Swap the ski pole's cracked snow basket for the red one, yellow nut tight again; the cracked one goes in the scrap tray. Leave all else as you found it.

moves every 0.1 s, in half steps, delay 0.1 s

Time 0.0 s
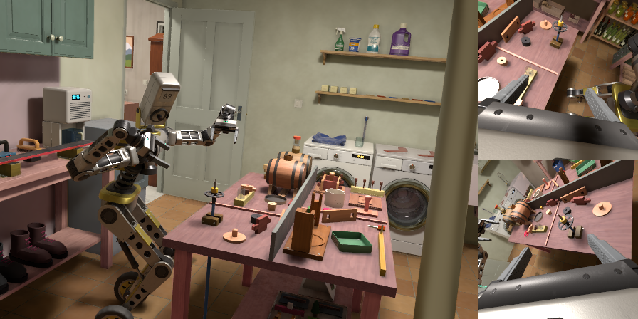C512 R436592663578551537515541410110e345612667 L487592784493567426400499509110e461603869

hold
R500496500 L500496500
R500482500e500482500 L500482500e500482500
R500466500e500464500 L500466500e500466500
R500452500e502454498 L500452500e500454498
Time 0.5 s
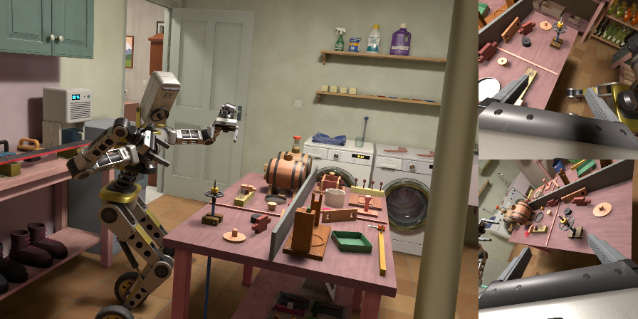C512 R436588663578551537515541410110e345608667 L487588783493567426400499509110e461599869

R500446500e502452496 L500446500e502450496
R500454500e502456498 L500452500e500454498
R500460500e500458500 L500460500e500458500
R500462500e500460502 L500462500e500462502
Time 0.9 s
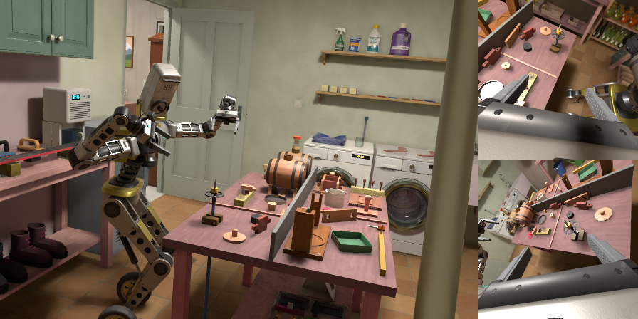C512 R436577662578551537515541410110e345598666 L487577783493567426400499509110e462589868

R500464500e498460502 L500464500e498462502
R500474500e498468504 L500474500e498470504
R500488500e498484504 Le498484504
L500498500
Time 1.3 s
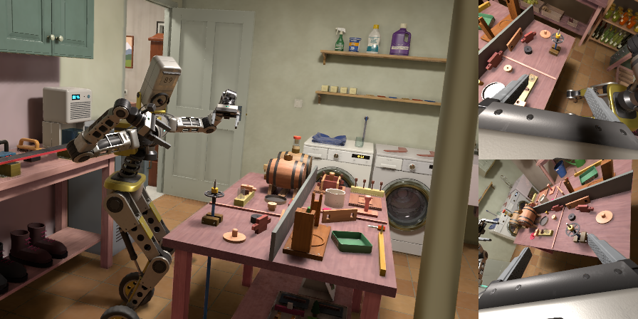C512 R436572663578551537515541410110e345592667 L487572784493567426400499509110e461583869

R500500500
hold
hold
B500500499
B500500491
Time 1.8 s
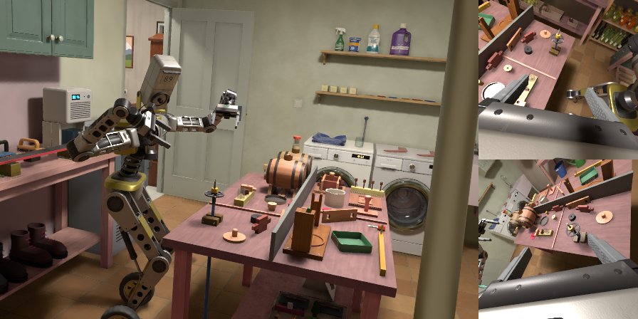C512 R435572662578551537515541410110e345592667 L487572783493567426400499509110e461583869

B500500476
R498500498 B500500460
B500500447
R498500500 L500500498 B500500437
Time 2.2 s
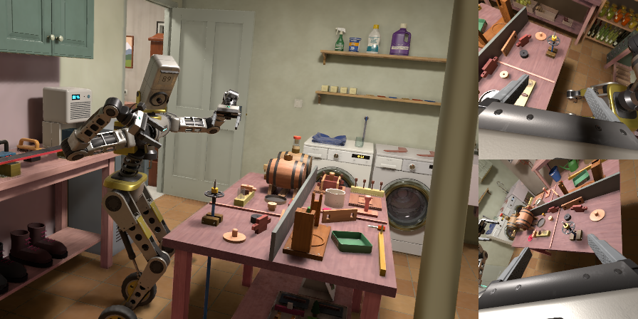C512 R426572658581551530508541409110e338592670 L487572775487567427401499517110e467583864

R498500500 B500500431
B500500429
B500500431
B500500437
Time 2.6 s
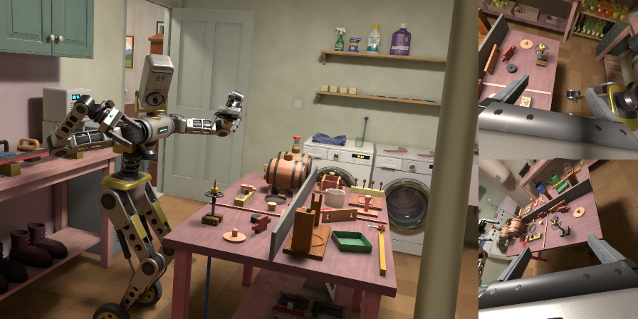C512 R397572652586551511487541410110e313592685 L484572751470567432408499539110e487583840

B500500447
B500500460
B500500475
R502500500
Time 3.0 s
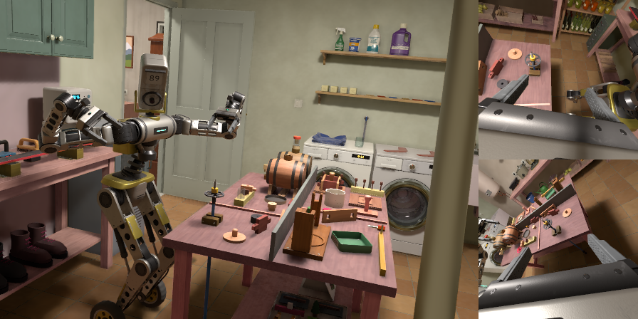C512 R382572651586551500476541412110e303592693 L480572739462567436414499550110e493583828

R504500500 L502500502
hold
hold
hold
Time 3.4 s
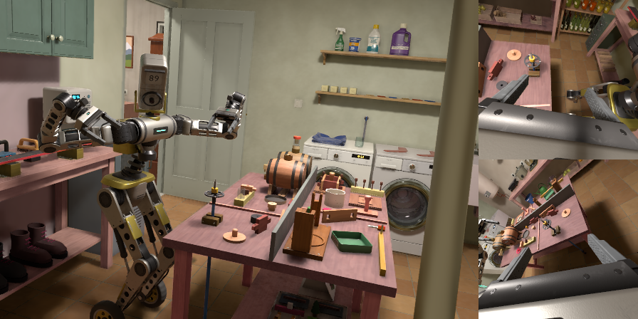C512 R382572651586551500475541412110e302592694 L480572739462567436414499551110e494583827

R512504503496494504460 L498504496502496500500
R527510508489486507460 L495510492502490502500
R551518512485474515464 L491520485504482502500
R571526516480464522500 L488530481506474504500
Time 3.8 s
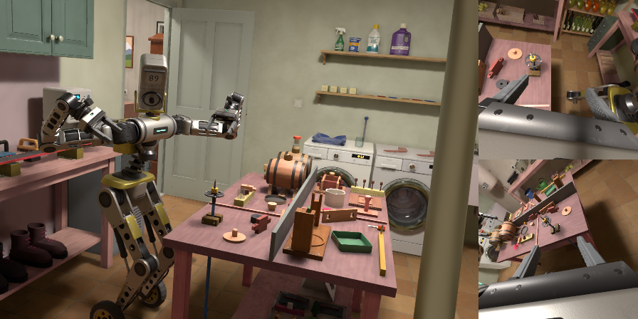C512 R388574653583556505482534408065e304590689 L479574737466568435410497544110e494584828

R591532520480462528500 L488540473506466504500
R601534519483464533500 L489550469504462504500
R605532515493474534500 L491556467504460502500
R607532513503488534500 L495560465502460502500
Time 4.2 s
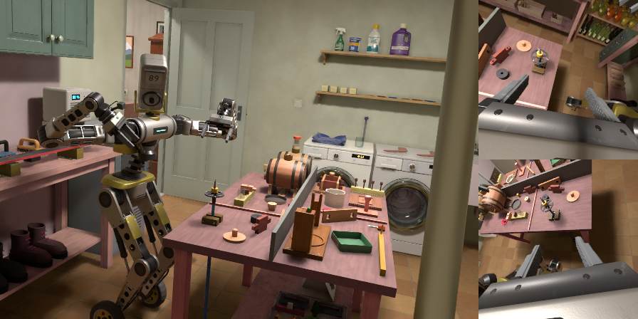C512 R409581657564575517501522402065e317580669 L477584731482570430402493518110e494586829

R605530511509504535500 L499564468500462500500
R605528511513518535500 L501564470498466498500
R605526511517532534500 L500562472494470496500
R607528515519542536500e651510451 L500560474494472496500
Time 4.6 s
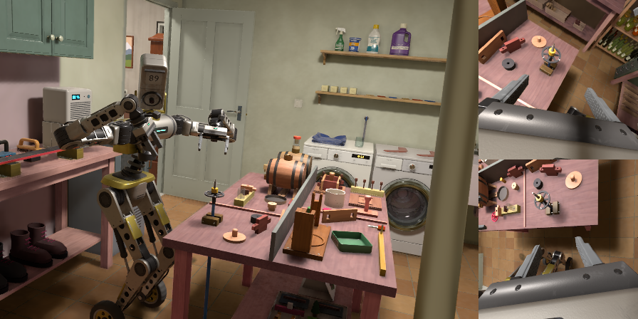C512 R428586658547586520488528405065e338578653 L476596725499569428400494495110e494589828

R607530519519554536500e649500470 L500558478492476495500
R606532525517564536500 L498554480491480493500
R604534529515572535500 L497548484493484493500
R601536535513578535500 L499538486495488494500
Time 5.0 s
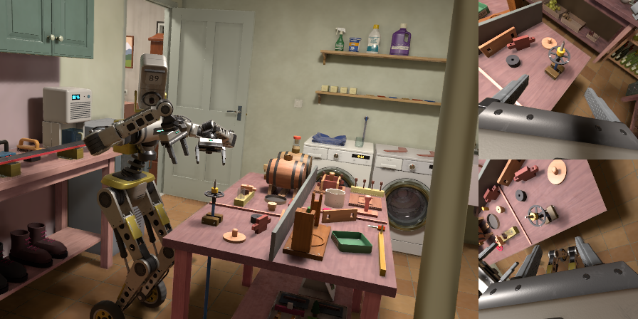C512 R454594663528595516437530429065e377579646 L476610719516564425403498478110e493597824

R597540540511586533500 L499528492496492496500
R591542544507590531500 L498516496496494496500
R580542547502592528500e599480539 L500506498
R574542548498590526500e592472546
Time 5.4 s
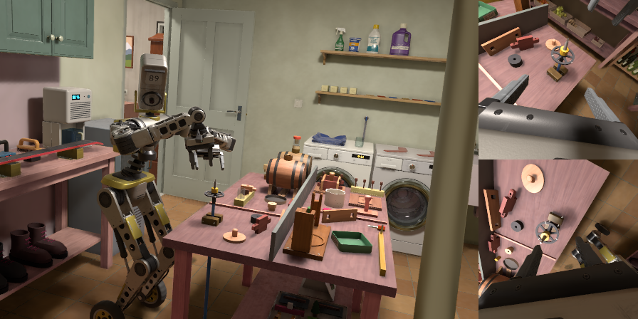C512 R471602671514599509404516477065e397577650 L476614718521561424404500473110e492601823

R562536545494584520500e580480547
R549532540495574516500
R534522529495552510500
R521516518497532506500 L498500500
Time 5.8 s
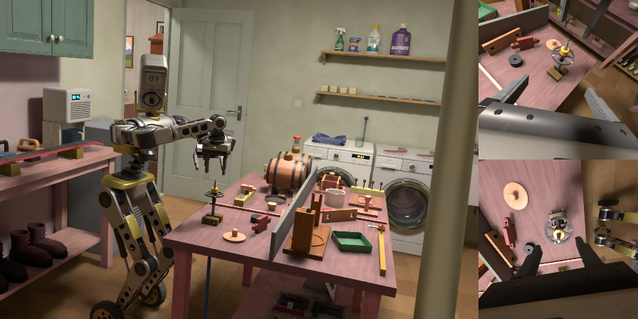C512 R485610681501600501407501536065e417573662 L476614718521561424404500473110e492601823

R509506509498516502500
R502502502
R498500500500500500500
hold
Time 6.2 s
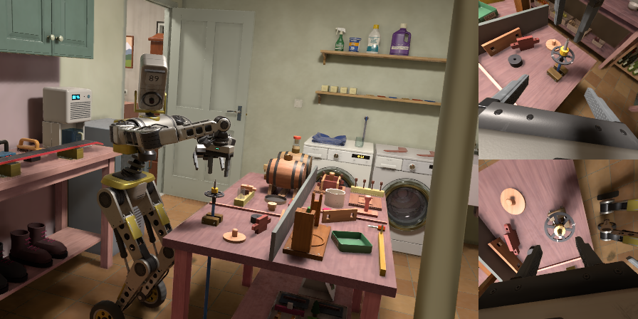C512 R486611682500600500410500543065e418574663 L476614718521561424404500473110e492601823

R500502500500500500489
R498506498
R492516495500500500489
R491530493
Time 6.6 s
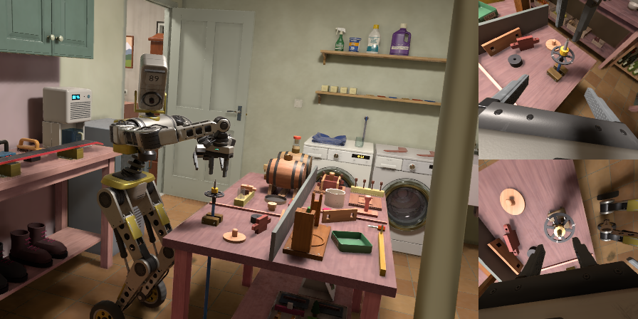C512 R485612681500600500410500543043e418574662 L476614718521561424404500473110e492601823

R491540493
R494544496
R496546500
R500544500
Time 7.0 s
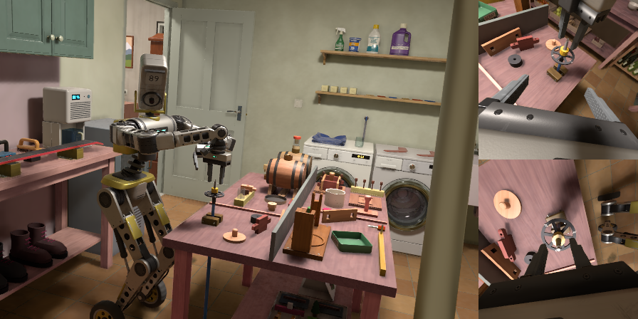C512 R484620680500600500410500543043e416578660 L475614718521561424404500473110e492601823

R500542500
R500532500
R500522500
hold
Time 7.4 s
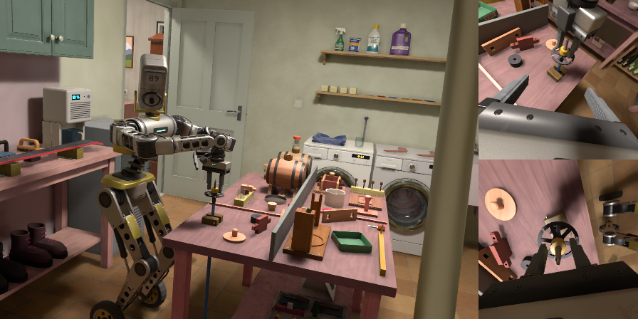C512 R484629680500600500410500543043e415582660 L476614718521561424404500473110e492601823

hold
R500500500500500500460
R500500500500500500460
R500500500500500500460
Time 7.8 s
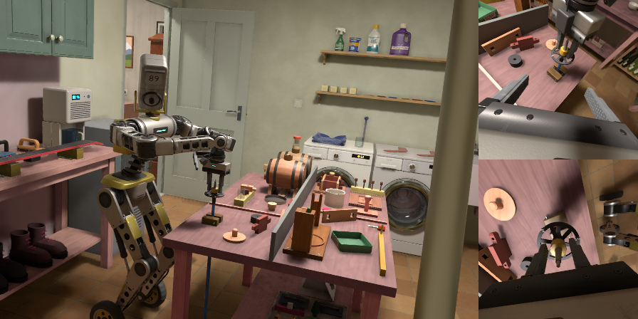C512 R484629680500600500410500543027e415582660 L476614718521561424404500473110e492601823

R500500500500500500490
R500500500500496500490
R500500500500474500490
R500500500500448500500
R500500500500424500500
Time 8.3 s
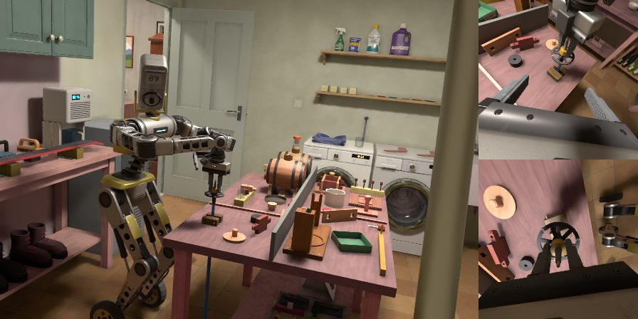C512 R484629680500600500405500531027e415582660 L476614718521561424404500473110e492601823

R500500500500406500500
R500500500500396500500
R498500500500394500500
R498500500500396500500
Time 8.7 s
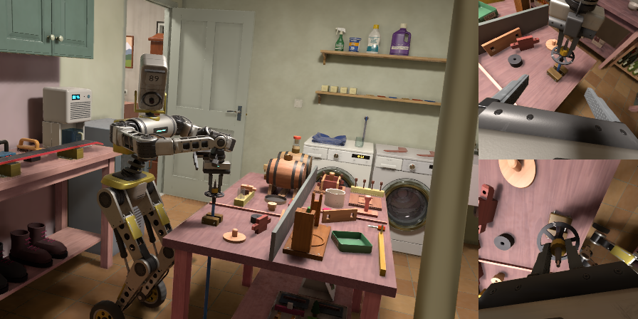C512 R484629680500600500407500463027e415582660 L476614718521561424404500473110e492601823

R498500500500396500500
R498500500500394500500 L500500500
R498500500500394500500
R498500500500396500500
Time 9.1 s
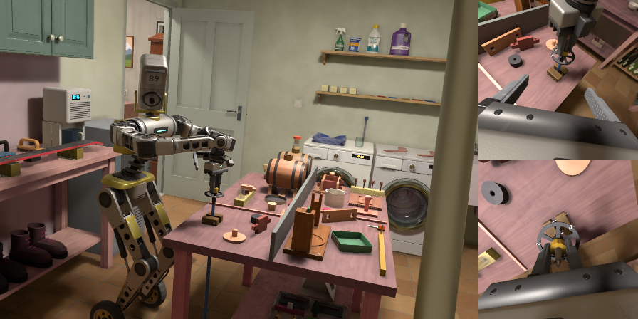C512 R484629681500600500451500413027e415582660 L476614718521561424404500473110e492601823

R498500500500396500500
R498500498500394500500
R498500498500394500500
R498500498500396500500
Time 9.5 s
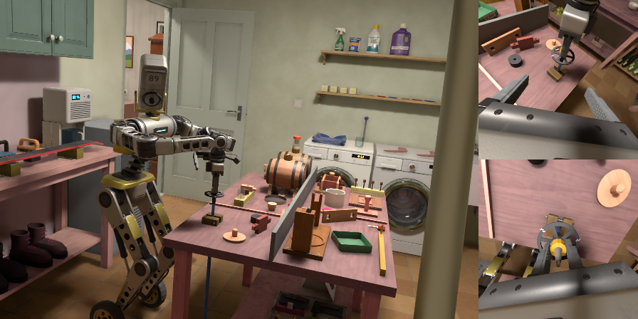C512 R484629681500600500526500403027e415582660 L476614718521561424404500473110e492601823

R498500498500396500500
R498500498500394500500
R498500498500394500500
R498500498500396500500
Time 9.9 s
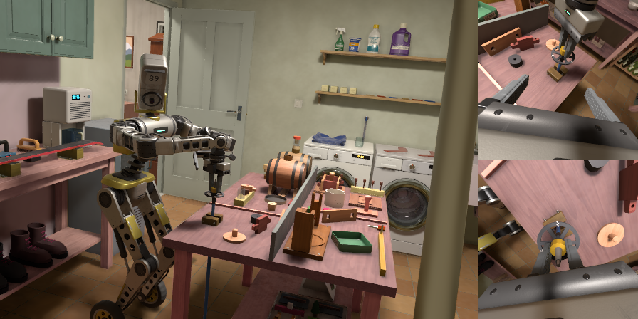C512 R484629681500600500591500458027e415582660 L476614718521561424404500473110e492601823

R498500498500396500500
R498500498500396500500
R498500498500396500500
R500500498500394500500
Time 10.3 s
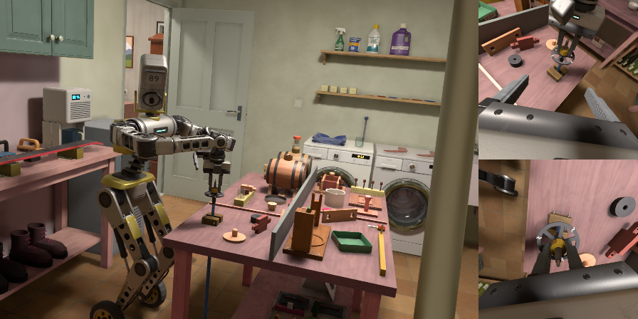C512 R484629681500600500594500533027e415582660 L476614718521561424404500473110e492601823

R500500498500394500500e498494498
R500500498500396500500
R500500498500398500500
R500500498500412500500
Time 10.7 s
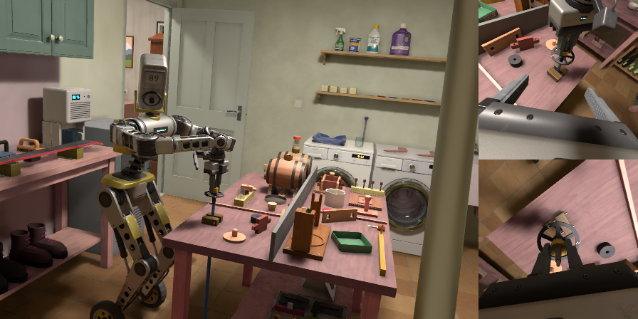C512 R484629681500600500552500585027e415581660 L476614718521561424404500473110e492601823

R500500498500438500510
R500500498500490500508
R500500500500542500500
R500500502500580500500
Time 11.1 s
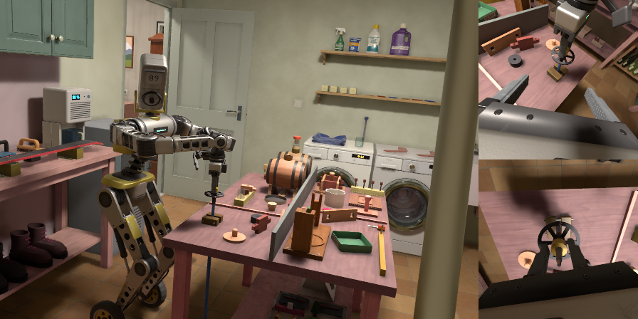C512 R484629680500600500518500598035e415581660 L476614718521561424404500473110e492601823

R500500502500602500500
R500500500500612500500
R500500500500614500500
R500500500500612500500
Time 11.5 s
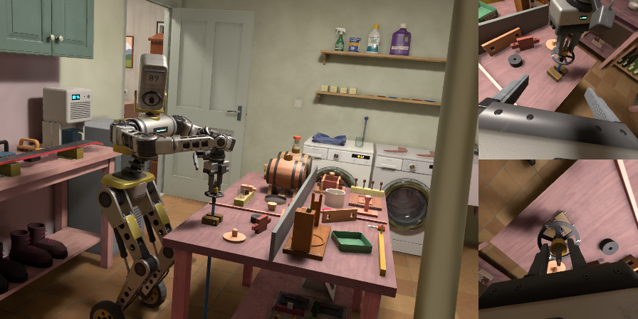C512 R484629680500600500581500559035e415581660 L476614718521561424404500473110e492601823

R500500500500612500500
R500500500500614500500
R500500500500614500500e498496498
R500500500500612500500
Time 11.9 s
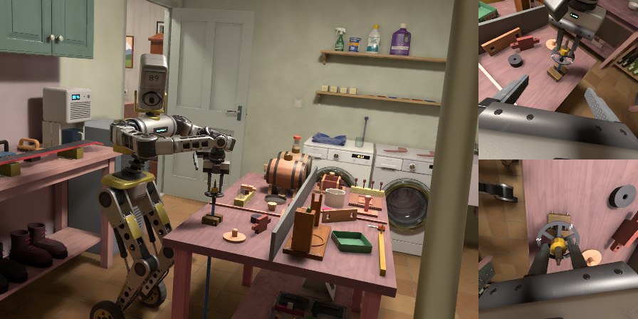C512 R484629680500600500598500480035e415581660 L476614718521561424404500473110e492601823

R500500500500612500500
R500500500500614500500
R500500500500614500500
R500500500500612500500
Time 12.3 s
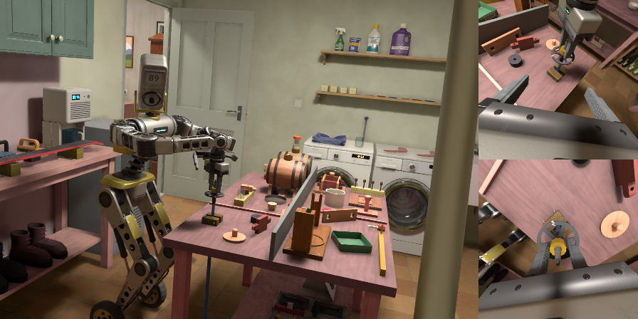C512 R484629680500600500560500420035e415581660 L476614718521561424404500473110e492601823

R500500500498612500500
R500500500498614500500
R500500500500614500500
R500500500500612500500
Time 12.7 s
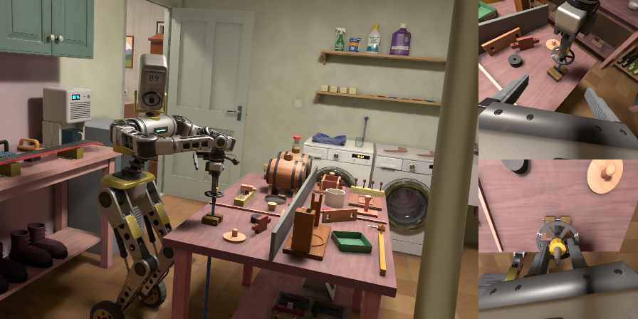C512 R484628680500600500470500404035e415582660 L476614718521561424404500473110e492601823

R500500500500612500500
R500500500500614500500
R500500500500614500500e502496500
R500500500500612500500
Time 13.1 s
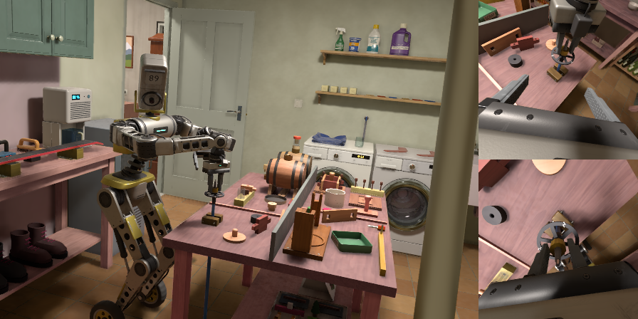C512 R484628680500600500414500448035e415582660 L476614718521561424404500473110e492601823

R500500500500610500500
R500500500500594500500
R500500500500572500500
R500500500500540500500
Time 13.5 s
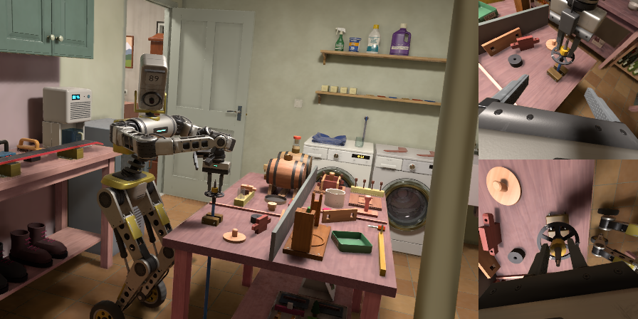C512 R484628680500600500404500530035e415582660 L476614718521561424404500473110e492601823

hold
R500500500500502500500
hold
hold
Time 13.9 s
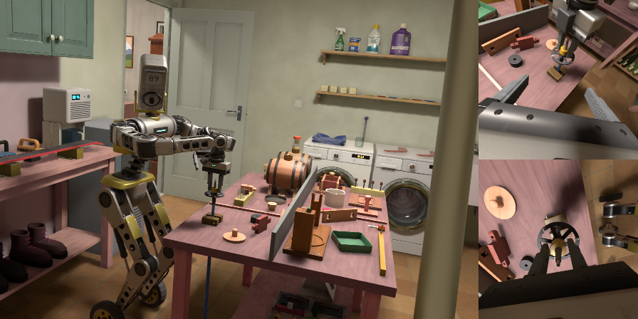C512 R484628680500600500409500541035e415582660 L476614718521561424404500473110e492601823

R500500500500472500464
R500500500500442500500
R500500500500416500500
R500500500500398500500
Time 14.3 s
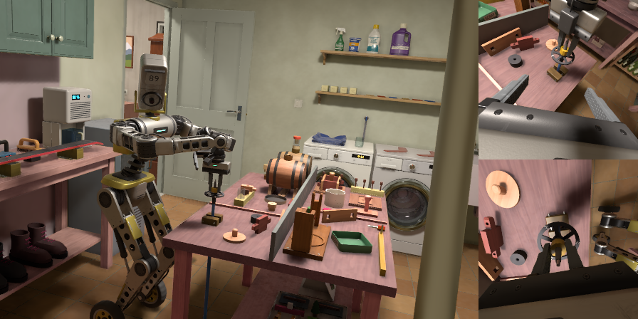C512 R484628680500600500401500514027e415582660 L476614718521561424404500473110e492601823

R500500500500388500500
R498500500500386500500
R498500500500388500500
R498500500500388500500
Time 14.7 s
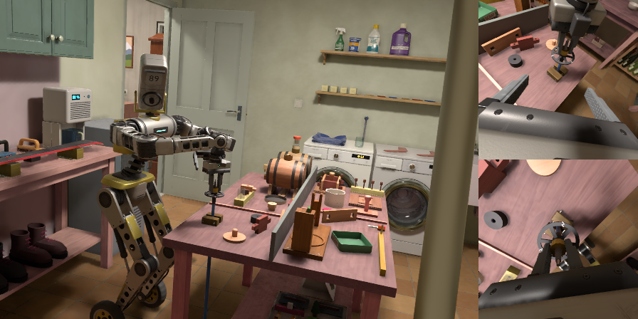C512 R484628680500600500429500430027e415582660 L476614718521561424404500473110e492601823

R498500500500386500500
R498500500500386500500
R498500500500386500500
R498500498500388500500
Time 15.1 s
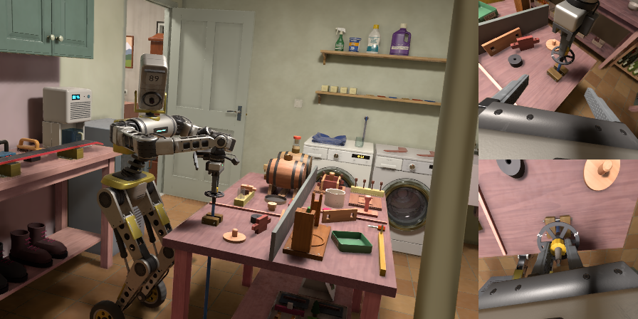C512 R484628681500600500494500400027e415582660 L476614718521561424404500473110e492601823

R498500498500388500500
R498500498500386500500
R498500498500386500500
R498500498500388500500
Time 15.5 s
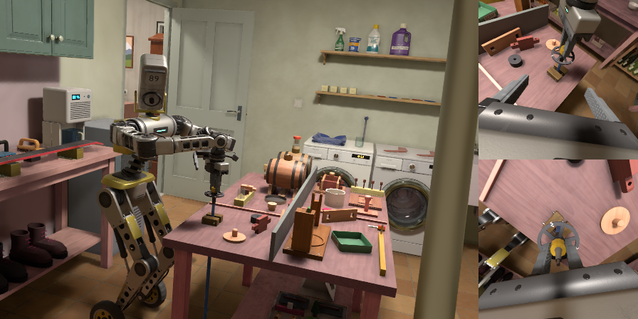C512 R484628681500600500577500437027e415582660 L476614718521561424404500473110e492601823

R498500498500388500500
R498500498500386500500
R498500498500386500500
R498500496500388500500
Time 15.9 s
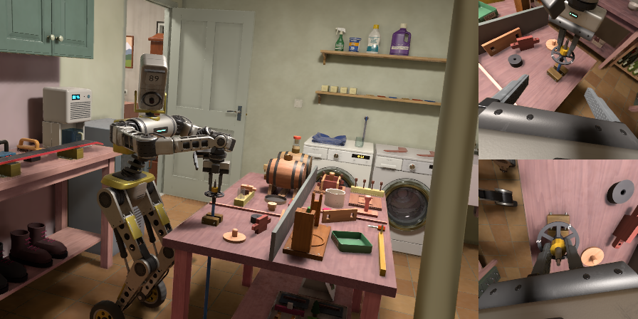C512 R484628681500600500600500504027e415582660 L476614718521561424404500473110e492601823

R500500496500388500500e500494498
R500502496500388500500
R500502498500386500500
R500502498498390500500
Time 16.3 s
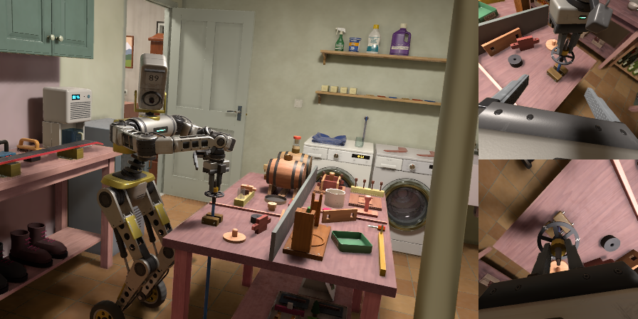C512 R484628681500600501564499577027e415581660 L475614718521561424404500473110e492601823

R500502498498406500500
R500502498500432500510
R500502498500486500508
R500500498498540500500
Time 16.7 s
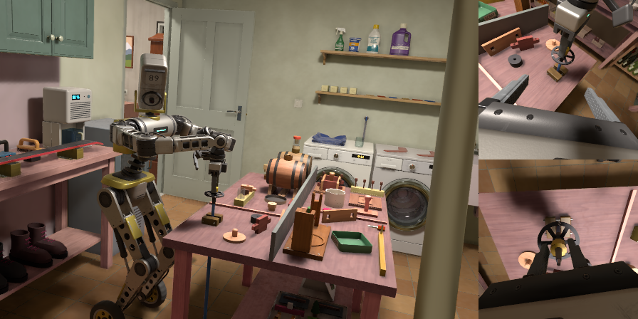C512 R483628680500600501511499599036e415581660 L476614718521561424404500473110e492601823

R500498500498582500500
R502498502500604500500
R500500500500612500500
R500500500500612500500
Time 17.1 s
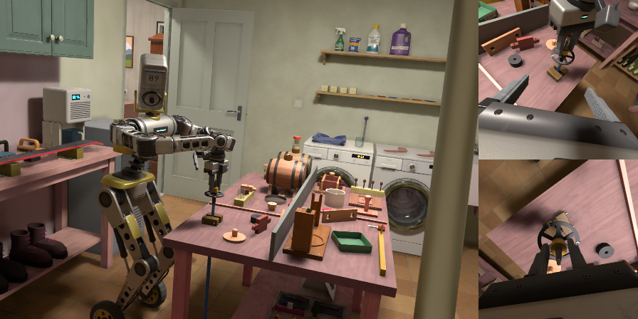C512 R484628680500600500574500567035e415581660 L476614718521561424404500473110e492601823

R500500500500612500500
R500500500500612500500
R500500500500614500500e500496498
R500500500500614500500
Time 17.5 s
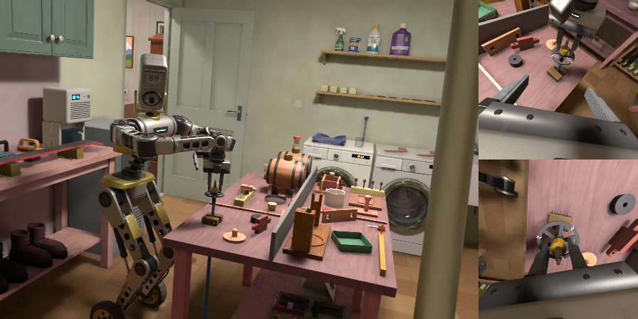C512 R484628680500600500600500501035e415582660 L476614718521561424404500473110e492601823

R500500500500614500500
R500500500500612500500
R500500500500612500500
R500500500500614500500
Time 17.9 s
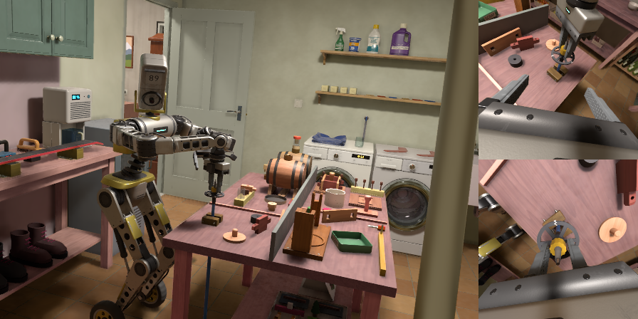C512 R484628680500600500560500420035e415581660 L476614718521561424404500473110e492601823

R500500500500614500500
R500500500500612500500
R500500500498612500500
R500500500498614500500
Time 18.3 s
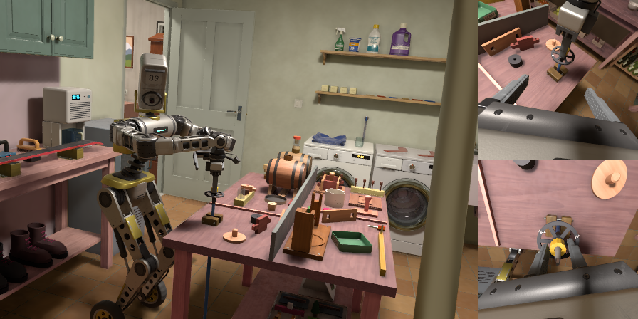C512 R484628680500600500481500402035e415582660 L476614718521561424404500473110e492601823

R500500500500614500500
R500502500500612500500e498494498
R500502500500612500500
R500498500500614500500
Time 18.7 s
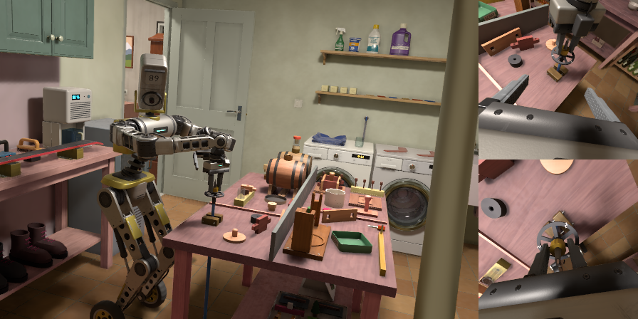C512 R484628680500600500420500440035e415582660 L476614718521561424404500473110e492601823

R500498500500614500500
R500500500500610500500
R500500500500592500500
R500500500500566500465
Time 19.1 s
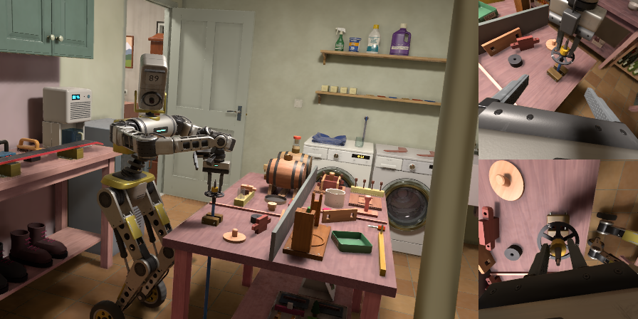C512 R484628680500600500403500523035e415582660 L476614718521561424404500473110e492601823

R500500500500514500500
R500500500500460500500
R500500500500420500500
R500500500500398500500
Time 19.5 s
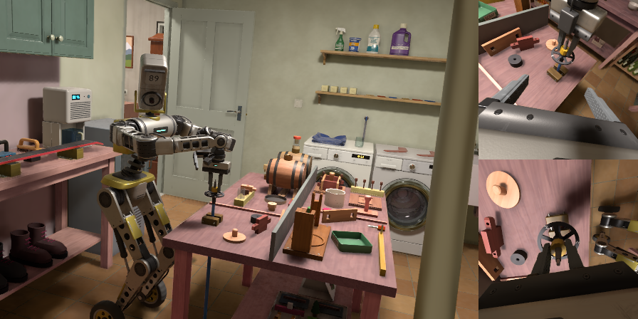C512 R484628680500600500401500514027e415582660 L476614718521561424404500473110e492601823

R500498500500388500500
R498498500500386500500
R498498500500386500500
R498498500500388500500
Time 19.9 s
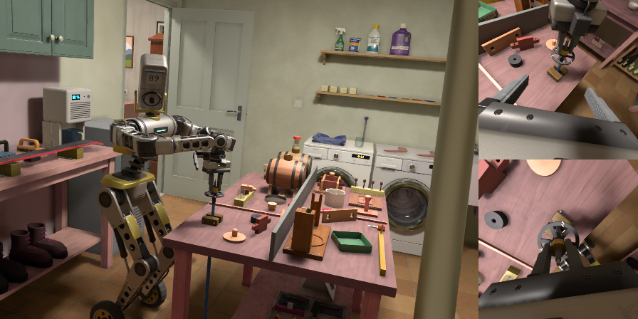C512 R484628680500600500429500429027e415582660 L476614718521561424404500473110e492601823

R498498500500388500500
R498498500500386500500
R498496500500386500500
R498496498500386500500
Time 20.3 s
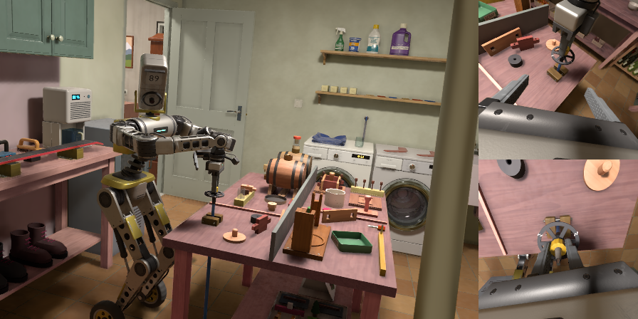C512 R484628681500600500505500400027e415581660 L476614718521561424404500473110e492601823

R498496498500388500500
R498496498500388500500
R498496498500386500500
R498494498500386500500
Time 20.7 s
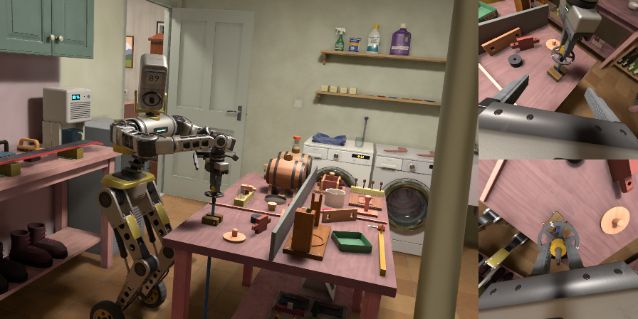C512 R484628681500600500577500437027e415581660 L476614718521561424404500473110e492601823

R498494498500388500500
R498494498500388500500
R498494496500388500500
R498494496500386500500
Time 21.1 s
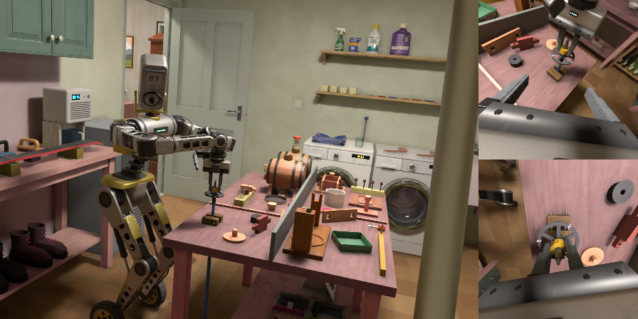C512 R484628681500600500599500514027e415581660 L476614718521561424404500473110e492601823

R500494496500386500500
R500492498500388500500
R500492498500388500500
R500492498500390500500
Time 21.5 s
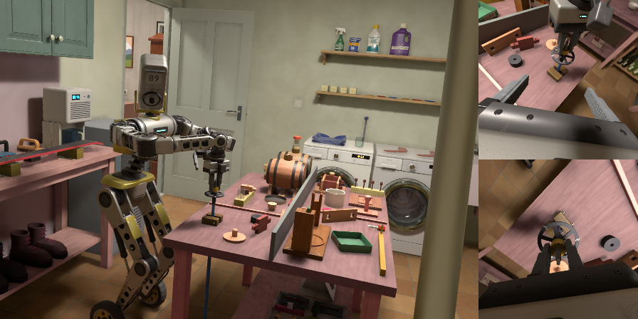C512 R484628681500600500564500577027e415581660 L476614718521561424404500473110e492601823

R500492498500406500500
R500492498500428500500
R500492498500460500500
hold
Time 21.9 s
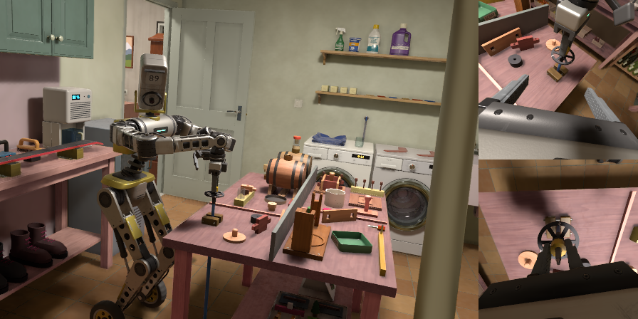C512 R483628681500600500506500600027e415581660 L476614718521561424404500473110e492601823

hold
R500500500500500500500
hold
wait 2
R500496500500526500510
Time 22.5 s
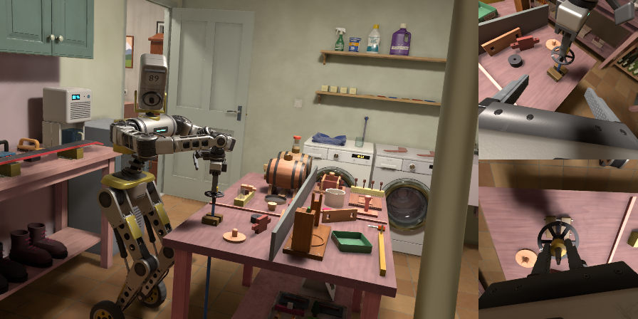C512 R483628681500600500505500600027e415581660 L476614718521561424404500473110e492601823

R500492498500556500507
R500494498498582500500
R500500500500598500500
R500502502500604500500
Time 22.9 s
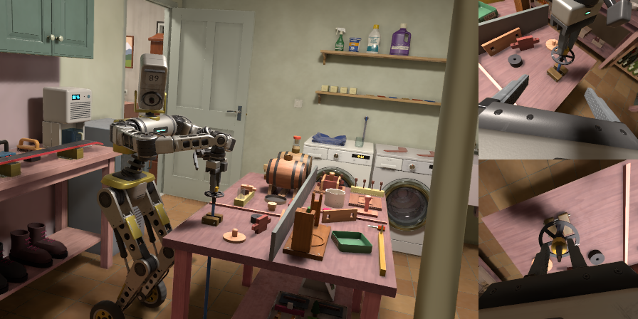C512 R484627680500600500548500588034e415581660 L476614718521561424404500473110e492601823

R500502500500608500500
R500500500500608500500
R500500500500608500500
R500502500500608500500
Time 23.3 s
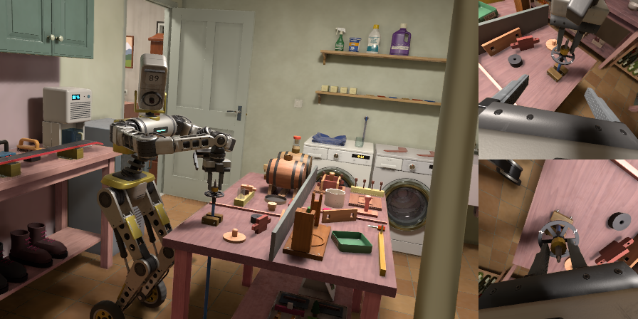C512 R484627680500600500598500518034e415581660 L476614718521561424404500473110e492601823

R500502500500608500500
R500500500500608500500
R500500500500608500500
R500502500500608500500
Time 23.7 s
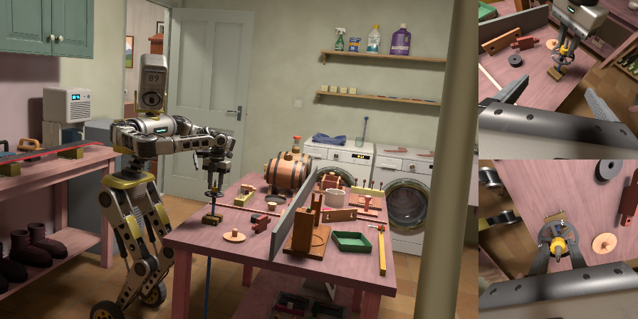C512 R484627680500600500581500442034e415582660 L476614718521561424404500473110e492601823

R500502500500608500500
R500500500500608500500
R500500500500608500500
R500500500500606500500
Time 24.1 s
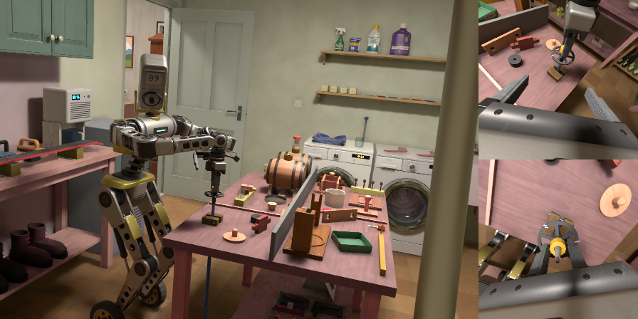C512 R484627680500600500525500403034e415583660 L476614718521561424404500473110e492601823

R500500500500606500500
R500500500500608500500
R500502500500608500500
R500502500500608500500e502496500
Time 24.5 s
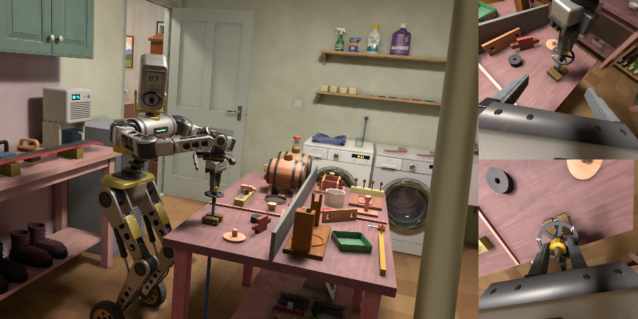C512 R484627680500600500440501420034e415583660 L476614718521561424404500473110e492601823

R500500500500608502500
R500498500500608500500
R500500500500608500500
R500502500500608500500
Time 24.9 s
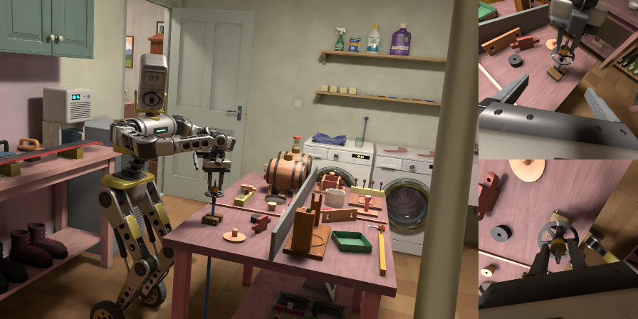C512 R484627681500600500403500477034e415583660 L476614718521561424404500473110e492601823

R500502500500604500500
R500500500500590500500
R500500500500564500465
R500500500500512500500
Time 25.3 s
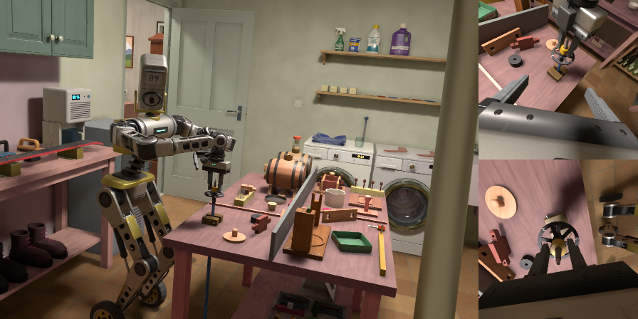C512 R484628680500600500413500549027e415584660 L476614718521561424404500473110e492601823

R500500500500462500500
R500500500500424500500
R500500500500402500500
R500500500500392500500
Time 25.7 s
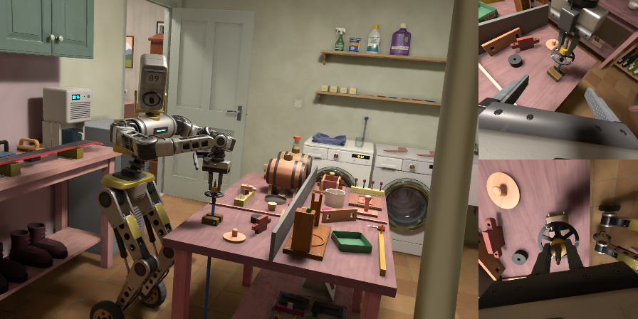C512 R484628680500600500400500504027e415584660 L476614718521561424404500473110e492601823

R500498500500392500500
R500498500500392500500
R498498500500392500500
R498498500500392500500
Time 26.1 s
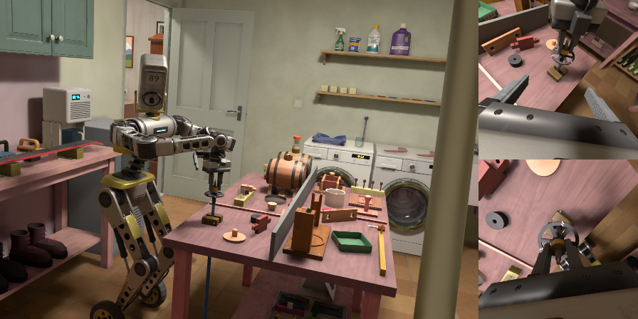C512 R484627680500600500421500439027e415583660 L476614718521561424404500473110e492601823

R498498500500392500500
R498496500500392500500
R498496500500392500500
R498496500500392500500
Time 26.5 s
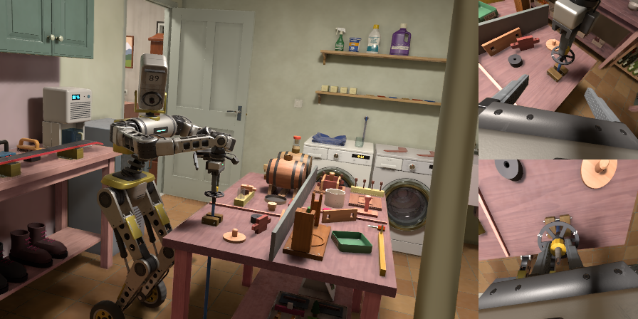C512 R484627681500600500499500400027e415583660 L476614718521561424404500473110e492601823

R498496500500390500500
R498496498500390500500
R498494498500392500500
R498494498500392500500
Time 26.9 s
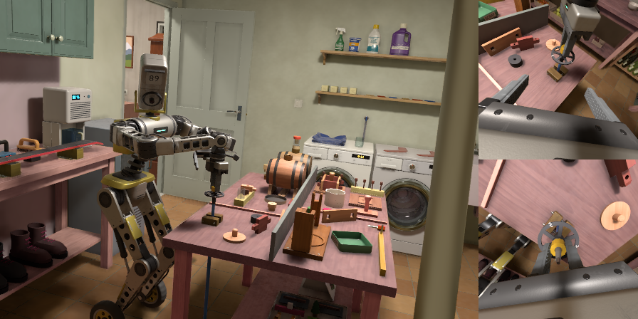C512 R484627681500600500571500430027e415582660 L476614718521561424404500473110e492601823

R498494498500392500500
R498494498500392500500
R498494498500392500500
R498494498500392500500
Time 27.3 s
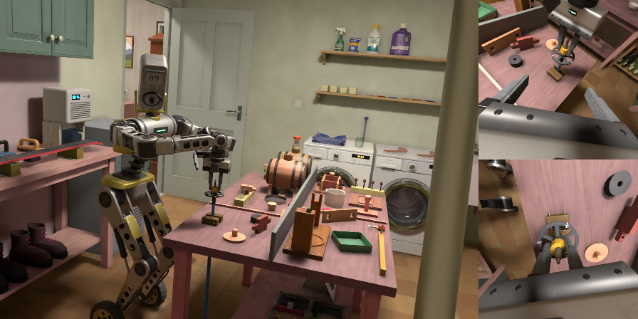C512 R484627681500600500600500492027e415582660 L476614718521561424404500473110e492601823

R500492496500392500500
R500492496500392500500
R500496498500394500500
R500500498500392500500
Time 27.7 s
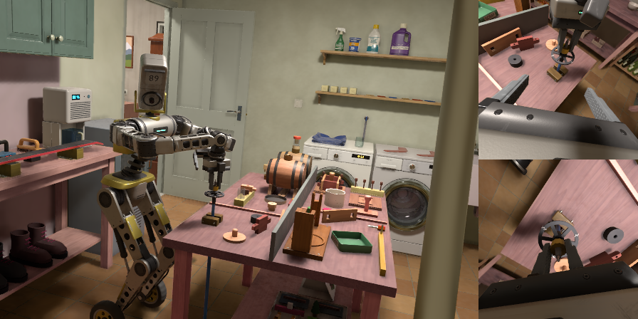C512 R484626681500600500575500566027e415582660 L476614718521561424404500473110e492601823

R500500498498394500500
R500498498498410500500
R500498498500432500500
R500500500500462500500
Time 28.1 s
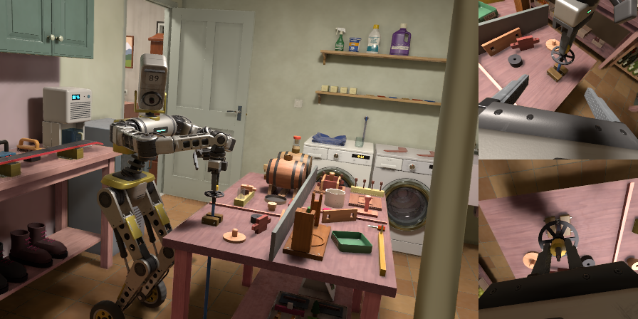C512 R484626680500600500509500600027e415581660 L476614718521561424404500473110e492601823

R500500500
hold
hold
R500490500
R500478500
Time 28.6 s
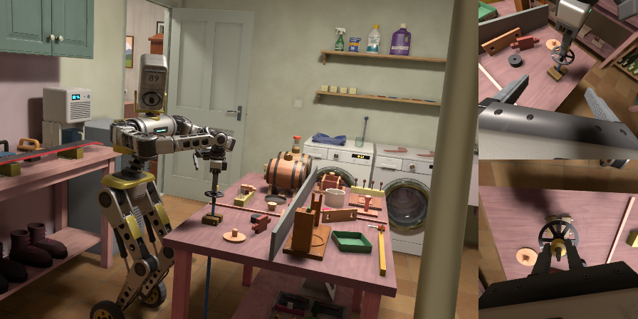C512 R484626680500600500504500600027e415581660 L476614718521561424404500473110e492601823

R500460500
R500446498 L500500498
R499442492504504496500 L503504488502500500500
R498450480507512493500 L506508472504500502500
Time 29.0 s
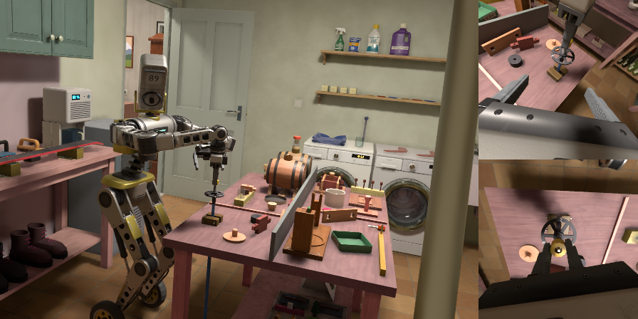C512 R484617680501600500504500600027e415576660 L476614718521562424404500473110e492601822

R495466459513522485500 L511514447508502503500
R495480443520530478500 L515518423510502503500
R494490431524536474500 L518522409510502503500
R494492427524538472500 L518526407510502503500
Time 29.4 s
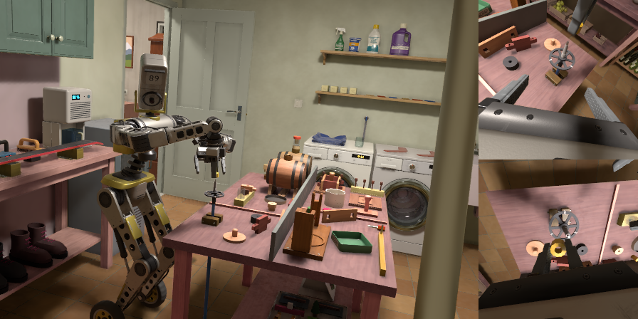C512 R483610671514598510521487597027e405578654 L478617705519566428403500474110e491600808

R494490427524540472500 L519530413508500501500
R494490427524540472500e430514474 L517534421506500501500
R494490429522538472500 L516540435
R496490433520534474500 L515540447
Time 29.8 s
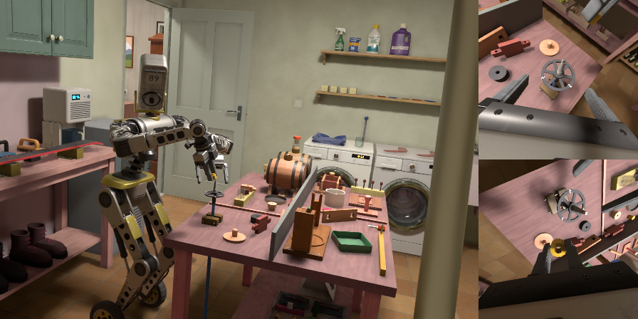C512 R481608655539590520543463583027e390581648 L482624687518571432403500475110e486600792

R496492450516526481500 L511534461
R497496468511516489500 L508526475
R499498486504508494500 L505516486
L503510492500500500460
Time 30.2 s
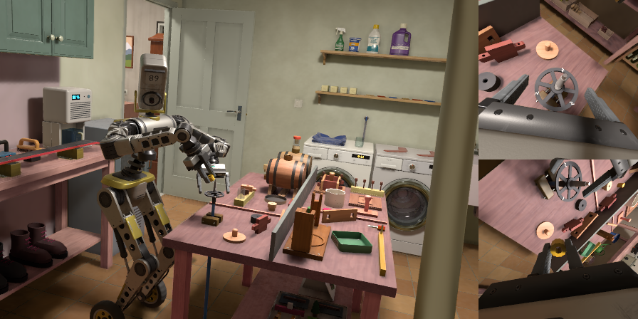C512 R480606646553582521550450571027e384583647 L484631680518571432403500475110e484602788

L502504498500500500460
R500500500 L500500500500500500460
L500500500500500500460
L500500500500500500490
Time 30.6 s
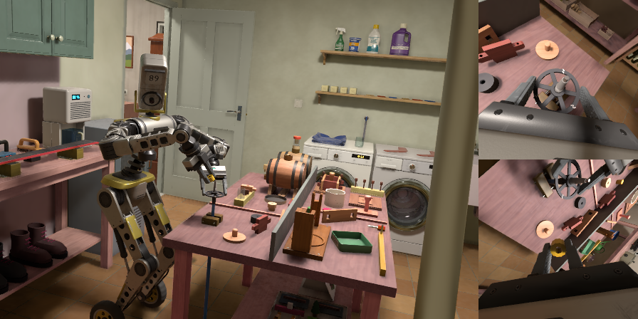C512 R480606645554582521550449570027e383583647 L484632679518571432403500475084e483602787

L500500500500500500490
L500500500500500500490
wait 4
L500494500
L500486500
L500472500
L500458500
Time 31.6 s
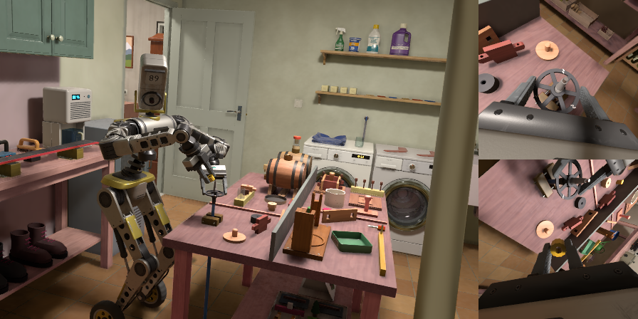C512 R480606645553582521550449570027e383583647 L484631679518571432403500475084e484602787

L498442500
L500432502
L501428506
L505432512500498500500
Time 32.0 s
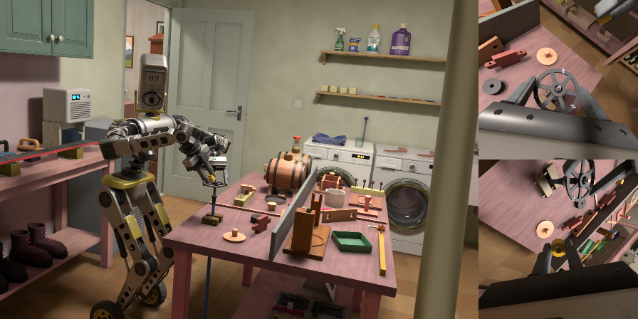C512 R480606645553582521550449570027e383583647 L484617679518571432403500475084e485594786

L515440533500492500500
L525454558500488500500
L535476579500486500500
L539500588500486500500
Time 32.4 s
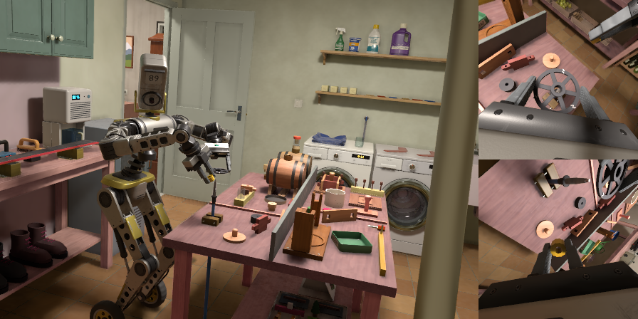C512 R480606645554582521550449570027e383583647 L488606688522571433405500469084e489590794

L534534577500488500500
L527566559500490500500
L517594538502492500500
L510608525
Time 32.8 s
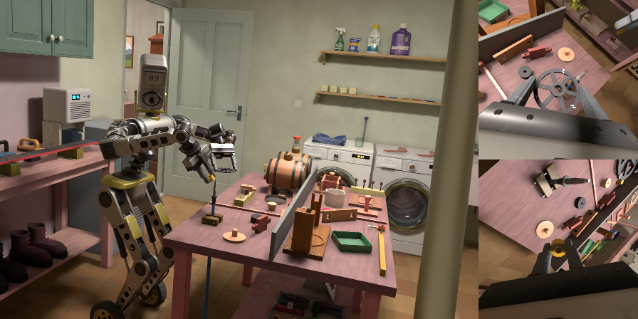C512 R480606645553582521550449570027e383583647 L495615703528570435408500461084e492598808

L508616519500496500500e489554533
L508616519
L506610519500498500500
L507598517500498500500
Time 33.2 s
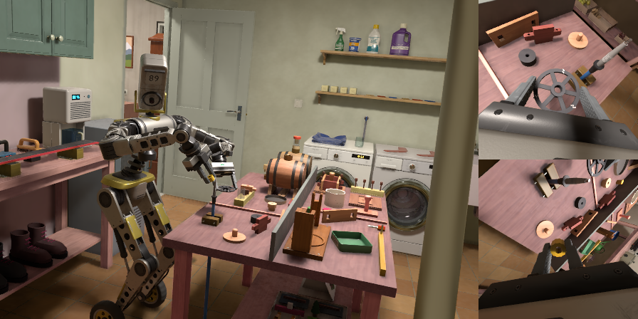C512 R480606645553582521550449570027e383583647 L497636707529571435409500459084e490607813

L505570510500498500500
L501544506
L502520504500498500500
hold
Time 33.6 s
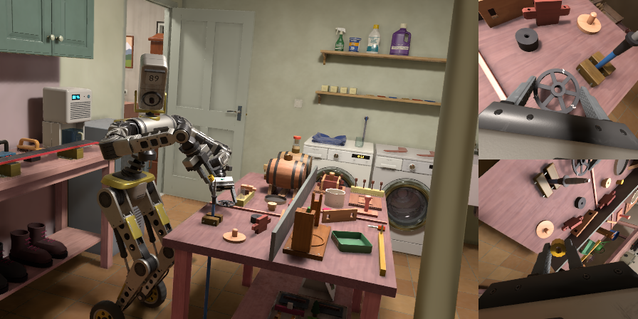C512 R480606645553582521550449570027e383583647 L497653709530571436409500458084e486615817

hold
hold
L500504498
L500512498
L500526498
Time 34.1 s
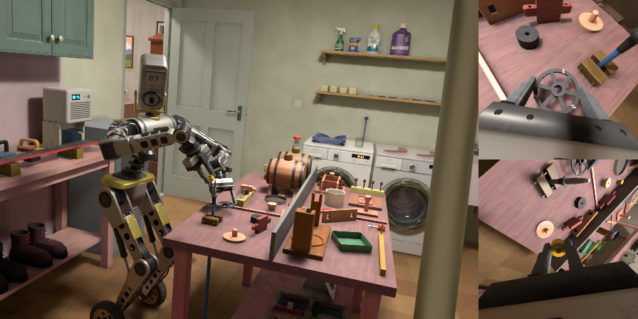C512 R480606645553582521550449570027e383583647 L498654709530571436410500457084e486616816

L500534500
L500532500
L500526500
L500518500
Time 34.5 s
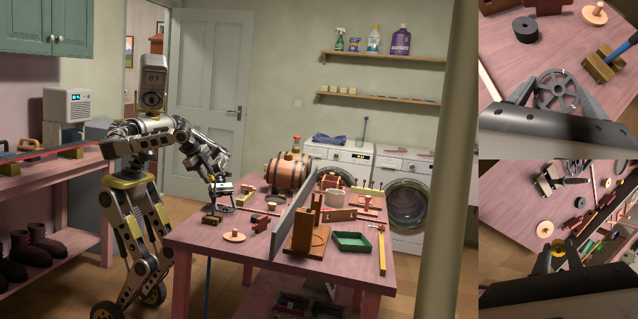C512 R480606645553582521550449570027e383583647 L498660709530571436410500457084e484619816

L500510500500500500518
hold
hold
hold
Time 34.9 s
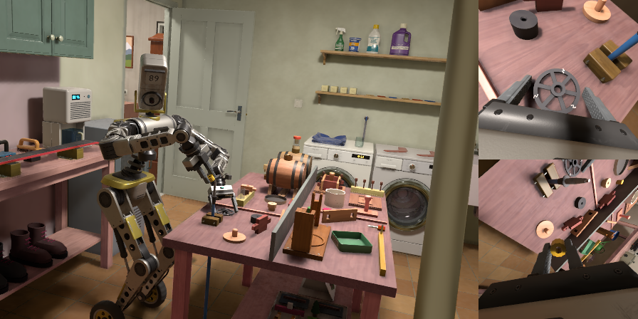C512 R480606645553582521550449570027e383583647 L498662709530571436410500457102e484619816

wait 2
L500490500
L500476502e510484503
L503454514500498500500e515474513
L507438531500496500500e518468528
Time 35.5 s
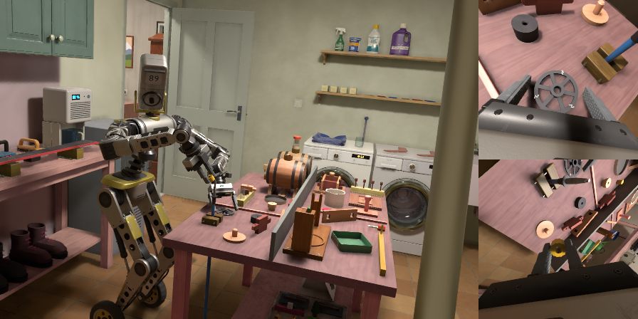C512 R480606645553582521550449570027e383583647 L498657710531571436410500457102e486616818

L514424551500492500500
L518418570500490500500
L521416582500488500500
L522422590500488500500
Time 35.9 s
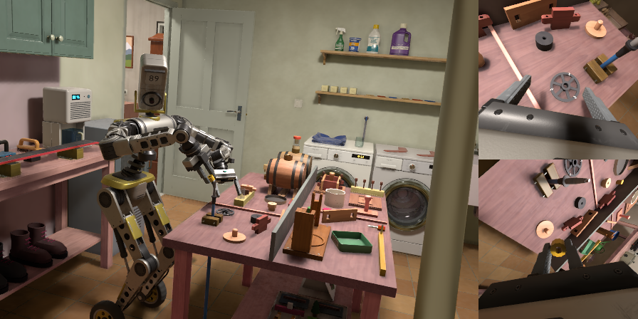C512 R480606645554582521550449570027e383583647 L501642722534570438413500452102e488611826

L524438596500486500500
L525458603500484502500
L529486611502484502500e471468600
L530506617502484500500e459470605
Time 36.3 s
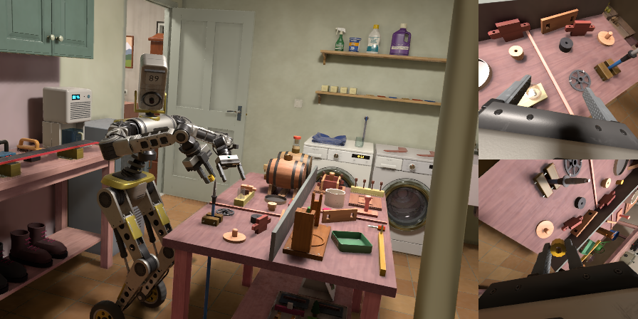C512 R480606645554582521550449570027e383583647 L507631746541571443419500441102e485601849

L530516621500482500500e445474606
L530520621500482500500e437468601
L530520621500482500500e432458593
L528520621500482500500e429452580
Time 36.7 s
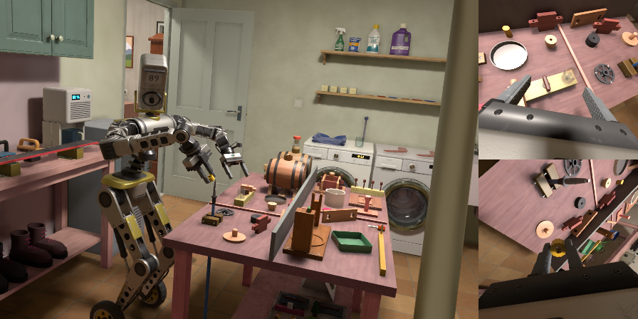C512 R480606645553582521550449570027e383583647 L514634772549571449428500431102e472594871

L528520621500482500500
L530522621500482500500
L530524619502482500500
L528528615502484500500
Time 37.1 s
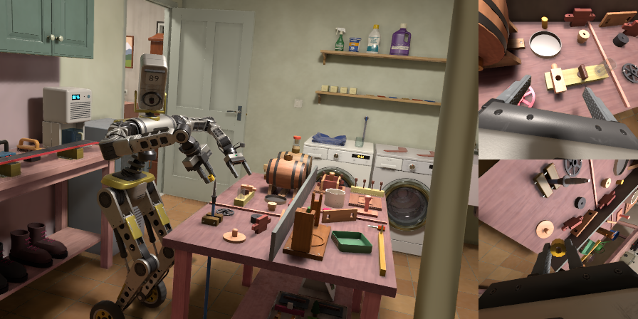C512 R480606645554582521550449570027e383583647 L520639798555571455437500422102e457583885

R500500500 L524540598500486500500
L517550578500488500500
L512546549500492500500
L506536527
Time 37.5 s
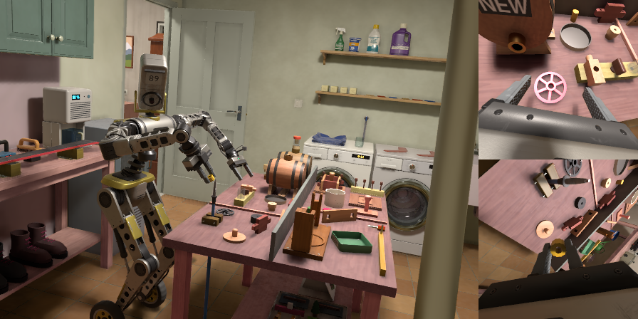C512 R480606645553582521550449570027e383583647 L524648815559571460444500417102e451578888

L501520510500498500500
hold
hold
hold
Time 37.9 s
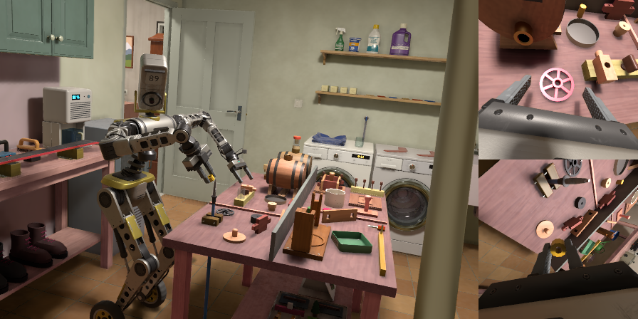C512 R480606645553582521550449570027e383583647 L524651816559571461445500417102e451578888

hold
L504508496
L511520491
L517534487
L519542486
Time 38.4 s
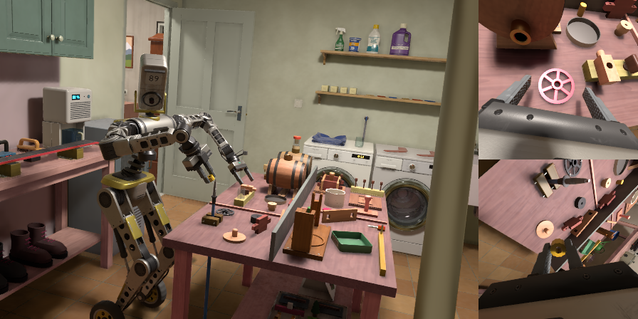C512 R480606645553582521550449570027e383583647 L526653815559570461445500417102e453580887

L517538487
L513530491
L508518495
L504510496
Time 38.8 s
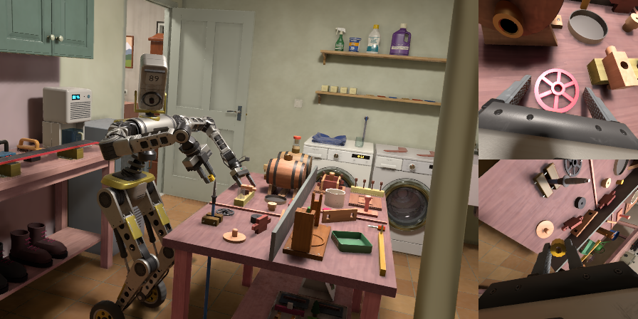C512 R480606645553582521550449570027e383583647 L529661813559571461445500417102e458586884

hold
L500502500
L500500500500500500460
L500500500500500500460
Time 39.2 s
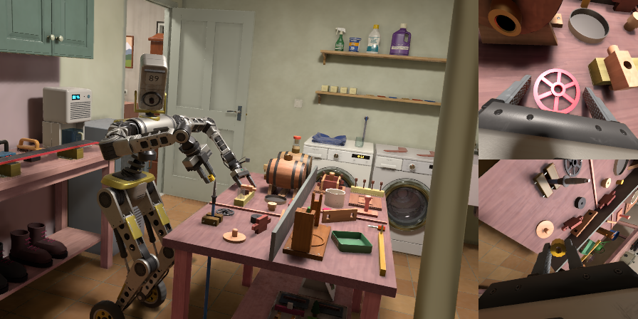C512 R480606645553582521550449570027e383583647 L529662812559571461445500417100e459587883

L500500500500500500460
L500500500500500500490
L500500500500500500490
L500500500500500500490
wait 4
L496492502
L492482505
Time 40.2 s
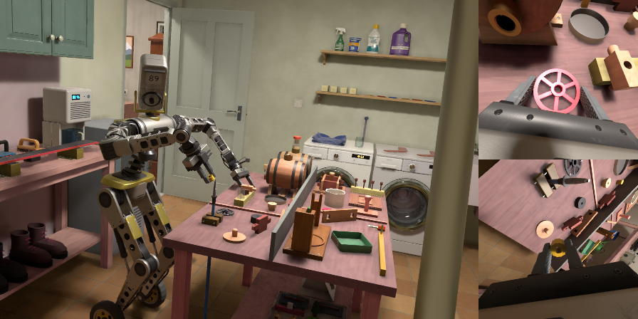C512 R480606645553582521550449570027e383583647 L529661813559571461445500417085e458586884

L481466510
L475450510
L472432500500502500500
L471422484500506500500
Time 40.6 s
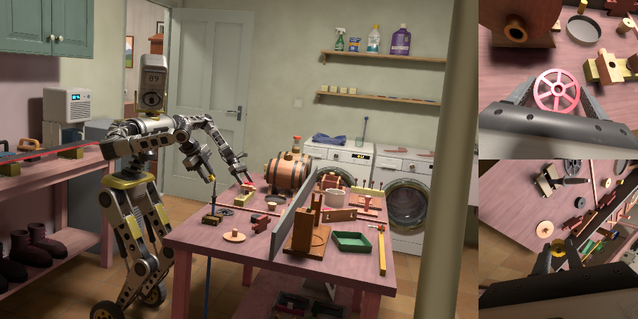C512 R480606645553582521550449570027e383583647 L525653814559571461445500417085e454582886

L474424454500508500500
L476430428500512500500
L476442408500514500500
L473452395500516500500
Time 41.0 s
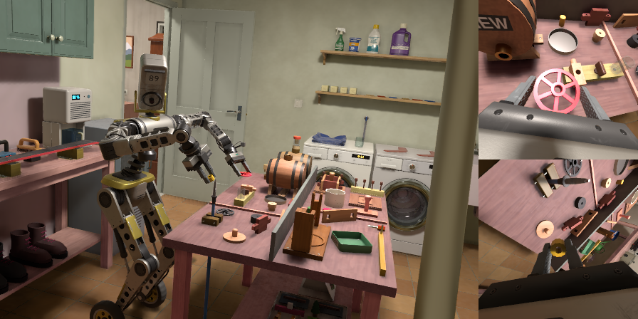C512 R480606645553582521550450570027e383583647 L519636800556571456438500422085e454580886

L469458389500516500500
L469460389500518500500e573544446
L471460389500518500500
L471458389498518500500
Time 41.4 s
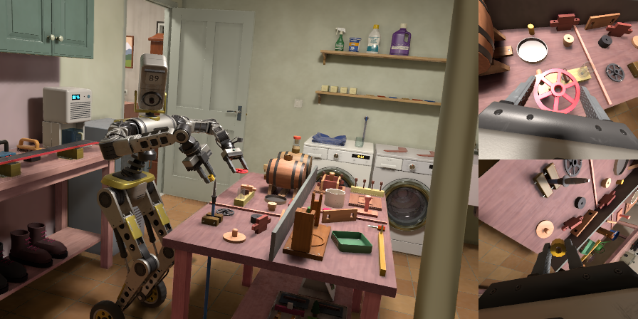C512 R480606645553582521550450570027e383583647 L512627777549571450428500430085e470590875

L469458389498516500500
L471458389500516500500
L471458389500516500500e565510395
L469460391500518500500e555498392
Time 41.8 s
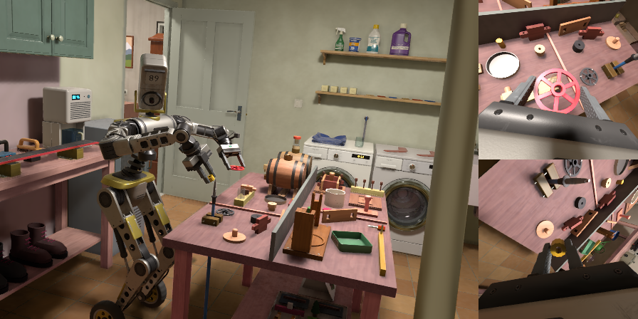C512 R480606645553582521550450570027e383583647 L506619756544571444421500438085e481595860

L469458391500518500500e546494389
L469458391498516500500e536490389
L469458391498516500500e527480392
L467462391500518500500e517478389
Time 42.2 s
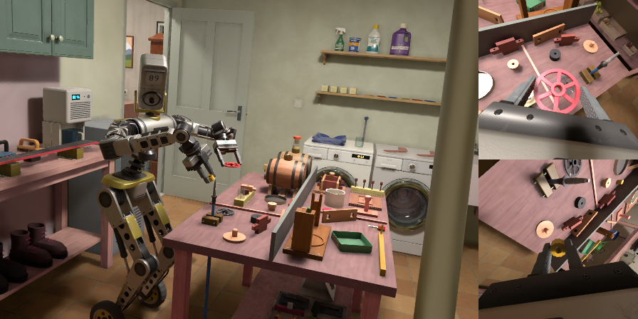C512 R480606645553582521550450570027e383583647 L499609729535571439413500450085e493593830

L469468389500518500500
L469478389498518500500
L467492387498518500500
L467502387498516500500
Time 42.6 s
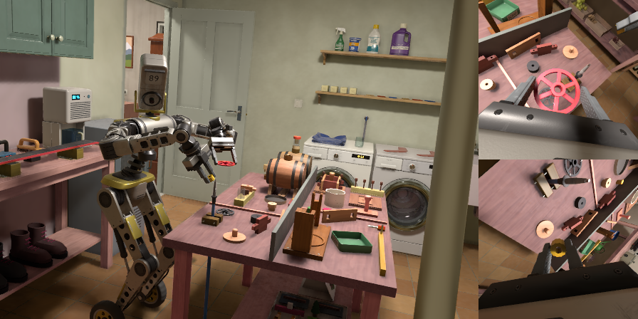C512 R480606645553582521550450570027e383583647 L492604705527571435407500462085e493590807

L469510389498516500500
L471514395498516498500
L477516416498514498500
L485518441498510500500
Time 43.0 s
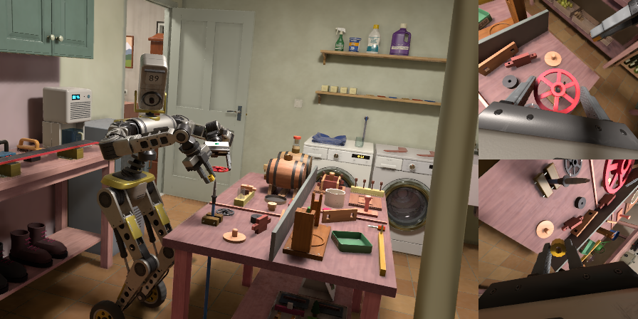C512 R480606645553582521550450570027e383583647 L486607685520571432404500472085e489589792

L493518469
L497514488
hold
hold
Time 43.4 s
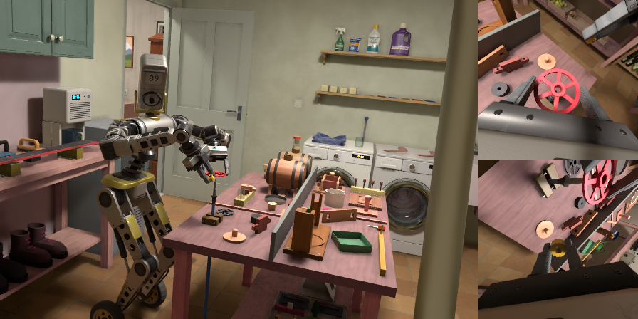C512 R480606645553582521550449570027e383583647 L484610679518570431403500475085e485590785

hold
L502506500
L502514500
L502522500
L500528500
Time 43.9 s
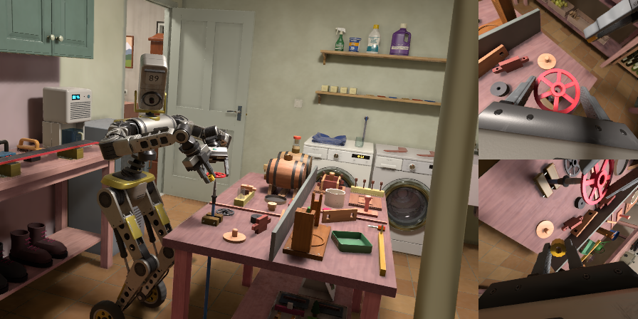C512 R480606645553582521550449570027e383583647 L484612679518570431403500475085e485592786

L500534500
L500542500
L500552500
L500556500
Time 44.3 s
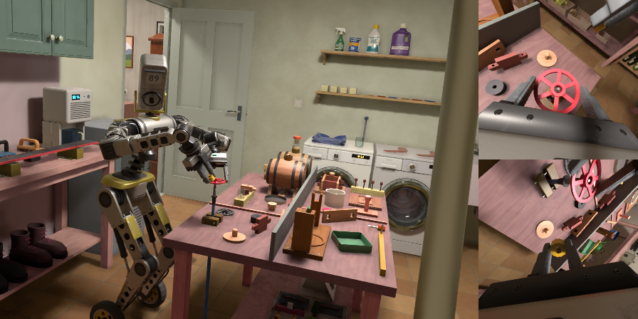C512 R480606645553582521550449570027e383583647 L484620679518570431403500475085e485597787

L500552500
L500544500
L502530500
L500518500502500500525
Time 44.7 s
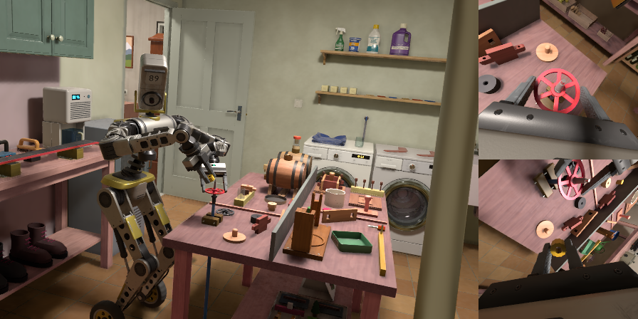C512 R480606645553582521550449570027e383583647 L484629679518570431403500475085e484601787

hold
L498502500
hold
hold
hold
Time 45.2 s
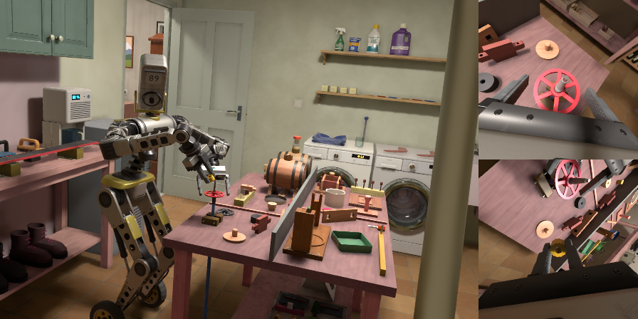C512 R480606645553582521550449570027e383583647 L484632679518571432403500475110e484602787

R501500510498496504500 L500494504
R502500522493490507500 L497486512
R505500541485484515500 L494472528
R505502555478478520500 L490462545500500500492
R507502565474472524500 L491466559
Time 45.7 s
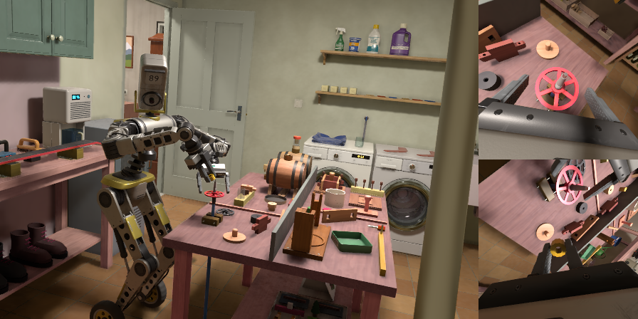C512 R481607651545587519547459578027e390581648 L483628683518571432403500475110e486600792

R506504569476470528500 L496484568500496500500
R506506571478468528500 L512520567500492500500
R504506569480468528500 L527552560500490500500
R504508567482468529500 L537574555500486500500
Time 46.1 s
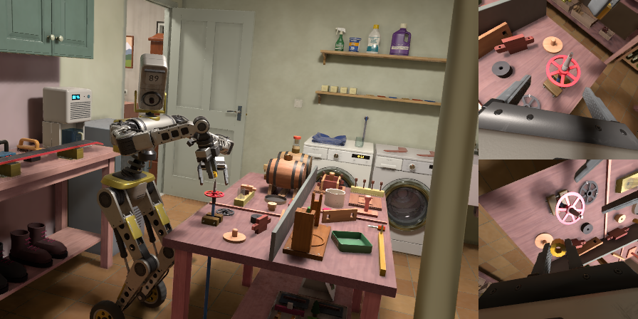C512 R482607664526596511536480591027e400578651 L483626695520571432404500472102e489601801

R505510565484468529500 L542584554500484500500
R505516555486474525500 L542582552500486500500e493534556
R505518539491482517500 L538574545500488500500
R502516520495490510500 L529556533500490500500
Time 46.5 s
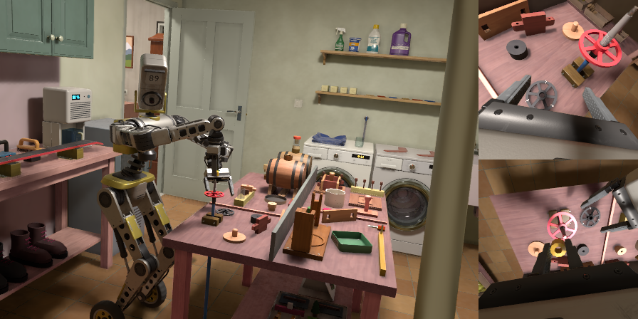C512 R483610678504600502517497599027e414574659 L492643707527571434407500462102e488610814

R499514508 L518536522
L507516511500498500500
hold
hold
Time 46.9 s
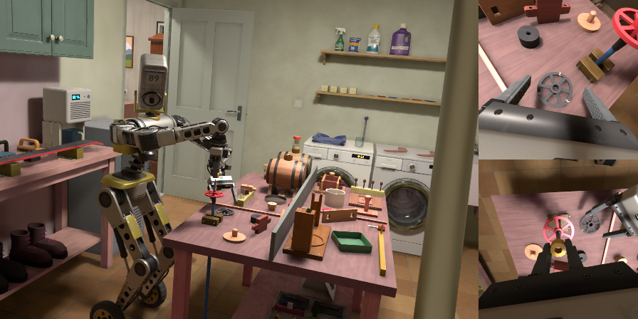C512 R484613680500600500512500599027e416575661 L496651712530570436409500458102e487614819

hold
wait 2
L500498498
hold
hold
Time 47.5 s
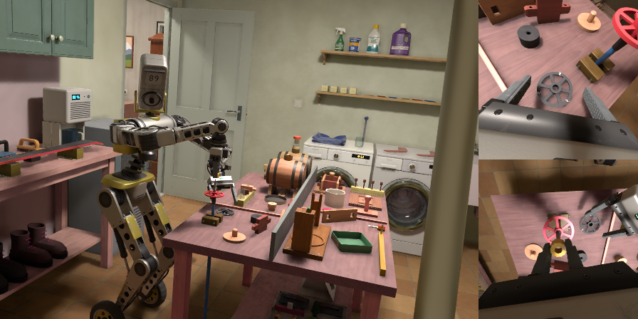C512 R484612680500600500512500599027e416575661 L496651712530570436409500458102e487613819

hold
R500504500
R500508500
R500516502
R500524502
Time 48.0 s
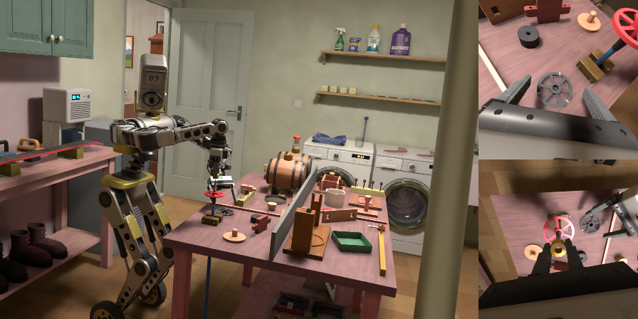C512 R484614680500600500512500599027e416575661 L496651712530570436409500458102e487613819

R500532500
R500536500
R500538500
R500540500
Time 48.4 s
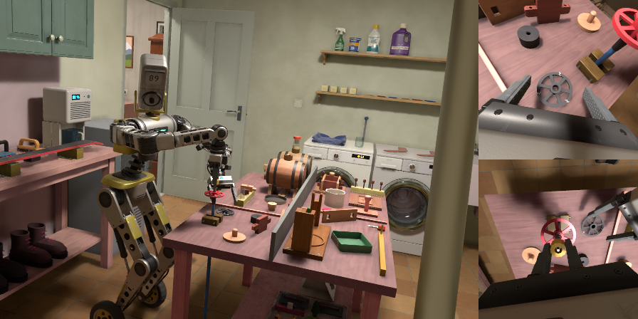C512 R484621681500600500512500599027e416578660 L496651712530570436409500458102e487613819

R500532500
R500524500
R500516500
R500510500500504500500
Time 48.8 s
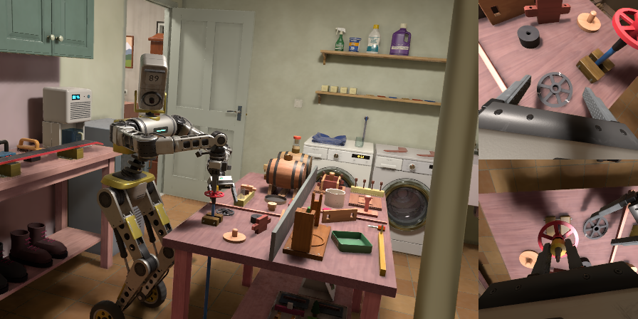C512 R484627681500600500512500599027e415581660 L496651712530570436409500458102e487613819

R500506500500524500500
R500506500500552500500
R500506500500580500500
R500506500500600500500
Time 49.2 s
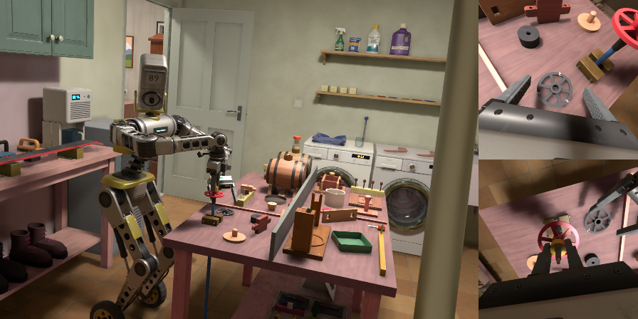C512 R483627681500600500537500593027e415582660 L496651712530570436409500458102e487613819

R500506500500608500500e498496498
R500506500500610500500
R500506500500612500500
R500506498500612500500
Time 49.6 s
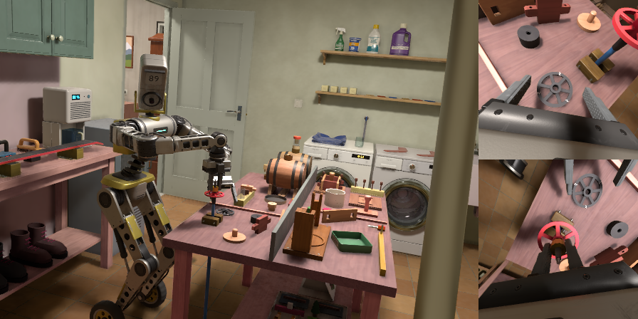C512 R484627681500600500596500529027e415581660 L496651712530570436409500458102e487614819

R500506498500610500500
R500506498500610500500
R498506498500612500500
R498506498500612500500
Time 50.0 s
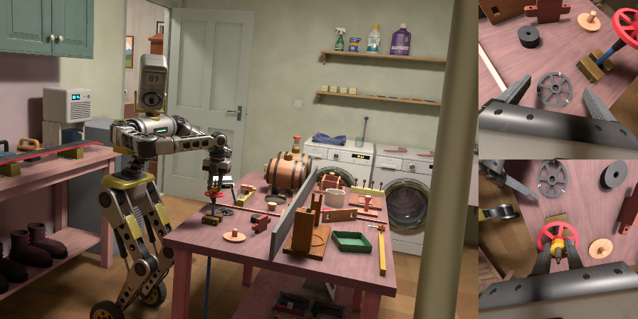C512 R484627681500600500587500451027e415582660 L496651712530570436409500458102e487614819

R498506498500610500500
R498506500500610500500
R498506500500612502500
R498506500500612502500
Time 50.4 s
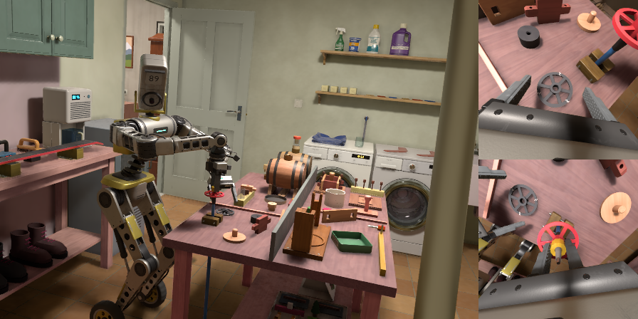C512 R484627681501600500535500406027e415582660 L496651712530570436409500458102e487614819

R498506500500610500500
R498506500500610500500
R498506500500610502500
R498506500500610500500
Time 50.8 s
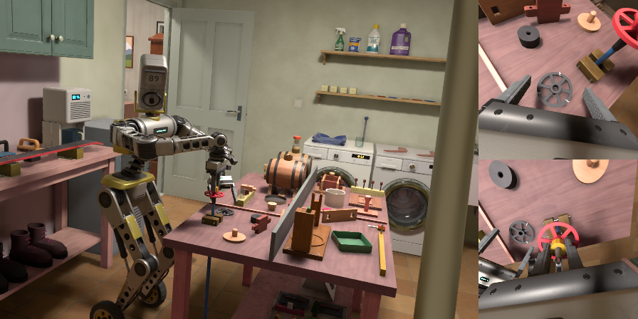C512 R484628681500600500456500410027e415583660 L496651712530570436409500458102e487614819

R498506502500612500500
R498506502502612500500
R498506502502610500500
R498504502500610500500
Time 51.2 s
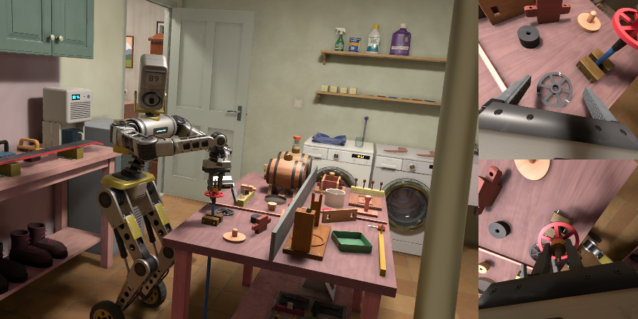C512 R484628680500600500405500470027e415584660 L496651712530570436409500458102e487614819

R498504502502610500500
R500504502502608500500
R500504502500592500500
R500504502500570500500
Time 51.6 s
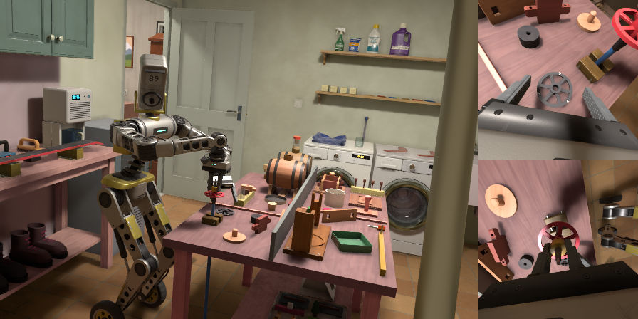C512 R484628680500600500415500552027e415585660 L496651712530570436409500458102e487614819

R500504502500540500500
hold
hold
hold
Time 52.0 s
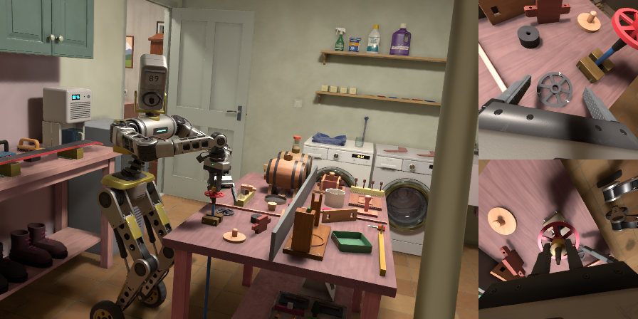C512 R484628680500600500425500566027e416585660 L496651712530570436409500458102e487614819

R500500500
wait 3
R500502500500474500510
R500504502500444500508
R500504502500416500500
R500500500500398500500
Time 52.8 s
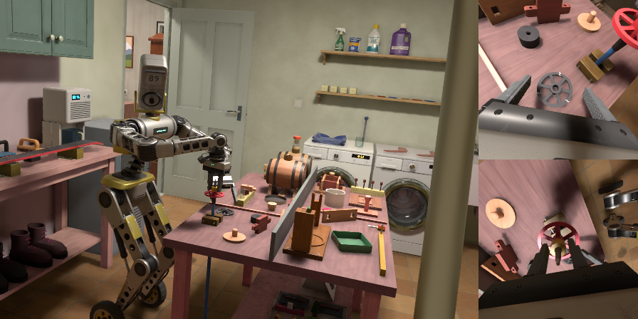C512 R483628681500600500410500543035e415585660 L496651712530570436409500458102e487614819

R500498500500390500500
R500500500500388500500
R500500500500386500500
R500500500500386500500
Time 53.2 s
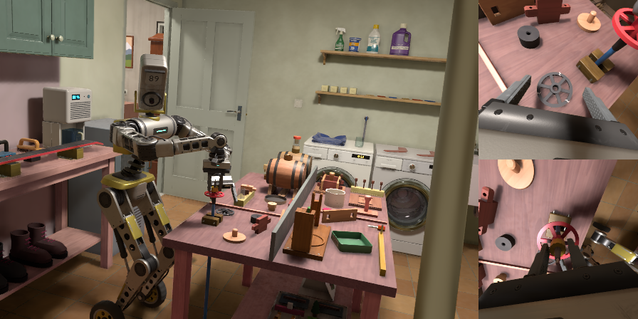C512 R483628681500600500403500474035e415584660 L496651712530570436409500458102e487614819

R500500500500388500500
R500500500500388500500
R500500500500386500500
R500500500500386500500
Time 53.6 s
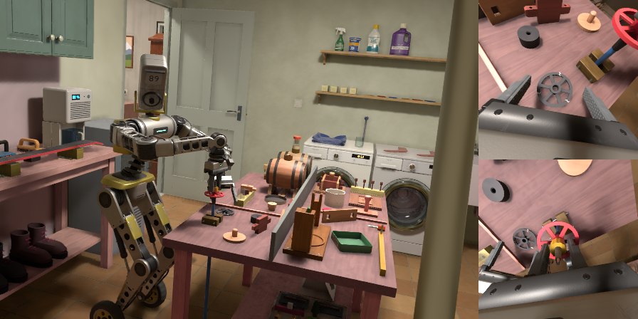C512 R484628681500600500464500407035e415584660 L496651712530570436409500458102e487614819

R500498500500388500500
R500498500500388500500
R500500500500386500500
R500500500500386500500
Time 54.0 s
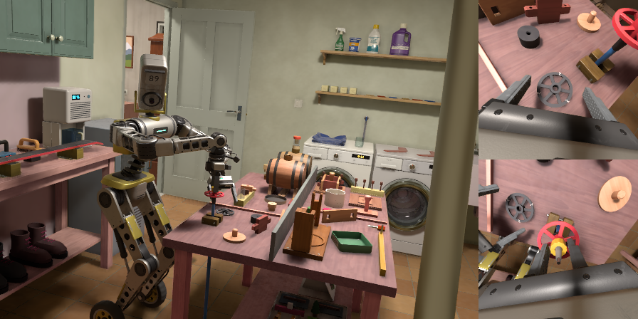C512 R483628681500600500545500411035e415583660 L496651712530570436409500458102e487614819

R500500498500388500500
R500500500500388500500
R500500500500386500500
R500498500500386500500
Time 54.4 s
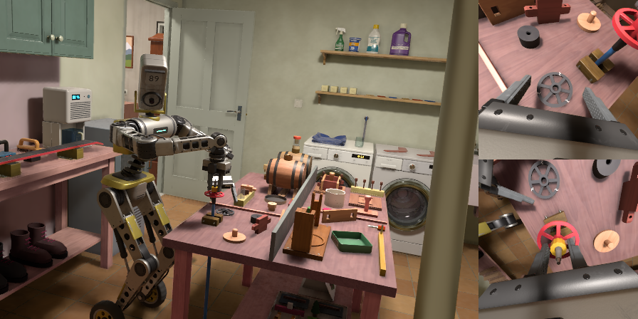C512 R483628681500600500596500473035e415583660 L496651712530570436409500458102e487614819

R500498500500388500500
R500500500500388500500
R500500500500386500500
R500500500500390500500
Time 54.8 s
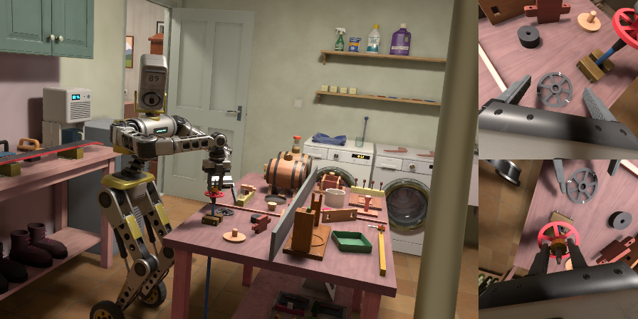C512 R483628681500600500584500554035e415582660 L496651712530570436409500458102e487614819

R500500500500406500500
R500500500500432500465
R500500500500486500500
R500500500500540500500
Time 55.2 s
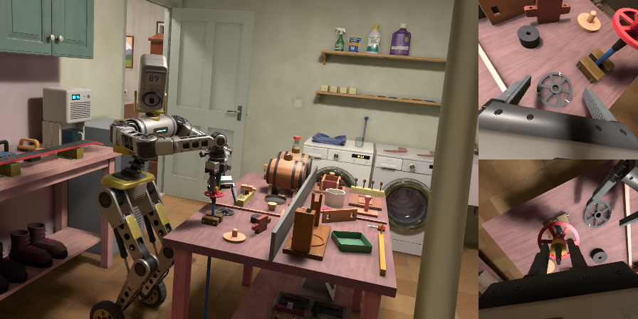C512 R483628681500600500540500592028e415582660 L496651712530570436409500458102e487614819

R500500500500582500500
R500500500500604500500
R500500500500612500500
R500500500500612500500
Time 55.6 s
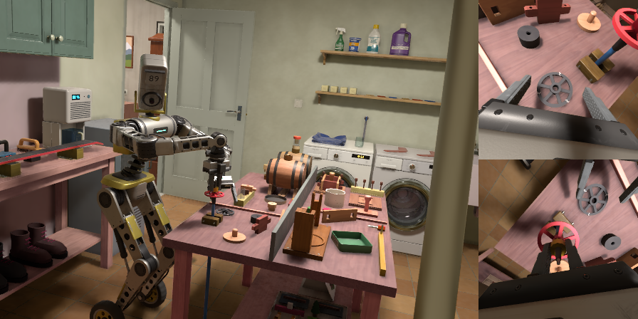C512 R484628681500600500580500560027e415583660 L496651712530570436409500458102e487614819

R500500498500612500500
R500500498500614500500
R500500498500614500500
R498500498500614500500e498494498
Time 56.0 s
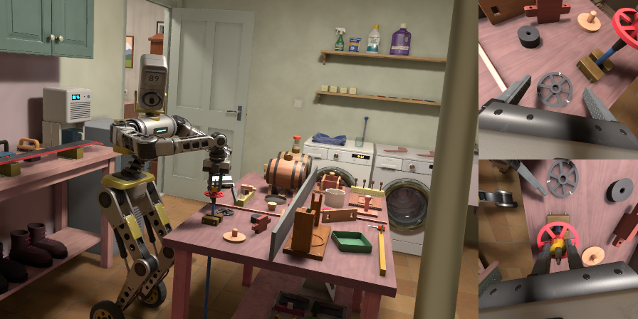C512 R484628681500600500598500481027e415583660 L496651712530570436409500458102e487614819

R498500500500614500500
R498500500500614500500
R498500500500612500500
R498500500500612500500
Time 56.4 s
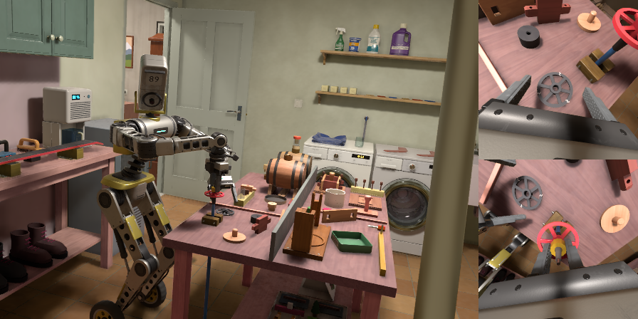C512 R484628681500600500542500409027e415583660 L496651712530570436409500458102e487614819

R498500500500614500500
R498500500500614500500
R498500500500612500500
R498500500500612500500
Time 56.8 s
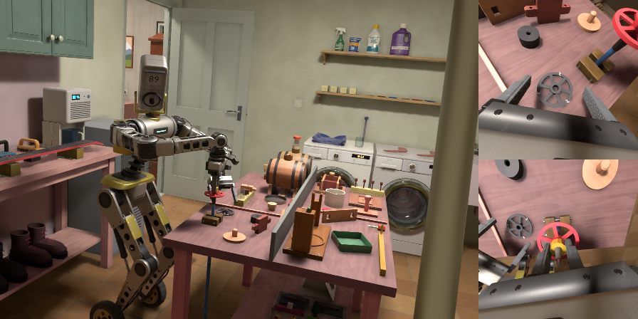C512 R484628681500600500471500404027e415583660 L496651712530570436409500458102e487614819

R498500502500614500500 L500500500
R498500502500614500500
R498500502500612500500
R498500502500612500500
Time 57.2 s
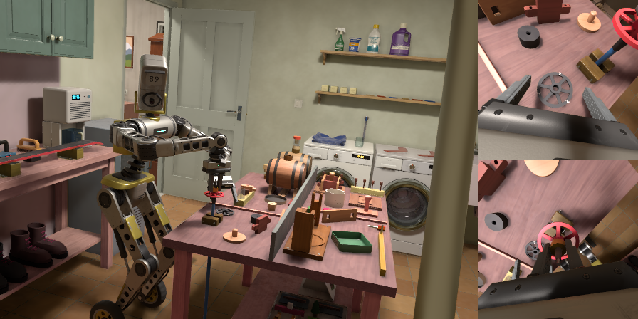C512 R484628680500600500406500467027e415584660 L496651712530570436409500458102e487614819

R498500502500614500500
R500500502500610500500
R500500502500594500500
R500500502500568500510
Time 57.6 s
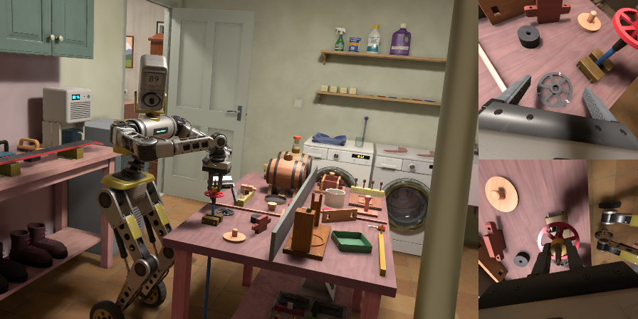C512 R484628680500600500407500538027e415585660 L496651712530570436409500458102e487614819

R500500502500514500507
R500500502500460500500
R500500500500418500500
R500500500500396500500
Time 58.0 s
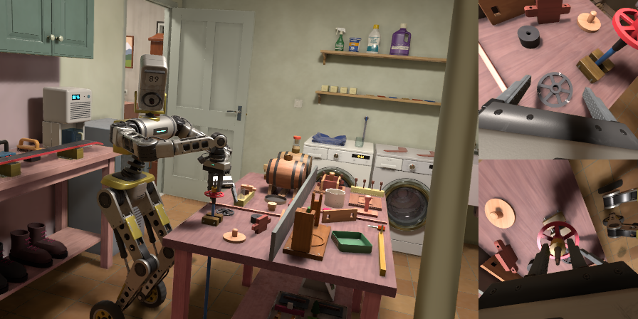C512 R484628681500600500410500544034e416585660 L496651712530570436409500458102e487614819

R500500500500388500500
R500500500500388500500
R500500498500388500500
R500500498500388500500
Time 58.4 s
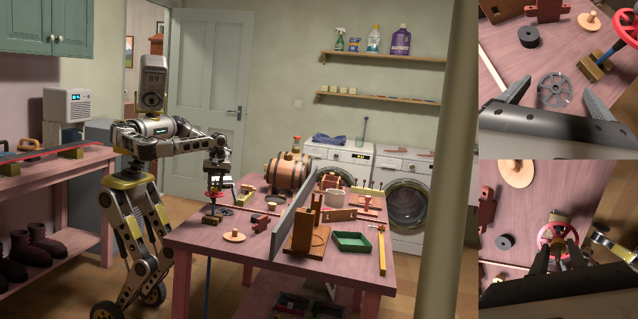C512 R484628681500600500407500464034e415584660 L496651712530570436409500458102e487614819

R500500500500386500500
R500500500500386500500
R500500500500388500500
R500500500500388500500
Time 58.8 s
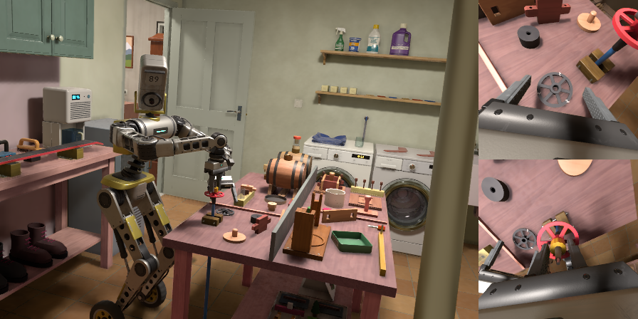C512 R484628681500600500464500407034e415584660 L496651712530570436409500458102e487614819

R500500500500386500500
R500500500500386500500
R500500500500388500500
R500500500502388500500
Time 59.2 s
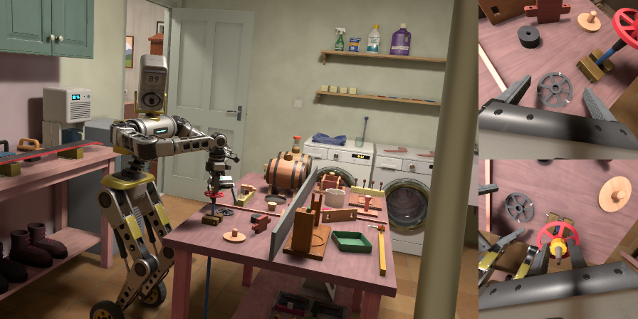C512 R484628681500600500545500411034e415584660 L496651712530570436409500458102e487614819

R500500500502386500500
R500500500500386500500
R500500500500388500500
R500500500500388500500
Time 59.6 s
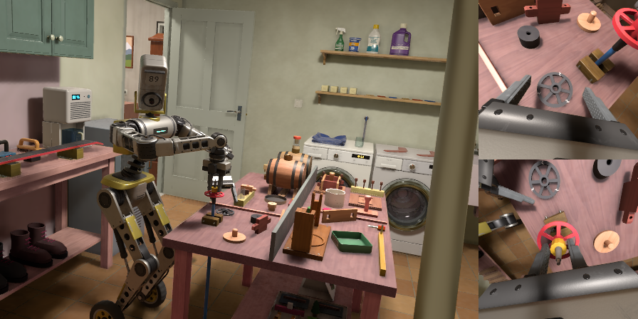C512 R484628681500600500596500474034e415583660 L496651712530570436409500458102e487614819

R500500500500386500500
R500500500500386500500
R500500500500388500500
R500500500500390500500
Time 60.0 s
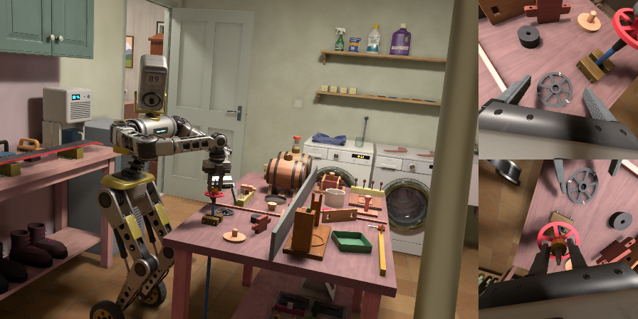C512 R484628681500600500584500554034e415583660 L496651712530570436409500458102e487614819

R500500500500406500500
R500500500500428500500
R500500500500460500500
R500500500500486500500
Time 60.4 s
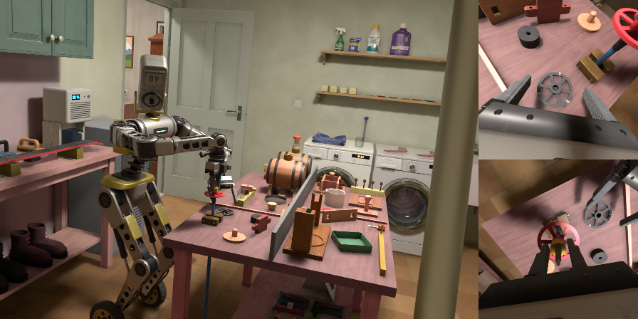C512 R484628681500600500541500591034e415583660 L496651712530570436409500458102e487614819

hold
hold
R500500500500526500465
R500500500500554500500
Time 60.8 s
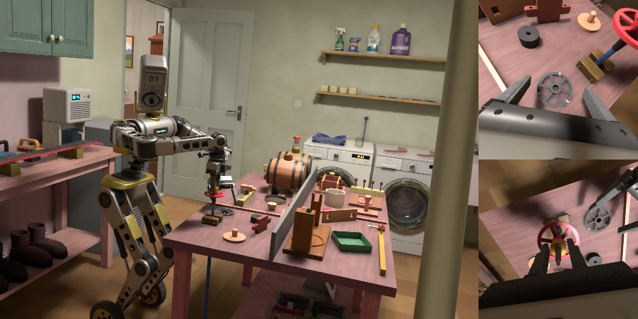C512 R484628681500600500535500594034e415583660 L496651712530570436409500458102e487614819

R500500500500580500500
R500500500500596500500
R500500500500604500500e502492500
R500500500500606500500
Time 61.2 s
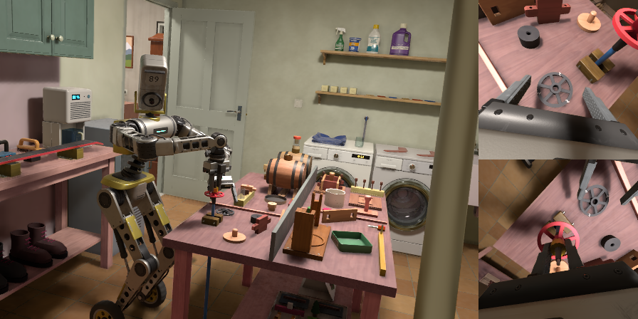C512 R484628681500600500584500555027e415582660 L496651712530570436409500458102e487614819

R500500500500608500500
R500500500500608500500
R500500500500606500500
R498500500500606500500
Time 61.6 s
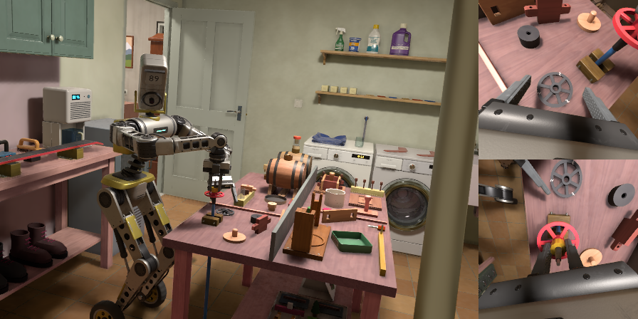C512 R484628681500600500599500489027e415582660 L496651712530570436409500458102e487613819

R498500500500606500500
R498500500500608500500
R498500500500608500500
R498500500500606500500
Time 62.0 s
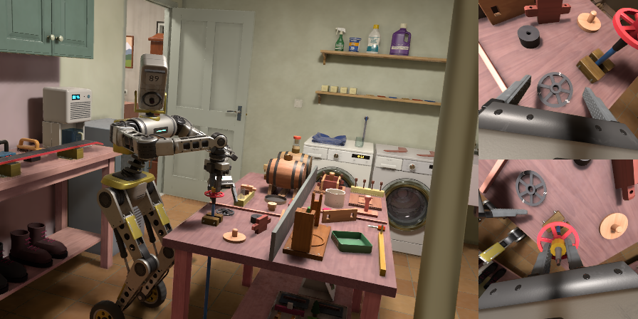C512 R484628681500600500554500416027e415583660 L496651712530570436409500458102e487613819

R498500500500606500500
R498500500500606500500
R498500500500606500500
R498500500500606502500
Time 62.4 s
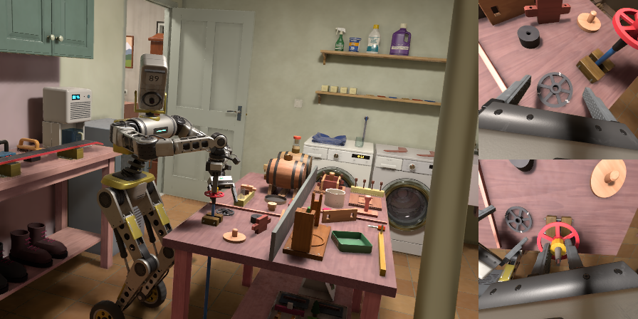C512 R484628681500600500479501402027e415584660 L496651712530570436409500458102e487613819

R498500500500608502500
R498500502500608502500
R498500502500606502500
R498500502500606502500
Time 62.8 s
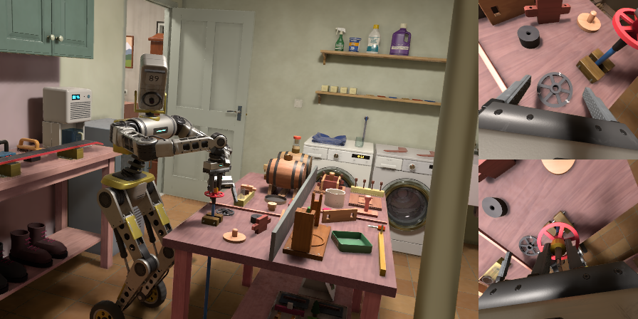C512 R484628680501600500416501446027e415585660 L496651712530570436409500458102e487613819

R498500502500606502500
R498500502500606502500
R500500502500606500500
R500500502500604500500
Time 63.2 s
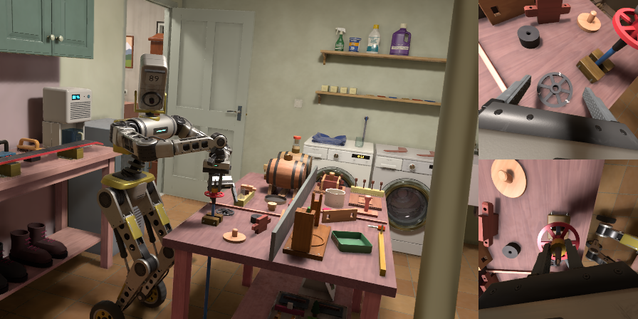C512 R484628680500600500401501512027e415585660 L496651712530570436409500458102e487613819

R500500502502588500500
R500500502502564500510
R500500502502512500508
R500500500500460500500
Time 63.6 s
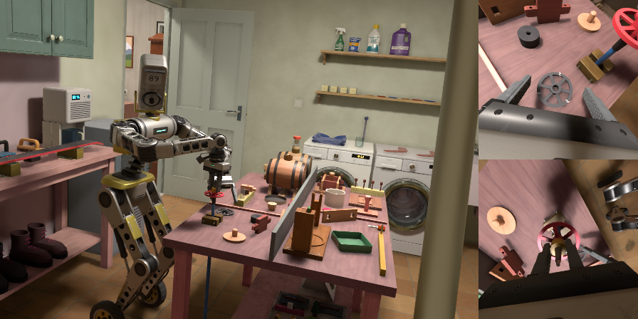C512 R484628681500600500428500570037e415586660 L496651712530570436409500458102e487613819

R500500498500420500500
R500500498500398500500
R500500500500390500500
R500500500500390500500
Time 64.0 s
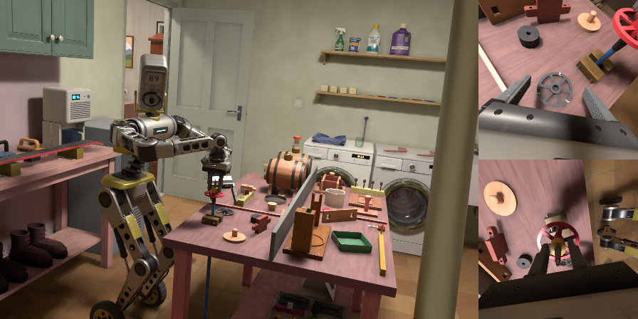C512 R484628681500600500403500526035e415585660 L496651712530570436409500458102e487613819

R500498500500390500500
R500498500500388500500
R500500500500388500500
R500500500500388500500
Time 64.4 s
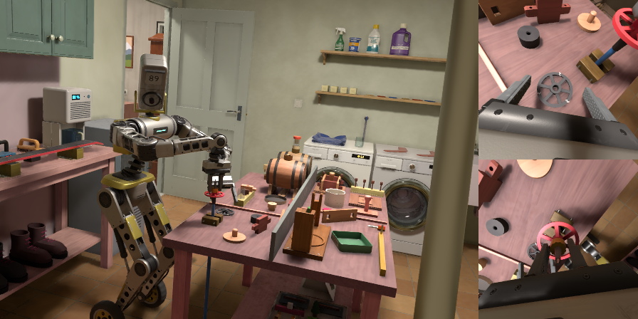C512 R484628681500600500421500438035e415585660 L496651712530570436409500458102e487613819

R500500500500388500500
R500500500500390500500
R500500500500390500500
R500500500500388500500
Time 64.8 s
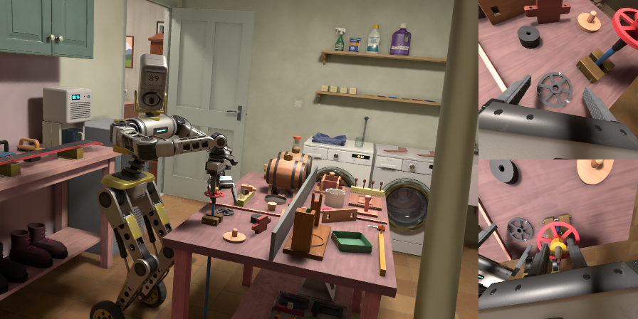C512 R484628681500600500491500400035e415584660 L496651712530570436409500458102e487613819

R500500500500388500500
R500500500500388500500
R500500500500388500500
R500500500500390500500
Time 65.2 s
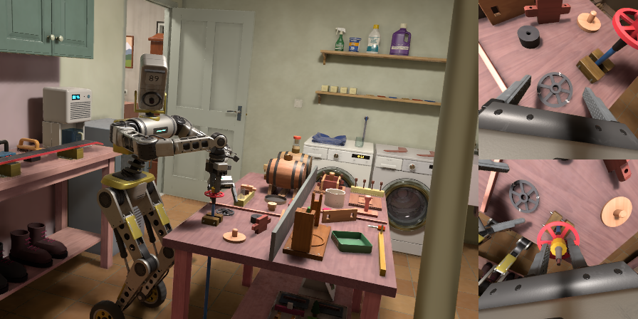C512 R484628681500600500568500426035e415584660 L496651712530570436409500458102e487613819

R500500500500390500500
R500500500500392500500
R500500500500408500500
R500500500500434500465
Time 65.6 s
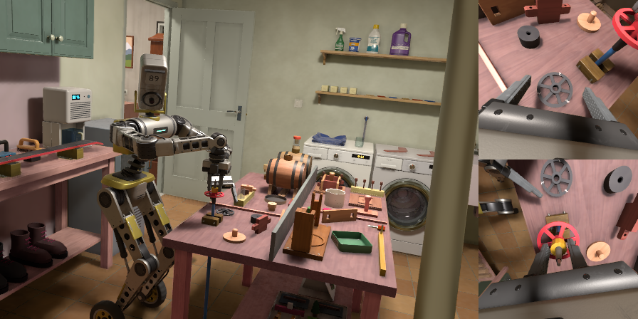C512 R484628681500600500600500496035e415583660 L496651712530570436409500458102e487613819

R500500500500486500500
R500500500500540500500
R500500500500582500500
R500500500500604500500
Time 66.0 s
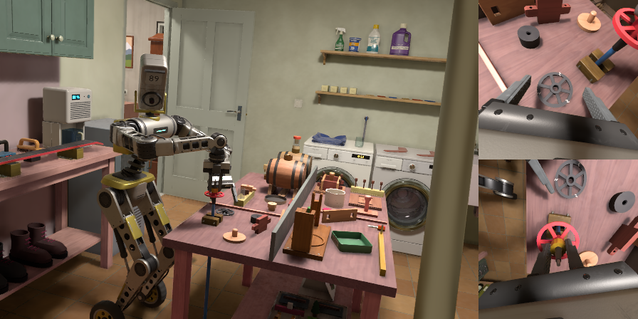C512 R484628681500600500600500502028e415583660 L496651712530570436409500458102e487613819

R498500500500612500500
R498500500500612500500
R498500500500614500500e502496500
R498500500500614500500
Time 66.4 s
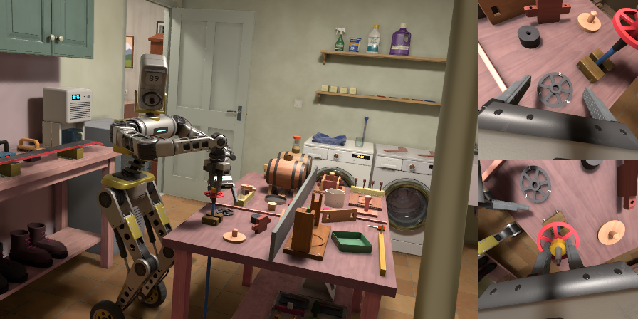C512 R484628681500600500571500430027e415584660 L496651712530570436409500458102e487613819

R498500500500614500500
R498500500500614500500
R498500500500614500500
R498500500500612500500
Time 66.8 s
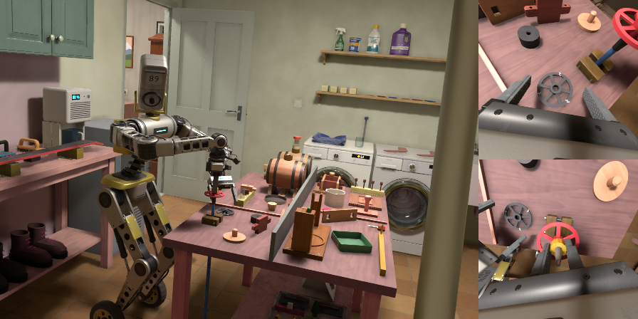C512 R484629681500600500485500401027e415584660 L496651712530570436409500458102e487614819

R498500500500612500500
R498500500500614500500
R498500502500614500500
R498500502500614500500
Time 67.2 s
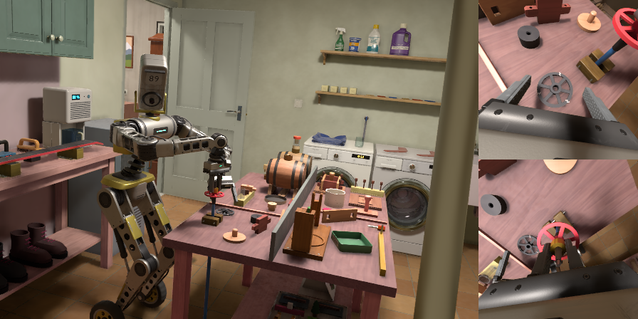C512 R484629681500600500417500445027e416585660 L496651712530570436409500458102e487614819

R498500502500610500500
R500500502500604500500
R500500502500588500500
R500500502500572500500
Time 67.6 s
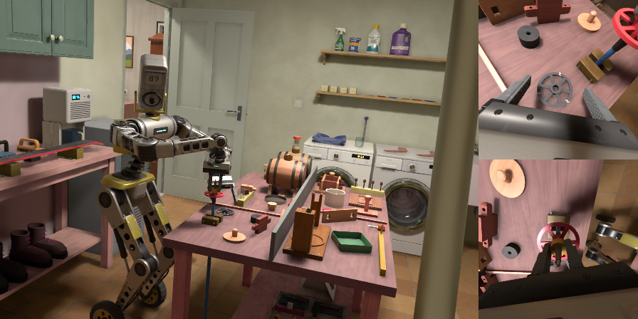C512 R484629680500600500402500520027e416586660 L496651712530570436409500458102e487614819

R500500502500558500500
R500500500500552500500
R498500498500550500500
R498500498500548500500
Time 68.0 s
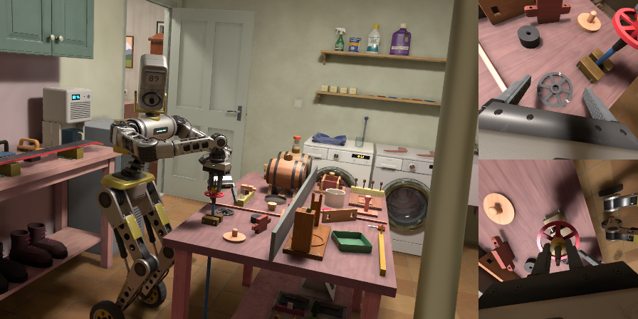C512 R484629681500600500416500554027e416586660 L496651712530570436409500458102e487614819

R498500498500536500500
R498500500500520502500
R498500500500510502500
hold
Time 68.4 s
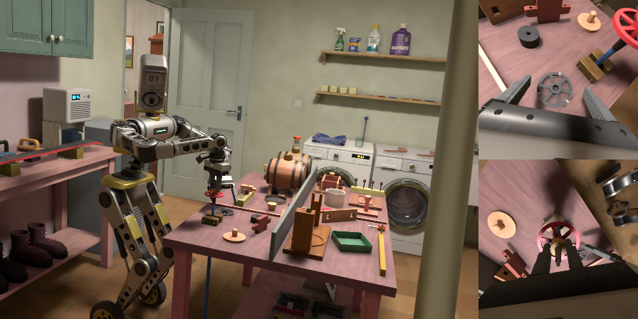C512 R484629681500600500431500572027e416586660 L496651712530570436409500458102e487614819

R498500500500504500500
hold
hold
R500500500500504500514
hold
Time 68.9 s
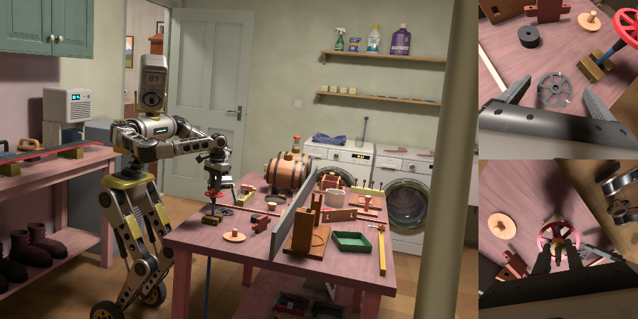C512 R484629681500600500431500573027e416586660 L496651712530570436409500458102e487614819

R500500500500502500500
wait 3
R500490500500500500535
R500476500
R500456500
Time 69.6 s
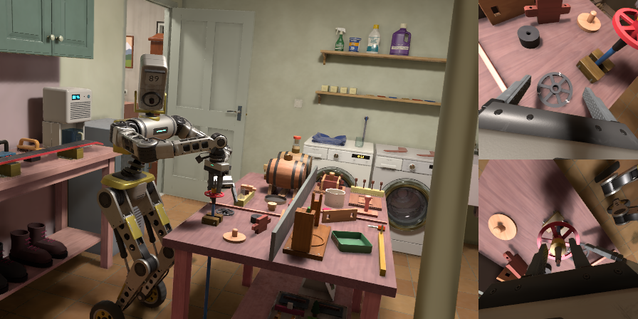C512 R484627681500600500432500573056e416585660 L496651712530570436409500458102e487614819

R500442500
R498436500498496498500e502458500 Le500500500
R498440500494488496533e492446497
R496454500491478491500
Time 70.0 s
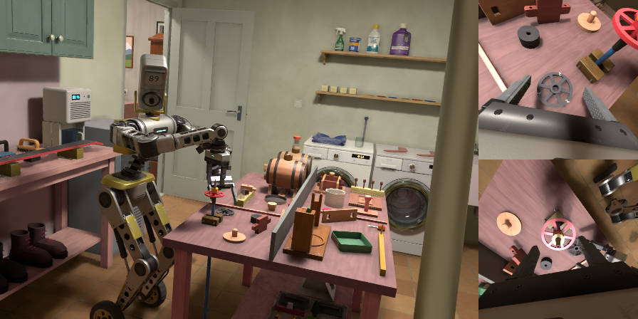C512 R483615681501600499431501572091e416577660 L496651712530570436409500458102e487614819

R494470499487468485500
R492480497484460481500
R492484499484456481500
R492486499482456480500
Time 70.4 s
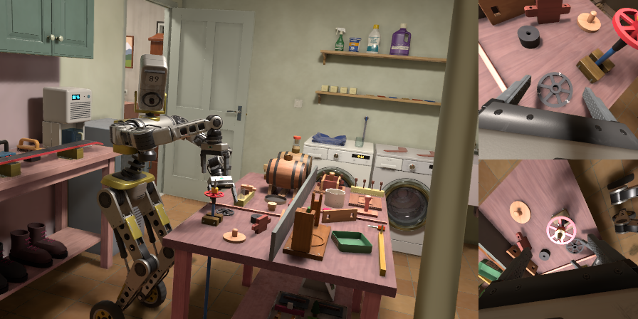C512 R482609680514599490416517551109e410574657 L496651712530570436409500458102e487614819

R492486499482456480500 L500502500
R492486499482454480500 L502508498
R494486501482454480500 L502518496
R494486501484456481500 L505532492
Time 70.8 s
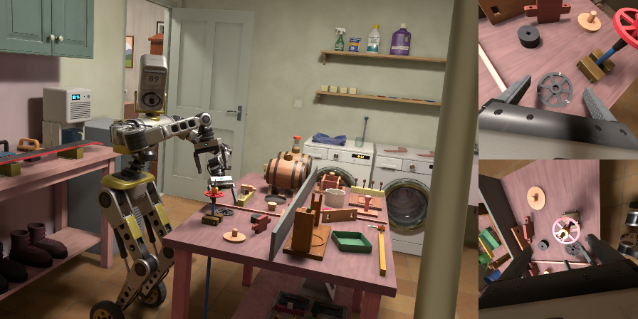C512 R480606680533593485408535517109e402575653 L497652712530570436409500458102e487615819

R492484501484456481500 L507540489
R492484503482456480500 L505536488
R492486505482456480500 L503528492
R492486505484458481500 L502516498
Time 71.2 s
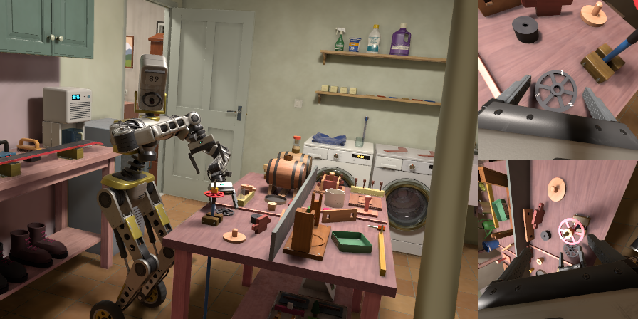C512 R479602681551585487414548482109e393576649 L498660710530571436409500458102e485618817

R492486503486460481500 L500510500500500500460
R494490501489470487500 L500504500500500500460
R498494502493482491500 L500502498500500500460
R500496502496492496500 L500500498500500500490
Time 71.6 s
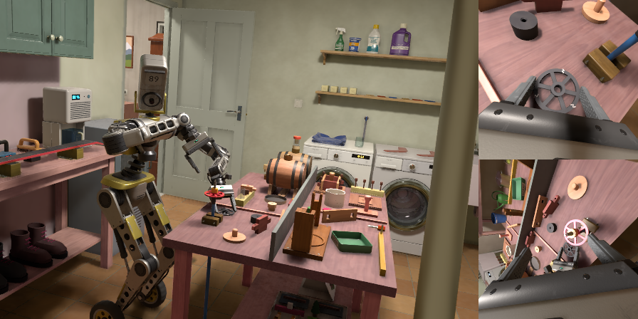C512 R477600682563577493428554456109e385578647 L498661709530570436409500458084e485618817

L500500500500500500490
L500500500500500500490
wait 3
L500492502
L497482506
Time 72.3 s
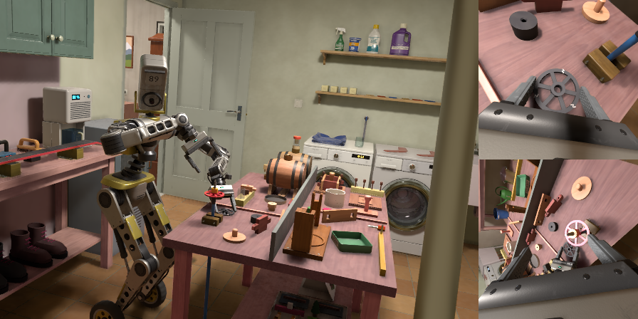C512 R477600682564576494430555454109e385578647 L498661709530570436409500458084e485618817

L499462514500498500500
L502444524500494500500e514472521
L508430543500490500500
L515424559500486500500
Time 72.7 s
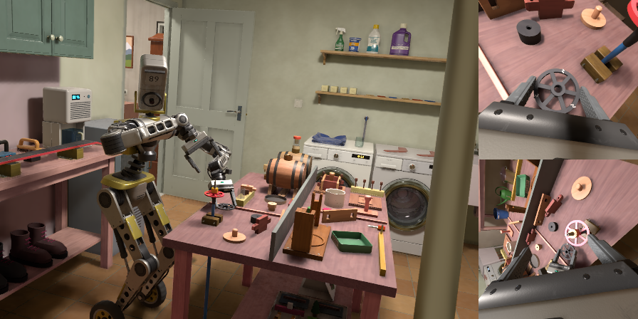C512 R477599682564576494430555454109e385578647 L498652713532570436411500455084e487613821

L524420570500482500500
L529418579498478498500
L531418583498476498500
L531418583498474498500
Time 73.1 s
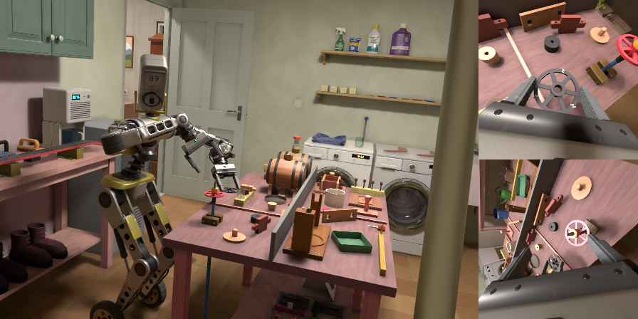C512 R477600682564576494430555454109e385578647 L503635729541569441418500443084e489606834

L533416583498474498500e499452556
L533418585498476500500e495448556
L531418585500476500500
L531420583500476498500
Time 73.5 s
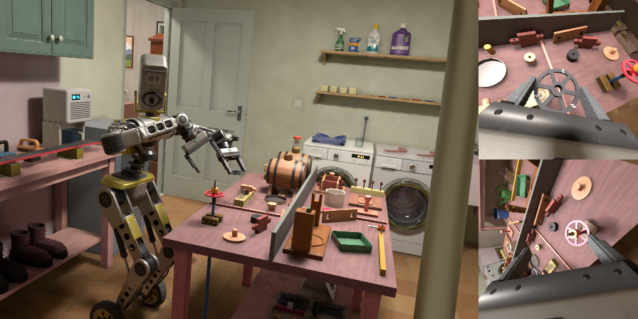C512 R477600682564576494430555454109e385578647 L510617747552568448430500429084e488596846

L530424577498478498500
L526432568498480500500
L518450550500484500500
L511470531500490498500
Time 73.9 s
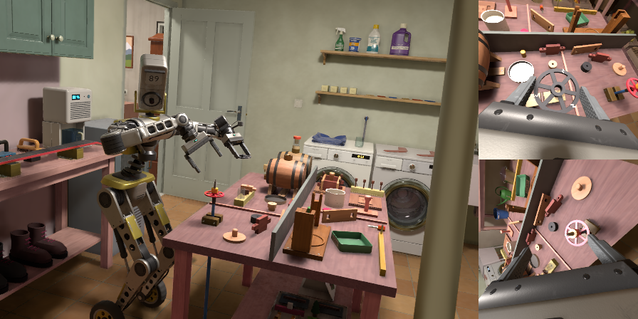C512 R477599682564576494430555454109e385578647 L516601763560567456442500419084e485589855

L507486515
hold
hold
hold
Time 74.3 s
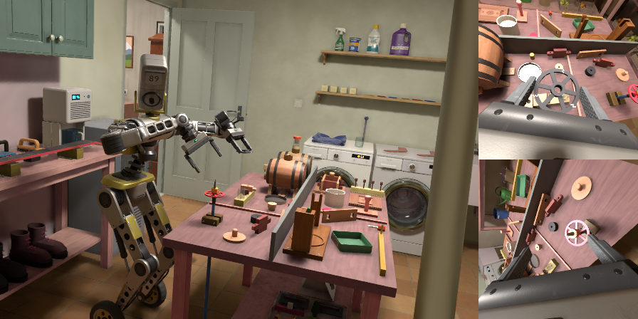C512 R477600682564576494430555454109e385578647 L517599766562567458444500417084e485588856

hold
hold
L500502500
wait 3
B500500497
B500500490
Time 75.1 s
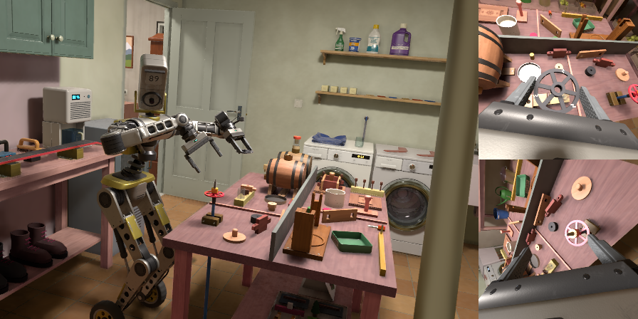C512 R477600682564576494430555454109e384578647 L517599766562567458444500417084e485589856

B500500480
L500500498 B500500468
R498500498 B500500457
L498500498 B500500448
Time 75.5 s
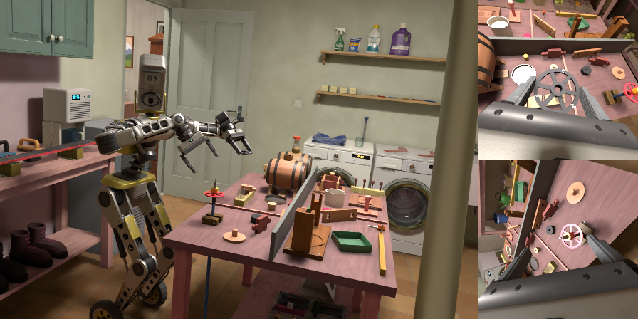C512 R470600675563577489427555459109e373578647 L516599756558567454438500422084e492589846

L498500498 B500500441
B500500434
R498500500 B500500428
B500500423
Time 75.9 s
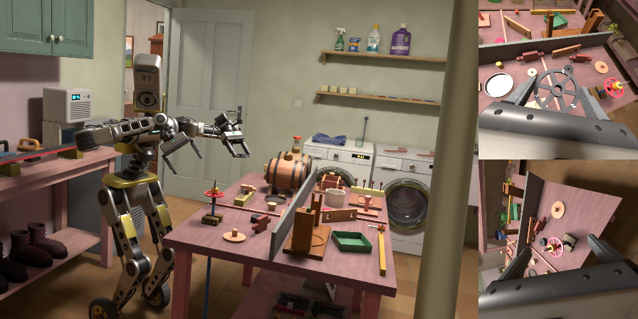C512 R453599663561576479421555471109e355578650 L511599735551567445426500432084e501589830

B500500420
B500500420
B500500421
B500500423
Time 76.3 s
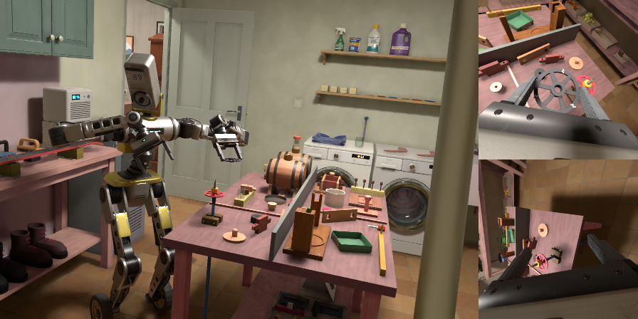C512 R425599650554576465417555491109e326578661 L498599707536567435413500451084e510589801

B500500427
B500500432
B500500439
B500500446
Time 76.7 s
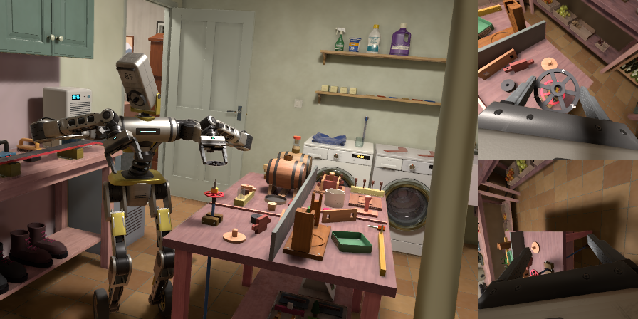C512 R393599644544576453417555511109e298578680 L478599681520567428403500474084e513589767

R502500500 B500500456
B500500466
B500500476
R502500500 L502500502 B500500487
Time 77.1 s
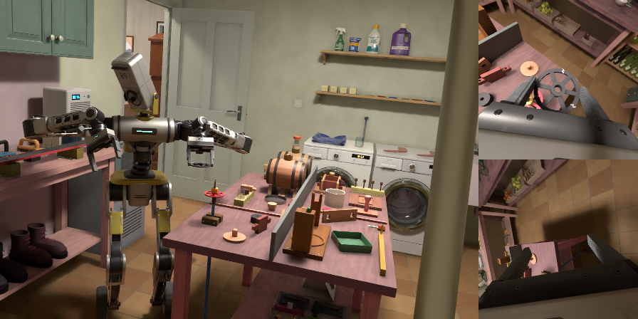C512 R377600644538576448419555521109e288578690 L465599670511567426401500486084e511589753

B502500494
B509500490
R502500498 B519500478
R498502496 B529499465
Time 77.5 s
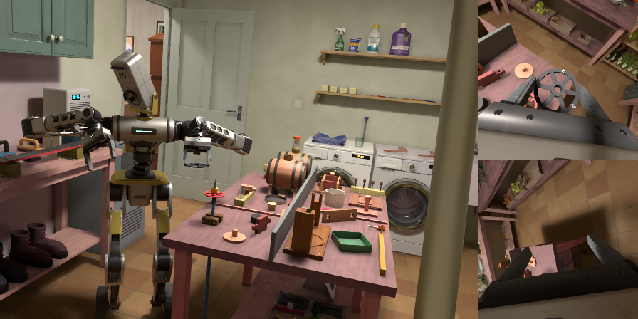C512 R373599642536576447420555524109e286578690 L463599666508566426401500490084e511589745

B538498454
L498500498 B546498445
L498500496 B552497437
B557496430
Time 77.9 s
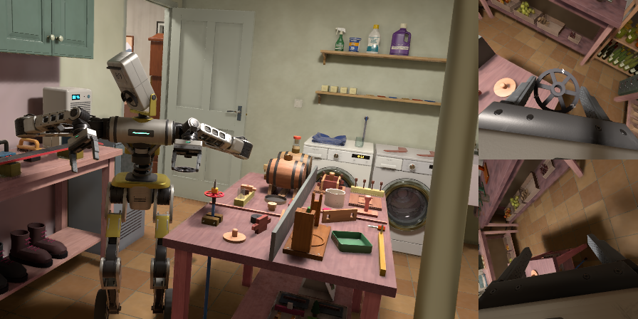C512 R357599628528576442424555535109e277578688 L449599639497567426400500504084e508589707

R498502500 B561496425
L498500500 B564496423
B564495422
B563495423
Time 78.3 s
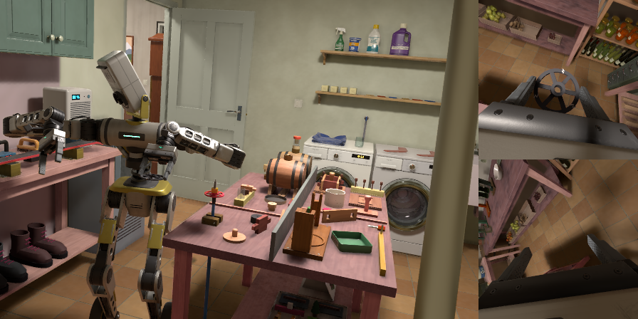C512 R329600611515576437434555551109e264578688 L421599601481567428403500526084e494589654

B561495425
B557496430
B552497437
B545498445
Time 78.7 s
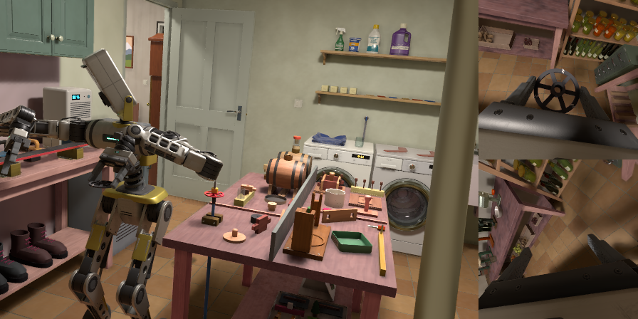C512 R299600602501577436447555564109e253578691 L386599572466567434412500547084e469589609

B537499455
B528499465
R502498500 B519499477
R502498500 L504498502 B509500489
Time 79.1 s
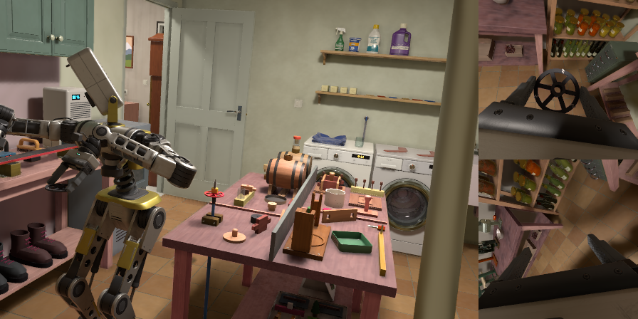C512 R280600599493577436455555571109e247578693 L363599558457567439418500557084e453589588

R504498500 B504500499
B504500507
B508500513
B513501519
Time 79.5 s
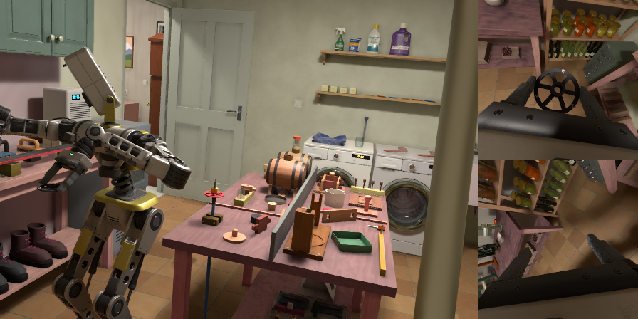C512 R280599597493576436455555570109e246578689 L363599557457567439418500557084e454589587

B518501525
R500500498 L502502498 B522501531
B526500536
R500500498 B530501542
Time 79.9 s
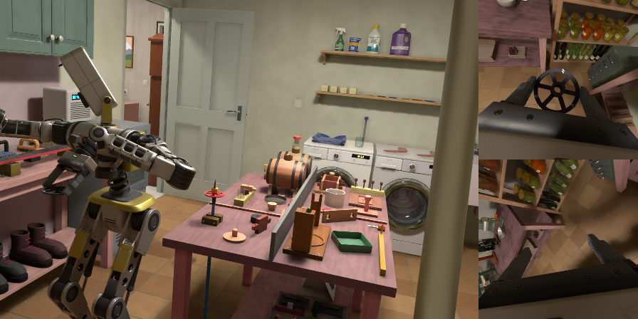C512 R285599582498576436450555567109e243578669 L371599549463567436414500550084e459589586

L500500500 B533501547
B536502552
R502500500500498500500 L502500500 B540502557
L502500500500498500500 B543502562
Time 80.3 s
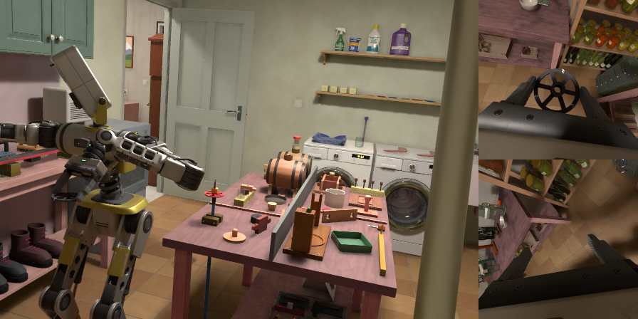C512 R293599560506576436442555560109e241578644 L383599538471567431408500539084e466589586

R500502498 B546503566
B548503569
B551504573
R502500500 B553504576
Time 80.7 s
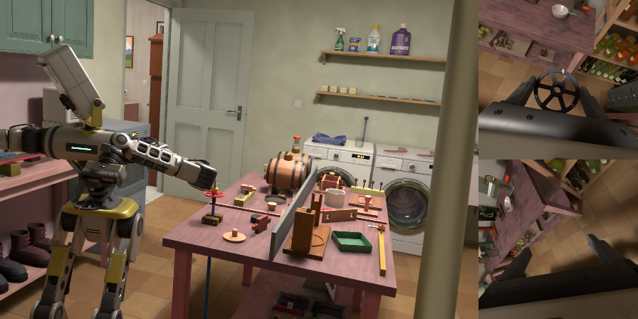C512 R316600525521577439429555545109e248578589 L409599523487567427401500517084e480589588

B555504579
B556504581
B557504583
L502500500 B558505585
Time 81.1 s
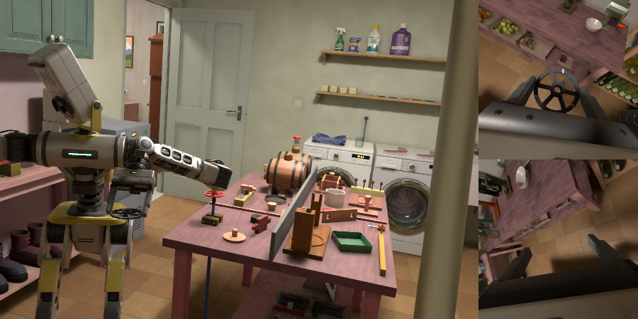C512 R349600493535577446421555527109e268578538 L439599513505567426400500493084e493589594

B559505586
R502500500 B560505586
B560504586
B560504586
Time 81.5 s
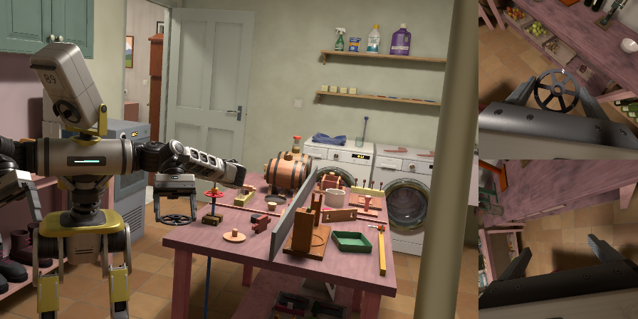C512 R391600469547577456417555506109e301578492 L473599511524567429405500468084e504589603

B559505586
B558505584
B557505583
B556504581
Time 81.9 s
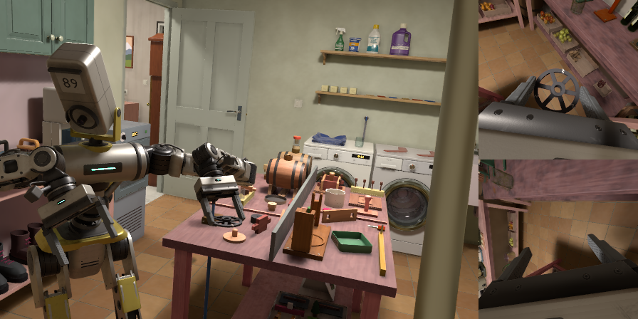C512 R438600456557577470418555484109e345578456 L507599518541567438416500445084e513589615

B555504578
B553503575
L500500500 B550503572
B547503569
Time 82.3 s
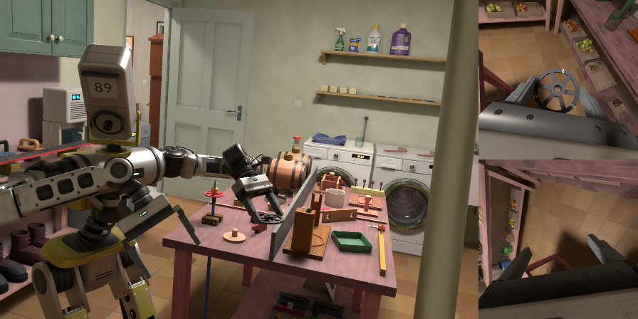C512 R477600455562577482423555468109e380578438 L532599529553567448429500429084e518589624

B545503565
B542502561
B539502556
R498498500 B536502552
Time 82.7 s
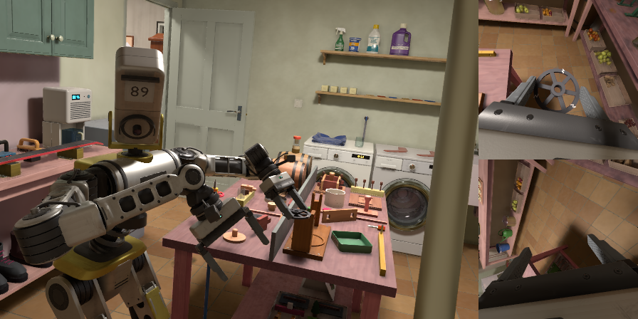C512 R518600462564577496432555452109e431578424 L555599547563567460447500415084e521589637

B532502546
B528501541
R498500498 L498498498 B524500535
R498500498 B521500530
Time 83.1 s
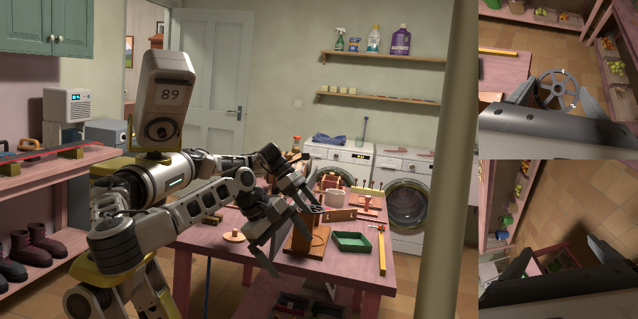C512 R542599471564577504439555443109e459578421 L567599560568567469458500409084e521589644

L500500498 B517500524
B513500518
R498500500500502500500 B508500512
hold
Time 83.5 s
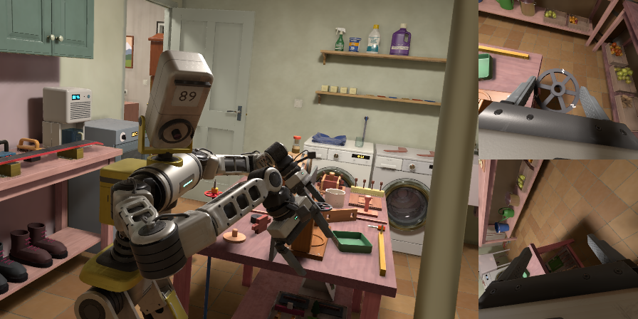C512 R553600476564577509443555439109e471578421 L573599567570567474465500406084e521589647

R498498500
hold
L500500498
hold
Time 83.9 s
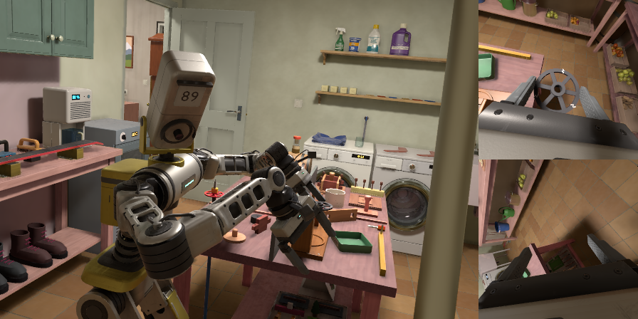C512 R553599477564577508442555439109e472578421 L572599567570567474465500406084e521589647

hold
hold
L507502511500498500500
L518506528500496502500
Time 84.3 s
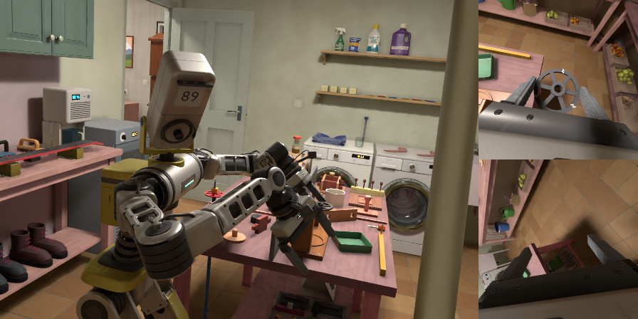C512 R553599477564577509442555439109e472578421 L573599568570567475466500406084e521589648

L536510551500494504500
L550516574501490506500
L561522589501486508500
L566526598501486508500
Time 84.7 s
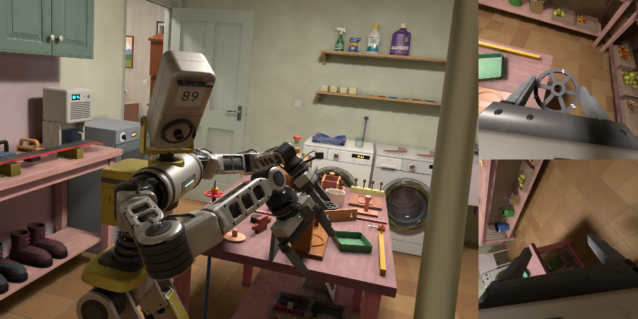C512 R553599477564577509442555439109e472578421 L581602580569569479471500404084e516589652

L568530600501486508500
L568534600501486508500
L566536598501486508500
L566538598501486506500
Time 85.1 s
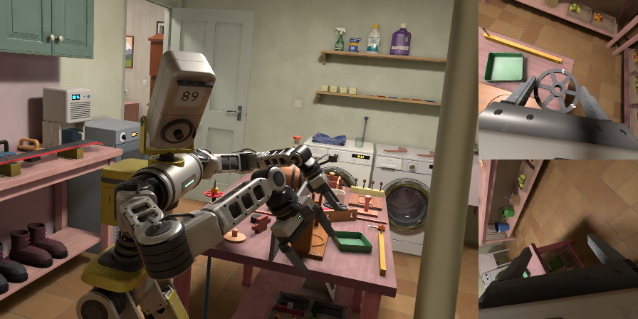C512 R553599477564577509442555439109e472578421 L598610603565575487482498402084e511589657

L566540598501486506500
L564542596501486506500
L561552589503486506500e515504487
L557562583503488506500
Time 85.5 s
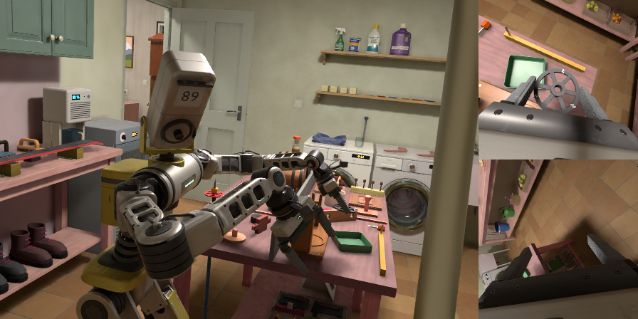C512 R553599477564577508442555439109e472578421 L612620624562578494492499400084e512591655

L554574575501488506500
L548586570501490506500
L543586562502490504500
L537576555502492504500
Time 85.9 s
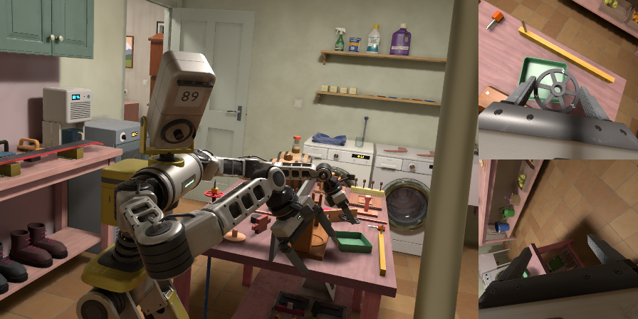C512 R553599477564577508442555439109e472578421 L622637640559581499500499400084e518595649

L529556539502494504500
L518536522500496502500
L509516509
hold
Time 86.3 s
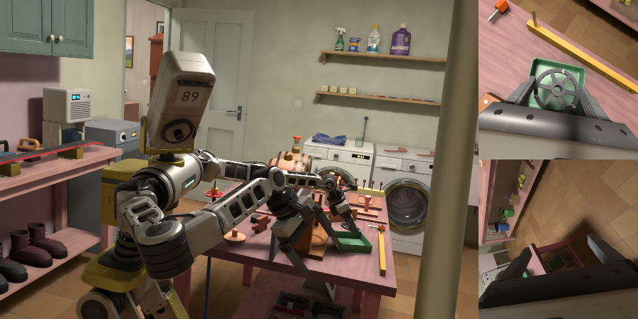C512 R553599477564577508442555439109e472578421 L627645646557582501503500400084e523597644

hold
hold
hold
L502508498
L504516496
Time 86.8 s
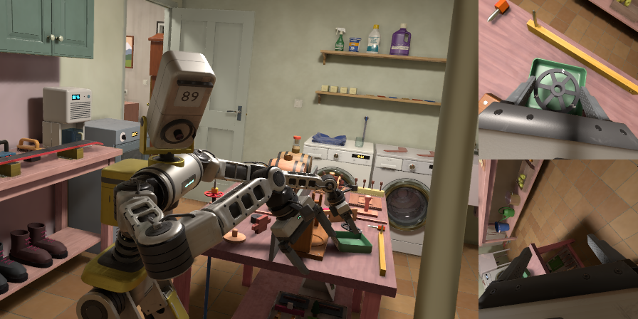C512 R553599477564577508442555439109e472578421 L627645646557582502503500400084e523598643

L506530497
L506540499
L504546498
L502542498
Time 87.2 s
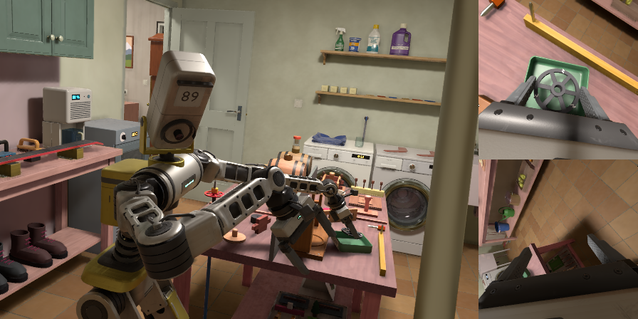C512 R553599477564577508442555439109e472578421 L628652645557582501503500400084e525601639

L500536500
L500528500
L500516500
L500508500500500500510
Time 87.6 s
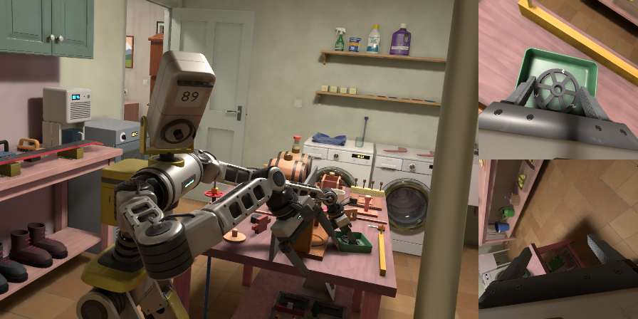C512 R553599477564577508442555439109e472578421 L628660645557582501503500400084e526603637

L500504500
hold
hold
hold
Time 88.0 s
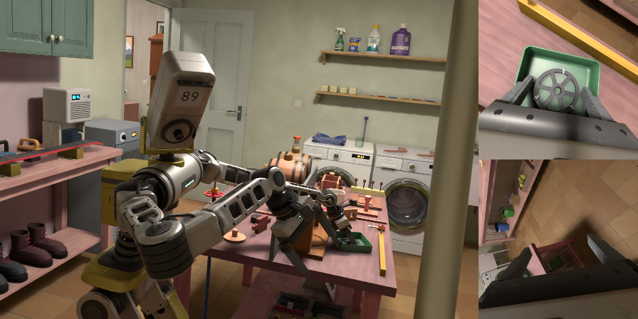C512 R553599477564577508442555439109e472578421 L628660645557582501503500400094e526603637

hold
L500490500
L500478500
L500458500
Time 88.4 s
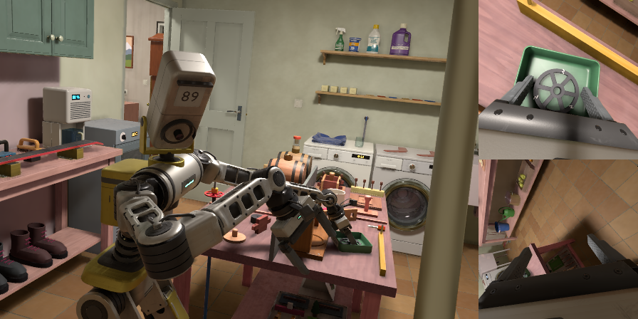C512 R553599477564577508442555439109e472578421 L628660645557582501503500400094e526603637

L498442500500500498516
L494424501501500494500
L490414501501500492500
L486406501501500488500
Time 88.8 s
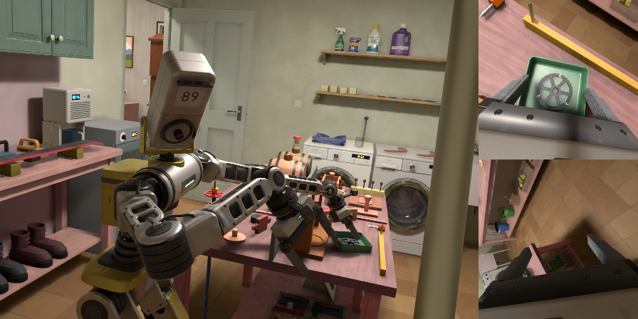C512 R553599477564577509442555439109e472578421 L628648645559581502503500400110e523599642

L482410498499500486500
L484432499499500490500
L492458499501500494500
L498480500500500496500
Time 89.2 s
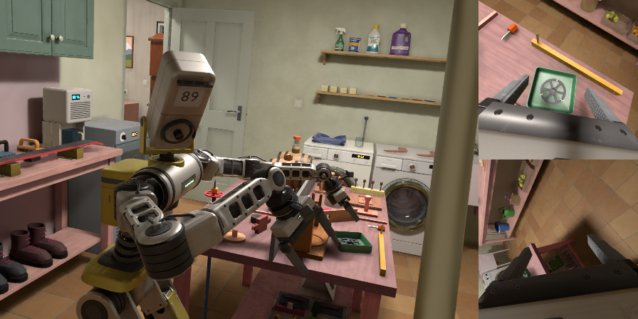C512 R553599477564577509442555439109e472578421 L624629645566575502503500400110e516593652

hold
hold
hold
hold
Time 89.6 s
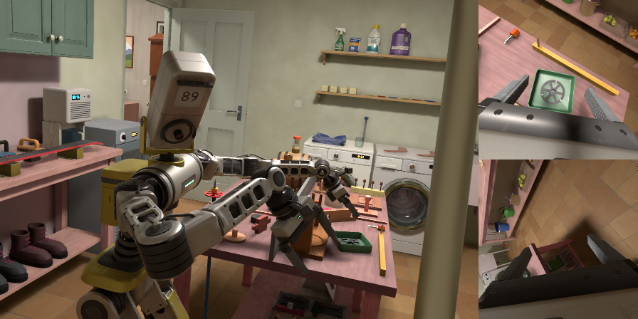C512 R553599477564577508442555439109e472578421 L624627645567574502503500400110e516593652

hold
hold
hold
hold
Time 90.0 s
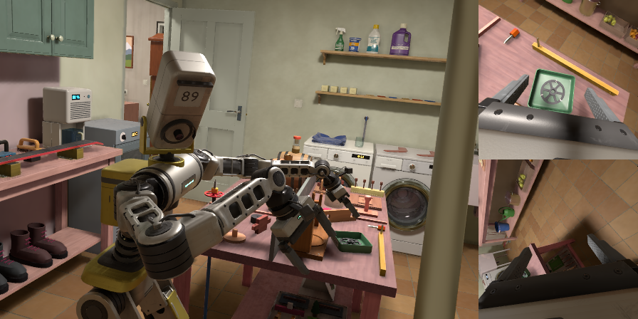C512 R553599477564577508442555439109e472578421 L624627645567574502503500400110e516593652

hold
hold
hold
hold
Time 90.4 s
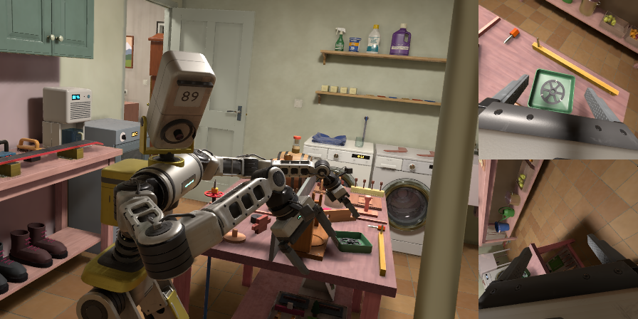C512 R553599477564577508442555439109e472578421 L624627645567574502503500400110e516593652

done
